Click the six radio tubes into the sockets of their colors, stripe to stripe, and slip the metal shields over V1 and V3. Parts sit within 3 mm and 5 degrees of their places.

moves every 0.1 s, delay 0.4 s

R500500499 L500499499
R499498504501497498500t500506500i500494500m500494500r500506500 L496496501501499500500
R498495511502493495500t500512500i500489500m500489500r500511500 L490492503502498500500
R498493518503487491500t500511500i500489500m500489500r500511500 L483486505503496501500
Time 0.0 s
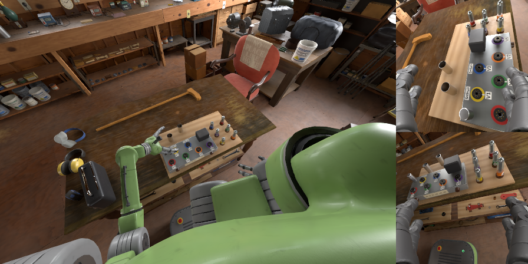C557 R571664302450559563587530540126t518426647i518574647m482574647r482426647e526627251 L460664339548559564555536425126t518574647i518426647m482426647r482574647e450634225

R498492523504482487500t500509499i500490499m500490499r500510499 L475481507504494502500
R498491525505479484500t500506500i500489500m500489500r500511500 L471478508504494502500
R498491523505478484500t500505500i500489500m500489500r500511500 L469476508505493502500
R498492521505477484500t500505500i500488500m500488500r500512500 L468475506505493502500
R497492520505477484500t500507500i500489500m500489500r500511500 L467475505505493502500
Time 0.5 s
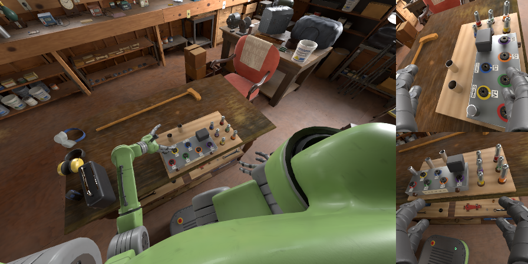C557 R570662308448563558582520553108t518438647i518562647m482562647r482438647e528629250 L454659341545558568558539429126t518574647i518426647m482426647r482574647e450634226

R497492519505478484500t500508500i500489500m500489500r500511500 L467475503505493502500
R497492518506478484500t500508500i500488500m500488500r500512500 L468476502504493503500
R498493517506478484500t500509500i500488500m500488500r500512500 L468475500504493503500
R498493516505478484500t500509500i500489500m500489500r500511500 L468474499505493503500
R497493516505478483500t500509500i500495500m500495500r500505500 L469475498505493503500
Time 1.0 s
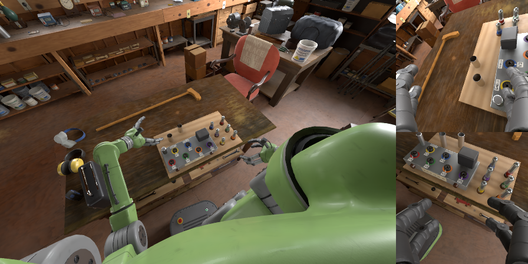C557 R568658321448576539551491586077t518450647i518543647m482543647r482457647e541629251 L435645345533552579566548441126t518574647i518426647m482426647r482574647e447632229

R497493516505478484500t500511500i500496500m500496500r500504500 L470476497504493503500
R497493516505478484500t500501499i500497499m500497499r500503499 L474479496503494502500
R497493516505478484500t500509498i500483496m500483496r500517496 L481485496503496501500
R497493516505478484500t500503500i500499500m500499500r500501500 L490491497502497501500
R497493516505478484500t500504501 L496496498
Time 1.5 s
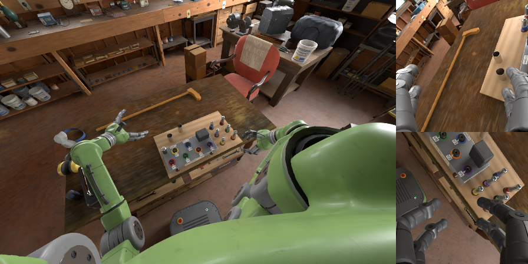C557 R567655329458586528510474596052t518463647i518531647m482531647r482469647e546626255 L419633346521547586569555453126t518574647i518426647m482426647r482574647e445630231

R497494516506477484500t500502501
R497493517506477484500t500502500e500492507 Le500501500
R497493517505478484500
R497493517505478484500
R496493518505478484500
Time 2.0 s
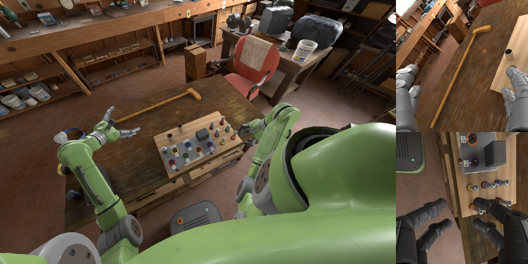C557 R566652339475595521462470587040t518470647i518526646m482526646r482474646e549622261 L412628345515545588571557458126t518574647i518426647m482426647r482574647e444629232

R496492520506478484500
R496492521506478484500
R496491523505478484500
R496492521504482487500
R497493517503487490500
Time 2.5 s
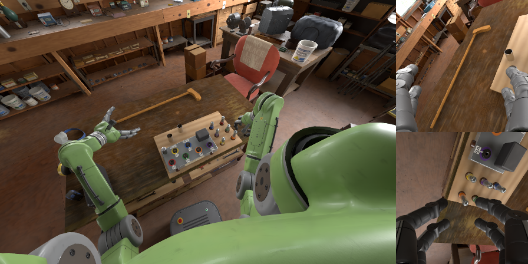C557 R565649350497597524419483556040t518472646i518528647m482528647r482472647e548619267 L412628345515545588571557459126t518574647i518426647m482426647r482574647e444630232

R498495511502492494500
hold
hold
hold
R500500499501500500500
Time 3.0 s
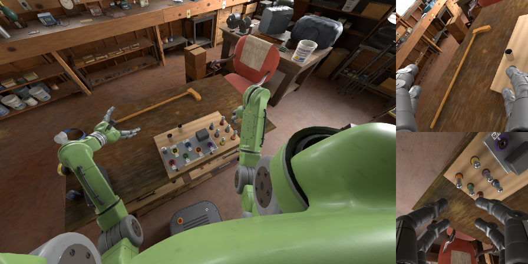C557 R563645360509595531405500530040t518472646i518528647m482528647r482472647e547618271 L412628345515545588571557459126t518574647i518426647m482426647r482574647e444630232

R500500499
L500499498
hold
hold
hold
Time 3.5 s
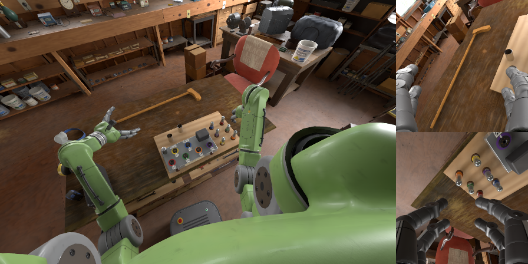C557 R563645361510594532404500529040t518472646i518528647m482528647r482472647e547619272 L412628344515545588571557459126t518574647i518426647m482426647r482574647e444630232

B497500506
B491501521
B484501538
B481501547
B482501543
R500498497 L500498497 B488501528
hold
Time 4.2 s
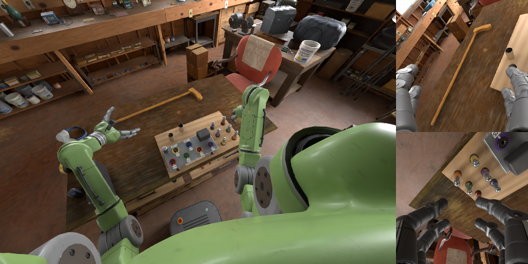C557 R563646360510594532404500529040t518472646i518528647m482528647r482472647e547619270 L412628344515545588571557458126t518574647i518426647m482426647r482574647e444630230

hold
hold
hold
hold
hold
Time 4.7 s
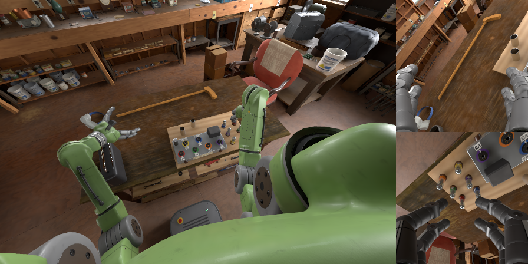C556 R563644362510594533404500529040t518472646i518528647m482528647r482472647e547619275 L412627345515544588571558459126t518574647i518426647m482426647r482574647e444630235

hold
hold
hold
hold
R500501500 L500501500
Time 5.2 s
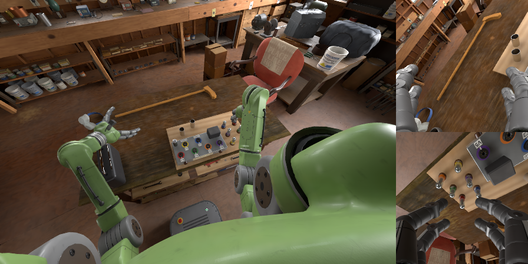C557 R563645360510594532404500529040t518472646i518528647m482528647r482472647e547619271 L412628344515545588571557458126t518574647i518426647m482426647r482574647e444630231

R500504499e500505500 L500504498e500505500
R501509497e500511500 L500509497e500511500
R501515497e500517500 L500516498e500517500
R500521499e500521500 L500521499e500520500
R500526500e500524500 L501526499e501523499
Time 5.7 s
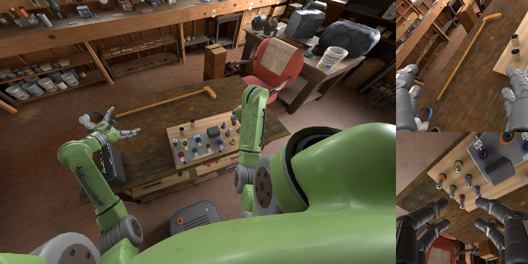C557 R563646361510594532404500529040t518472646i518528647m482528647r482472647e547619271 L412628344515545588571557458126t518574647i518426647m482426647r482574647e444630231

R500525500e500524500 L501525500e500523499
R500523499e500523500 L500523499e500523500
R500521499e500522500 L500520499e500522501
R500520498e500521500 L500520498e500522501
R500519498e500521500 L500520498e500521501
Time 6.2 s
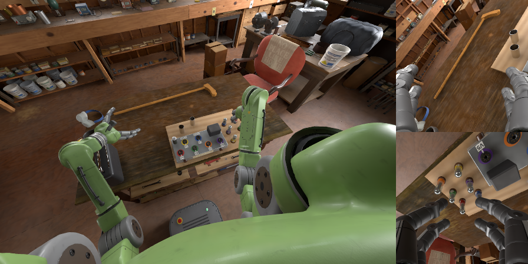C557 R563647361510594532404500529040t518472646i518528647m482528647r482472647e547621271 L412630344515545588571557459126t518574647i518426647m482426647r482574647e444632231

R500520499e500521501 L500521499e500521500
R500520500e500521501 L500521499e500521501
R500520499e500521501 L500520499e500521501
R500521499e500521500 L500520499e500521500
R500520499e500520500 L500519499e500521501
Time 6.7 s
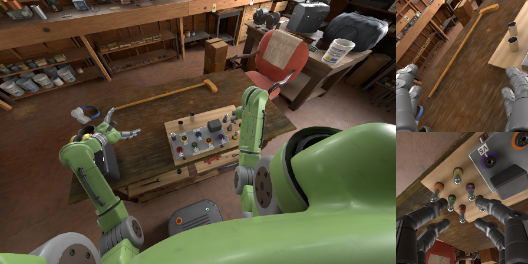C557 R563647361510594532404500529040t518472646i518528647m482528647r482472647e547621271 L412630344515545588571557459126t518574647i518426647m482426647r482574647e444632231

R500520499e500521500 L500520499e500521500
R500520499e500521501 L500520499e500521500
R500519499e500520501 L501520499e500521500
R500516499e500519501 L501516499e499520501
R500512499e500516502 L500511499e499517502
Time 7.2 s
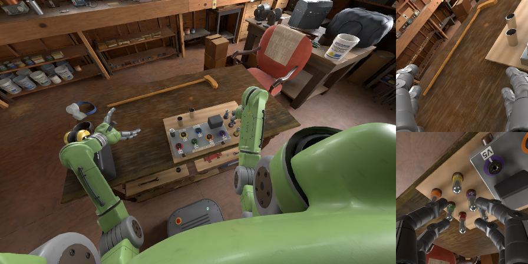C557 R563647361510594532404500529040t518472646i518528647m482528647r482472647e547619271 L412630344515545588571557459126t518574647i518426647m482426647r482574647e444630231

R500505499 L500505499
hold
hold
hold
hold
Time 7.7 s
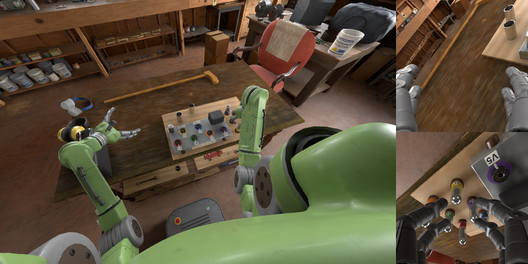C557 R563646361510594532404500529040t518472646i518528647m482528647r482472647e547619271 L412628344515545588571557458126t518574647i518426647m482426647r482574647e444630231

R505500506
R510502512
R513510516
R513519516
R509526510
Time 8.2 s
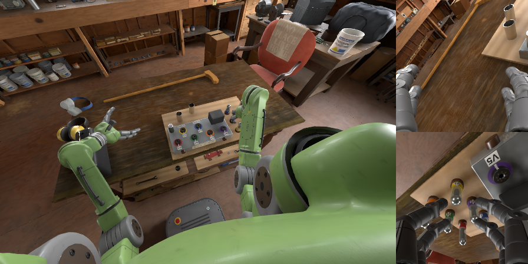C557 R563646361510594532404500529040t518472646i518528647m482528647r482472647e547619272 L412628344515545588571557459126t518574647i518426647m482426647r482574647e444630232

R504529503501501500500t500502500i500497500m500497500r500503500
R501525499t500508500i500492500m500492500r500508500
R500518499t500512500i500488500m500488500r500512500
R500510499t500512500i500488500m500488500r500512500
Rt500506500i500494500m500495500r500505500
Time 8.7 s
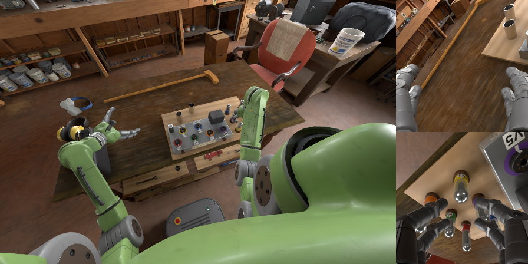C557 R569655368510594531404500529040t518472646i518528647m482528647r482472647e549621277 L412628344515545588571557458126t518574647i518426647m482426647r482574647e444630231

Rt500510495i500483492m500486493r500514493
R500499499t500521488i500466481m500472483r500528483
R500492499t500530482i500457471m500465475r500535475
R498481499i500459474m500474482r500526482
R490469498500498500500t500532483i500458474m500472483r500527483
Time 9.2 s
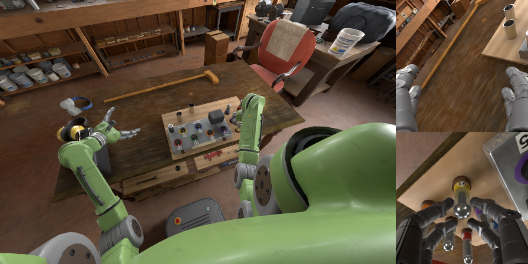C557 R569661369510594532404500529023t518481647i518520648m482515646r482485646e549624276 L412628344515545588571557459126t518574647i518426647m482426647r482574647e444630232

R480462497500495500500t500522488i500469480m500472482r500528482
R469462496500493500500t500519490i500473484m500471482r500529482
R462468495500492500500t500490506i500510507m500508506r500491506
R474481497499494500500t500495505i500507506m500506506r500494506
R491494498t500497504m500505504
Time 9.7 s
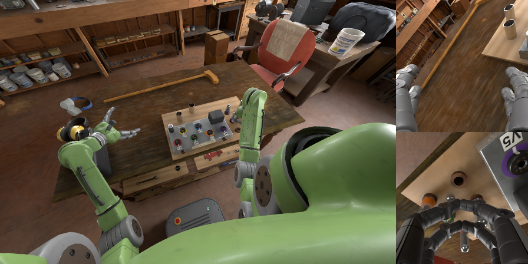C557 R565650368509594533404500526000t518494641i518503640m482504641r482495641e548620277 L412628344515545588571557459126t518574647i518426647m482426647r482574647e444630231

Rt500508497i500488495m500488495r500512495
Rt500501500i500501500m500501500r500501500
Rr500497501
R500499499
hold
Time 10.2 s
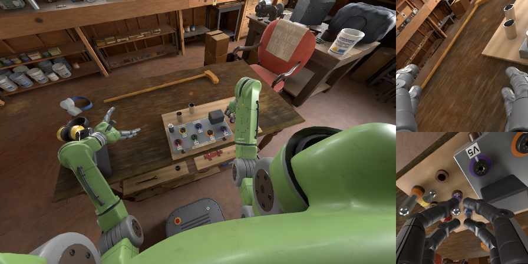C557 R554641367507594533402501518004t518489647i518509646m482509646r482490647e546617278 L412628344515545588571557459126t518574647i518426647m482426647r482574647e444630231

Ri500501501
hold
hold
hold
hold
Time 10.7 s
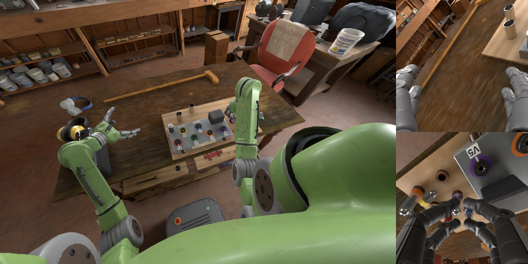C557 R554641367506594532402500518004t518490646i518510646m482510646r482490646e546617278 L412628344515545588571557459126t518574647i518426647m482426647r482574647e444630231

hold
hold
hold
hold
hold
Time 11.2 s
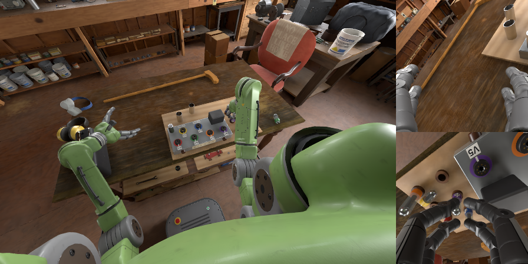C557 R554641367506594532402500518005t518490646i518510647m482510646r482489646e546617278 L412628344515545588571557459126t518574647i518426647m482426647r482574647e444630231

hold
hold
hold
hold
hold
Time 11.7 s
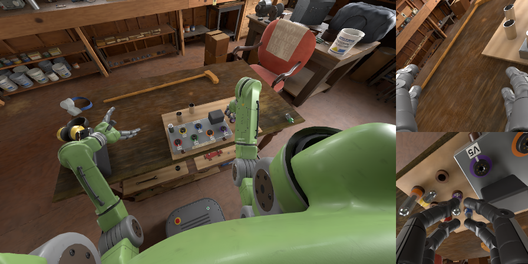C557 R554641367506594532402500518005t518490646i518510647m482510646r482489646e546617278 L412628344515545588571557459126t518574647i518426647m482426647r482574647e444630231

hold
hold
hold
hold
hold
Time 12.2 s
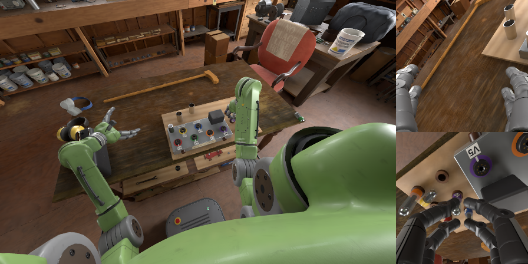C557 R554641367506594532402500518005t518490646i518510647m482510646r482489646e546617278 L412628344515545588571557459126t518574647i518426647m482426647r482574647e444630231

hold
hold
hold
hold
hold
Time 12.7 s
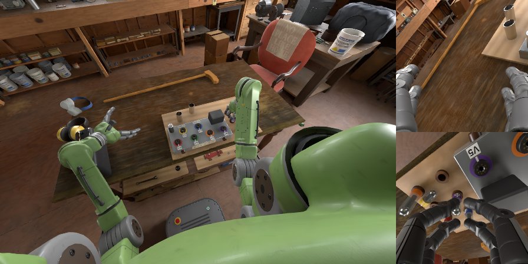C557 R554641367506594532402500518005t518490646i518510647m482510646r482489646e546617278 L412628344515545588571557459126t518574647i518426647m482426647r482574647e444630231

hold
hold
hold
hold
hold
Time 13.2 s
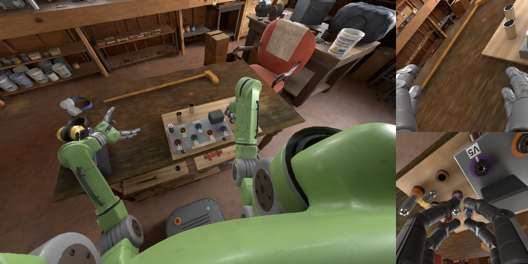C557 R554641367506594532402500518005t518490646i518510647m482510646r482489646e546617278 L412628344515545588571557459126t518574647i518426647m482426647r482574647e444630231

hold
hold
hold
hold
hold
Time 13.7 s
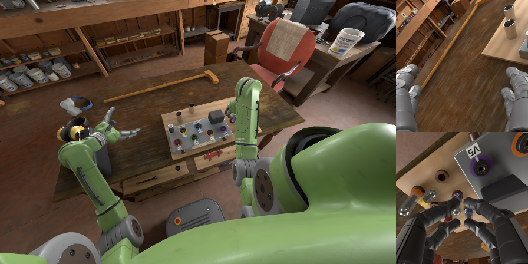C557 R554641367506594532402500518005t518490646i518510647m482510646r482489646e546617278 L412628344515545588571557459126t518574647i518426647m482426647r482574647e444630231

hold
hold
hold
hold
hold
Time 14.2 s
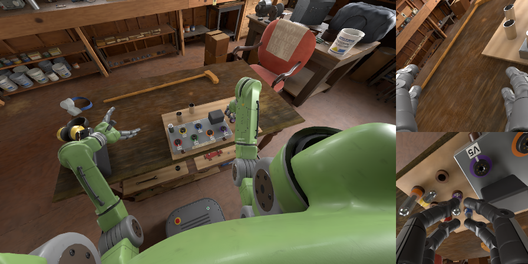C557 R554641367506594532402500518005t518490646i518510647m482510646r482489646e546617278 L412628344515545588571557459126t518574647i518426647m482426647r482574647e444630231

R508495499500498500500t500496500i500504500m500504500r500496500
R517491500500495500500t500490500i500510500m500510500r500490500
R525491501500489500500t500486500i500515500m500515500r500485500
R530494502500484500500t500486500i500515500m500514500r500486500
R530497502500482500500i500510500
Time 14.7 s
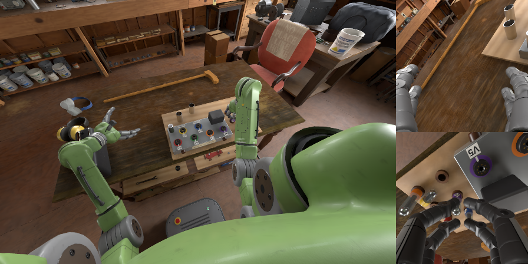C557 R554641367506594532402500518005t518489647i518510647m482511646r482489646e546617278 L412628344515545588571557459126t518574647i518426647m482426647r482574647e444630231

R528499501500481500500t500496500
R525500501500481500500
R524500501501481500500
R524501501501481500500
R524502501500480499500
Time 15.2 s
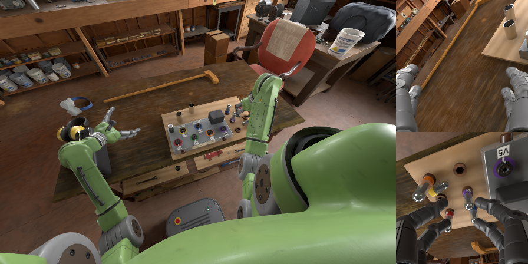C557 R568638368498595533400500493040t518472647i518528647m482527646r482473646e551614281 L412628344515545588571557458126t518574647i518426647m482426647r482574647e444630231

R524503501500480499500
R524504501500481500500
R526507501500481500500
R527510501501482500500
R521513501501487500500
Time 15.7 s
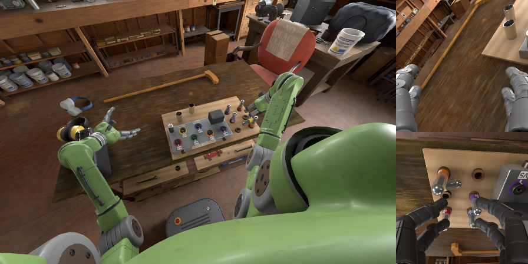C557 R581639369486594530410500457041t518471647i518529647m482528646r482472646e559609285 L412628344515545588571557459126t518574647i518426647m482426647r482574647e444630231

R514514500500492499500
R506508499
R501502499
hold
hold
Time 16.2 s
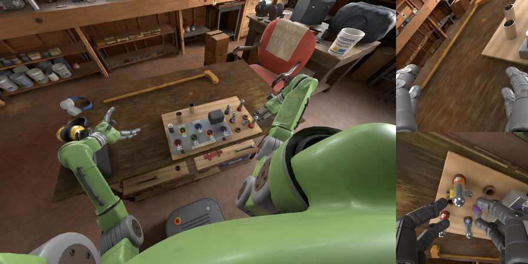C557 R593645370477594524427499432041t518471647i518529647m482528646r482472646e568605291 L412628344515545588571557458126t518574647i518426647m482426647r482574647e443630231

hold
hold
R500498498
hold
R499498498
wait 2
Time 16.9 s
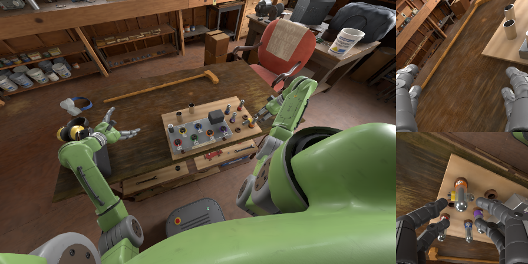C557 R594647370477594524428500431041t518471647i518529647m482528646r482472646e569605292 L412628344515545588571557459126t518574647i518426647m482426647r482574647e444630231

hold
R496502504501499500500
R492505508
R489511511500498500500
R488519511500497500500
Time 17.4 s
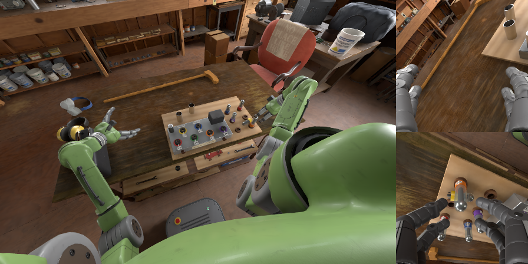C557 R594646370477594524428500431041t518471647i518529647m482528646r482472646e569605291 L412628344515545588571557458126t518574647i518426647m482426647r482574647e444630231

R492524508
R496525503501499500500t500503500i500497500m500498500r500503500
R498521500t500508500i500491500m500492500r500508500
R499514499t500512500i500488500m500489500r500512500
R500506499t500512500i500488500m500489500r500512500
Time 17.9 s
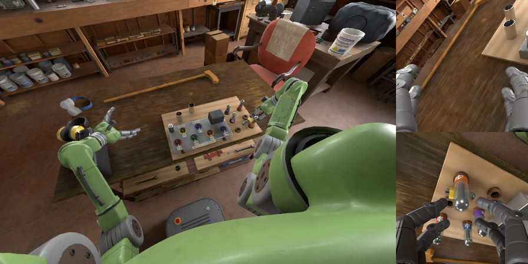C557 R590653375476594523430500428041t518471647i518529647m482528646r482472646e568607294 L412628344515545588571557458126t518574647i518426647m482426647r482574647e444630231

Rt500510500i500489500m500489500r500511500
Rt500504498i500491497m500495498r500505498
R499499498t500509495i500483492m500490495r500510495
R499493499t500514492i500477488m500486492r500514491
R498482499i500479490m500489494r500511494
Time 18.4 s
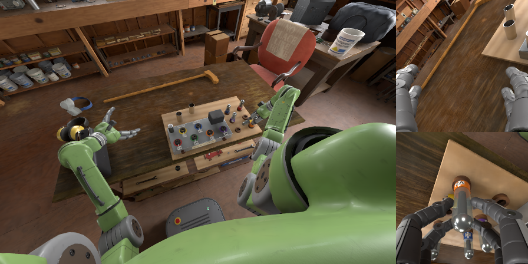C557 R589661376476594524430500428023t518482648i518521648m482515646r482486647e567612294 L412628344515545588571557459126t518574647i518426647m482426647r482574647e444630231

R488471495500503500500t500518493i500477491m500491496r500509496e494490496 Le500501500
R476466491500507500500e486492490 Le500502501
R465469489500511500500
R457475487500514500500
R452481485500516500500
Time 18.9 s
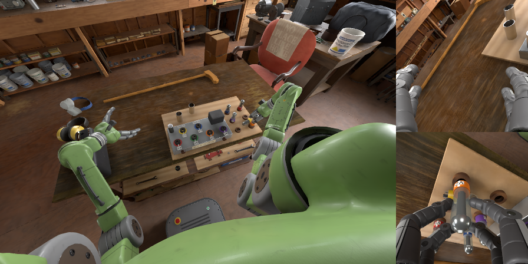C557 R587655375477594524429500429021t518481646i518518646m482506642r482495641e566610293 L412629344515545588571557459126t518574647i518426647m482426647r482574647e443631231

R451485485499517501500
R452489485499518501500
R453491486500518501500
R452494486500518501500
R451496485500518501500
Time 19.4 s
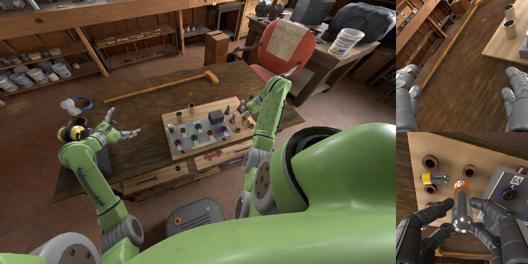C557 R565643369484594529413501450021t518482646i518519647m482506642r482495642e554612282 L412629344515545588571557459126t518574647i518426647m482426647r482574647e444631232

R450499485499517500500
R450501485499516500500
R453505486500513501500e489504492
R459508487500510501500e491505493
R472510491500506501500e494505495
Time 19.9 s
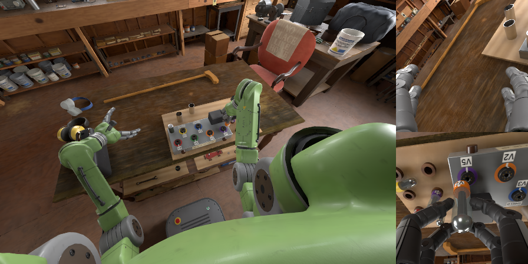C557 R540640362495594533402501482021t518482646i518519647m482506642r482495642e544617273 L412629344515545588571557459126t518574647i518426647m482426647r482574647e444631232

R484511495 Le500498501
R493507497
hold
R501500499
hold
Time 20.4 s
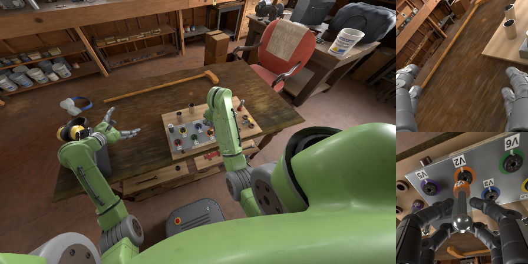C557 R522644357500594533400501498021t518482646i518519647m482506642r482495642e541619270 L412628344515545588571557459126t518574647i518426647m482426647r482574647e444631232

hold
hold
R501500499500501500500
hold
hold
hold
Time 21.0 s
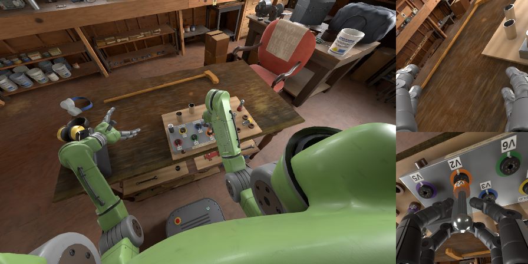C557 R520645356499594533400500498021t518482646i518519647m482506642r482495642e540620269 L412629344515545588571557459126t518574647i518426647m482426647r482574647e444631232

R501502500501499500500t500524489i500465482m500481490r500519490
R502505500502499501500t500532483i500455472m500472481r500528481
R501508499i500455471m500471480r500528480
R501509498t500532482i500455471r500528480
R500509499
R500509499
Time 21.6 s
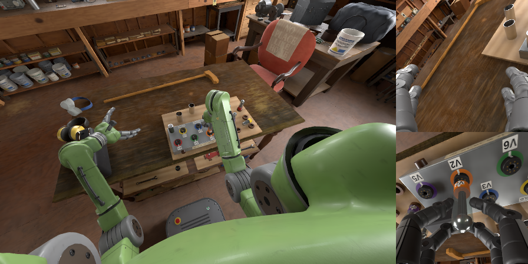C557 R521646357499594534400500498021t518482646i518519647m482506642r482495642e540620269 L412629344515545588571557459126t518574647i518426647m482426647r482574647e444631232

R500509499
R501512499
R501516499
R500518500
R500518500
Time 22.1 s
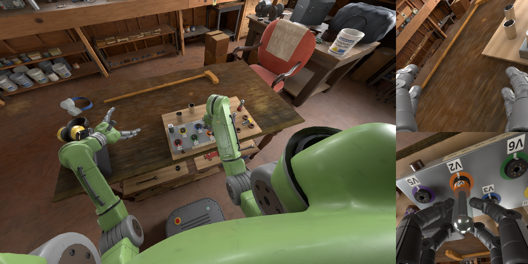C557 R521650357499594535400499498020t518483646i518519646m482505641r482496641e541623267 L412629344515545588571557459126t518574647i518426647m482426647r482574647e444631232

hold
R501512500
R501506500
R500501500
R500497499
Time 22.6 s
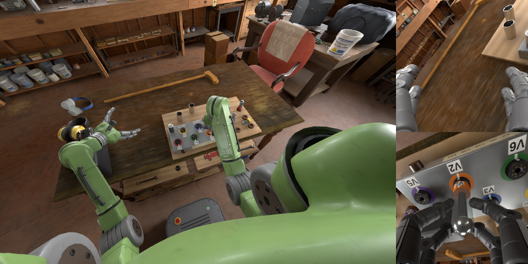C556 R521651358499593536400499498020t518483645i518519645m482505641r482496641e541624268 L412629345515544588571558459126t518574647i518426647m482426647r482574647e444631233

R501497499
hold
hold
Rt500517493i500475489m500484491r500515491
R500499500t500500499i500499500m500499500r500501500
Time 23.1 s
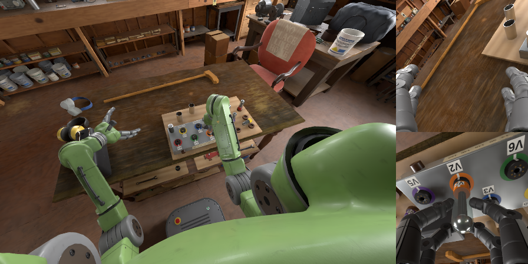C557 R521650356499594534400499498020t519483645i518519646m482505641r482496641e541623267 L412629344515545588571557458126t518574647i518426647m482426647r482574647e444631232

Rt500499500i500501500m500501500r500499500
Rt500499500i500501500m500501500r500499500
R501500499t500499500i500501500m500501500r500499500
R501499499t500498500i500502500m500502500r500498500
R500491499t500491500i500508500m500514502r500485502
R501481500i500509499m500517503r500482503
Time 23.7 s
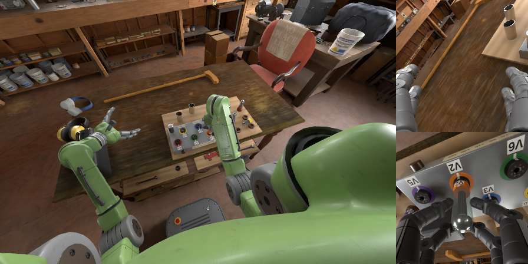C557 R521650357499594535400499498024t519480646i518521647m482507642r482494642e541623267 L412629344515545588571557459126t518574647i518426647m482426647r482574647e444631232

R504469501t500495500i500505500m500515503r500484503
R510463505500502500500i500501500m500509502r500491502
R523470513500504500500m500505501r500495501
R536483521499507500500m500503501r500497501
R543497525499509500500
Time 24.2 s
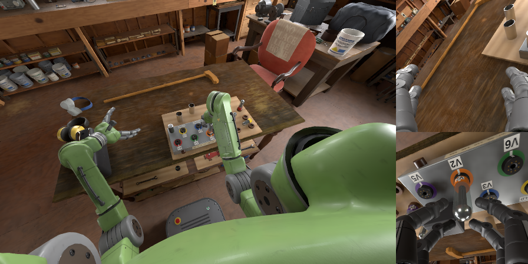C557 R521645357499594535400500498041t519472646i518529646m482521645r482479645e541621268 L412629344515545588571557459126t518574647i518426647m482426647r482574647e444631232

R544506526500510499500
R544512525500510499500
R542515524500509500500e510502519
R539518522500508500500e510502516
R534518519501506499500e509502512
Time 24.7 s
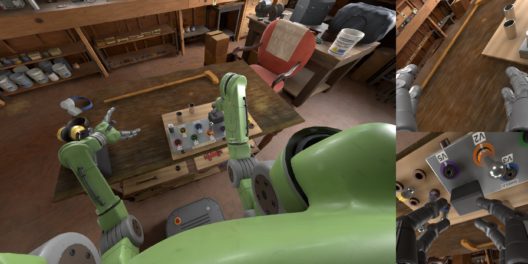C557 R538635366502594534400499509041t519471646i518529646m482528647r482472647e542614278 L412629344515545588571557459126t518574647i518426647m482426647r482574647e444631232

R524516514501504499500e507504508
R515513508e504506505 Le500497500
R506507503
hold
hold
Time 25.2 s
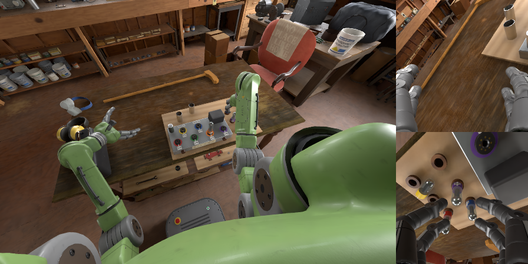C557 R559644379508594532403500523041t519471646i518529646m482528647r482472647e548615288 L412628344515545588571557459126t518574647i518426647m482426647r482574647e444631231

hold
R500499499
hold
R501501502
R502503507
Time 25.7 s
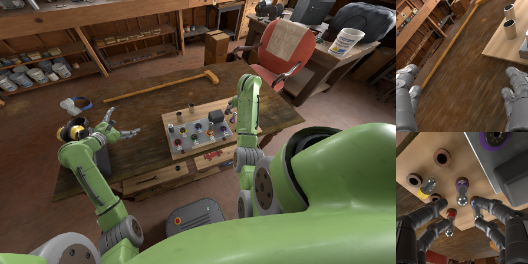C557 R561646380508594532403500524041t519471646i518529646m482528647r482472647e548616289 L412628344515545588571557458126t518574647i518426647m482426647r482574647e444630231

R503508512500501500500
R503516515
R502522512
R502526506
R501524502t500504501i500495500m500494500r500506500
R500517500t500510501i500489500m500489500r500511500
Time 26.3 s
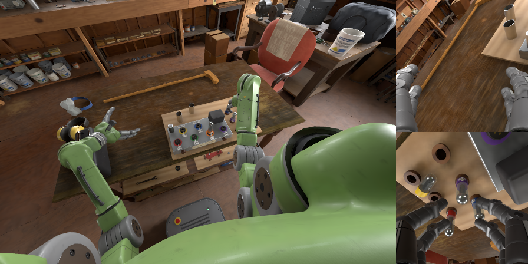C557 R562649384508594532403500524041t519471646i518529646m482528647r482472647e549616293 L412628344515545588571557459126t518574647i518426647m482426647r482574647e444630231

R500510499t500511500i500488500m500488500r500512500
Rt500513500i500488500m500488500r500512500
Rt500502499i500497499m500497499r500503499
Rt500507497i500489495m500492496r500508496
R500496499t500512494i500480491m500486493r500514493
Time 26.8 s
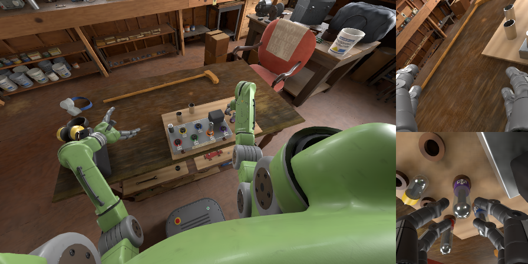C557 R562660387508594532403500525032t519476647i518524647m482523647r482477647e549620292 L412628344515545588571557459126t518574647i518426647m482426647r482574647e444630231

R500487499t500514494i500479491m500485493r500515493
R499474497501498500500t500517493i500477491m500488494r500512494
R496462494500493500500m500490496r500510496
R492457489500489500500t500516494
R487459484500485500500
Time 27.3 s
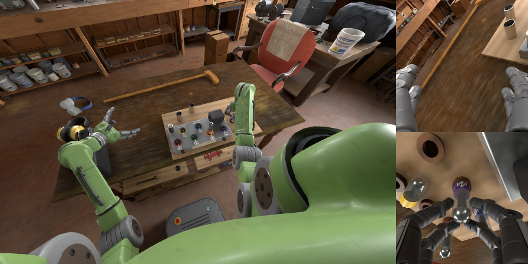C557 R562660387508594532403500525021t519481647i518519646m482506642r482494642e549620292 L412628344515545588571557458126t518574647i518426647m482426647r482574647e444630231

R482466479500482500500
R478474475499481500500
R476484472499482500500
R474493469499482501500
R474505469499482501500e495504474
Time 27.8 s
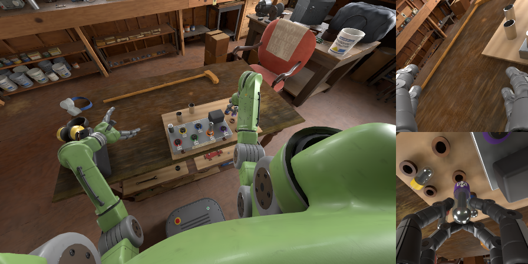C557 R558641382502594534400500506021t519482647i518519646m482506643r482494643e549613290 L412628344515545588571557459126t518574647i518426647m482426647r482574647e444630231

R476519472500484500500e495509472
R483525480500488500500
R491522489499493500500
R497514496
R500507499
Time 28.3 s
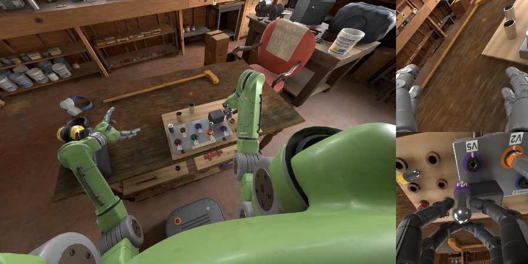C557 R546636369492594533403500476021t519482647i518519646m482506643r482494643e547614280 L412628344515545588571557459126t518574647i518426647m482426647r482574647e444630231

R501501499500500501500
hold
hold
R500501498501500499500t500524489i500466483m500480488r500520488
R500503498503500499500t500532483i500457474m500471480r500529480
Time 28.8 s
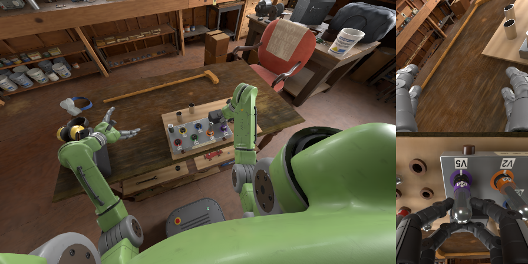C557 R541646363488594531406500465021t519482647i518519646m482506643r482494643e546618273 L412628344515545588571557458126t518574647i518426647m482426647r482574647e444630231

R500506498t500532482i500456473m500470479r500530479
R500508499t500532482i500455472m500470479r500530479
R501510499
R501510499
R500509499
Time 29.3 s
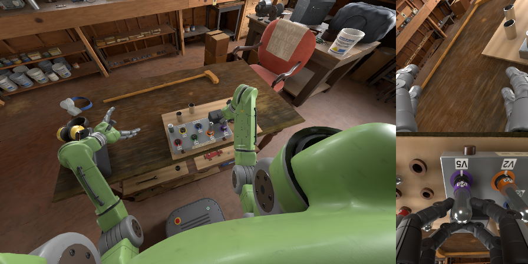C557 R541647363489594533406501465020t519483646i518519646m482505642r482495642e545619271 L412628344515545588571557459126t518574647i518426647m482426647r482574647e444630231

R500512499
R500516499
R500518499
R500519499
R500517499
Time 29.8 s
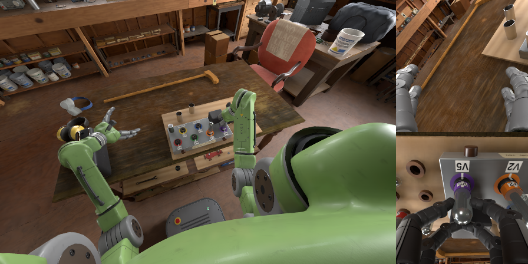C557 R541650363489593534406501465019t519483646i518519646m482505642r482495642e545621271 L412628344515545588571557459126t518574647i518426647m482426647r482574647e444630232

R500512499t500532483i500456474
R500506499
R500501499
R500498499
R499497499
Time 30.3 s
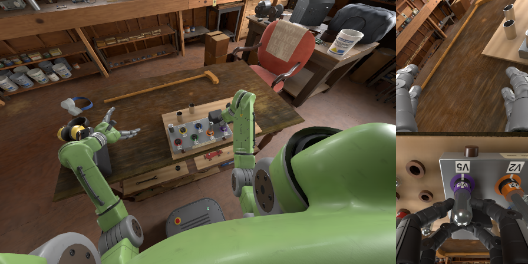C556 R541651364489593535406502465019t518483646i518518645m482505642r482495642e546621272 L412628345515544588571557459126t518574647i518426647m482426647r482574647e444630233

hold
hold
hold
R500499499t500525488i500465482m500477485r500524485
Rt500509497i500487496m500491496r500509496
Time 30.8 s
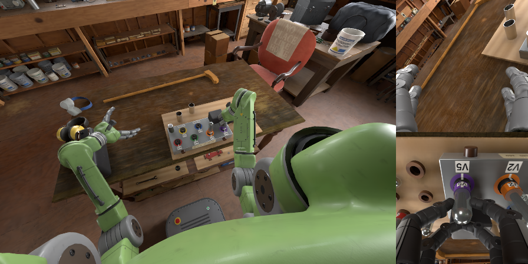C557 R541650363489594533406501465020t518483646i518518646m482505642r482495642e545621271 L412628344515545588571557458126t518574647i518426647m482426647r482574647e444630231

Rt500499500i500500501m500500501r500499500
R500500499t500499500i500501500m500501500
Rt500499499i500501499m500501499r500499499
R500499499t500499499i500502499m500502499r500499499
R500490499t500495500i500505500m500508501r500493501
R500480499t500489500i500510500m500517503r500483503
R503474500500499498500t500492500i500507500m500517503r500483503
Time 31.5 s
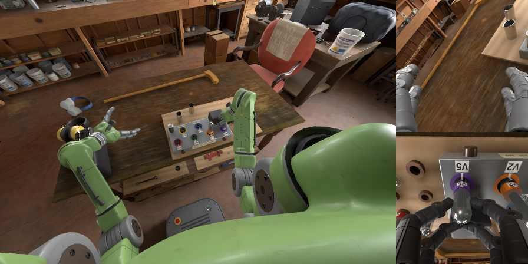C557 R541650363489593534406501465024t519480647i518520647m482507643r482493643e545621271 L412628344515545588571557459126t518574647i518426647m482426647r482574647e444630232

R507473501501496496500t500497500i500503500m500513502r500487502
R512480503501492493500m500507501r500493501
R515489504502488490500m500504501r500496501
R515496505502486488500
R514499504501486488500
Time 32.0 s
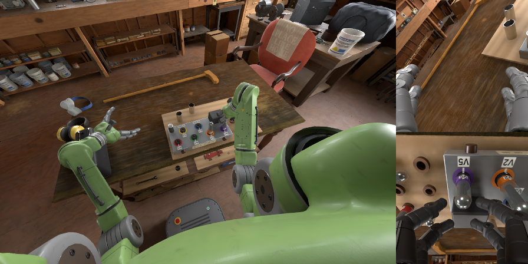C557 R542640363490594534407504463042t519470646i518529646m482524646r482476645e546617273 L412628344515545588571557459126t518574647i518426647m482426647r482574647e444630231

R513500503501486488500
R512500503501486487500t500502500i500498500m500498500r500502500
R511501503501486487500i500496500m500496500r500504500
R511502503500486488500t500509498i500486497m500486496r500514497
R511502503500487488500t500501500i500499500m500498500r500501500
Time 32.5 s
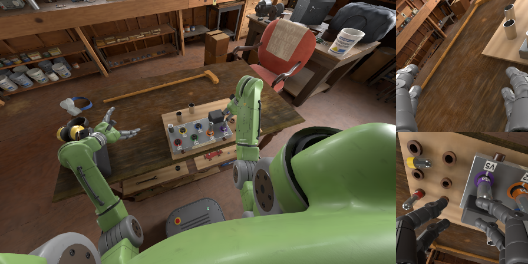C557 R550638366501594535422523441041t519471646i518528646m482528646r482472646e546613275 L412628344515545588571557459126t518574647i518426647m482426647r482574647e444630231

R510502503499487487500t500499501i500503501m500503501r500497501
R509502502499486487500
R509502502499486488500
R510503502498487488500e499506502 Le500499500
R510503502497487487500m500501500e499508504 Le500498500
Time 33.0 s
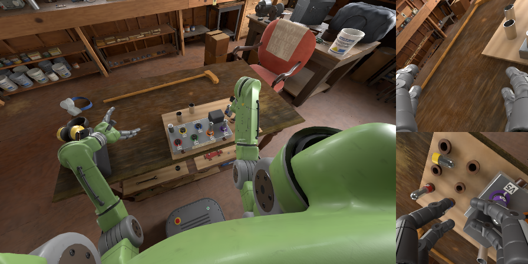C557 R557639368514592536447538424032t519475646i518523646m482522646r482477646e545613275 L412628344515545588571557459126t518574647i518426647m482426647r482574647e444630231

R509503503497487487500
R509503503497487487500
R509504502496487488500
R509504502496487488500
R509503502496488487500
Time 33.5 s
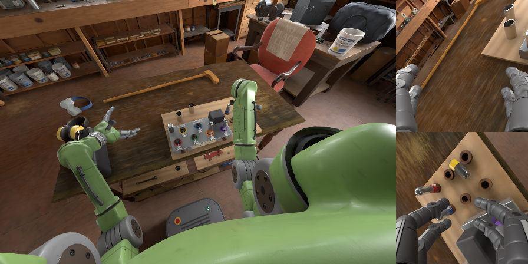C557 R561640370524590537475543413036t519474647i518526647m482526647r482475647e545614276 L412628344515545588571557458126t518574647i518426647m482426647r482574647e444629231

R509504502495488487500
R509505503495488487500
R509506503495488488500
R510506502494488488500
R510506502493488487500
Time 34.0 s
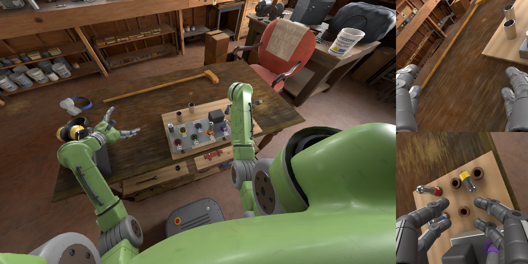C557 R567642372536586537506538408036t519474647i518526647m482526647r482475647e545615276 L412628344515545588571557459126t518574647i518426647m482426647r482574647e444629231

R510507503493488487500
R511508503493488487500
R511510503493489488500
R511512503493490488500
R509514502494492491500
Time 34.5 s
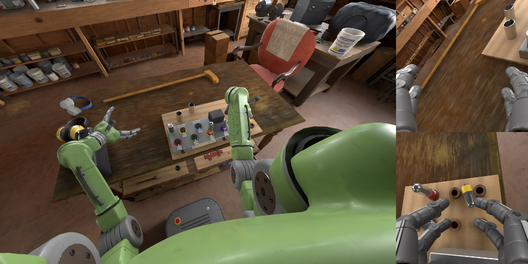C557 R572645374547580537535521409036t519474647i518526647m482526647r482475647e544615276 L412628344515545588571557459126t518574647i518426647m482426647r482574647e444629231

R506513501496495494500
R503509500
R501502499500499499500
R500499499
hold
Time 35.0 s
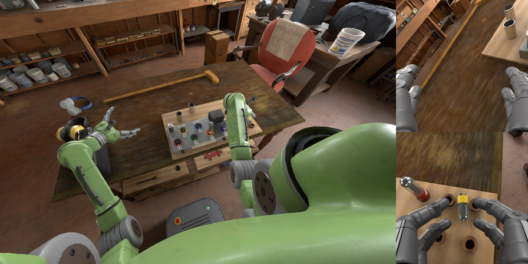C557 R578652375556575536553501415036t519474647i518526647m482526647r482475647e544617276 L412628344515545588571557459126t518574647i518426647m482426647r482574647e444629231

R501500500
R504505502
R507511504
R509518505501500500500
R510523505
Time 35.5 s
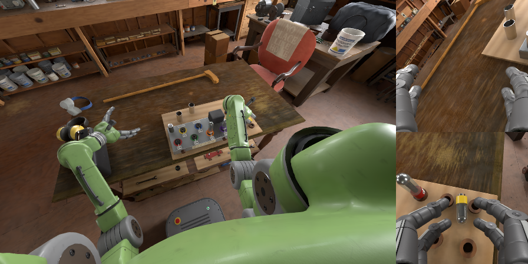C557 R578653376557574536554500416036t519474647i518526647m482526647r482475647e544618276 L412628344515545588571557459126t518574647i518426647m482426647r482574647e444629231

R507526503
R503526501
R501522500
R500516499
R500508499
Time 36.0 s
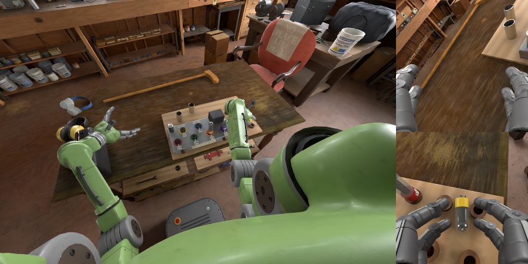C557 R582662378557574537554500416036t519474647i518526647m482526647r482475647e545620278 L412628344515545588571557458126t518574647i518426647m482426647r482574647e444629231

hold
hold
Rt500503500i500497500m500497500r500503500
Rt500509500i500492500m500492500r500508500
Rt500512500i500488500m500488500r500512500
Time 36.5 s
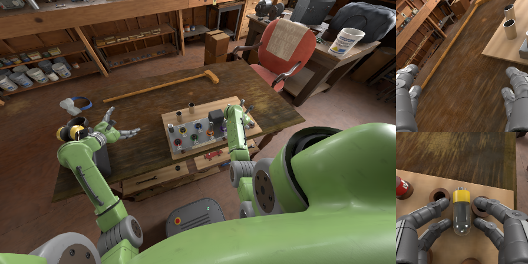C557 R583672379557574537554500416036t519474647i518526647m482526647r482475647e545623278 L412628344515545588571557459126t518574647i518426647m482426647r482574647e444629231

Rt500512500i500488500m500488500r500512500
Rt500501499i500497498m500496498r500504498
Rt500504496i500491494m500486493r500514493
Rt500511493i500482490m500475487r500525487
Rt500516492i500477488m500469485r500531484
Rt500511494i500484492m500470485
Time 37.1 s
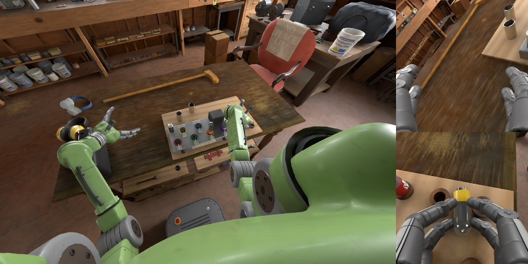C557 R583671379557574537554500416011t519487647i518514646m482520648r482481648e545623278 L412628344515545588571557459126t518574647i518426647m482426647r482574647e444629231

Rt500504498i500495498m500478491r500522491
Rt500496501i500505502m500488496r500512496
Rt500490503i500514505m500497499r500502499
Rt500491503m500497499r500503499
Rt500502499i500498499m500485495r500515495
Rt500514494i500481491m500474488r500527488
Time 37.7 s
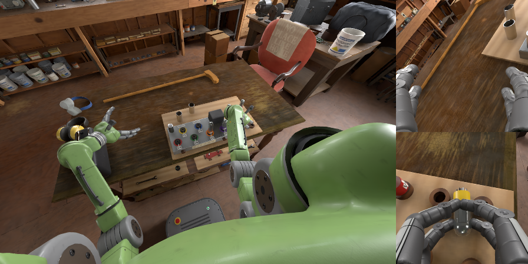C557 R583672379557574537554500416000t519492642i518504641m482519646r482482646e545623278 L412628344515545588571557459126t518574647i518426647m482426647r482574647e444629231

Rt500517492i500476487m500469485r500531485
Rt500511495i500484491
Rt500503499i500496498m500478491r500521491
Rt500496502i500505503m500488496r500512496
Rt500489504i500514506m500497500r500502500
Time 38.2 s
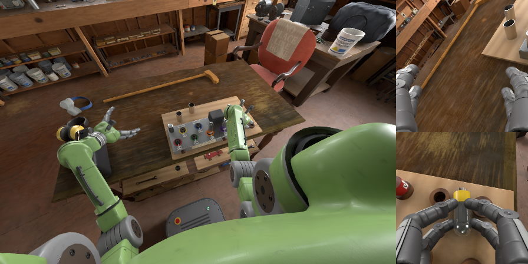C557 R583672379557574537554500416000t519491642i518507641m482519646r482482646e545623278 L412628344515545588571557459126t518574647i518426647m482426647r482574647e444629231

Rm500497499r500502499
Rt500502499i500498499m500485495r500514495
Rt500515493i500480490m500474488r500526488
Rt500518492i500475487m500469485r500531485
Rt500511495i500484491m500470485r500530485
Rt500503499i500496498m500479491r500521491
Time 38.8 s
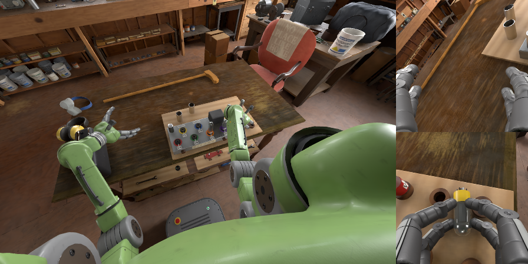C557 R583671379557574537554500416015t519484645i518514645m482520646r482481646e545623278 L412628344515545588571557459126t518574647i518426647m482426647r482574647e444629231

Rt500495502i500505503m500488496r500512496
Rt500489504i500514506m500498500r500502500
hold
Rt500502499i500499499m500486495r500514495
Rt500515494i500481490m500474488r500526488
Rt500518491i500476486m500469484r500530484
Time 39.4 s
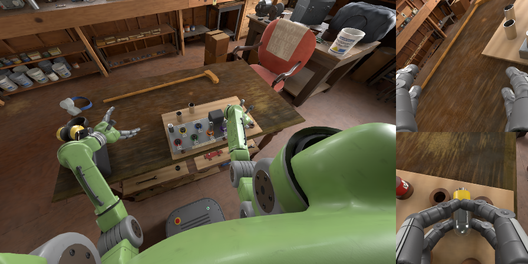C557 R583672379557574537554500416000t519491642i518505641m482518646r482482646e545623278 L412628344515545588571557459126t518574647i518426647m482426647r482574647e444629231

Rt500511494i500483491m500470485r500530485
Rt500505497i500492496m500474488r500526488
Rt500498501i500501501m500484494r500516494
Rt500492503i500510504m500494498r500506498
Rt500490504i500514506m500498500r500502500
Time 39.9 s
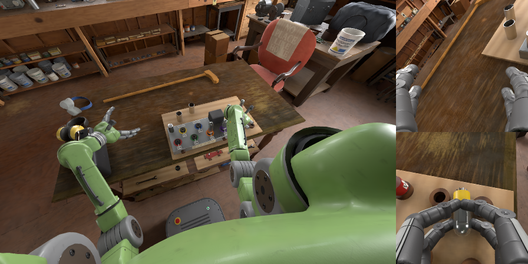C557 R583672379557574537554500416000t519493641i518504640m482518646r482483645e545623278 L412628344515545588571557459126t518574647i518426647m482426647r482574647e444629231

Rt500496502i500508504m500492498r500507498
Rt500508497i500490496m500480492r500520492
Rt500518492i500475487m500469485r500530485
Ri500479488m500470485
Rt500508496i500486492
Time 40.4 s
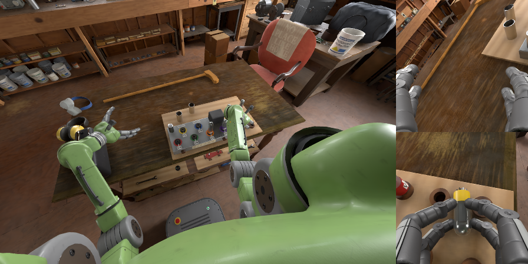C557 R583671379557574537554500416013t519484645i518514644m482519646r482482646e545623278 L412628344515545588571557459126t518574647i518426647m482426647r482574647e444629231

Rt500501499i500495498m500480491r500522491
Rt500494502i500505502m500489496r500512496
Rt500488504i500514506m500499500r500502500
Ri500513505
Rt500502499i500499500m500486495r500514495
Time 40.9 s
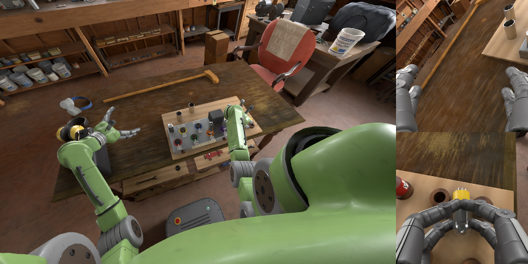C557 R583671379557574537554500416000t519493641i518504640m482517645r482482646e545623278 L412628344515545588571557459126t518574647i518426647m482426647r482574647e444629231

Rt500515493i500481490m500474488r500526487
Rt500518492i500476487m500470485r500530484
Ri500482491
Rt500507497r500529485
Rt500508497
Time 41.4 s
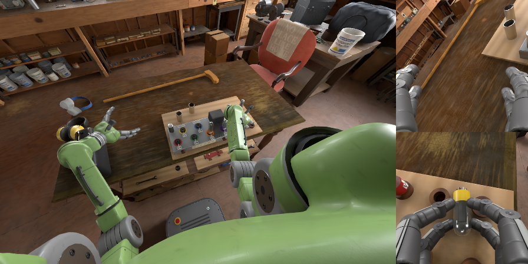C557 R583672379557574537554500416003t519490642i518509642m482517646r482482646e545623278 L412628344515545588571557459126t518574647i518426647m482426647r482574647e444629231

hold
hold
R500499499
R500491499
R500483499500501501500
R500483499503506502500
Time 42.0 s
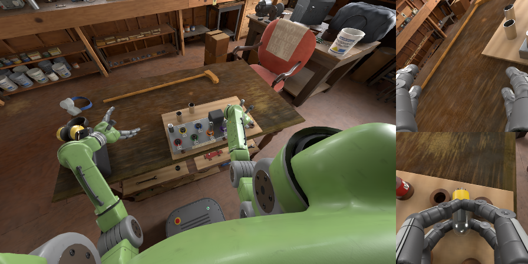C557 R583671379557573537554500416000t519494641i518505640m482516645r482483645e545623278 L412628344515545588571557459126t518574647i518426647m482426647r482574647e444629231

R500489499506511504500
R500494499506511504500
R500497500504507502500
hold
R500499499500500500500
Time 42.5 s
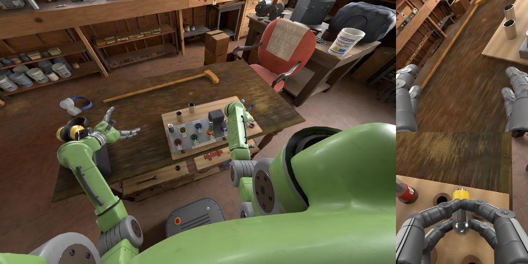C557 R583666379557574536551503414000t519494641i518505641m482516645r482483645e545622279 L412628344515545588571557459126t518574647i518426647m482426647r482574647e444629231

Rt500504498i500491496m500478490r500523490
Rt500497501i500501500m500488495r500514495
Rt500490503i500510504m500498499r500504499
Rt500490504i500513505m500499500r500502500
Rt500495502i500507502m500495498r500505498
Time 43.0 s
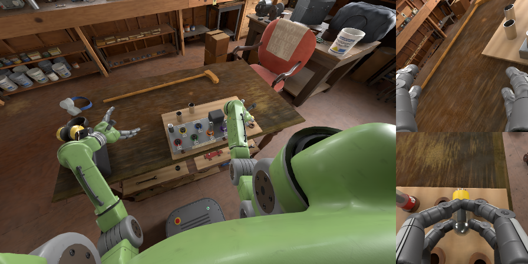C557 R583665379558574534542509410000t519494641i518505641m482516645r482483645e545622280 L412628344515545588571557459126t518574647i518426647m482426647r482574647e444629231

Rt500508497i500489495m500482493r500518493
Rt500519492i500474487m500472487r500528486
Rt500517492i500477488
Rt500512495i500484492m500484492r500518491
R502498500499500503500t499507498i500490497m500490496r500512495
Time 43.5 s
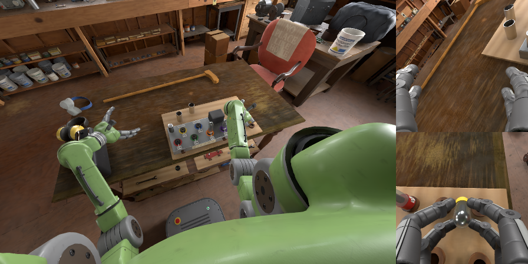C557 R583665379558574534542509410009t519486644i518512643m482511643r482489643e545622280 L412628344515545588571557459126t518574647i518426647m482426647r482574647e444629231

R504496501497500507500r500513495
R505495502495500510500t499508497i500488495m500489495
R506495503494500512500i500487495m500487495r500514494
R508494504493500513500t500510495i500485493m500485493r500516492
R508494504493500513500
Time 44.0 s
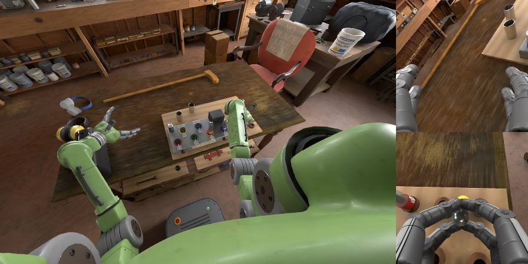C557 R583665379556576534541509409000t519493643i518506642m482505642r482494642e545621280 L412628344515545588571557459126t518574647i518426647m482426647r482574647e444629231

R508496503494500513500t499510495i500486493m500486493r500516492
R508496503494500513500t499509497i500488495m500488495r500514494
R508497503493500513500t499508497i500489495m500489495
R508498504493500513500
R508499504494500513500t499507497i500490496m500490496r500512495
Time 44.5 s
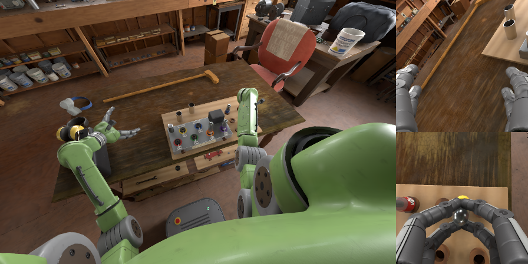C557 R587663381535591523539508408000t519493643i518505643m482505643r482493643e551614291 L412628344515545588571557458126t518574647i518426647m482426647r482574647e444629231

R508499503494500512500i500491496m500491496r500511495
R507500502494500511500t499506498i500492497m500492497r500510496
R506500502496500509500t500505499i500493498m500493498r500509497
R504500501498500506500t500505498
R501501500499500502500
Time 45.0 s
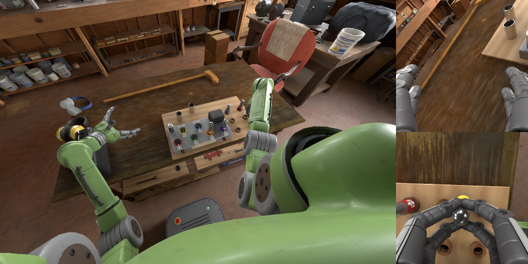C557 R590662383514598512538506408000t519493644i518505643m482505643r482493644e558607300 L412628344515545588571557459126t518574647i518426647m482426647r482574647e444629231

Rt499504498i500494498m500494498r500508497
Rt499502499i500497499m500497499r500505498
Rt499500500i500499500m500499500r500502499
R500503498i500501501m500501501r500501500
R500505498t499500500r500501500
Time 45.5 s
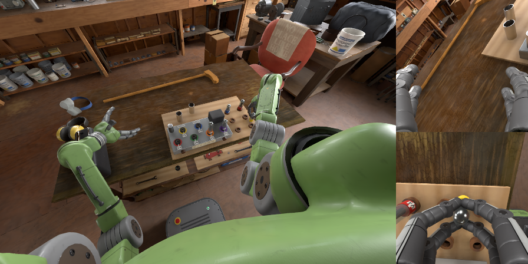C557 R592661384503600507537505407000t519493645i518506644m482506644r482493645e564601307 L412628344515545588571557459126t518574647i518426647m482426647r482574647e444629231

R499508499i500501501m500502500
R499511499i500501501m500502500r500500501
R500512499t500500501i500501501
R500511499t500501500i500499500m500498500r500502499
R500509498t500508497i500489496m500489496r500511495
R500507498t500515492i500479489m500478489r500522488
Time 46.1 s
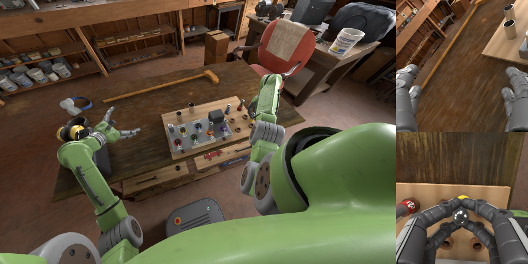C557 R592663384503600507537505407000t519492645i518507645m482508645r482492645e564602307 L412628344515545588571557459126t518574647i518426647m482426647r482574647e444629231

Rt499520489i500473483m500473484r500528483
Rm500474484
R499504499t499518490
hold
Rt499497502i500504503m500504503r500497502
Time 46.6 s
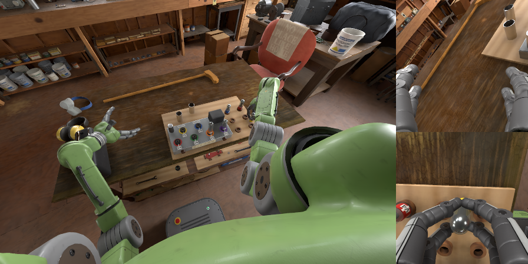C557 R592666384503600507537505407000t519494645i518506645m482506644r482494645e564603307 L412628344515545588571557459126t518574647i518426647m482426647r482574647e444629231

Rt499501502i500500503m500500503r500501502
hold
Rt499501500i500498500m500499500r500502500
R500504498t499510495i500486493m500486493r500514493
R500502498t499518490i500474485m500474485r500525485
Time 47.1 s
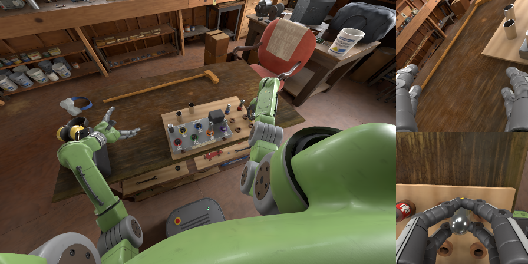C557 R592666384503600507537505407000t519493646i518507645m482506645r482493645e564603307 L412628344515545588571557459126t518574647i518426647m482426647r482574647e444629231

R500499498t499523487i500468480m500468480r500532480
R500495499r500531481
R499491499m500470481
R499490499
R500494498
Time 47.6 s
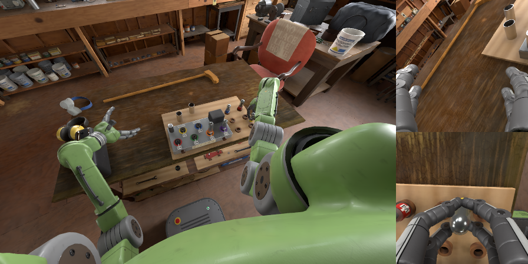C557 R592666384503600507537505407000t519495646i518506646m482505646r482494646e564603307 L412628344515545588571557458126t518574647i518426647m482426647r482574647e444629231

R500497499
hold
hold
hold
hold
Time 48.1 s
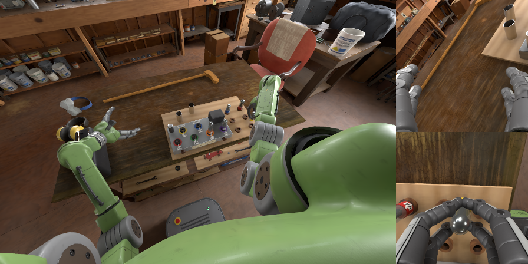C557 R592663384503600507537505407000t519495646i518506646m482505646r482494646e564602306 L412628344515545588571557459126t518574647i518426647m482426647r482574647e444629231

R499498498
hold
hold
hold
R498490498
R495482496500499500500
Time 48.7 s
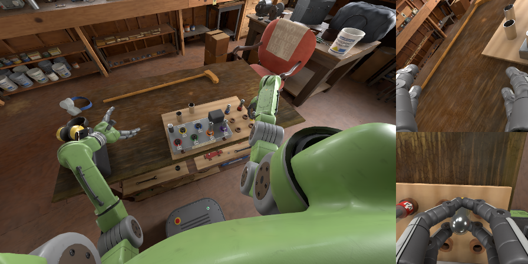C557 R592663383504600507537505407000t519495646i518506646m482505646r482494646e564602306 L412628344515545588571557459126t518574647i518426647m482426647r482574647e444629231

R490484491500493500500
R485491487500486501500
R484495487499483501500
R486497488499482501500
R488498490499481501500
R489499491500481501500
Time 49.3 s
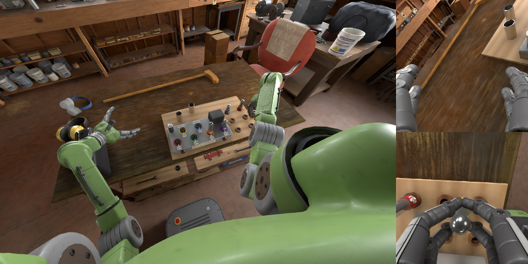C557 R590658382503600507541505409000t519495646i518506646m482505646r482494646e562601304 L412628344515545588571557458126t518574647i518426647m482426647r482574647e444629231

R490499491500481501500
R490499490499481501500
R490499490499482501500
R490500491500482501500
R490501492500481501500
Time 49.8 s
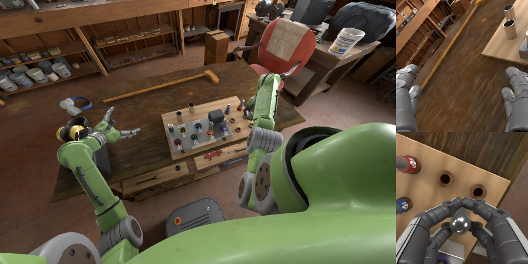C557 R582657376499600507569505428000t519495646i518506646m482505646r482494646e559601299 L412628344515545588571557458126t518574647i518426647m482426647r482574647e444629231

R489500491499481501500
R489500491499482501500
R489501490500482501500
R488502489500481501500e495506493 Le500499501
R487503489499482500500e495509494
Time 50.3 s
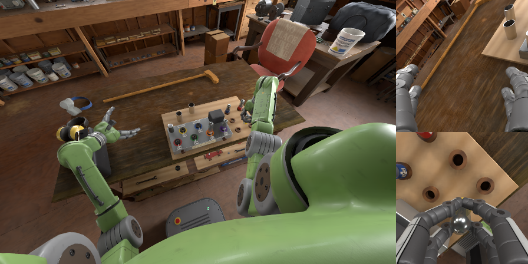C557 R576657372495600505591506459000t519495646i518506646m482505646r482494646e557601294 L412628344515545588571557459126t518574647i518426647m482426647r482574647e444629231

R488505490499485500500e495509494 Le499500501
R489506491500489501500e496505493
R493504494
R498501497
hold
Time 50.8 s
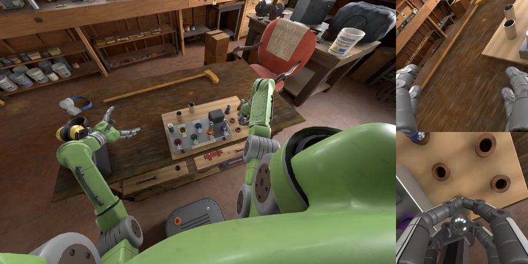C557 R571658367493600502599507489000t519495646i518506646m482505646r482494646e555602291 L412627344515545588571557459126t518574647i518426647m482426647r482574647e444629231

hold
hold
hold
R500503500500500499500
R501507500
R501508500
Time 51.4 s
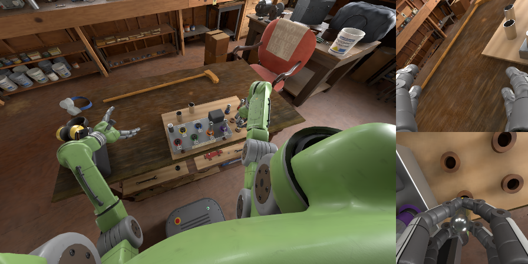C557 R568660365492600502600508499000t519495646i518506646m482505646r482494646e554604289 L412627344515545588571557459126t518574647i518426647m482426647r482574647e444629231

R500507500
R500508500
R500507499
R500504499
Ri500470481m500471481r500530481
Rt499511493i500481489m500482489r500519489
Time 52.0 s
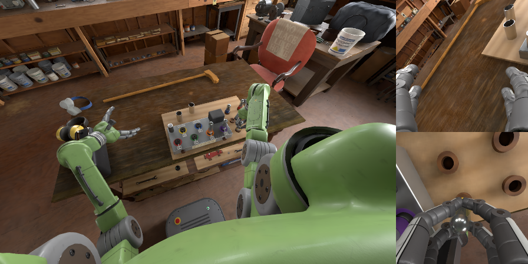C557 R568664365493600501600507499000t519495646i518506646m482505646r482494646e554606290 L412627344515545588571557459126t518574647i518426647m482426647r482574647e444629231

Rt499491499i500504498m500505498r500496498
Rt499479501i500521501m500522501r500479501
Rt499476501i500524501m500525501r500476501
Rt500482501i500523502m500522502r500478502
Rt500494500i500509500m500509500r500491500
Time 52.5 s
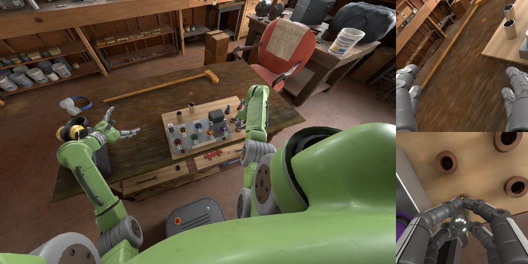C557 R568666366493600502600507499000t519495646i518506646m482505646r482494646e554606290 L412627344515545588571557459126t518574647i518426647m482426647r482574647e444629231

Ri500502500m500501500r500499500
Rt500502500i500498500
hold
hold
hold
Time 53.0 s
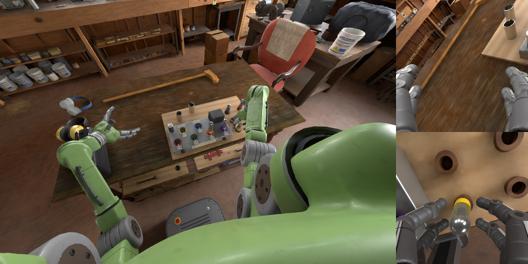C557 R568666365493600501600507499044t518470647i518530647m482530646r482470647e554606289 L412627344515545588571557459126t518574647i518426647m482426647r482574647e444629231

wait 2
R500498499
R500490499
R500482499500501500500
R499479498500509500500
R499481498500518500500
R500487499501524500500
R500492499501528499500
R500494498501530500500
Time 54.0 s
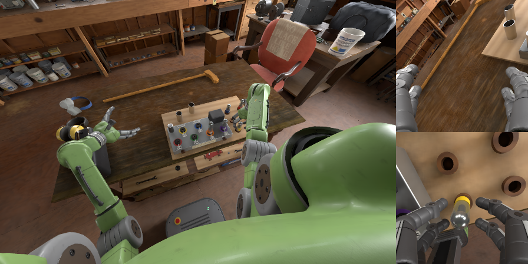C557 R568662365493600502600507498041t518472647i518528646m482529646r482471646e554605289 L412627344515545588571557459126t518574647i518426647m482426647r482574647e444629231

R499494499501530501500
R500495499501530501500
R500495499502530501500
R499495499502530501500
R499495498502530501500
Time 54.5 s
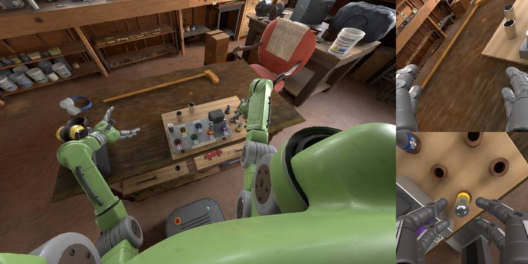C557 R568656365495600506589507455041t518472647i518528646m482529646r482471646e553605287 L412627344515545588571557459126t518574647i518426647m482426647r482574647e444629231

R500495498502530502500
R500495499502530503500
R500496499502530503500
R499496498502529503500
R499496498502529503500
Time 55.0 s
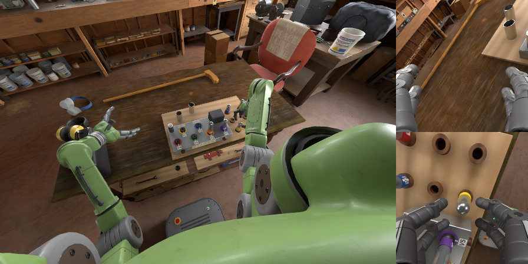C557 R568653365498599511546511412041t518472647i518528646m482529646r482471646e552610285 L412627344515545588571557459126t518574647i518426647m482426647r482574647e444629231

R500495498503530503500
R500495498503530504500
R499496498503530504500
R500496498503530504500
R500496498504529505500
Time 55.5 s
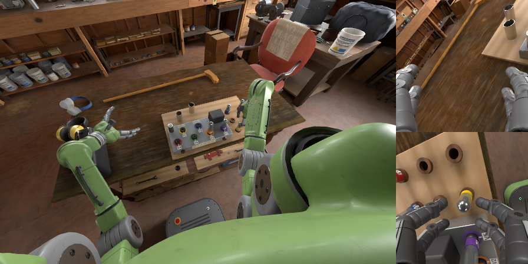C557 R568651365500599515498515401041t518472647i518528646m482529646r482471646e552613284 L412627344515545588571557459126t518574647i518426647m482426647r482574647e444629231

R500496498504529505500
R499496497504529505500
R499495497504529506500
R499495497504529506500
R500495497504529506500
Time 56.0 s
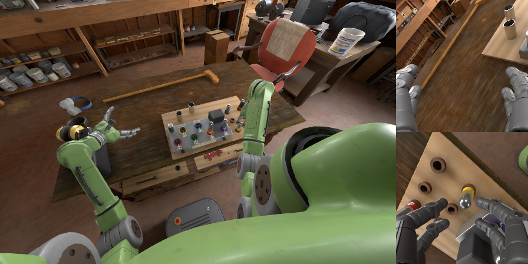C557 R568649365503598522440519422041t518472647i518528646m482529646r482471646e551618281 L412627344515545588571557459126t518574647i518426647m482426647r482574647e444629231

R499496497504529507500
R499495497504529507500
R499495496505529507500
R499495495505528507500
R499497494504526508500
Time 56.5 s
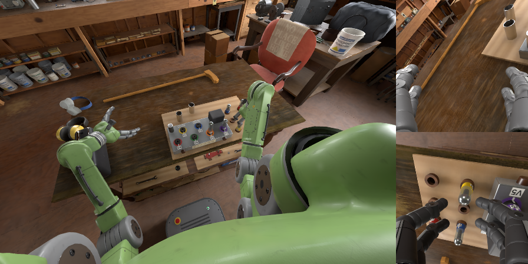C557 R568647364506596526409516462041t518472647i518528646m482529646r482471646e550621280 L412627344515545588571557459126t518574647i518426647m482426647r482574647e444629231

R499500495503520506500
R499502497503513504500
R499502498
R500500499500502500500
hold
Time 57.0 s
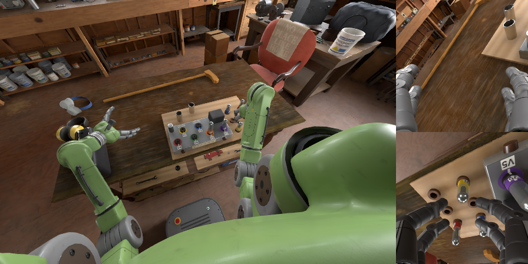C557 R567645362508595531402502518041t518472647i518528646m482529646r482471646e549625277 L412627344515545588571557459126t518574647i518426647m482426647r482574647e444629231

hold
hold
hold
R501500499
hold
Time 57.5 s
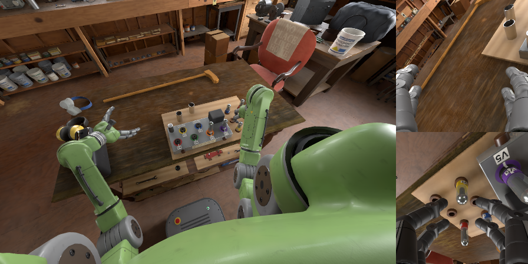C557 R567646361509594532403500526041t518472647i518528646m482529646r482471646e549626276 L412627344515545588571557459126t518574647i518426647m482426647r482574647e444629231

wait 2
R502502504500504500500
R504505509500508500500
R504507511501512500500
R503509510501515500500
R503512508500516500500
R502514506500516500500
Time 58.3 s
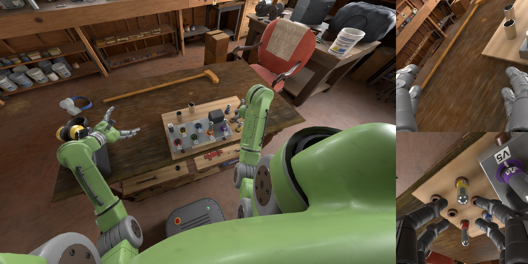C557 R567646362509594532404500528041t518472647i518528646m482529646r482471646e549626277 L412627344515545588571557459126t518574647i518426647m482426647r482574647e444629231

R502519504501513500500
R501522502501508500500t500503500i500497500m500498500r500502500
R500520500t500508500i500492500m500492500r500508500
R500514499500501500500t500512500i500488500m500489500r500512500
R499508498t500512500i500488500m500488500r500512500
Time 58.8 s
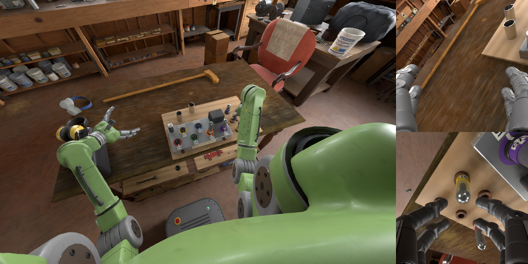C557 R569652367517594528415500553041t518472647i518528646m482529646r482471646e549628282 L412627344515545588571557459126t518574647i518426647m482426647r482574647e444629231

Rm500488500r500512500
R500501499t500505498i500492497m500496498r500505498
R500500499t500510495i500484493m500491495r500509495
R500493499t500515493i500477490m500486492r500514492
R500482499i500478491m500488494r500511494
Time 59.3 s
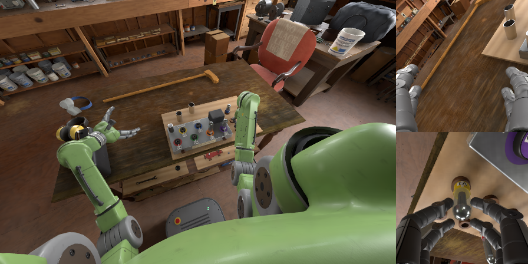C557 R570661368520594527419500559023t518481648i518521648m482517647r482483647e548631281 L412627344515545588571557459126t518574647i518426647m482426647r482574647e444629231

R500467499t500517493i500476490m500491496r500509496
R499456499m500492497
R495450499500496500500
R489449498500493500500
R480453497500490500500
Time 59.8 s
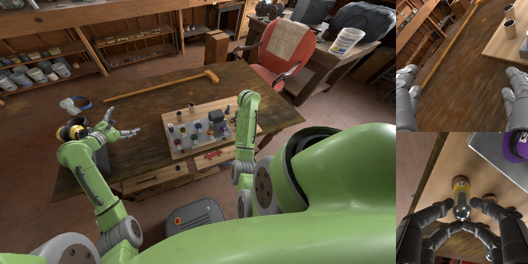C557 R570658368519594527419500559022t518482647i518519647m482506641r482494642e548630281 L412627344515545588571557458126t518574647i518426647m482426647r482574647e444629231

R471457497500488500500
R462465496500487500500
R456472495500486500500
R452481494500484500500e487478491 Le500501501
R450487494500484500500
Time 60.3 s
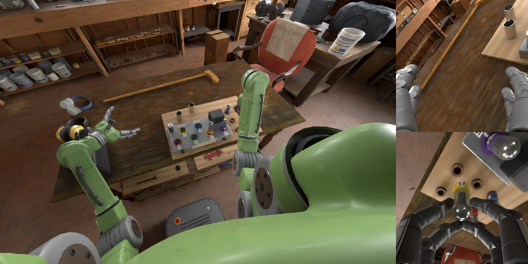C557 R565633368517594529414500551022t518482647i518519647m482506642r482494642e548618287 L412627344515545588571557459126t518574647i518426647m482426647r482574647e444629231

R449493494500483501500
R448498494500483501500
R448502495500483501500
R449505495500483501500
R450509495500483501500e487503500 Le500501501
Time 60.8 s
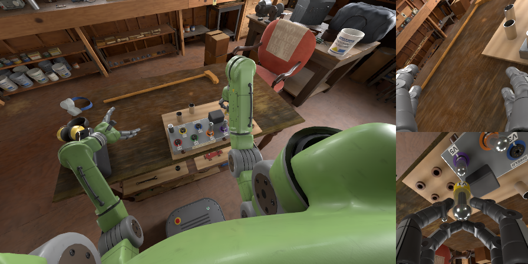C557 R538621366508594533403501523022t518482647i518519647m482506642r482494642e540608284 L412629344515545588571557459126t518574647i518426647m482426647r482574647e444630231

R451512495500483500500
R451516494500484500500
R452518495500485501500
R455523496500487501500
R458527496500488501500
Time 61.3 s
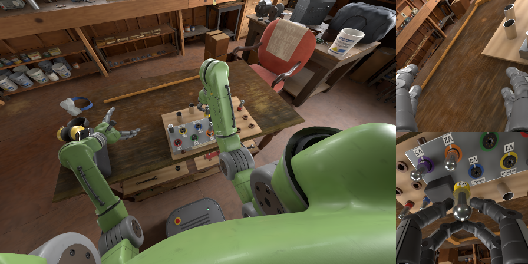C557 R510623363497594533400500491022t518482647i518519647m482506642r482494642e533610284 L412629344515545588571557459126t518574647i518426647m482426647r482574647e444630231

R465531496501490501500
R473533496501492501500
R484528497500495501500
R494520499
R499510500
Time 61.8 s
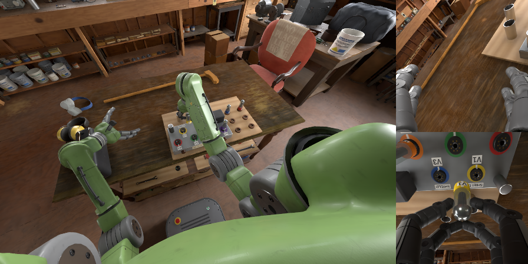C557 R485636361489594531406500466022t518482647i518519647m482506642r482494642e526617285 L412629344515545588571557459126t518574647i518426647m482426647r482574647e444630231

hold
hold
hold
hold
hold
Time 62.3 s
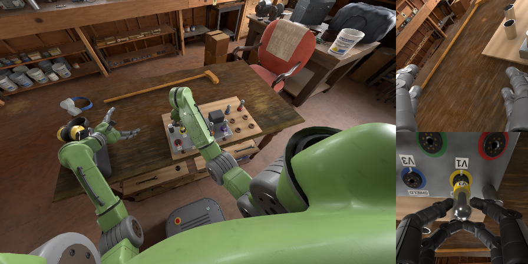C557 R478647361487594530408500461022t518482647i518519647m482506642r482494642e525621283 L412629344515545588571557459126t518574647i518426647m482426647r482574647e444630231

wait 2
R502500499501501500500t500525489i500465483m500482490r500518490
R503502499t500532482i500456472m500472481r500528481
R503505499501501500500t500533482i500455472m500472481r500528481
R502508499m500472481r500528481
R501509499i500454471
R500509499r500528481
R501509499
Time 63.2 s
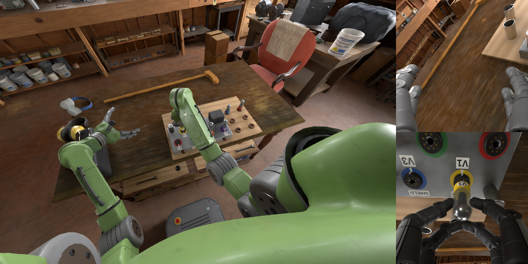C557 R479648361487594532408500462020t518483646i518519646m482505641r482495641e526622283 L412629344515545588571557459126t518574647i518426647m482426647r482574647e444630231

R501511499
R501515499
R501518499
R501518499
R501516499
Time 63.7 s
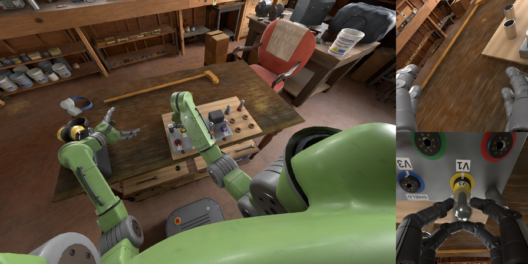C557 R479651361487594533407500462020t518483646i518519646m482505641r482495641e526624282 L412629344515545588571557459126t518574647i518426647m482426647r482574647e444630231

R501511499
R501505499
R501501499
R501497499
R501497499
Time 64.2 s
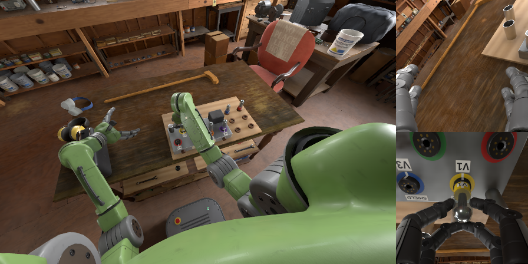C556 R478652362487593533407500462020t518483646i518519646m482505641r482495641e526625283 L412629345515544588571558459126t518574647i518426647m482426647r482574647e444630233

R501497499
hold
hold
R501498499t500526487i500464481m500478486r500522486
R501499499t500509497i500486496m500492496r500508496
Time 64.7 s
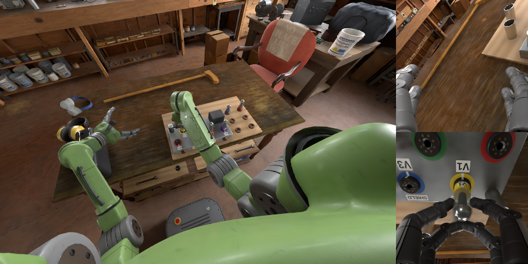C557 R479651361487594532407500462020t518483646i518519646m482505641r482495641e526624282 L412629344515545588571557458126t518574647i518426647m482426647r482574647e444630231

Rt500499500i500500501m500500501r500500501
Rt500499500i500501500m500501500r500499500
Rt500499499i500501499m500501499r500499499
R501499499t500498499i500501499m500501499r500499499
R501490499t500495500i500504500m500508501r500492501
R503481500t500491500i500510499m500516503r500484503
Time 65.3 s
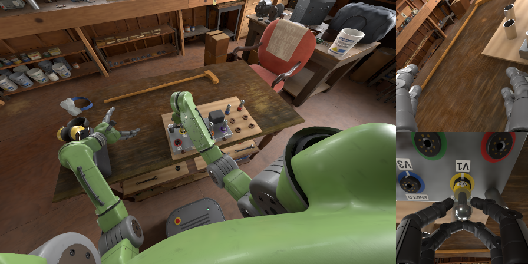C557 R479651361487594532407500462025t518481647i518522647m482507643r482493642e526624282 L412629344515545588571557459126t518574647i518426647m482426647r482574647e444630231

R512477505500499500500t500493501i500508500m500517504r500483504
R524478511t500496500i500503500m500513503r500487503
R537484518500497500500i500499500
R545491522500496500500m500504501r500496501
R548495523500495500500
R549497523500494500500
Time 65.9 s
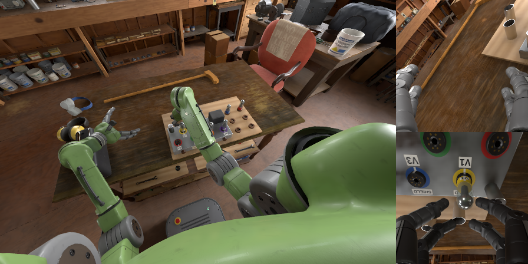C557 R481645362487594532408500462041t518472646i518530646m482521645r482480645e526621284 L412629344515545588571557459126t518574647i518426647m482426647r482574647e444630231

R549498523501494500500r500499500
R548499523501494500500
R548500523501494500500
R548500523501493500500
R548501523500493500500
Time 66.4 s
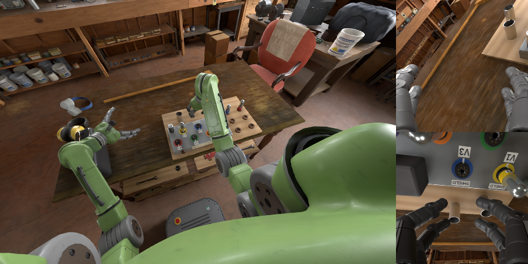C557 R506640374483594530412500453042t518471646i518529646m482528647r482472647e536618291 L412629344515545588571557458126t518574647i518426647m482426647r482574647e444630231

R548502523500494499500
R548503523501495499500
R547505522501495500500
R544508521501496500500
R539509519501497499500
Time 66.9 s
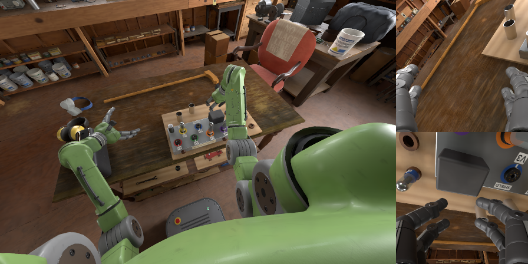C557 R530640386479594529418499443042t518471646i518529646m482528647r482472647e544614298 L412629344515545588571557459126t518574647i518426647m482426647r482574647e444630231

R528511513501498499500
R515511507
R505506502
R501501499
hold
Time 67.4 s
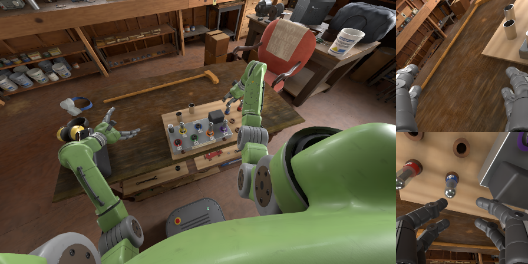C557 R554644398477594527423499436042t518471646i518529646m482528647r482472647e555609309 L412629344515545588571557458126t518574647i518426647m482426647r482574647e444630231

hold
hold
hold
R498499499
R498499498
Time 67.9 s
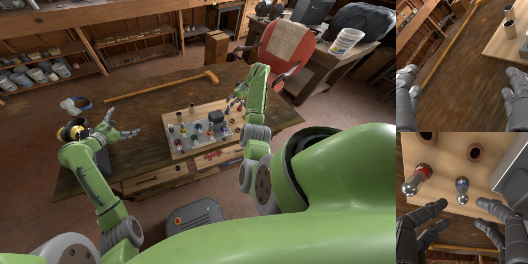C557 R558647400477593527423500436042t518471646i518529646m482528647r482472647e557609310 L412629344515545588571557459126t518574647i518426647m482426647r482574647e444630231

hold
hold
hold
R496501503
R492505508
R489512511500499500500
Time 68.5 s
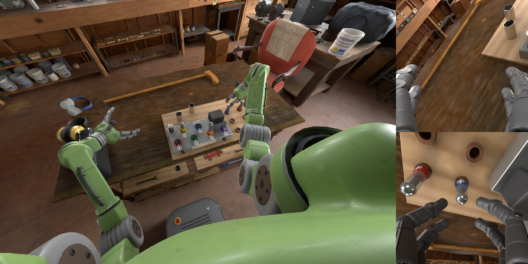C557 R558647400477593527423500436042t518471646i518529646m482528647r482472647e557609310 L412629344515545588571557459126t518574647i518426647m482426647r482574647e444630231

R489518511
R492523508500499500500e497500505 Le499501501
R496524503t500502500i500498500m500497500r500503500
R498520500t500508500i500492500m500491500r500508500
R499514499t500511500i500488500m500488500r500512500
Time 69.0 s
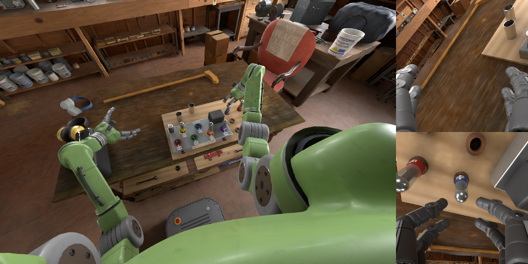C557 R554651404477594527424500435042t518471646i518529646m482528647r482472647e556609312 L412629344515545588571557459126t518574647i518426647m482426647r482574647e444630231

R500506499t500511500i500488500m500488500r500512500
R500501499t500511500i500488500r500511500
Rt500499500i500501500m500494500r500505500
R500499498t500503498i500495498m500498499r500501499
R500493498t500509496i500487495m500492496r500507496
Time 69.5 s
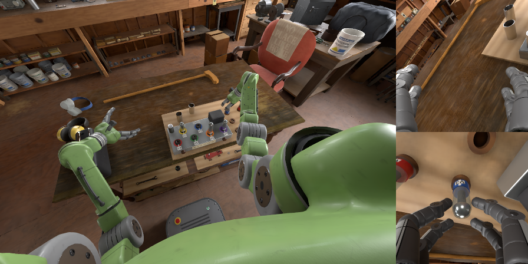C557 R553662405477594526424500434025t518480647i518521647m482519647r482480647e555610313 L412629344515545588571557459126t518574647i518426647m482426647r482574647e444631231

R500482499t500515495i500479492m500485493r500515493
R500468499t500518493i500475489m500482491r500518491
R498458498m500487494r500513494
R492453494500503500500
R485454488500505500500i500475490
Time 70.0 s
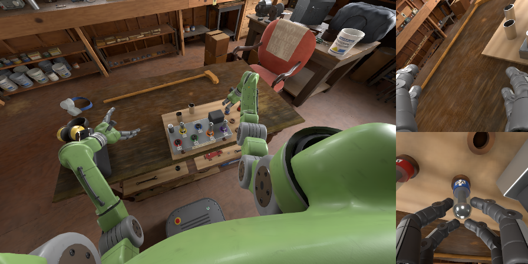C557 R553659405477594527424500435022t518482647i518520647m482506643r482493643e555610313 L412629344515545588571557458126t518574647i518426647m482426647r482574647e444631231

R475460481500507500500
R467468476499509500500
R462476472499511501500
R460483470500512501500
R459491468499512500500
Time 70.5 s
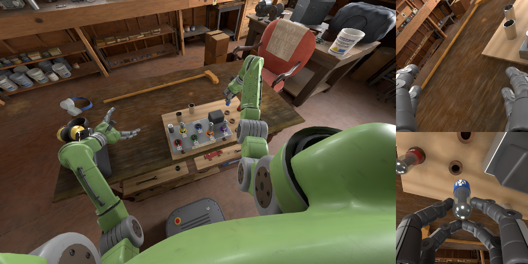C557 R549638402478593529421500439022t518482647i518520647m482505643r482494643e553605312 L412629344515545588571557459126t518574647i518426647m482426647r482574647e444631231

R458496468499512500500
R458502468499512500500
R458507469499512500500
R460514470499512500500
R463521472500510501500
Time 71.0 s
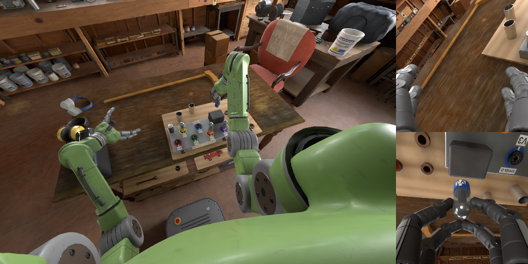C557 R528628387485593532410500457022t518482647i518520647m482505643r482494643e543609302 L412629344515545588571557459126t518574647i518426647m482426647r482574647e444631231

R470528477500508501500
R479531483499506500500
R488527490499504500500
R495520495
R499510498
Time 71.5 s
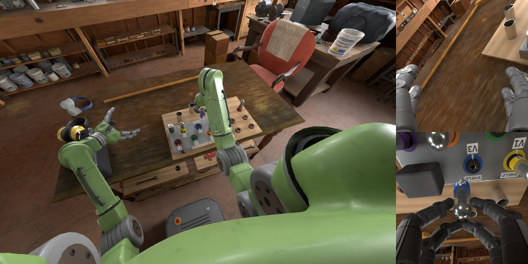C557 R507636372491593535403500476022t518482647i518520647m482505643r482494643e534617289 L412629344515545588571557459126t518574647i518426647m482426647r482574647e444631231

hold
hold
hold
hold
hold
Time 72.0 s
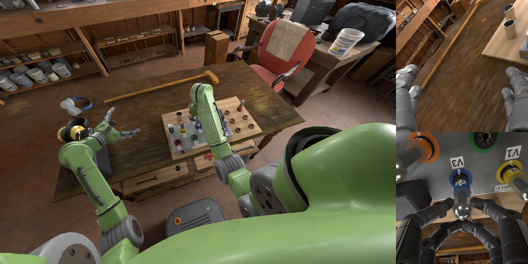C557 R502647369493594535402500481022t518482647i518520647m482505643r482494643e532624284 L412629344515545588571557459126t518574647i518426647m482426647r482574647e444631231

R502499500
hold
R501499499
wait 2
R501500499501501500500t500525488i500465482m500478487r500522487
R501502499502501501500t500532482i500455472m500469477r500531478
R501505499t500533482i500454471m500468477r500532477
R501508499
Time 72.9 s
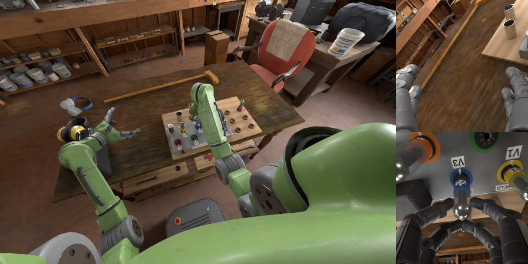C557 R503646369493594535402500481022t518482647i518520647m482505643r482494643e533624284 L412629344515545588571557459126t518574647i518426647m482426647r482574647e444631231

R501509499
R500510499
R500510499
R500511498
R501515498
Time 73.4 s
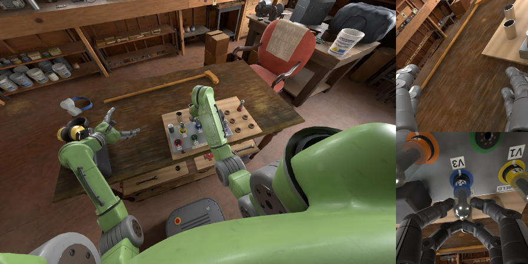C557 R503649369493593536402499482021t518483646i518520647m482505643r482495643e533626282 L412629344515545588571557459126t518574647i518426647m482426647r482574647e444631231

R501518499
R500518499
R500516499
R500511499
R500505499
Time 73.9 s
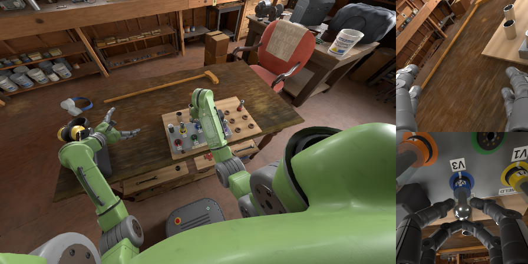C556 R503651370493592537402499482020t518483646i518520646m482505643r482495643e533627283 L412629345515545588571557459126t518574647i518426647m482426647r482574647e444631232

R500501499
R500497498
R500496498
hold
hold
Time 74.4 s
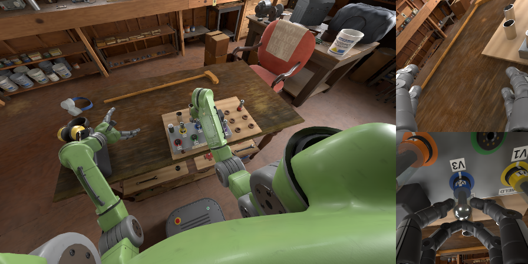C557 R503651370493593536402499482020t518483646i518519646m482505643r482495643e533627283 L412629345515545588571557459126t518574647i518426647m482426647r482574647e444631232

hold
R500498498t500525488i500463481m500475484r500525484
R500499498t500509497i500486496m500491496r500509496
Rt500499500i500500501m500501500r500500501
Rt500499500i500501500r500499500
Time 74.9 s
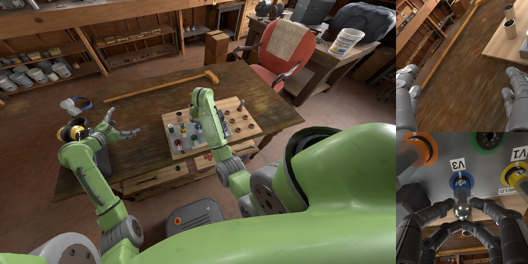C557 R503651369493593536402499482020t518483646i518519646m482505643r482495643e533627282 L412629344515545588571557459126t518574647i518426647m482426647r482574647e444631231

Rt500499499i500501499m500501499r500499499
R501498499t500499499i500502499m500501499r500498499
R501491500t500496500i500505500m500507501r500492501
R503482501t500490500i500510500m500517503r500483503
R513475505500499500500t500492500i500507500m500517503r500483503
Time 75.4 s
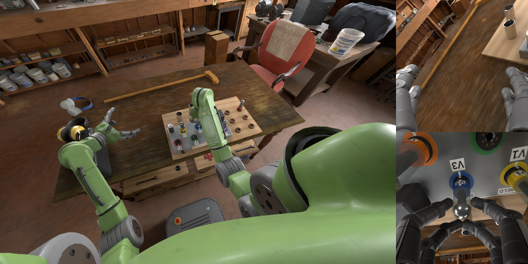C557 R503651369493593536402499482026t518480647i518521647m482507643r482493644e533627282 L412629344515545588571557459126t518574647i518426647m482426647r482574647e444631231

R526473512500497500500t500497500i500503500m500513502r500487502
R537479517500496500500i500499500m500507501r500493501
R543487521500494500500
R547494522500493499500m500502500r500498500
R547497523500493499500
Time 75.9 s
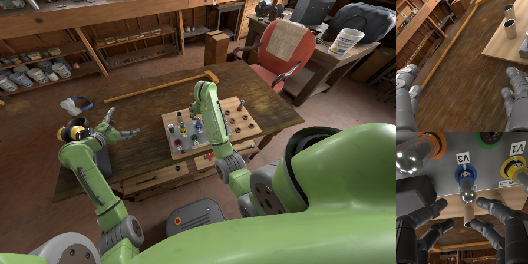C557 R509641372492593536402499480043t518471646i518530647m482524646r482475646e534622286 L412629344515545588571557459126t518574647i518426647m482426647r482574647e444631231

R547500523500493500500m500501500r500499500
R547501522500492500500
R547503522500492499500
R547504522501492499500
R546505522501492500500
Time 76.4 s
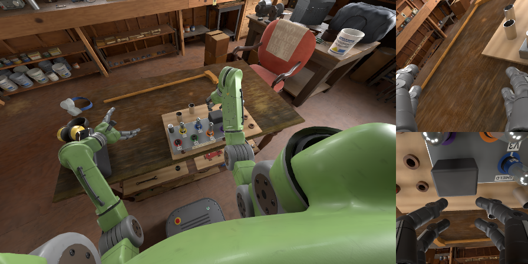C557 R533638384487593534405499468041t518472647i518528647m482528646r482472646e543617295 L412629344515545588571557459126t518574647i518426647m482426647r482574647e444631231

R546506522501492500500
R546508522500493499500
R545509522500494499500
R542509520501495499500
R538509518501496499500
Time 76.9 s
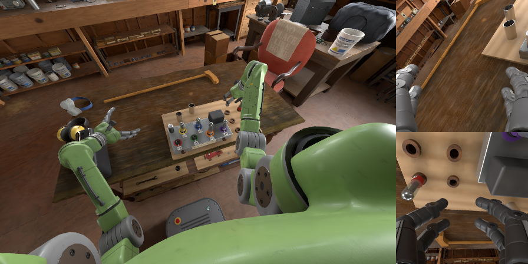C557 R555640395483593532411499455041t518472647i518528647m482528646r482472646e553613304 L412629344515545588571557459126t518574647i518426647m482426647r482574647e444631231

R528508513
R517507508
R506504503
hold
hold
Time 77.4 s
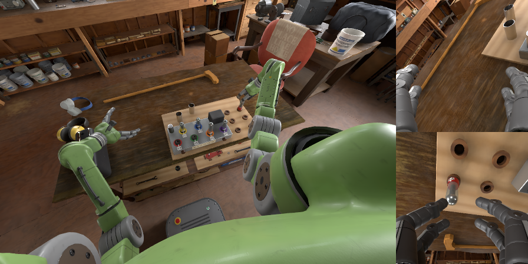C557 R578645406480594529416499446041t518472647i518528647m482528646r482472646e565604315 L412629344515545588571557458126t518574647i518426647m482426647r482574647e444631231

hold
hold
hold
hold
hold
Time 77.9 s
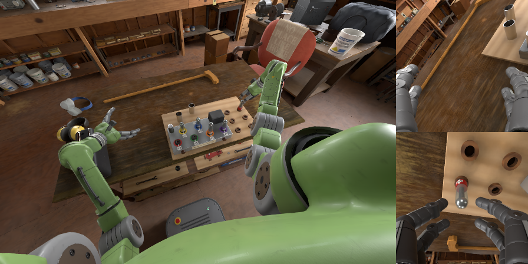C557 R581647407481593530416500446041t518472647i518528647m482528646r482472646e568602317 L412629344515545588571557459126t518574647i518426647m482426647r482574647e444631231

hold
R495501503500499500500
R492505508500498500500
R490511511500497500500
R490518511500497500500
R493523508501497500500
R497524504t500503500i500497500m500498500r500502500e499512504 Le499499501
R499520500t500508500i500491500m500492500r500508500
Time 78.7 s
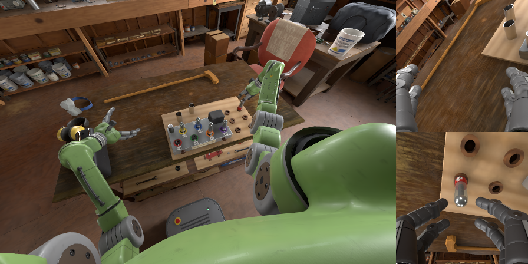C557 R579649410480594529417500444041t518472647i518528647m482528646r482472646e567601319 L412629344515545588571557459126t518574647i518426647m482426647r482574647e444631231

R499513499t500512500i500487500m500489500r500512500
R500505499t500512500i500487500m500489500r500512500
Rt500505500i500496500m500489500r500511500
Rt500505498i500490496m500495498r500504498
R499499498t500510495i500482492m500490495r500509495
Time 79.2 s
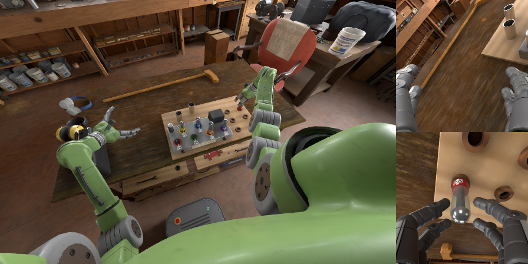C557 R576660413479593529419500441026t518479647i518521647m482522646r482478647e566602321 L412627344515545588571557458126t518574647i518426647m482426647r482574647e444629231

R499491498t500515493i500476489m500486492r500514492
R498480497i500478490m500489494r500512494
R492466493500501500500t501518493i500476490m500491496r500509496
R484457488500503500500m500492497
R474456481500504500500
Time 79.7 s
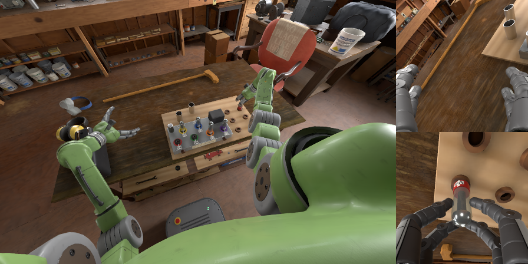C557 R576660413479593529419500441022t518481647i518519647m482509643r482491643e566603321 L412627344515545588571557458126t518574647i518426647m482426647r482574647e444629231

R466461475500505500500
R462467472499506500500
R459473470499506500500
R456477469499507500500
R455481468499507501500
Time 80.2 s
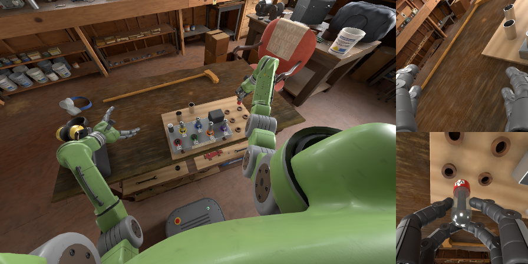C557 R568641408481593531416501445021t519481647i518519647m482506642r482494642e563605318 L412627344515545588571557459126t518574647i518426647m482426647r482574647e444629231

R454484467499508501500
R454486466499508501500
R454488466499508500500
R454491466499508500500
R453493466499508500500
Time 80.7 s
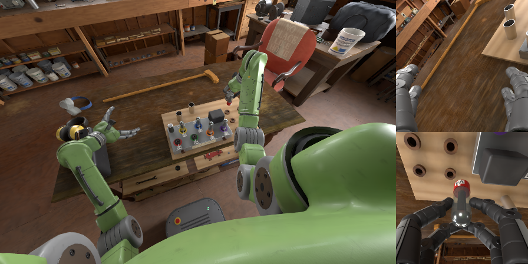C557 R544628390485593533409501458021t519481647i518519647m482506642r482494642e548612305 L412627344515545588571557459126t518574647i518426647m482426647r482574647e444629231

R453495467499508501500e481496474 Le500501501
R454498466499509501500
R454500466499508500500
R454502466499508500500t499517493i501476490
R454504467500508500500i501476490
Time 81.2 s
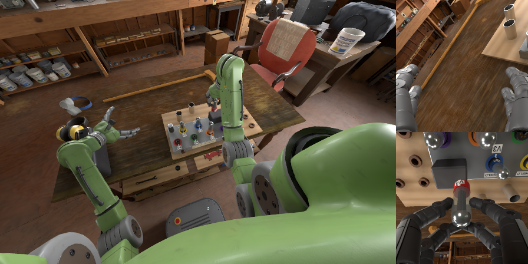C557 R522624375490593535404501471021t519481647i518519647m482506642r482494642e539614295 L412628344515545588571557459126t518574647i518426647m482426647r482574647e444629231

R455508467500507500500i501476490
R456512467499506501500i501476490
R458516468499506501500i501476490
R460521470500505501500i501476490
R466529475500504501500i501476490
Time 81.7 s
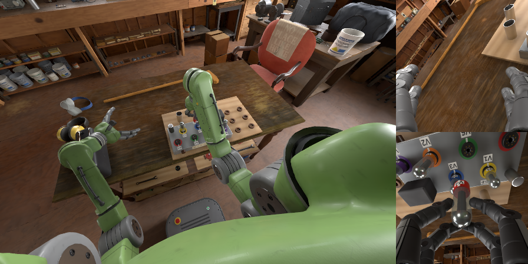C557 R495627355497593536401501488021t518481647i518519647m482506642r482494642e528616281 L412628344515545588571557459126t518574647i518426647m482426647r482574647e444630231

R474534480499504500500i501476490
R485529488i501476490
R494521494500500501500i501476490
R499511498i501476490
Ri501476490
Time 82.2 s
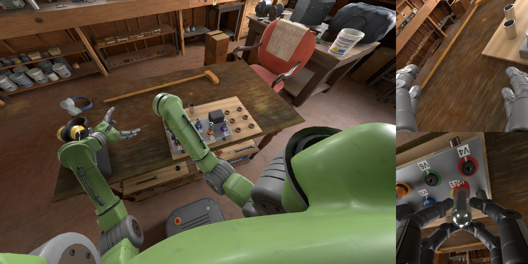C557 R475640341500593536400501498021t518481647i518519647m482506642r482494642e522625275 L412628344515545588571557459126t518574647i518426647m482426647r482574647e444630232

Ri501476490
Ri501476490e506482495
Rt500518493i501476490
Ri501476490
R502499500i501476490
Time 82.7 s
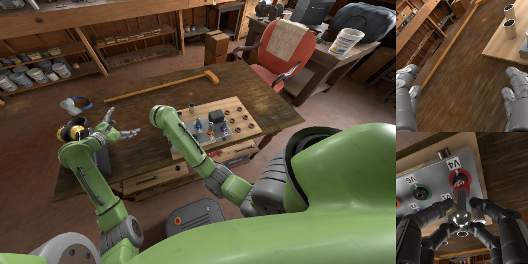C557 R473646340499593536400500498021t518481647i518519647m482506642r482494642e522628274 L412628344515545588571557459126t518574647i518426647m482426647r482574647e444630231

Ri501476490
R502500499i501476490
Ri501476490
Ri501476491e506483495
Ri501476491e506482495
Ri501476490
Ri501475490
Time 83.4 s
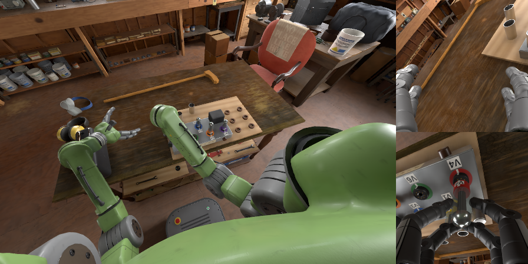C557 R473646340499593536400500498021t518481647i518519647m482506642r482494642e523629274 L412628344515545588571557459126t518574647i518426647m482426647r482574647e444630231

Rt500525489i501464482m500482490r500519490
R502501500t500532482i501455471m500473481r500528481
R502503500501500501500t500532482i501454471m500472481r500528481
R501507500t501533482i501453470m500471481r500528481
R501509499i501453470
R501509499
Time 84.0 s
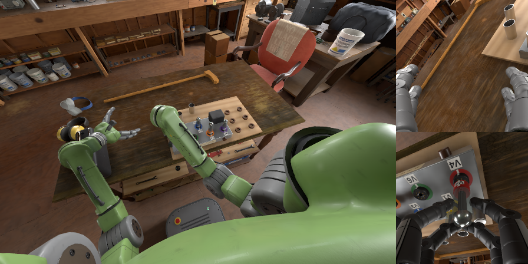C557 R473646340499593536400500498021t518482647i518519647m482505642r482494642e523629274 L412628344515545588571557459126t518574647i518426647m482426647r482574647e444630231

R501509499
R501510499
R501514499
R501518500
R500519500
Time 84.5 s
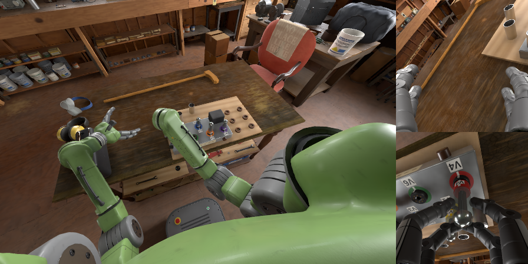C557 R474650340498593537400499498020t519483646i518519647m482505641r482495641e524631273 L412628344515545588571557459126t518574647i518426647m482426647r482574647e444630231

hold
R501514500
R501508500
R501503500
R501499499
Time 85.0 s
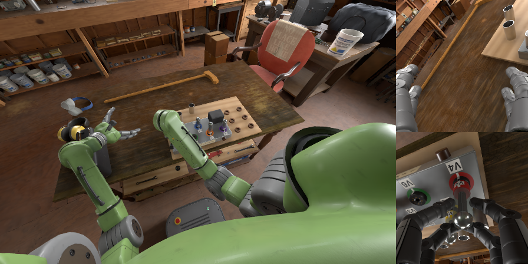C556 R473651342497593537400498498020t518483646i518519646m482505641r482495641e523632274 L412628345515544588571558459126t518574647i518426647m482426647r482574647e443631233

R501497499
hold
hold
hold
hold
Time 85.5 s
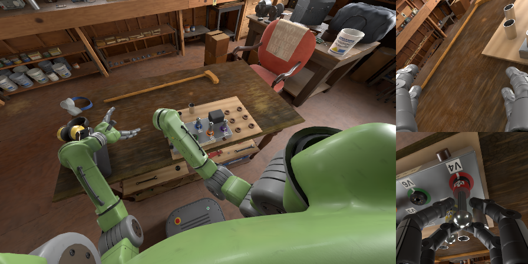C557 R474650340498593536400499498020t519482646i518518646m482505641r482495641e524631273 L412628344515545588571557458126t518574647i518426647m482426647r482574647e444630232

Rt500518493i500474489m500485492r500516492
R501499499t500501500i500499500m500499500r500501500
Rt500499500i500501500m500501500r500499500
Rt500499500i500501500m500501500
R501500500t500499499i500501499m500501499r500499499
R501499500t500498499i500501499m500502499r500498499 L501498500
R501491499t500491499i500507499m500513502r500487502 L499491500502499501500
R501480499t499491500i500510500m500518504r500482504 L497482499505498501500
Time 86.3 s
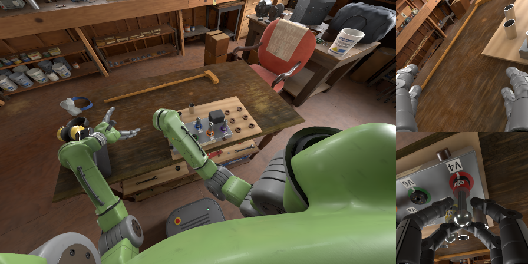C557 R474650340498593537400499498025t519480647i518521647m482507643r482493642e524631273 L412628344515545588571557459126t518574647i518426647m482426647r482574647e444630231

R503469500t499495500i500506500m500516504r500484504 L496469499508497502500
R509463502500499499500m500510502r500490502 L495459498511497503500
R524469506500494497500m500506501r500494501 L494452496513496503500
R538480510499488495500 L495450495513496503500
R542488510499485494500 L497449493514496503500
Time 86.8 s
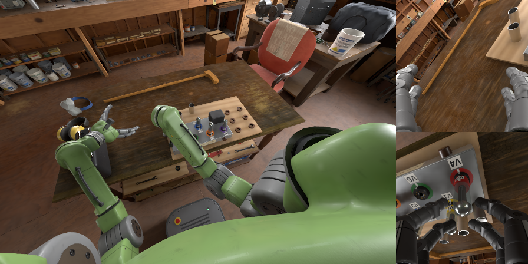C557 R474642340498593537400499498042t518471646i518529646m482523645r482477645e522627274 L411621344512539591571561464126t518574647i518426647m482426647r482574647e444630231

R539492510499484494500 L499449491514497503500
R534493509500483493500 L499449488514497503500
R531494508500483493500 L500450487514497503500
R530494507499484493500 L501451485514497503500
R529495507499484493500 L503451483514497504500
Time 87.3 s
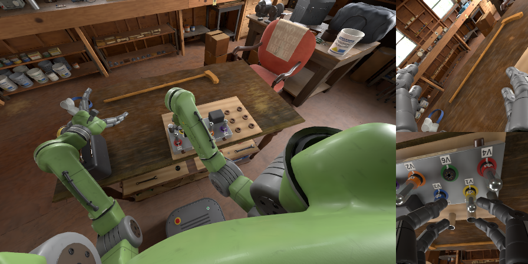C557 R489632345498594535402506480042t518471646i518530646m482528646r482472646e528621274 L408597342505519598569570483126t518574647i518426647m482426647r482574647e444629231

R528495507500483493500 L505452480514497504500
R528496507500483493500 L507453479513498504500
R528496507499484493500e509487496 L508454477513498503500e499500500
R527495507499484493500e508490499 L509455476514498503500
R527495506500483493500e506496502 L511457474514499504500
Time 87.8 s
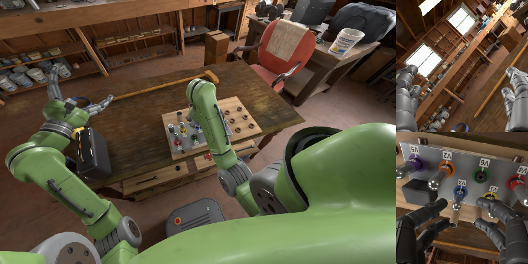C557 R506629349499594533415517450042t518471646i518530646m482529646r482471646e534617273 L408569335499493600565576505126t518574647i518426647m482426647r482574647e444628231

R527496507500483493500e506499504 L513458473514499504500
R527496507500484493500e506496504 L514458471514499504500
R528496507500484493500e506497504 L516460469514499504500
R530496507499483493500e506497506 L517462468513499504500e502499498
R531496508499483493500e507498508 L519464467513500505500e502498497
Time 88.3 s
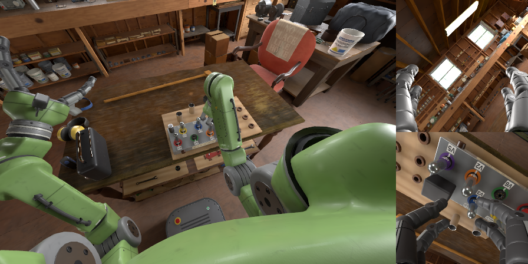C557 R521627353500595532437525426042t518471646i518530646m482529646r482471646e539613273 L412544322497469595560576526126t518574647i518426647m482426647r482574647e443628230

R533496508500483493500 L520466466513500505500
R536497509500484493500 L521468466513500505500
R538496510500485494500e510497509 L521471467513501504500
R538497510500486495500e510498510 L520475469512501504500
R530500507500491496500e508499507 L516482476509500503500
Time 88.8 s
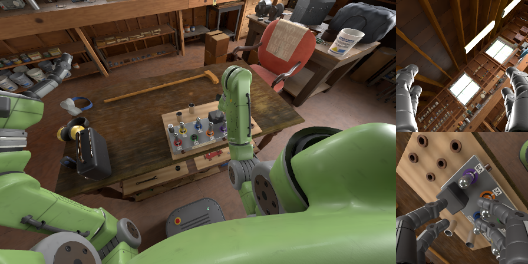C557 R538625358502595531470530409042t518471646i518530646m482529646r482471646e543611276 L422521303500445584553571547126t518574647i518426647m482426647r482574647e444627229

R521501504e506501505 L511488483506500502500e501500499
R510501501 L505494490e502500498
hold
hold
hold
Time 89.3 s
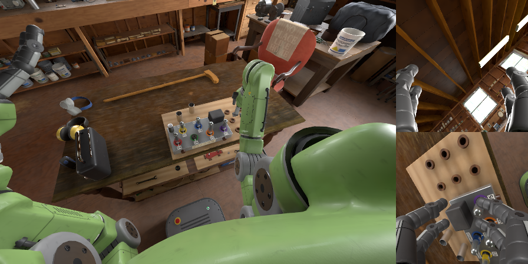C557 R554624363503595531491531405042t518471646i518530646m482529646r482471646e547608280 L431509290504432573549565558126t518574647i518426647m482426647r482574647e443626229

hold
hold
L501500498500500501500
hold
hold
hold
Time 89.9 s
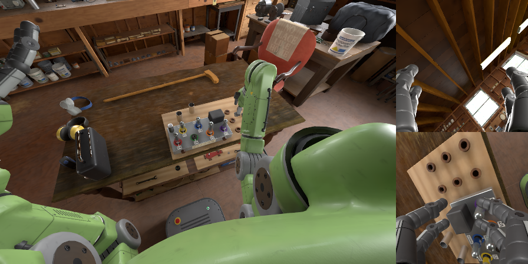C557 R556624363503595531491531405042t518471646i518530646m482529646r482471646e547609281 L432508288504431572549564559126t518574647i518426647m482426647r482574647e444626229

B500499500
B500496500
R500500499 L500499499 B499491499
B498486499
B497481499
B497476499
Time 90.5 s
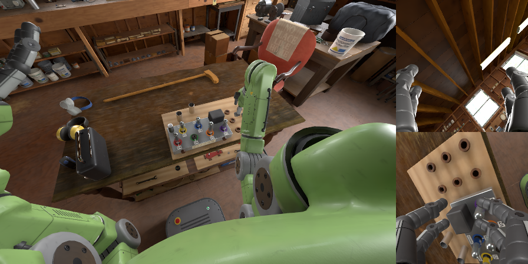C557 R556624363503595531491531405042t518471646i518530646m482529646r482471646e548609281 L432508288505431572548565559126t518574647i518426647m482426647r482574647e443626229

B497471498
B497467498
R501500500 B496463498
B495460498
B494456497
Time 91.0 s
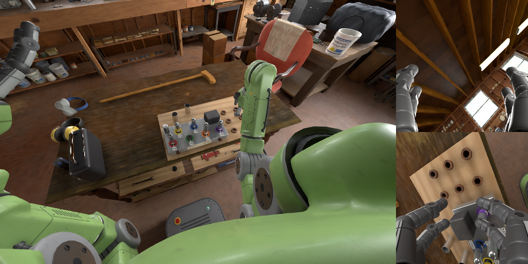C557 R556624363504595531491531405042t518471646i518530646m482529646r482471646e548609281 L432508288505431572548565559126t518574647i518426647m482426647r482574647e444626229

B494452497
B494448497
B494445497
B493442496
B492439496
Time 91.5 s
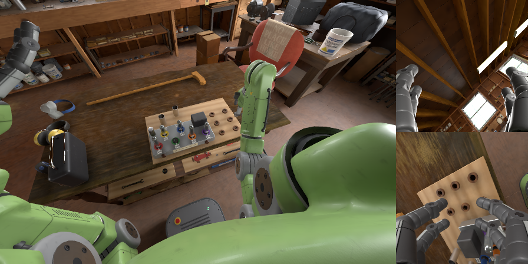C557 R556624363504595531491531405042t518471646i518530646m482529646r482471646e548609280 L432508288505431572548565559126t518574647i518426647m482426647r482574647e444626229

B492437496
B492435496
B492434496
B492432496
B492431496
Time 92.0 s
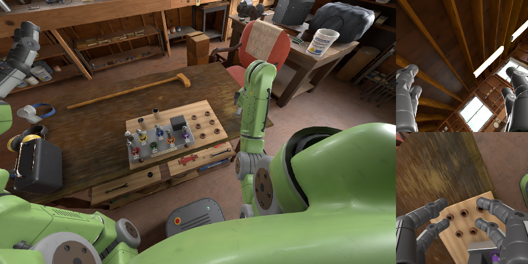C557 R556624363503595531491531405042t518471646i518530646m482529646r482471646e548609280 L432508288505431572548565559126t518574647i518426647m482426647r482574647e443626229

B492430496
B492430496
B492430496
B491431495
B491431495
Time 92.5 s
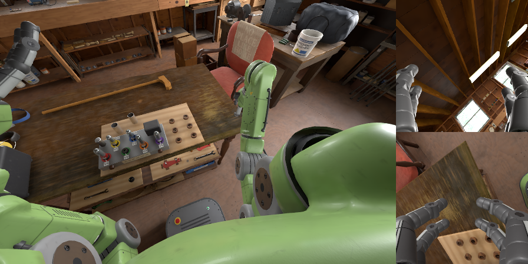C557 R556624363503595531491531405042t518471646i518530646m482529646r482471646e548609281 L432508288505431572548565559126t518574647i518426647m482426647r482574647e443626229

B492432496
B492433496
B492435496
B493436496
B493439497
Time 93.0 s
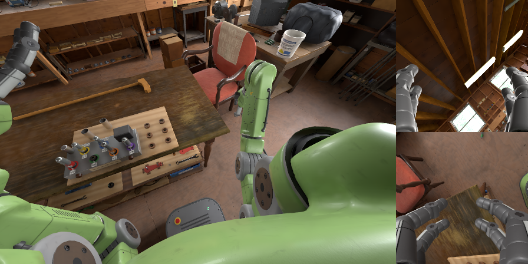C557 R556624363503595531491531405042t518471646i518530646m482529646r482471646e551609281 L432508288505431572548565559126t518574647i518426647m482426647r482574647e447626230

B493442497
B493445497
B494447496
B494451497
B495454497
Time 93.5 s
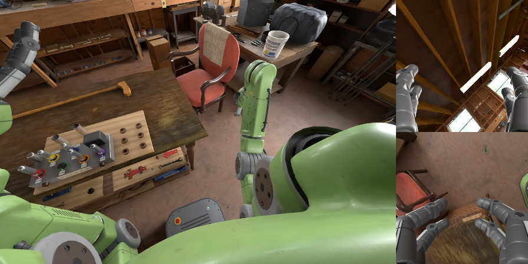C557 R556625363503595531491531405042t518471646i518530646m482529646r482471646e547609281 L432508288505431572548565559126t518574647i518426647m482426647r482574647e443626229

B495458498
B496462498
B496467498
B496471498
B497476498
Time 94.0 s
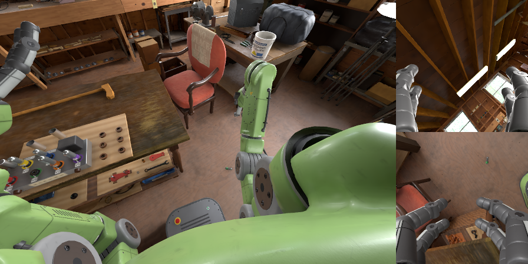C557 R556625363503595531491531405042t518471646i518530646m482529646r482471646e547609281 L432508288505431572548565559126t518574647i518426647m482426647r482574647e443626229

B498480499
B498485499
B499490499
B499495499
hold
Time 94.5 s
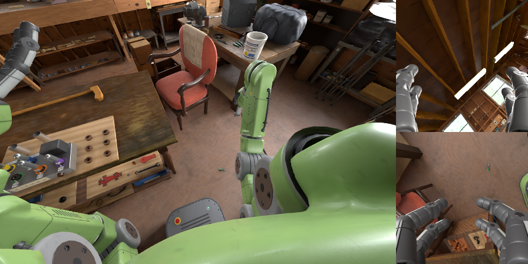C557 R556624363503595531491531405042t518471646i518530646m482529646r482471646e547609280 L432508288505431572548565559126t518574647i518426647m482426647r482574647e442626229

hold
hold
hold
hold
hold
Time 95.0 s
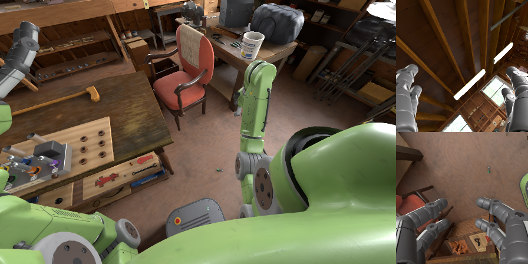C557 R556625363503595531491531405042t518471646i518530646m482529646r482471646e547609280 L432508288505431572548565559126t518574647i518426647m482426647r482574647e443626229

R500501499 L500501498
R500504499e500505500 L500504498e500505500
R500507499e500508500 L500508498e500508501
R500510499e500511500 L500511498e499511501
R500513499e500515500 L500513499e499514500
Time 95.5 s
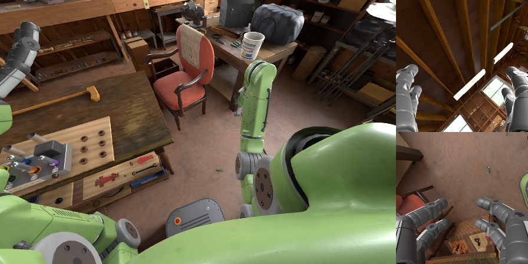C557 R556625363503595531491531405042t518471646i518530646m482529646r482471646e547609281 L432508288505431572548565559126t518574647i518426647m482426647r482574647e443626229

R500517498e500518500 L500516499e500517500
R500520499e500520499 L500520498e501520499
R500522499e500522499 L500523498e502523498
R500525499e500525499 L500525498e502525498
R500525499e500525499 L501525498e501525499
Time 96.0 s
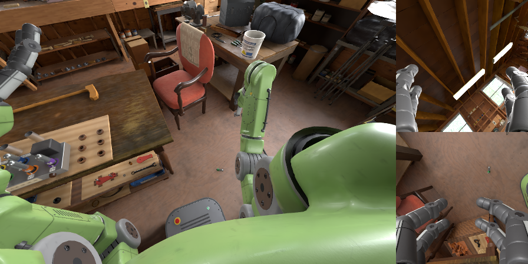C557 R556625363503595531491531405042t518471646i518530646m482529646r482471646e547609281 L432509288505431572548565559126t518574647i518426647m482426647r482574647e443626229

R500522499e500523500 L501523499e500523500
R500521499e500522500 L500522499e500522500
R500521499e500522500 L500521498e499521500
R500520498e500522500 L500520498e499521501
R500520499e500521500 L500520498e499521501
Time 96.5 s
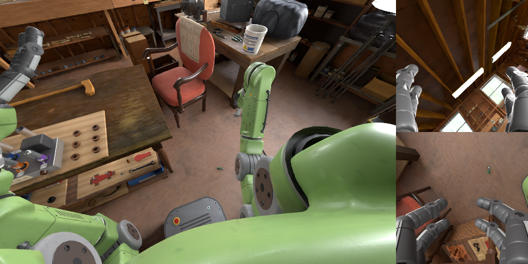C557 R556626363503595531491531405042t518471646i518530646m482529646r482471646e547610280 L432510288505431572548565559126t518574647i518426647m482426647r482574647e444627228

R500521499e500521500 L500521499e500522500
R500522499e500522500 L500522499e501522499
R500522499e500522500 L500522498e501522499
R500520499e500521500 L500521498e499521500
R500520499e500522500 L500521498e500522500
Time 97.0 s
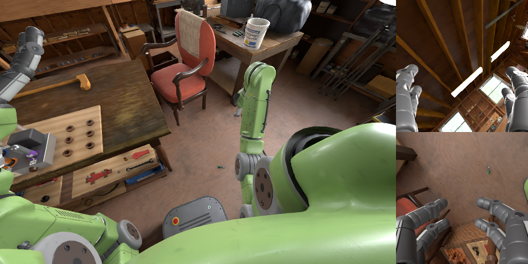C557 R556626363503595531491531405042t518471646i518530646m482529646r482471646e547611280 L432510288505431572548565559126t518574647i518426647m482426647r482574647e444628228

R500520499e500522500 L500520499e499521501
R500520499e500521500 L500519499e499520501
R500519499e500520500 L501519499e500520501
R500520499e500521500 L500522498e501522499
R500520499e500521500 L500521498e500522500
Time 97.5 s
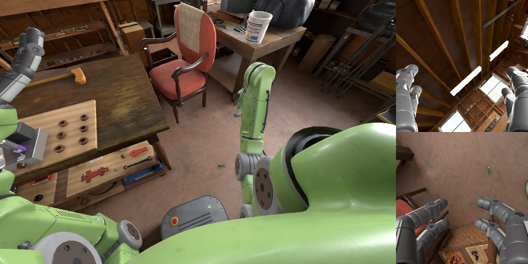C557 R556626363503595531491531405042t518471646i518530646m482529646r482471646e547610280 L432510288505431572548565559126t518574647i518426647m482426647r482574647e444627228

R500520499e500520500 L500520498e499520501
R500521499e500521500 L500521499e500521500
R500521499e500522500 L500521499e500521500
R500521499e500522500 L500521499e500521500
R500520499e500521500 L500520498e500521500
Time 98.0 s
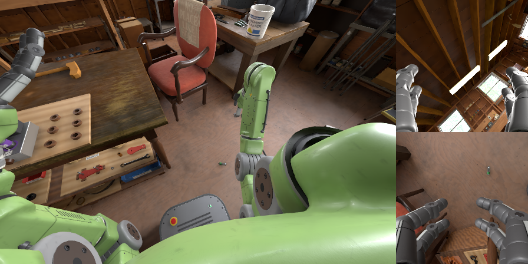C557 R556626363503595531491531405042t518471646i518530646m482529646r482471646e547610280 L432510288505431572548565559126t518574647i518426647m482426647r482574647e444627228

R500520499e500521500 L500521498e500521500
R500520499e500521500 L501521499e500522500
R500521499e500522500 L500521499e500522500
R500521499e500521500 L500521499e500521500
R500520500e500521500 L500521499e500521500
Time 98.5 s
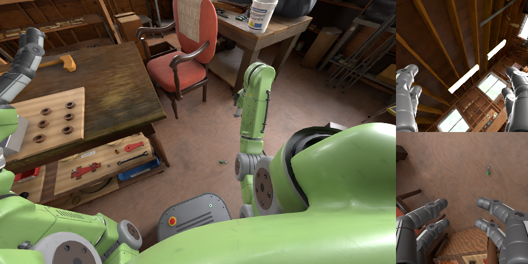C557 R556626363503595531491531405042t518471646i518530646m482529646r482471646e547610280 L432510288505431572548565559126t518574647i518426647m482426647r482574647e444627228

R500519499e500520500 L500519498e500520500
R500519499e500520500 L500519498e500519500
R500518499e500519500 L500519499e499519501
R500519499e500519500 L500519499e500520501
R500519499e500520500 L500519499e500519500
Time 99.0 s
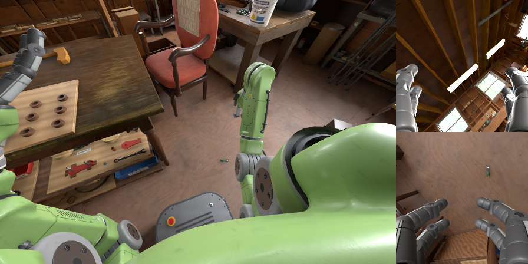C557 R556626363503595531491531405042t518471646i518530646m482529646r482471646e547611280 L432510288505431572548565559126t518574647i518426647m482426647r482574647e444628228

R501519499e500520500 L500519499e500520500
R501518500e500519500 L500519499e500519500
R500518500e500519500 L500518498e500519500
R499518499e500519500 L500518498e500518500
R500516499e500518500 L501516499e499517501
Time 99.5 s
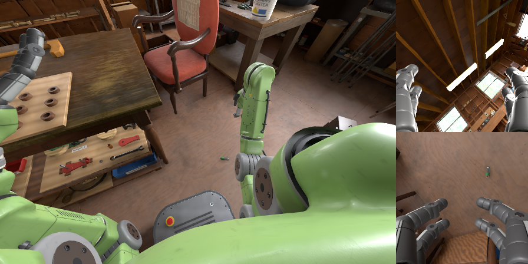C557 R556626363503595531491531405042t518471646i518530646m482529646r482471646e547611280 L432510288505431572548565559126t518574647i518426647m482426647r482574647e444628228

R500513499e500515501 L501513499e498515502
R500510499e501512502 L500510499e497512503
R500506500e501508501 L499507499e498509502
R500503500e501504501 Le499505501
Re500501499 L500501498
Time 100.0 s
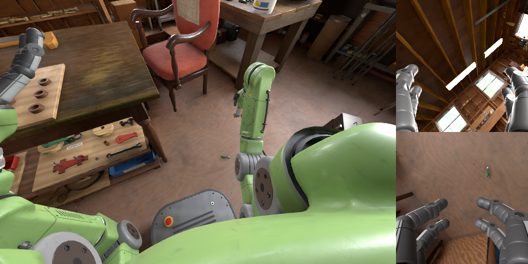C557 R556626363503595531491531405042t518471646i518530646m482529646r482471646e547611281 L432510288505431572548565559126t518574647i518426647m482426647r482574647e444628229

hold
hold
hold
R501501499 L501502499
R501505499e500506500 L501506499e500506500
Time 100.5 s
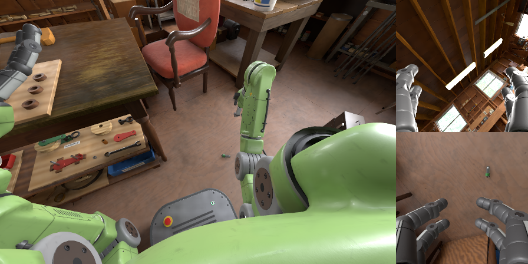C557 R556625363503595531491531405042t518471646i518530646m482529646r482471646e547610281 L432509288505431572548565559126t518574647i518426647m482426647r482574647e443627229

R500512499e500513500 L500512499e499512501
R500518500e500518500 L499518500e500518500
R500522500e500522499 L499522499e502522498
R500525499e500525499 L500525499e503525497
R500524499e500525499 L501525499e501525499
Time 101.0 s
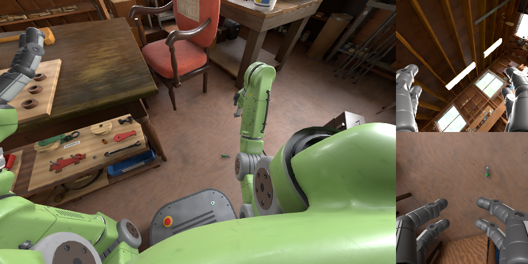C557 R556626363503595531491531405042t518471646i518530646m482529646r482471646e547610281 L432510288505431572548565559126t518574647i518426647m482426647r482574647e443627229

R500523499e500523500 L501523499e500524500
R500521499e500522500 L500521498e499522500
R500521499e500522500 L500521498e500521500
R500522500e500522500 L500522499e501523499
R500522500e500522500 L500522499e500522500
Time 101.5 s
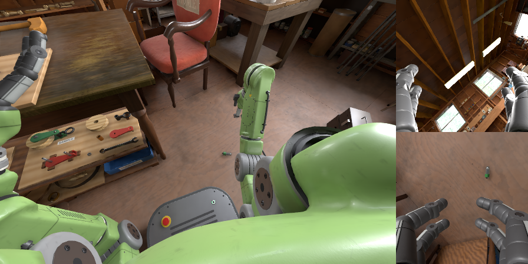C557 R556627363503595531491531405042t518471646i518530646m482529646r482471646e547611280 L432511288505431572548565559126t518574647i518426647m482426647r482574647e444628228

R499521499e500522500 L500521499e499522501
R500520499e500522500 L500521499e500522500
R500521500e500522500 L500522499e500522500
R500522500e500522500 L500522499e500523500
R500520499e500522500 L500521499e499521501
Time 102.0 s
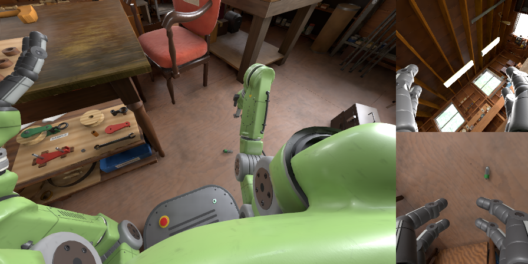C557 R556627363503595531491531405042t518471646i518530646m482529646r482471646e547611280 L432511288505431572548565559126t518574647i518426647m482426647r482574647e444628228

R500519499e500521500 L500520499e499521501
R500517500e500519501 L500517499e498519502
R500513500e501515502 L500512499e496515504
R500506499e500508501 L501507499e497508503
L500502499e500503501
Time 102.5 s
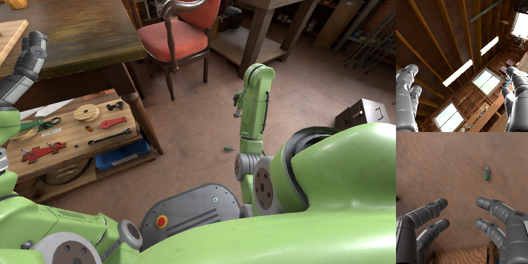C557 R556627363503595531491531405042t518471646i518530646m482529646r482471646e547611280 L432511288505431572548565559126t518574647i518426647m482426647r482574647e444628229

Le502500498
Re501501500 Le501500499
hold
R500500500t500499500m500501500r500499500
R500505500
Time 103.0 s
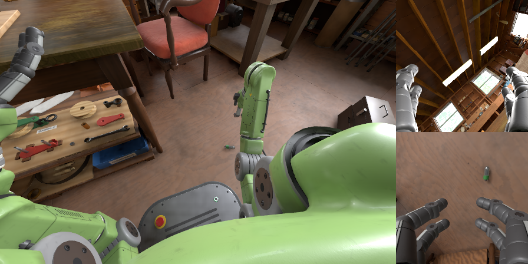C557 R556626363503595531491531406042t518471646i518530646m482529646r482471646e547611281 L432510288505431572548565559126t518574647i518426647m482426647r482574647e443628230

R500513499
R502524499499500500500
R503535499498500501500
R504544498496500501500
R505549497494500501500
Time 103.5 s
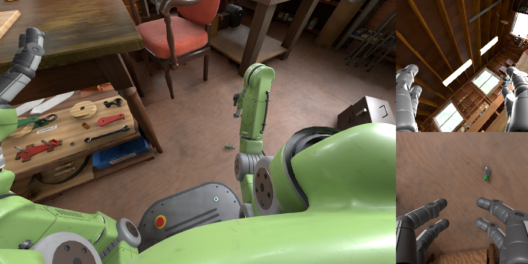C557 R556628363503595531491531405043t518471646i518530646m482529646r482471646e547611281 L432510288505431572548565559126t518574647i518426647m482426647r482574647e443628230

R507550497493500502500
R507549497493500502500
R507549497493500502500
R507549497493501501500
R507550496493501501500
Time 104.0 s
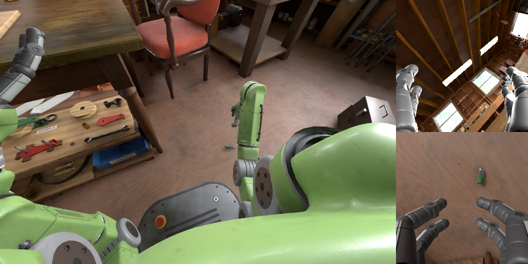C557 R558650362502597524490524403043t518470646i518530646m482529646r482471646e548621278 L432510288505431572548565559126t518574647i518426647m482426647r482574647e443628230

R507550496493500502500
R507549497493500502500
R506549497494500501500
R505547497496500501500
R504544498 L500500499
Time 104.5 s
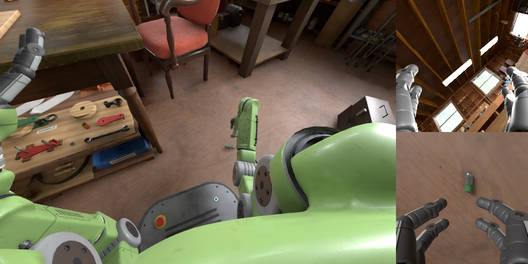C557 R562677360498600509489509401043t518470646i518530646m482529646r482471646e549628279 L432510288505431572548565559126t518574647i518426647m482426647r482574647e443628230

R503535499500500500500
R501525499
R500513500
R500504500
hold
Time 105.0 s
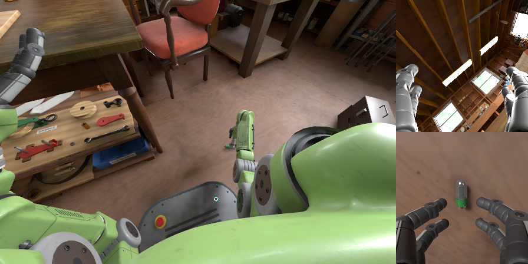C557 R564703358496600500489500401043t518470646i518530646m482529646r482471646e551633283 L432510288505431572548565559126t518574647i518426647m482426647r482574647e443628230

hold
hold
hold
hold
R500499501
hold
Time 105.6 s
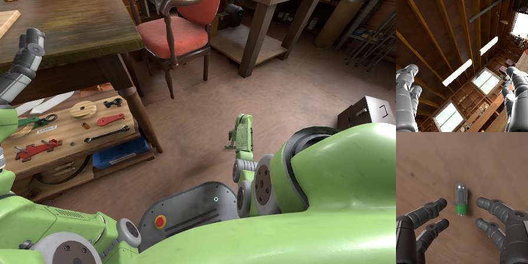C557 R565708358496600501489500401043t518470646i518530646m482529646r482471646e551634283 L432510288505431572548565559126t518574647i518426647m482426647r482574647e443628229

hold
R500501500
R500506500500500501500
R500512500500500502500
R500518499500500503500
R500522500500500504500
R500524500501500503500
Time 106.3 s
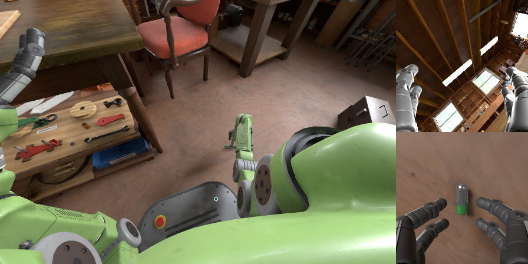C557 R564709359496600501489500401043t518470646i518530646m482529646r482471646e551634284 L432510288505431572548565559126t518574647i518426647m482426647r482574647e443628230

R500523500501500502500
R500519499
R500513500t500502500i500498500m500498500r500502500
R500507500t500507500i500492500m500492500r500508500
R500502500t500511500i500488500m500488500r500511500
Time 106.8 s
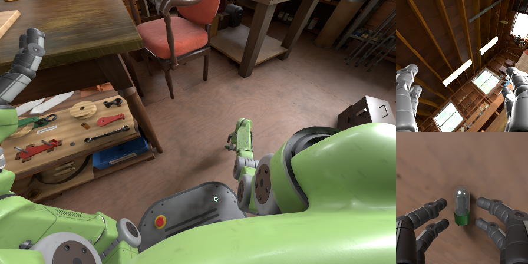C557 R564720359490600500489499401043t518470646i518530646m482529646r482471646e553635286 L432510288505431572548565559126t518574647i518426647m482426647r482574647e443628229

Rt500511500i500488500m500488500r500511500
Rt500511500i500488500m500488500r500511500
Rt500501500i500497499m500496499r500504499
Rt500504497i500490495m500489495r500510496
Rt500509495i500484492m500483492r500516493
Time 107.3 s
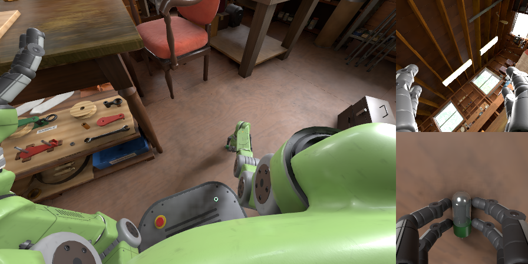C557 R564725359490599501489500401026t518479646i518521647m482521647r482478647e553635288 L432510288505431572548565559126t518574647i518426647m482426647r482574647e443628229

R500500500t500511496m500483493r500517493
Rt500511496i500486495m500484494
hold
R500496500
R500493500
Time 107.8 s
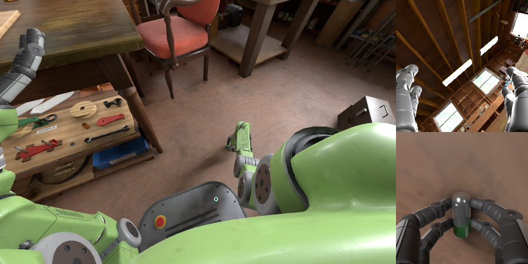C557 R564725358490599501489500401022t518480646i518518646m482519646r482479647e553635288 L432510288505431572548565559126t518574647i518426647m482426647r482574647e443628229

R500488500
R500484500
R500482501
R500482500
R500486500
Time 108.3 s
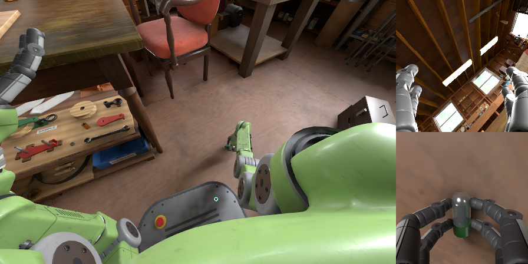C557 R564723358490599501489500401022t518480646i518519646m482519646r482479647e553635287 L432510288505431572548565559126t518574647i518426647m482426647r482574647e443628229

R500491500
R500495500
hold
hold
hold
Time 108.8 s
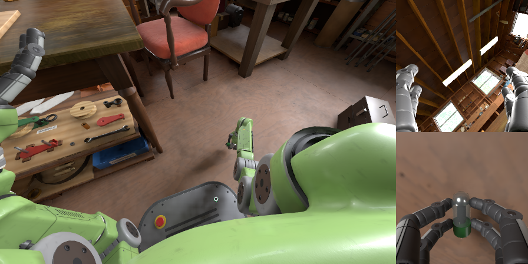C557 R564715359490599501489500401022t518480646i518519646m482519646r482479647e552635285 L432510288505431572548565559126t518574647i518426647m482426647r482574647e443628229

R500490500
R500478500
R498464500501500499500
R497453501502499499500
R495446502503498498500
R494444502503497497500
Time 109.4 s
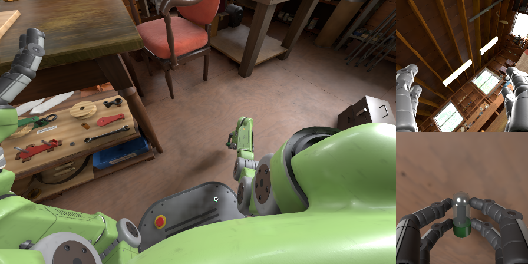C557 R564713358490599501489500401022t518480646i518519646m482519646r482479647e552635285 L432510288505431572548565559126t518574647i518426647m482426647r482574647e443628229

R493443502504497497500
R493443502505497497500
R492443502505496497500
R492443502505496496500
R492443502505497496500
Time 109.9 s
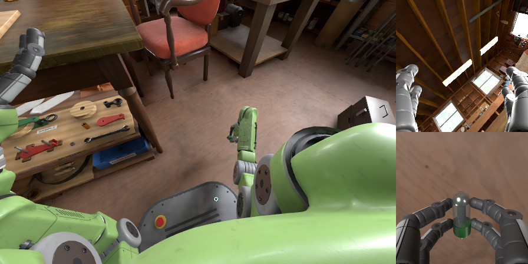C557 R563689359493600505491505400022t518480646i518519646m482520646r482479647e550631281 L432510288505431572548565559126t518574647i518426647m482426647r482574647e443628229

R492443502504497497500
R494445502504497497500
R496450502503498498500
R497462501502498499500
R498474500501499499500i500487496r500518493
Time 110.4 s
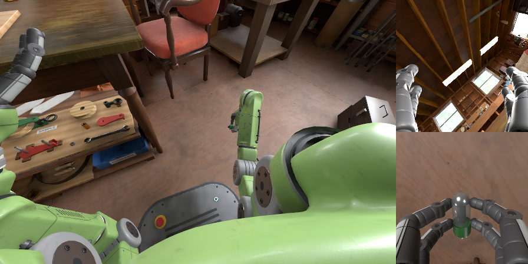C557 R558655361500599516498516401022t518480646i518519646m482520646r482479647e548621280 L432510288505431572548565559126t518574647i518426647m482426647r482574647e443628230

R500487500
hold
hold
hold
R500499499
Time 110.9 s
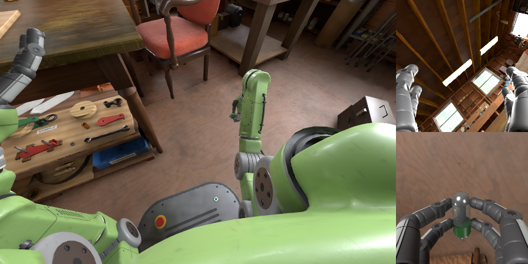C557 R557636361502598521502521402022t518480646i518519646m482520646r482479646e548613282 L432510288505431572548565559126t518574647i518426647m482426647r482574647e443628230

hold
R500498500 L500498499
R500495500 L500495499e501495499
R500491499 L500492499e501492499
R500487499e500485497 L500488499e501489499
R500485500 L500485499e500486500
R500482500e500481499 L500482499e500483500
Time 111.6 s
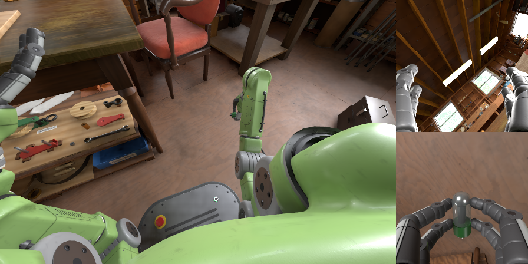C557 R557634361503598520502520402022t518481646i518519646m482520646r482480646e548612283 L432510288505431572548565559126t518574647i518426647m482426647r482574647e443628230

R500479499e500480500 L500480499e500480500
R500476499e500476500 L500477499e501477499
R500473500e500474500 L500474499e501474499
R500471500e500473501 L500471499e498472502
R500470500e500472501 L500470499e497472503
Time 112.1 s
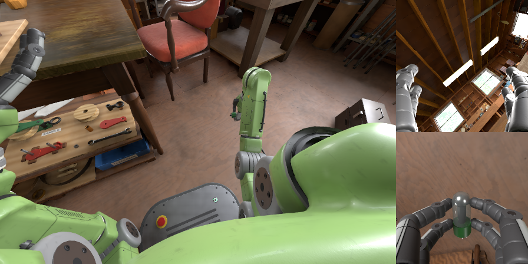C557 R557635361503598520502520402022t518481646i518519646m482520646r482480646e548611282 L432510288505431572548565559126t518574647i518426647m482426647r482574647e443628230

R500473499e500474500 L500473499e498474502
R500476499e500477500 L500477499e500478500
R500478500e500479500 L500479499e501479499
R500478500e500479500 L500478499e500479500
R500477499e500478500 L500477499e500478500
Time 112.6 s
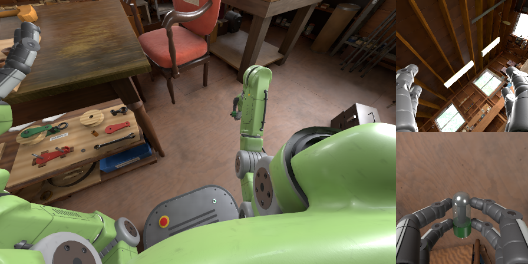C557 R557633361503598520502520402022t518481646i518519646m482520646r482480646e548609282 L432508288505431572548565559126t518574647i518426647m482426647r482574647e442626230

R500476499e500478500 L500477498e500478500
R500478499e500479500 L500479498e501479499
R500478500e500479500 L500478499e500479500
R500478500e500479500 L500479499e500479500
R500479499e500479500 L500480499e500480500
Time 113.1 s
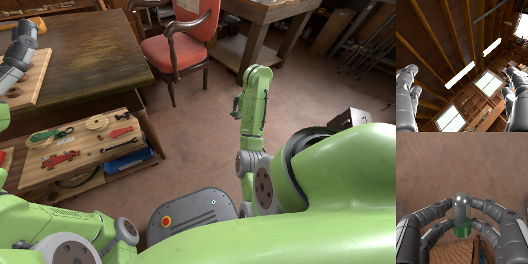C557 R557632361503598520502520402022t518481646i518519646m482520646r482480646e548608282 L432508288505431572548565559126t518574647i518426647m482426647r482574647e442624230

R500480499e500480499 L500480499e500480500
R500478499e500479500 L500478499e499478501
R500478499e500479500 L500478499e500479500
R500478500e500479500 L500479499e501479499
R500478500e500479500 L500478499e500479500
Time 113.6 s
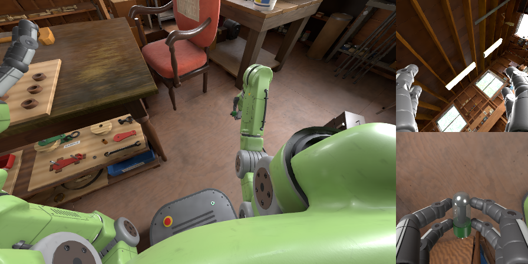C557 R557632361503598520502520402022t518481646i518519646m482520646r482480646e548609282 L432508288505431572548565559126t518574647i518426647m482426647r482574647e442626230

R500478499e500479500 L500478498e500479500
R500479499e500480500 L500480498e501480499
R500480499e500481500 L500481499e501481499
R500480500e500481500 L500480499e500481500
R500479500e500479500 L500479499e499480501
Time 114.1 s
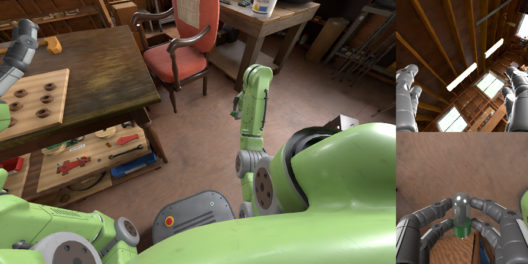C557 R557632361503598520502520402022t518481646i518519646m482520646r482480646e548608282 L432507288505431572548565559126t518574647i518426647m482426647r482574647e442624230

R499479499e500479500 L500479499e500480500
R500478499e500480500 L500479498e500480500
R500478499e500480500 L500479498e500480500
R500478499e500479500 L500479499e500480500
R500479499e500480500 L500480499e500480500
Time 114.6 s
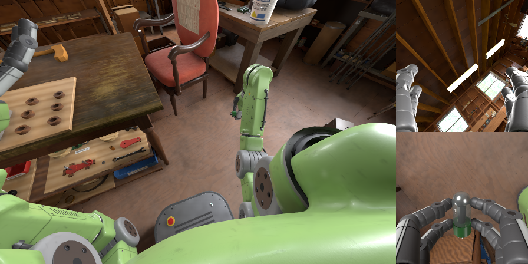C557 R557632361503598520502520402022t518481646i518519646m482520646r482480646e548608282 L432508288505431572548565559126t518574647i518426647m482426647r482574647e442624230

R500480499e500481500 L500480499e500481500
R500481500e500481500 L500481499e500481500
R500480500e500480500 L500480499e500481500
R500480499e500481500 L500480498e500481500
R500480499e500482500 L500481498e501481500
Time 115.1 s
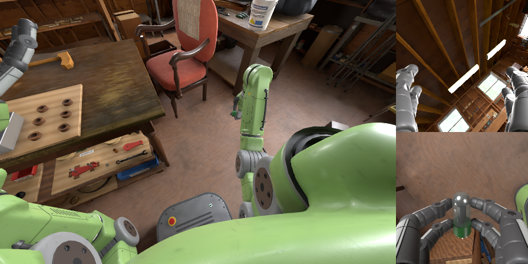C557 R557632361503598520502520402022t518481646i518519646m482520646r482480646e548609282 L432508288505431572548565559126t518574647i518426647m482426647r482574647e442626230

R500481499e500482500 L500482499e501482500
R500481499e500481500 L500481499e500482500
R500481499e500481500 L500481499e500481500
R500482499e500483500 L500483498e501483499
R500485499e500485499 L500486498e502486498
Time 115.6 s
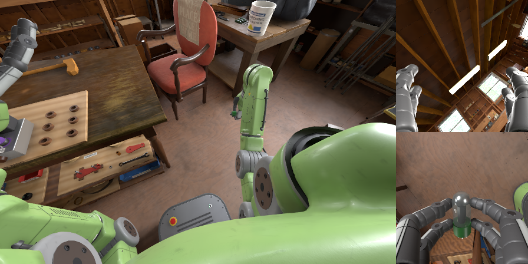C557 R557632361503598520502520402022t518481646i518519646m482520646r482480646e548609282 L432508288505431572548565559126t518574647i518426647m482426647r482574647e442625230

R500489499e499488499 L500489499e503488497
R500492499e499492499 L500492499e502491498
Re500496499 L500496499e501496499
Le499499501
hold
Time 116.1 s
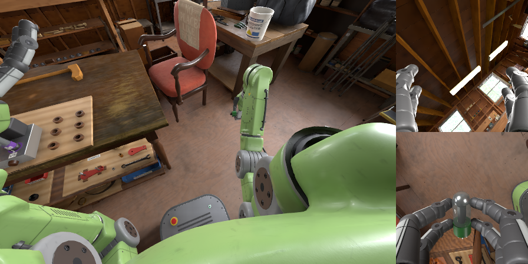C557 R557632361503598520502520402022t518481646i518519646m482520646r482480646e548609282 L432508288505431572548565559126t518574647i518426647m482426647r482574647e443626230

hold
hold
R500498499
R500495499e500496500 L500496498e500496500
R500490499e500491500 L500490499e500491500
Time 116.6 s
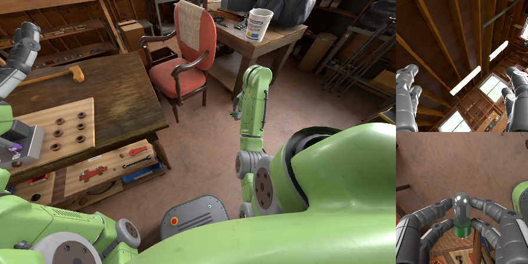C557 R557633361503598520502520402022t518481646i518519646m482520646r482480646e548609282 L432508288505431572548565559126t518574647i518426647m482426647r482574647e443626229

R500485499e500486500 L500485499e500485500
R500480499e500481500 L500481498e500481500
R500475499e500477501 L500476498e498477501
R500471499e500474501 L500471498e497473503
R500473500e500474501 L500473499e498474502
R500475500e500476500 L500475499e499476501
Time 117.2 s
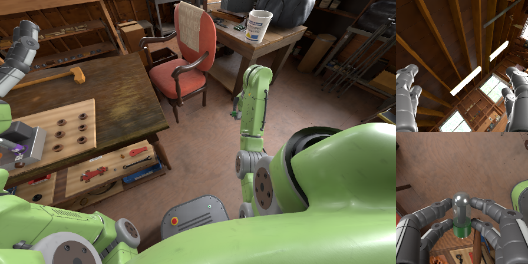C557 R557633361503598520502520402022t518481646i518519646m482520646r482480646e548609282 L432508288505431572548565559126t518574647i518426647m482426647r482574647e443626229

R500476499e500477500 L500477499e500478500
R500477499e500478500 L500478498e501478499
R500478499e500479500 L500478498e501478499
R500478499e500479500 L500478498e500478500
R500477499e500478500 L500478499e500479501
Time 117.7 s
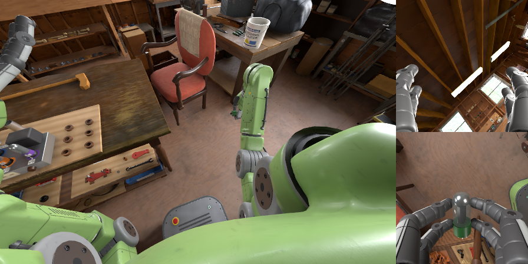C557 R557631362503598520502520402022t518481646i518519646m482520646r482480646e548608282 L432507288505431572548565559126t518574647i518426647m482426647r482574647e442625230

R500478499e500478500 L500478499e500479500
R500479499e500479500 L500479499e501479500
R500478499e500479500 L500478498e500479500
R500477499e500479500 L500478498e500479500
R500478499e500479500 L500479498e500479500
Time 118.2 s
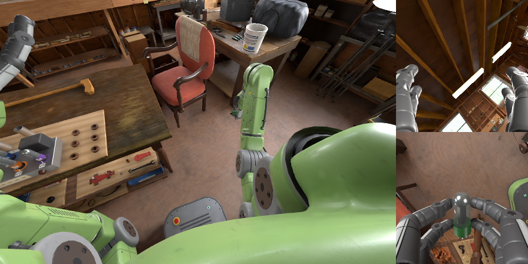C557 R557631361503598520502520402022t518481646i518519646m482520646r482480646e548608282 L432507288505431572548565559126t518574647i518426647m482426647r482574647e442625230

R500480499e500480500 L500480498e501480500
R500480499e500480500 L500480499e500480500
R500481499e500482499 L500482499e501482499
R500485499e499485498 L500486498e503485497
R500492499e499491498 L500492498e503491497
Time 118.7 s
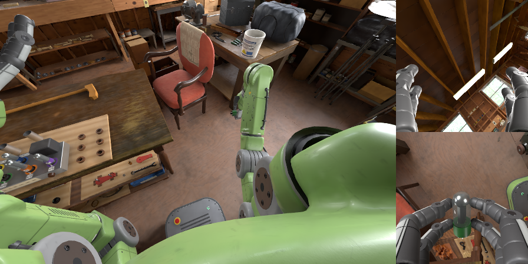C557 R557631361503598520502520402022t518481646i518519646m482520646r482480646e548608282 L432507288505431572548565559126t518574647i518426647m482426647r482574647e442625230

Re500497500
Re500500500 Le500499500
hold
hold
hold
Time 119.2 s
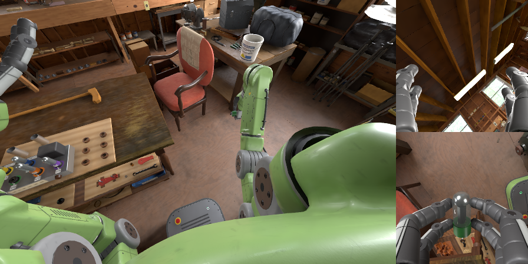C557 R557632362503598520502520402022t518481646i518519646m482520646r482480646e548608282 L432508288505431572548565559126t518574647i518426647m482426647r482574647e443625229

R500498498 B500501500
B500505500
B501511501
B501517501
B502522502
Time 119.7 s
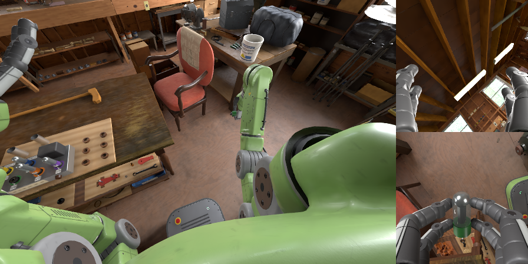C557 R557632361503598520502520402022t518481646i518519646m482520646r482480646e548608282 L432507288505431572548565559126t518574647i518426647m482426647r482574647e443625229

B502528502
B503534503
B503539503
B503543503
B503548503
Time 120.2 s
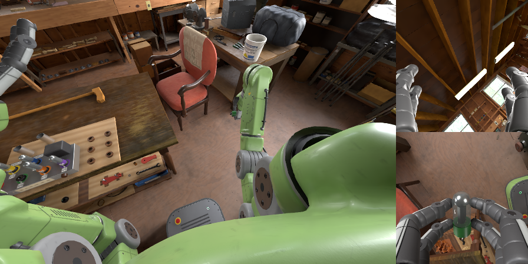C557 R556632361502598520502520402022t518481646i518519646m482520646r482480646e548608282 L432507288505431572548565559126t518574647i518426647m482426647r482574647e444625229

B503553504
B504556505
B504560505
B505563505
B505566505
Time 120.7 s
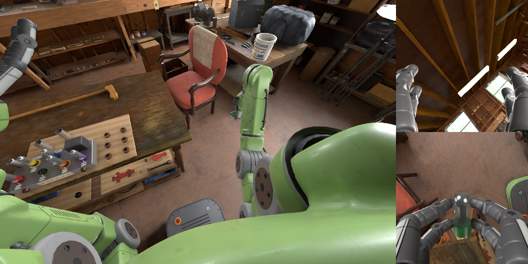C557 R556632361502598520502520402022t518481646i518519646m482520646r482480646e547608281 L432507288505431572548565559126t518574647i518426647m482426647r482574647e442625229

B505567505
B504569505
B505571505
B505572505
B505572506
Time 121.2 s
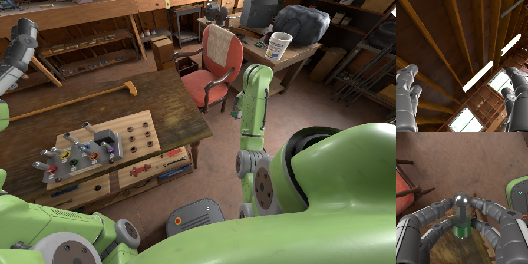C557 R557632361503598520502520402022t518481646i518519646m482520646r482480646e548608281 L432507288505431572548565559126t518574647i518426647m482426647r482574647e443625229

B505572506
B505571505
Rr500519493 B505569505
B505568505
B504566505
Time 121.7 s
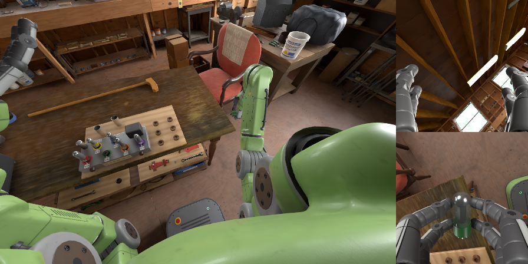C557 R557632361503598520502520402022t518481646i518519646m482520646r482480646e552608282 L432507288505431572548565559126t518574647i518426647m482426647r482574647e447625230

B504563505
B504560505
B504557504
B504553504
B504548504
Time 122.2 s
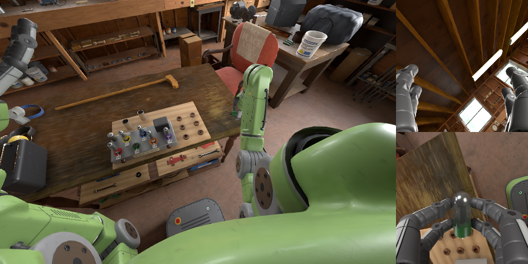C557 R557632361503598520502520402022t518481646i518519646m482520646r482480646e551608282 L432507288505431572548565559126t518574647i518426647m482426647r482574647e447625230

B503544504
B503539503
B502534502
B502528502
B502523502
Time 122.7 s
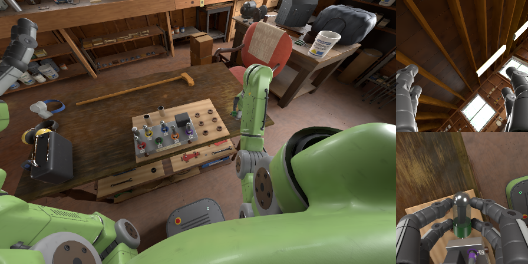C557 R557632361503598520502520402022t518481646i518519646m482520646r482480646e551608282 L432508288505431572548565559126t518574647i518426647m482426647r482574647e446625230

B502517501
B501512501
hold
hold
hold
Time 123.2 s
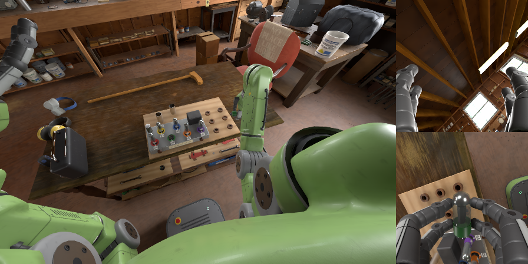C557 R557632361503598521502520402022t518481646i518519646m482520646r482480646e549608282 L432507288505431572548565559126t518574647i518426647m482426647r482574647e444625229

hold
hold
hold
hold
hold
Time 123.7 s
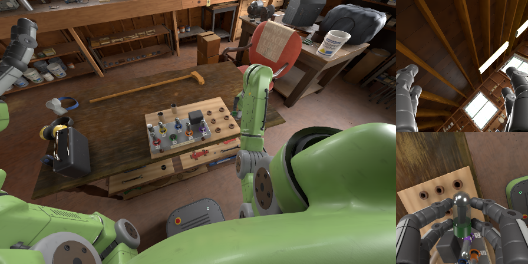C557 R557632361503598520502520402022t518481646i518519646m482520646r482480646e547608281 L432507288505431572548565559126t518574647i518426647m482426647r482574647e443625229

hold
hold
R501504506502498497500
R501509513504496494500
R502512516506494490500
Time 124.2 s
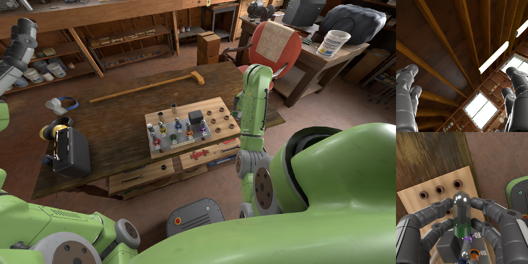C557 R557632361503598520502520402022t518481646i518519646m482520646r482480646e548608282 L432507288505431572548565559126t518574647i518426647m482426647r482574647e443625229

R502513516508492487500
R501512514509491486500
R501510511509491486500
R501509510509491486500
R501509509509491486500
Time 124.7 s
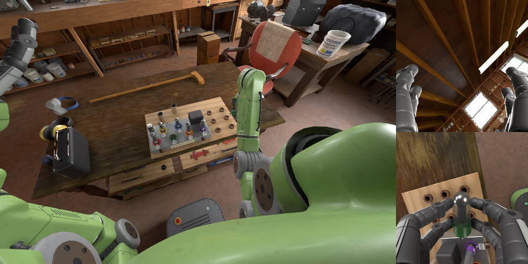C557 R558636367512596527511525404022t518481646i518519646m482520646r482480646e547612283 L432507288505431572548565559126t518574647i518426647m482426647r482574647e443625229

R501509508509491486500
R501509508508491487500
R501509507508491487500
R501509506509491486500
R501510506509491486500
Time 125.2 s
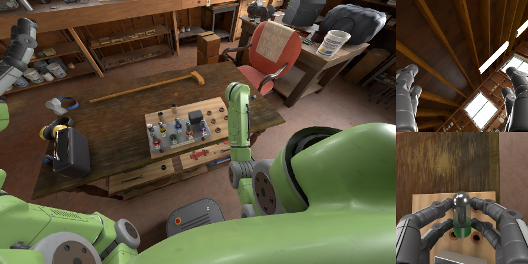C557 R559642375531583546537534414022t518481646i518519646m482520646r482480646e543623276 L432507288505431572548565559126t518574647i518426647m482426647r482574647e443625229

R501509506509491486500
R501510505509491486500
R501510504509491486500
R501510503509491486500
R501511502509491486500
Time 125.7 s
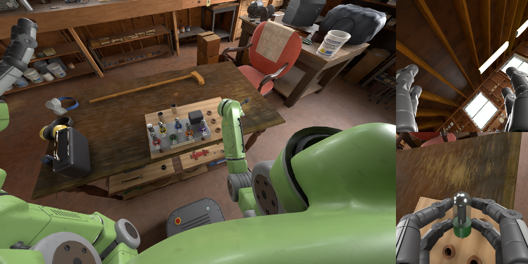C557 R560647380541566564560534427022t518481646i518519646m482520646r482480646e543630267 L432507288505431572548565559126t518574647i518426647m482426647r482574647e443625229

R501511501509490486500
R501512500509490486500
R501512498509491486500
R501513497508491487500
R501513494508491487500
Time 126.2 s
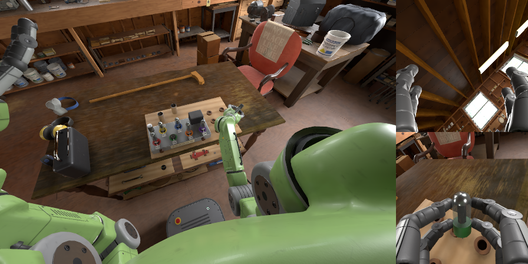C557 R560653382542543580579526444022t518481646i518519646m482520646r482480646e544636257 L432507288505431572548565559126t518574647i518426647m482426647r482574647e443625229

R501513492509491486500
R500512490509491486500
R499512488508491487500
R498513487506493490500
R498511487504496494500
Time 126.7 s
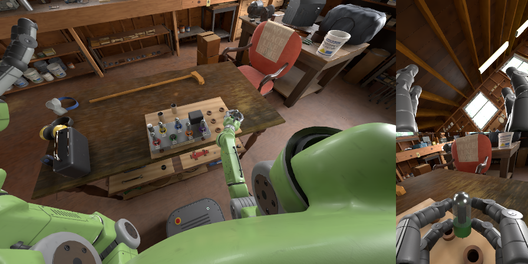C557 R561659381537522590591513459022t518481646i518519646m482520646r482480646e545639249 L432507288505431572548565559126t518574647i518426647m482426647r482574647e443625229

R499505492
R500501497
hold
hold
hold
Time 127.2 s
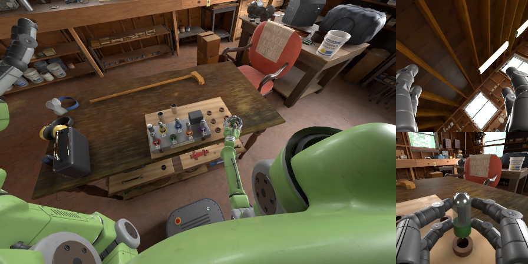C557 R559665375528507596596499472022t518481646i518519646m482520646r482480646e545643241 L432507288505431572548565559126t518574647i518426647m482426647r482574647e443625229

hold
hold
R501499499
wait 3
R499503500
R499507501
R499509500
R500510500
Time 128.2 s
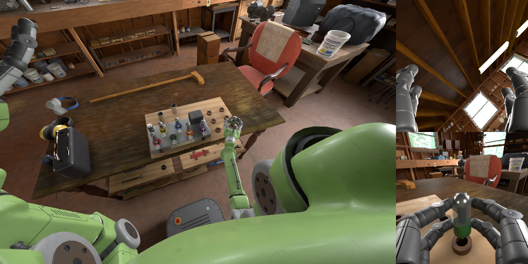C557 R560665375529506596596500471022t518481646i518519646m482520646r482480646e545643240 L432507288505431572548565559126t518574647i518426647m482426647r482574647e443625229

R500510499
R500507499
R500505499
R501502500t500507498i500490497m500488496r500515494
R501501500t500502499i500497499m500496499r500505498
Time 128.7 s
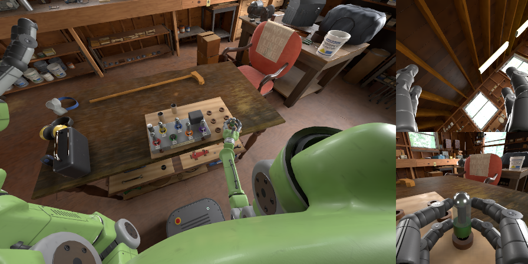C557 R559670375529506596596500471022t518481646i518519646m482520646r482480646e545644241 L432507288505431572548565559126t518574647i518426647m482426647r482574647e443625229

R500501499t500499500i500501500m500501500r500499500
Rt500499500i500501500m500501500r500499500
Rt500498500i500501500m500501500r500498500
Rt500498500i500502500m500502500r500498500
Rt500494500i500506500m500506500r500495500
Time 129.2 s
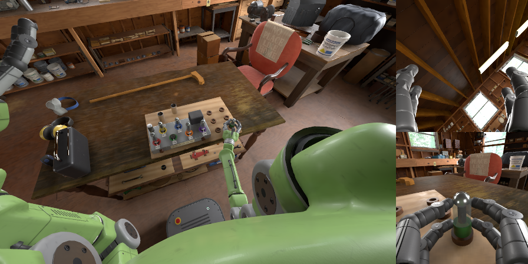C557 R560671375529506596596500471024t518480646i518520646m482521647r482479646e545645242 L432507288505431572548565559126t518574647i518426647m482426647r482574647e443625229

Rt500493500i500507500m500507500r500494500
Ri500506500r500495500
hold
hold
hold
hold
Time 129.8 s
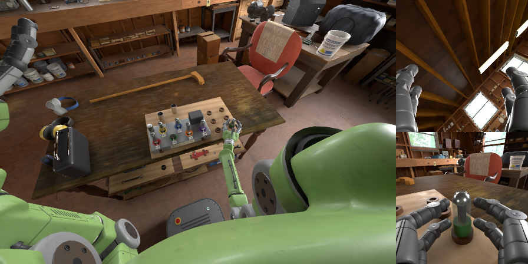C557 R559672375529507596596500471037t518473646i518526647m482527647r482474646e545645242 L432507288505431572548565559126t518574647i518426647m482426647r482574647e443625229

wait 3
R500498499i500499500m500499500
R499491496t500503500i500494499m500494499r500506499
R498482493t500501501i500499500m500499500r500501500
R498476492499502503500i500501500
R499474492498504506500t500499500
R499479495496506509500
R499486497494508513500r500499500
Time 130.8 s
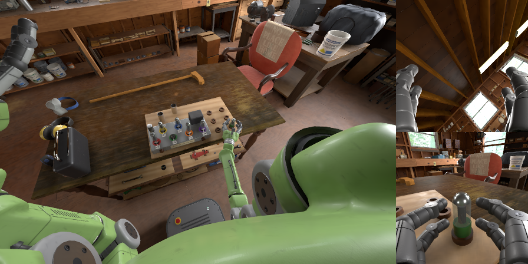C557 R559670375529507596596500471040t518472646i518528647m482528647r482472646e545644241 L432507288505431572548565559126t518574647i518426647m482426647r482574647e443625229

R499490499493509515500
R500492500493509515500
R500492500492509515500
R500492499492510515500
R499492499493510515500
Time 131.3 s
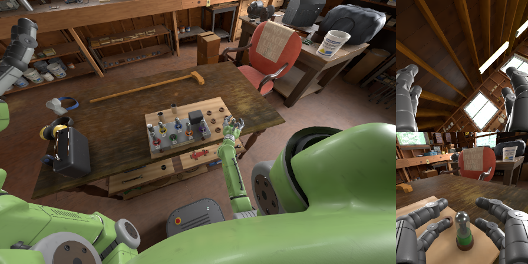C557 R559659372536519591591513461041t518472646i518528646m482528647r482472646e547639239 L432507288505431572548565559126t518574647i518426647m482426647r482574647e443625229

R500493500493509515500
R500493500492509516500
R501492500492510516500
R501492500493510515500
R501493500493509515500
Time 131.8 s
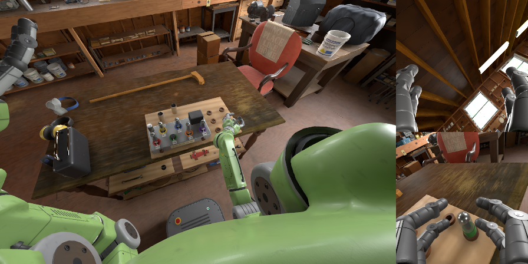C557 R559656371543539582579529445041t518472646i518528646m482528647r482472646e546637245 L432507288505431572548565559126t518574647i518426647m482426647r482574647e443625229

R501493500493509515500
R502493500492510515500
R501492501492510515500
R502493501493509515500
R502493500493509515500
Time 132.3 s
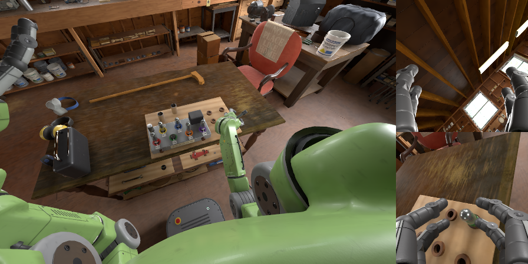C557 R559653371540563566555541427041t518472646i518528646m482528647r482472646e544634257 L432507288505431572548565559126t518574647i518426647m482426647r482574647e443625229

R502493500492510515500
R503493501492510515500
R503494501493509515500
R503494501493509515500
R503494501493509515500
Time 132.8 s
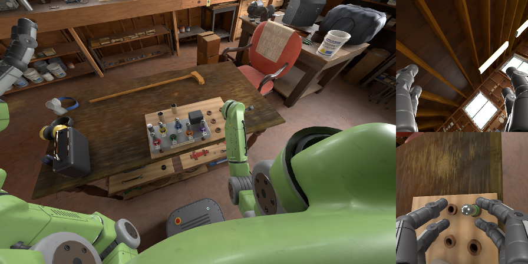C557 R559650371531580552532542415041t518472646i518528646m482528647r482472646e544630268 L432507288505431572548565559126t518574647i518426647m482426647r482574647e443625229

R504494502493509515500
R505494502493510515500
R505496503492510515500
R505499504493509516500
R506501504493509515500
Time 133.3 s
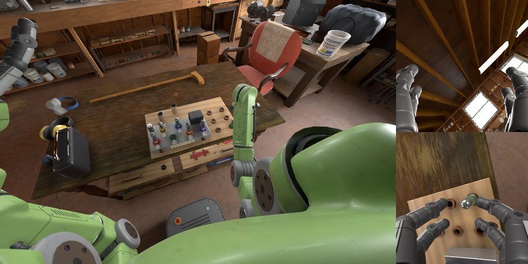C557 R560648372512593534502534406041t518472646i518528646m482528647r482472646e547622282 L432507288505431572548565559126t518574647i518426647m482426647r482574647e443625229

R506503503493509515500
R504505502493509515500
R504506501493509515500
R503507501494508513500
R502506500496507510500
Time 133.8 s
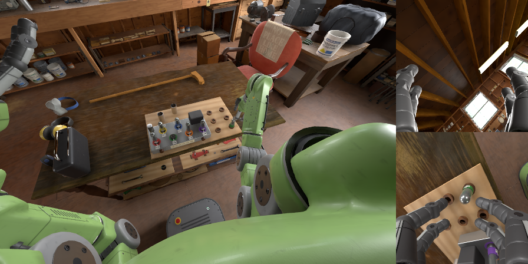C557 R562647373492597522480520404041t518472646i518528646m482528647r482472646e553617291 L432507288505431572548565559126t518574647i518426647m482426647r482574647e443625229

R500503499498504506500
hold
hold
R500499499
R499500499
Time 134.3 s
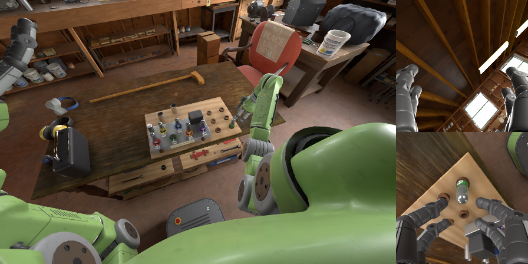C557 R563650374470595513462501407041t518472646i518528646m482528647r482472646e559615296 L432507288505431572548565559126t518574647i518426647m482426647r482574647e443625229

R495502501500499500500
R490505503
R486512504500497499500
R485519504500496499500
R489523503501497500500
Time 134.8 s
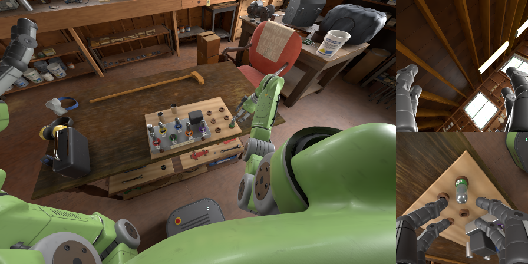C557 R563651374468594513461500408041t518472646i518528646m482528647r482472646e559616297 L432507288505431572548565559126t518574647i518426647m482426647r482574647e443625229

R495525501t500502500i500497500m500497500r500502500
R498520499t500508500i500492500m500491500r500508500
R499514499500500500500t500512500i500488500m500488500r500512500
R500507499t500512500i500488500m500488500r500512500
Ri500489500r500511500
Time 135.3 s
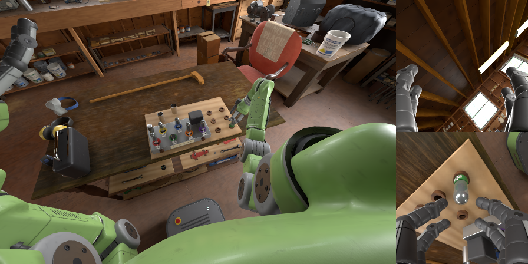C557 R557660377468594512466500406041t518472646i518528646m482528647r482472646e557620297 L432507288505431572548565559126t518574647i518426647m482426647r482574647e443625229

Rt500504498i500492497m500495497r500505498
R500499499t500509495i500484492m500489494r500510494
R500491499t500515493i500478489m500484492r500514492
R499479499i500480491m500488494r500511494
R498465498501502500500t500517494i500478492m500491497r500509497
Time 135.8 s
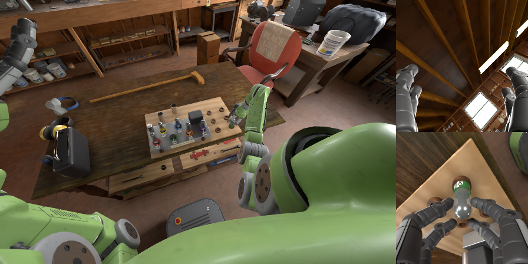C557 R557665377468594512466500406023t518481648i518521648m482515647r482485647e556621297 L432507288505431572548565559126t518574647i518426647m482426647r482574647e443625229

R495454497502504501500m500491497r500508497
R489449495504507502500
R482449493505511502500
R473453490506514503500
R467457489506516504500
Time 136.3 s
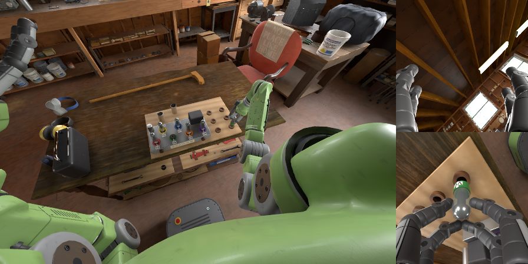C557 R556658377468594513465501406022t518481646i518519646m482505642r482494642e556619297 L432507288505431572548565559126t518574647i518426647m482426647r482574647e443625229

R462464488506517504500
R459470487505517505500
R457476486504517505500
R456480486504517505500
R456485486503518505500
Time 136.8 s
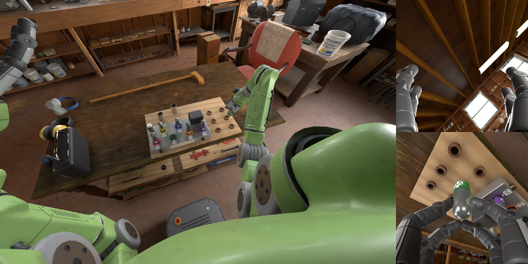C557 R543630373469590531442508419022t518482647i518520647m482505643r482493642e550618291 L432507288505431572548565559126t518574647i518426647m482426647r482574647e443625229

R455489486501518505500
R454492486499518505500
R454495486498518505500
R454499486497518504500
R454503486495518503500e477492495 Le500500501
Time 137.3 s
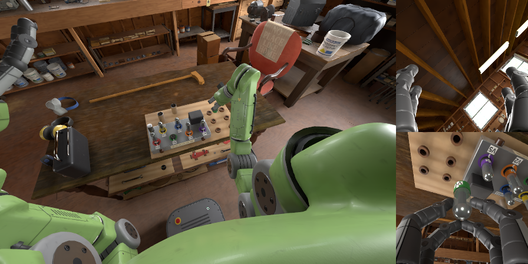C557 R522620368475585546420509440022t518482647i518520647m482505643r482493642e542622286 L432507288505431572548565559126t518574647i518426647m482426647r482574647e443625229

R453507486494517503500
R454511486494517502500
R454518486493517501500
R456523487493517500500
R460531489493516500500
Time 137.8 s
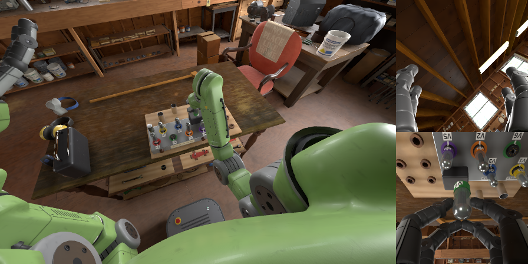C557 R495619360487586549403500474022t518482647i518520647m482505643r482493642e527621283 L432508288505431572548565559126t518574647i518426647m482426647r482574647e443626229

R465537490493514500500
R475542492494512500500
R484542495495509500500
R492535497497505500500
R498523498
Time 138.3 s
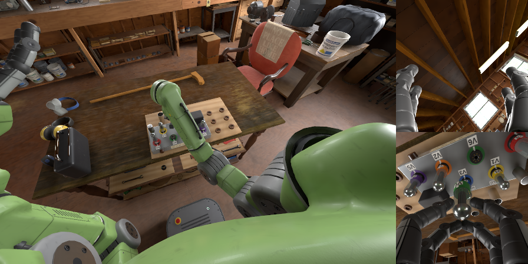C557 R472633353501592539400499505022t518482647i518520647m482505643r482493642e514621284 L432508288505431572548565559126t518574647i518426647m482426647r482574647e444626229

R501511498
hold
hold
R501499500
Rt500519492i500472488m500487493r500513494
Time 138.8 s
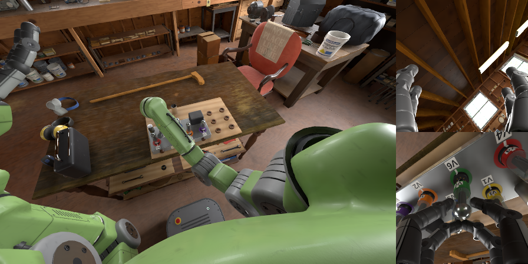C557 R465651351506594533401501517022t518482647i518520647m482505643r482493642e512626284 L432508288505431572548565559126t518574647i518426647m482426647r482574647e444626229

R502501500501501500500t500528485i500460477m500475483r500525484
R503503500501502500500t500532482i500456472m500471479r500529480
R503506499t500533482i500455472m500470479r500530480
R502508499t500527487i500461479m500477486r500523487
R501510499t500521491i500469486m500485492r500515492
R500509500t500516494i500476490m500491496r500509496
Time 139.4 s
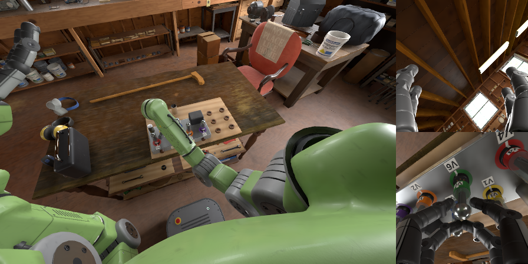C557 R466651351506594534401500517021t518482646i518519646m482504642r482494642e513627284 L432508288505431572548565559126t518574647i518426647m482426647r482574647e444626229

R501509500
R501512499t500520492i500471487m500486492r500514493
R501516499t501523490i500467484m500482489r500518490
R502518500t501526487i500464481m500478486r500522487
R502518501t501529486i500461479m500475484r500525484
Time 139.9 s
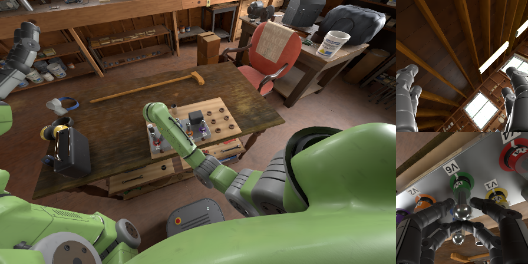C557 R466655352506594534402500518021t518482646i518519647m482505642r482494642e513629283 L432508288505431572548565559126t518574647i518426647m482426647r482574647e444626229

R502516500t500532484i500458476m500472481r500528481
R502510500t500533482i500456474m500470478r500530479
R502504500m500471479
R502500500
R502496500
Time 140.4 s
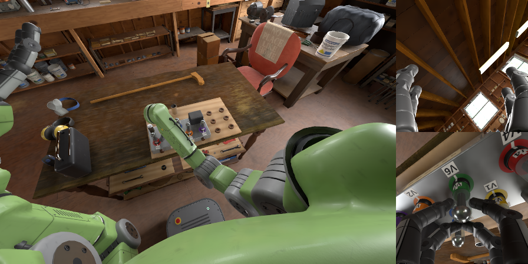C556 R465657353505594534402499518020t518482646i518518645m482504642r482494642e513630284 L432508288505430572548565559126t518574647i518426647m482426647r482574647e443626230

R502496500
hold
hold
Rt500518493i500475490m500484491r500516491
R501498500t500499500i500499500m500499500r500501500
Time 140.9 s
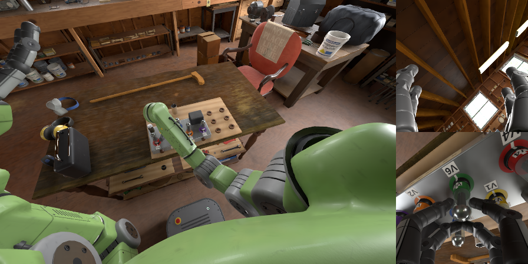C557 R466656351506594533402500518020t519482646i518518645m482504642r482495642e514629283 L432508288505431572548565559126t518574647i518426647m482426647r482574647e444626229

Rt500499500i500501500m500501500r500499500
Rt500499500m500501500r500499500
Rt500499499i500501499m500501499r500499499
R501498500t500498500i500501500m500502500r500498500
R501491501t500491500i500508500m500515502r500486502
R501482502500499500500i500510500m500518503r500483503
R500473510501495500500t500495500i500507500m500516503r500485503
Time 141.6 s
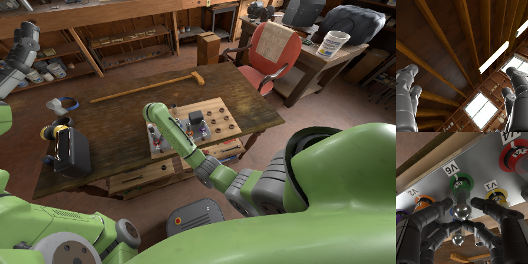C557 R466656352506594534402500518025t519480646i518521646m482506643r482492643e514629283 L432508288505431572548565559126t518574647i518426647m482426647r482574647e444626229

R500469520501491500500t499500500i500501500m500509502
R499473532501488500500t500496500i500504500m500510501r500490501
R498481541501485501500t500495500m500509500
R498490545501484501500m500507500r500494500
R498497546502483501500r500497500
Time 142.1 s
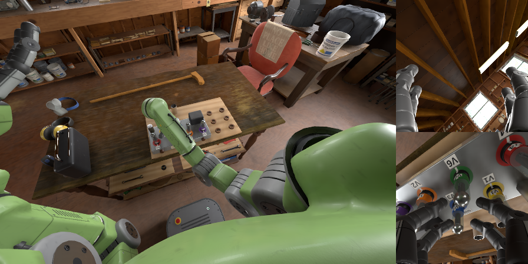C557 R466649354505594535401500515043t519471646i518530646m482523645r482477645e512626285 L432508288505431572548565559126t518574647i518426647m482426647r482574647e444626229

R498503545503482501500
R498507544503482501500
R497512544502483501500
R497516544502484501500
R498519541502487501500
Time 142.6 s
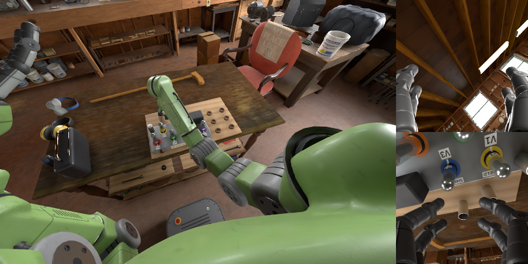C557 R464640378494593536401500485051t519466646i518533646m482534646r482467646e510616301 L432508288505431572548565559126t518574647i518426647m482426647r482574647e444626229

R498521534502490501500
R499519522502494501500
R500515510501497501500
R500509503
hold
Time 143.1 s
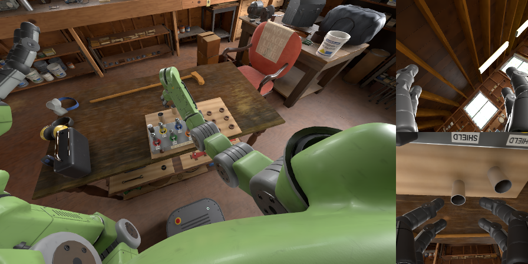C557 R462647399485592535408500460051t519466646i518534646m482534646r482467646e510608313 L432508288505431572548565559126t518574647i518426647m482426647r482574647e444626229

hold
hold
R498503505
R495508511501500500500
R494517512
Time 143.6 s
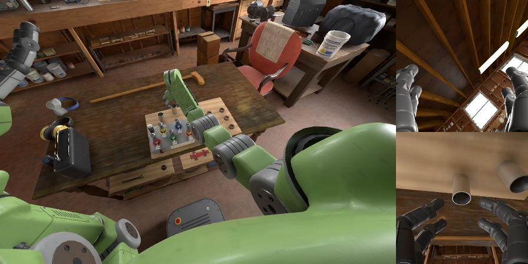C557 R462654406482592535411500454051t519466646i518534646m482534646r482467646e510605317 L432508288505431572548565559126t518574647i518426647m482426647r482574647e444626229

R495525509t500502500i500498500m500498500r500502500
R498524504t500508500i500492500m500492500r500508500
R500518500t500512500i500489500m500488500r500511500
R501509498t500512500i500489500m500488500r500511500
R501502498t500512500i500489500m500489500r500511500
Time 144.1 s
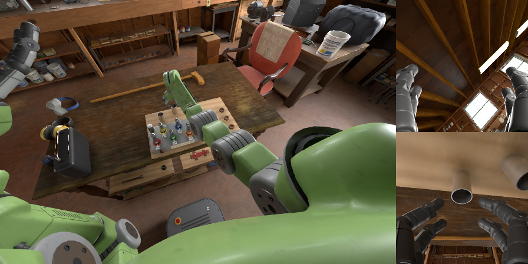C557 R460658410482592536411500454051t519466646i518534646m482534646r482467646e509599320 L432508288505431572548565559126t518574647i518426647m482426647r482574647e444626229

Rt500503499i500495499m500497499r500503499
R501499498t500510496i500482494m500488495r500512495
R501491498t500517492i500471488m500480490r500520490
R502480497t500521491i500470487m500479490r500521490
R504466491t500523491i500468486m500484493r500516493
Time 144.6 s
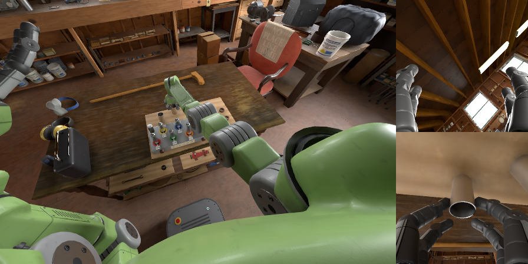C557 R459666411482592536411500454033t519477647i518526647m482521646r482479646e507594322 L432508288505431572548565559126t518574647i518426647m482426647r482574647e444626229

R506458482m500489496r500511496
R508455472500501500500
R511458464m500489495r500511495
R512462460500501500500
R512466457500502500500
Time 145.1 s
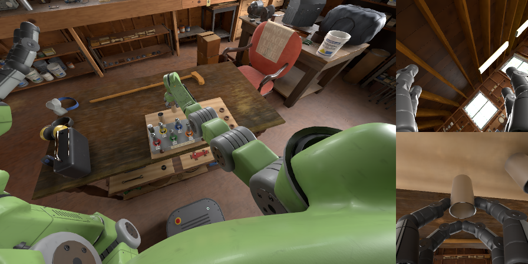C557 R460656408482592536411500454031t519478646i518525646m482506640r482494640e509603317 L432508288505431572548565559126t518574647i518426647m482426647r482574647e444626228

R513470455
R514474453499502499500
R514479453
R513486456499501500500
R510497467
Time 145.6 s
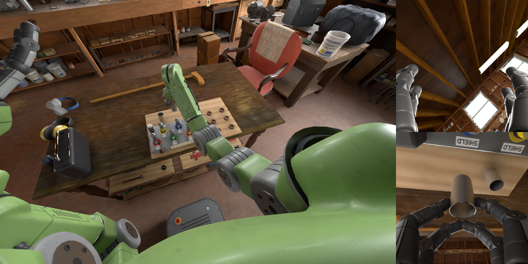C557 R465637391482591537410500456031t519478646i518525646m482506641r482494641e512613308 L432508288505431572548565559126t518574647i518426647m482426647r482574647e444626229

R506506480
R503506492
R501502498499500499500
hold
hold
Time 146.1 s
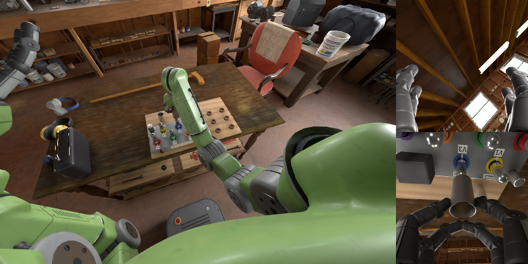C557 R472629368482591538409500458031t519478646i518525646m482506641r482494641e517620294 L432508288505431572548565559126t518574647i518426647m482426647r482574647e443626229

R499499504
R497500510
R497505511499500500500
R498511508
R499515504
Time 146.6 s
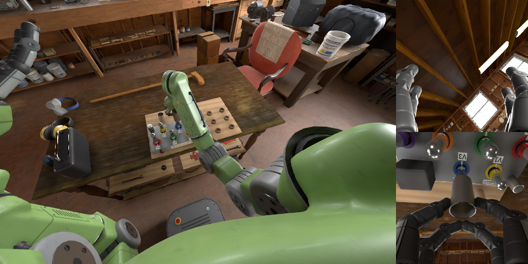C557 R472630367483591537409500458031t519478646i518525646m482506641r482494641e517620293 L432508288505431572548565559126t518574647i518426647m482426647r482574647e444626229

R500517500
R501522498
R501527499
R501530499
R501529499
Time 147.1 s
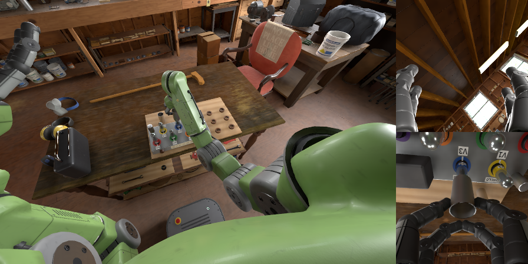C557 R471636371483592536409500458031t519478646i518525646m482506641r482494641e517622295 L432508288505431572548565559126t518574647i518426647m482426647r482574647e444626229

R500522499
R500514499
R501509499
R501507499
R501505499
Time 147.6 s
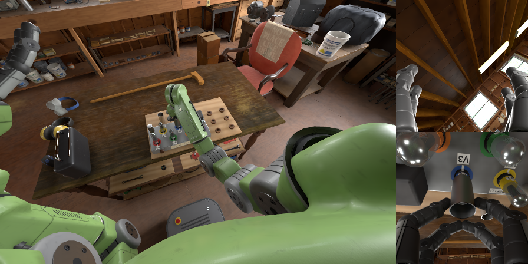C557 R471649371483592536409500458031t519478646i518525646m482506641r482494641e519627292 L432508288505431572548565559126t518574647i518426647m482426647r482574647e444626229

R501504499
hold
hold
hold
R501501500500500499500t500517494i500475491m500491496r500509496
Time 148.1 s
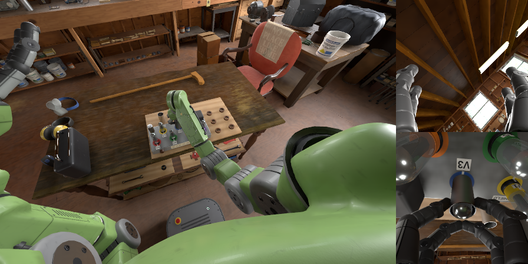C557 R470655371483592536409500458031t519478646i518525646m482506641r482494641e520629290 L432508288505431572548565559126t518574647i518426647m482426647r482574647e444626229

R501500500t500506499i500491498m500497499r500503499
Rt500499500i500501500m500501500r500499500
Rt500499500i500501500m500501500r500499500
R501500499t500499500i500501500m500502500r500498500
R500498499t500498500i500502500m500502500r500498500
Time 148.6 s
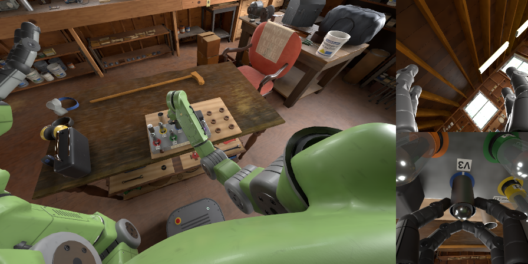C557 R470655372484592536409500458031t519478646i518525646m482506641r482494641e520629291 L432508288505431572548565559126t518574647i518426647m482426647r482574647e444626229

R498492500t500495499i500505499m500508501r500492501
R494486503t500489500i500511500m500520504r500480504
R483484510500497501500t500491500i500508500m500521504r500479504
R471486516500493501500t500496500i500503500m500517503r500483503
R462492520500491500500i500498500
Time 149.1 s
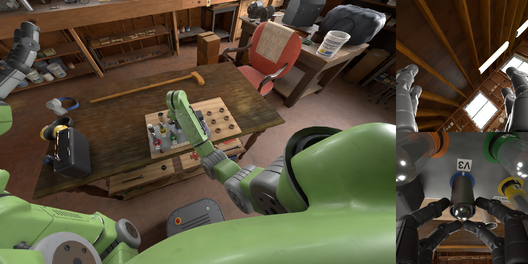C557 R470655371484592536409501458038t519474647i518528647m482509642r482491642e520629290 L432508288505431572548565559126t518574647i518426647m482426647r482574647e443626229

R458499522501490500500i500498500m500505501r500495501
R460505522501491501500
R465508519501492501500
R476509513501495501500
R486509507500497501500
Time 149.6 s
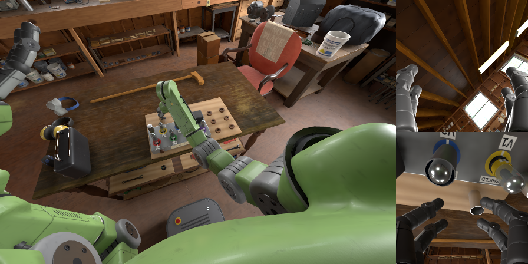C557 R454649381480592534415501448053t519466646i518535646m482532646r482468646e510618301 L432508288505431572548565559126t518574647i518426647m482426647r482574647e444626229

R494505502
R499501500
R501500499
hold
R501500501
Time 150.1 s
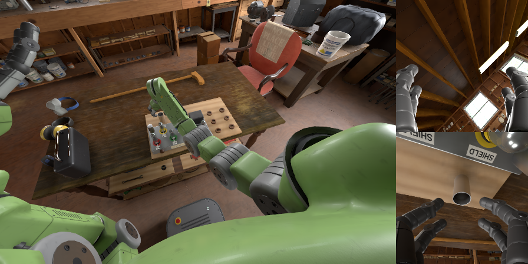C557 R442654387477592532419500441053t519466646i518534647m482533647r482467647e503610307 L432508288505431572548565559126t518574647i518426647m482426647r482574647e444626229

R497503505501500500500
R494508510
R493517511
R495524509t500503500i500497500m500497500r500503500
R498523504501500501500t500508500i500492500m500491500r500508500
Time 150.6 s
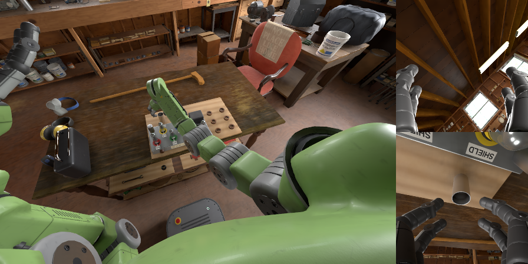C557 R442654388476592532419500441053t519466646i518534647m482533647r482467647e503610307 L432508288505431572548565559126t518574647i518426647m482426647r482574647e444626229

R500517501t500512500i500488500m500488500r500512500
R501509499t500512500i500488500m500488500r500512500
R501502499t500512500i500488500m500488500r500512500
Rt500504498i500493498m500495498r500505498
R501500499t500510495i500481493m500487494r500513494
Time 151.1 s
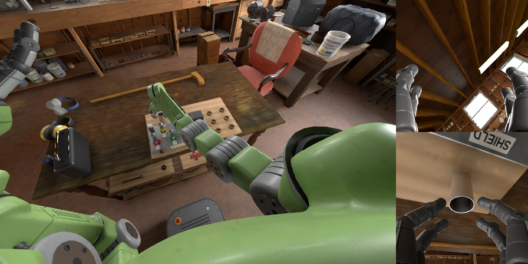C557 R439665392476592533419500441042t519471647i518530647m482528647r482471647e501606310 L432508288505431572548565559126t518574647i518426647m482426647r482574647e444626228

R501493499t500518492i500470487m500479489r500520489
R501483499t500521492i500470487m500481490r500519490
R502470498t500523491i500469487m500486494r500514494
R502460496500501500500m500488495r500512495
R504455489500504500500
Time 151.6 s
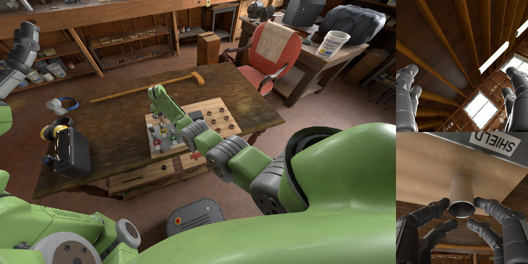C557 R439666392476591533419500441032t519476646i518524647m482511643r482489643e501606310 L432508288505431572548565559126t518574647i518426647m482426647r482574647e444626229

R505454482500506500500
R508458474499507500500
R510463467499507499500
R512471460500508499500
R513477457500508500500
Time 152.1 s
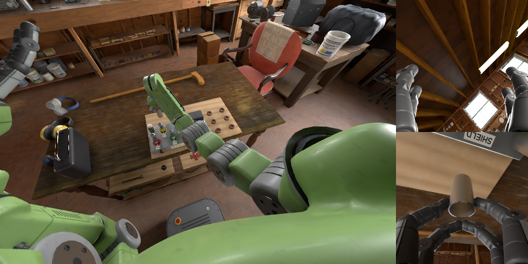C557 R440648389477591534417500444031t519477646i518524646m482505641r482494641e501606309 L432508288505431572548565559126t518574647i518426647m482426647r482574647e444626229

R513484457499506500500
R512491460499505499500
R509499471
R506503481
R503503491
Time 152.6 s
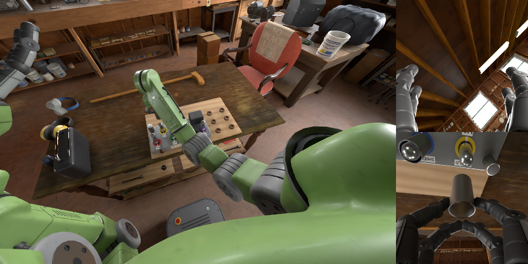C557 R445631370481591537411500455031t519477646i518524646m482505641r482494641e503612299 L432508288505431572548565559126t518574647i518426647m482426647r482574647e444626229

R501501497499501500500
hold
hold
R499499504500500499500
R497500509
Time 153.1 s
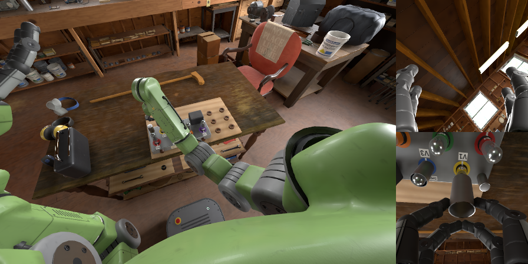C557 R449631359483591537409500459031t519477646i518524646m482505641r482494641e505617292 L432508288505431572548565559126t518574647i518426647m482426647r482574647e444626229

R496505510
R497511507
R499515504501500500500
R501517500
R502521498
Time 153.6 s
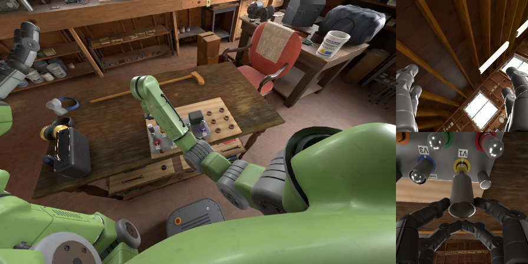C557 R447632362484592537409501459031t519477646i518524646m482505641r482494641e504616294 L432508288505431572548565559126t518574647i518426647m482426647r482574647e444626229

R501525499
R501527500
R501526499
R501520499
R501514499
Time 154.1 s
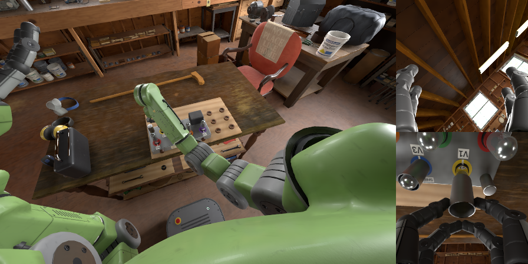C557 R447642363485591537409501459031t519477646i518524646m482505641r482494641e505619293 L432508288505431572548565559126t518574647i518426647m482426647r482574647e444626229

R502510499
R501507499
R501505500
R501504500
hold
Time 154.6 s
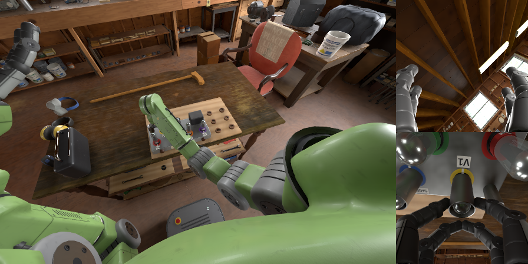C557 R447653363485591537409501459031t519477646i518524646m482505641r482494641e508625290 L432508288505431572548565559126t518574647i518426647m482426647r482574647e444626229

R501501499
hold
hold
R501500499t500512496i500483495m500494497r500506497
R501499499t501500500i500499500m500499500r500501500
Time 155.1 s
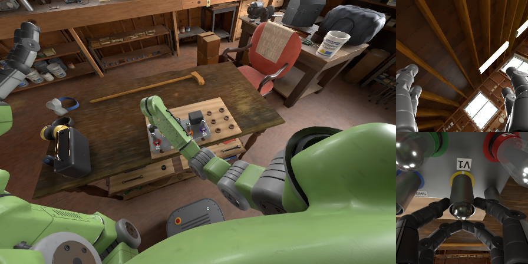C557 R447655364484591538409501459031t519477646i518524646m482505641r482494641e508625290 L432508288505431572548565559126t518574647i518426647m482426647r482574647e444626229

Rt500499500i500501500m500501500r500499500
Rt500499500i500501500m500501500r500499500
Rt500499500i500501500m500502500r500498500
R501498499t500498500i500502500m500502500r500498500
R502491498t500491500i500508500m500516503r500484503
R503481497t499490500i500510500m500522504r500479504
R505467495t499494500i500506500m500521504r500480504
R507456492t500502500i500499500m500510502r500490502
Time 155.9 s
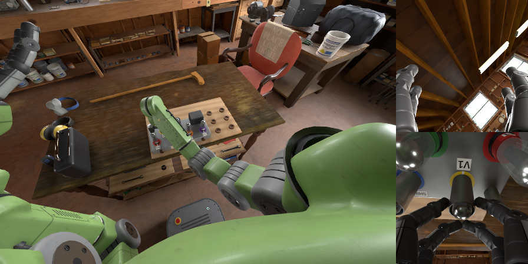C557 R447655363485591537409501459037t519474647i518527647m482508642r482492642e508625290 L432508288505431572548565559126t518574647i518426647m482426647r482574647e444626229

R509452490t500498500i500502500m500510501r500490501
R509454490t500496500i500504500m500508501r500492501
R508465492m500507500
R506479494r500497500
R504491496
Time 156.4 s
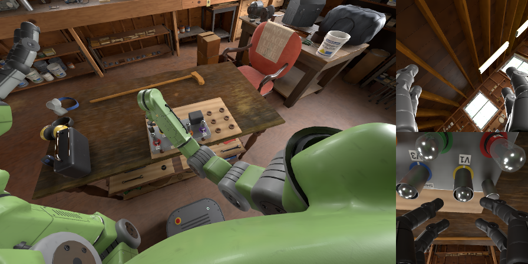C557 R449640361484591538409501459051t518467647i518534647m482530646r482470646e507620291 L432508288505431572548565559126t518574647i518426647m482426647r482574647e444626229

R502496498
hold
hold
hold
hold
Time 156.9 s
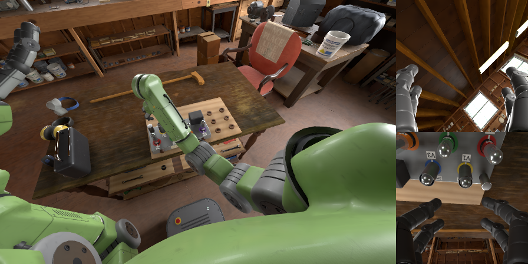C557 R452627358484591538409501459060t518462647i518538647m482538647r482463647e506616292 L432508288505431572548565559126t518574647i518426647m482426647r482574647e444626229

hold
hold
hold
hold
hold
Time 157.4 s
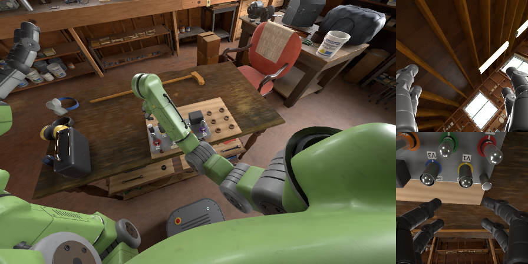C557 R452627358485591538409501459060t518462647i518538647m482538646r482462647e506616292 L432508288505431572548565559126t518574647i518426647m482426647r482574647e444626229

hold
hold
hold
hold
hold
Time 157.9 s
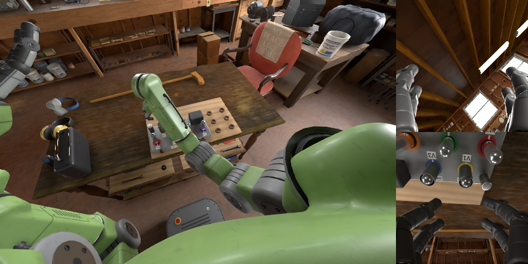C557 R452627358485591537409501459060t518462647i518538647m482538646r482462647e506616292 L432508288505431572548565559126t518574647i518426647m482426647r482574647e444626229

done
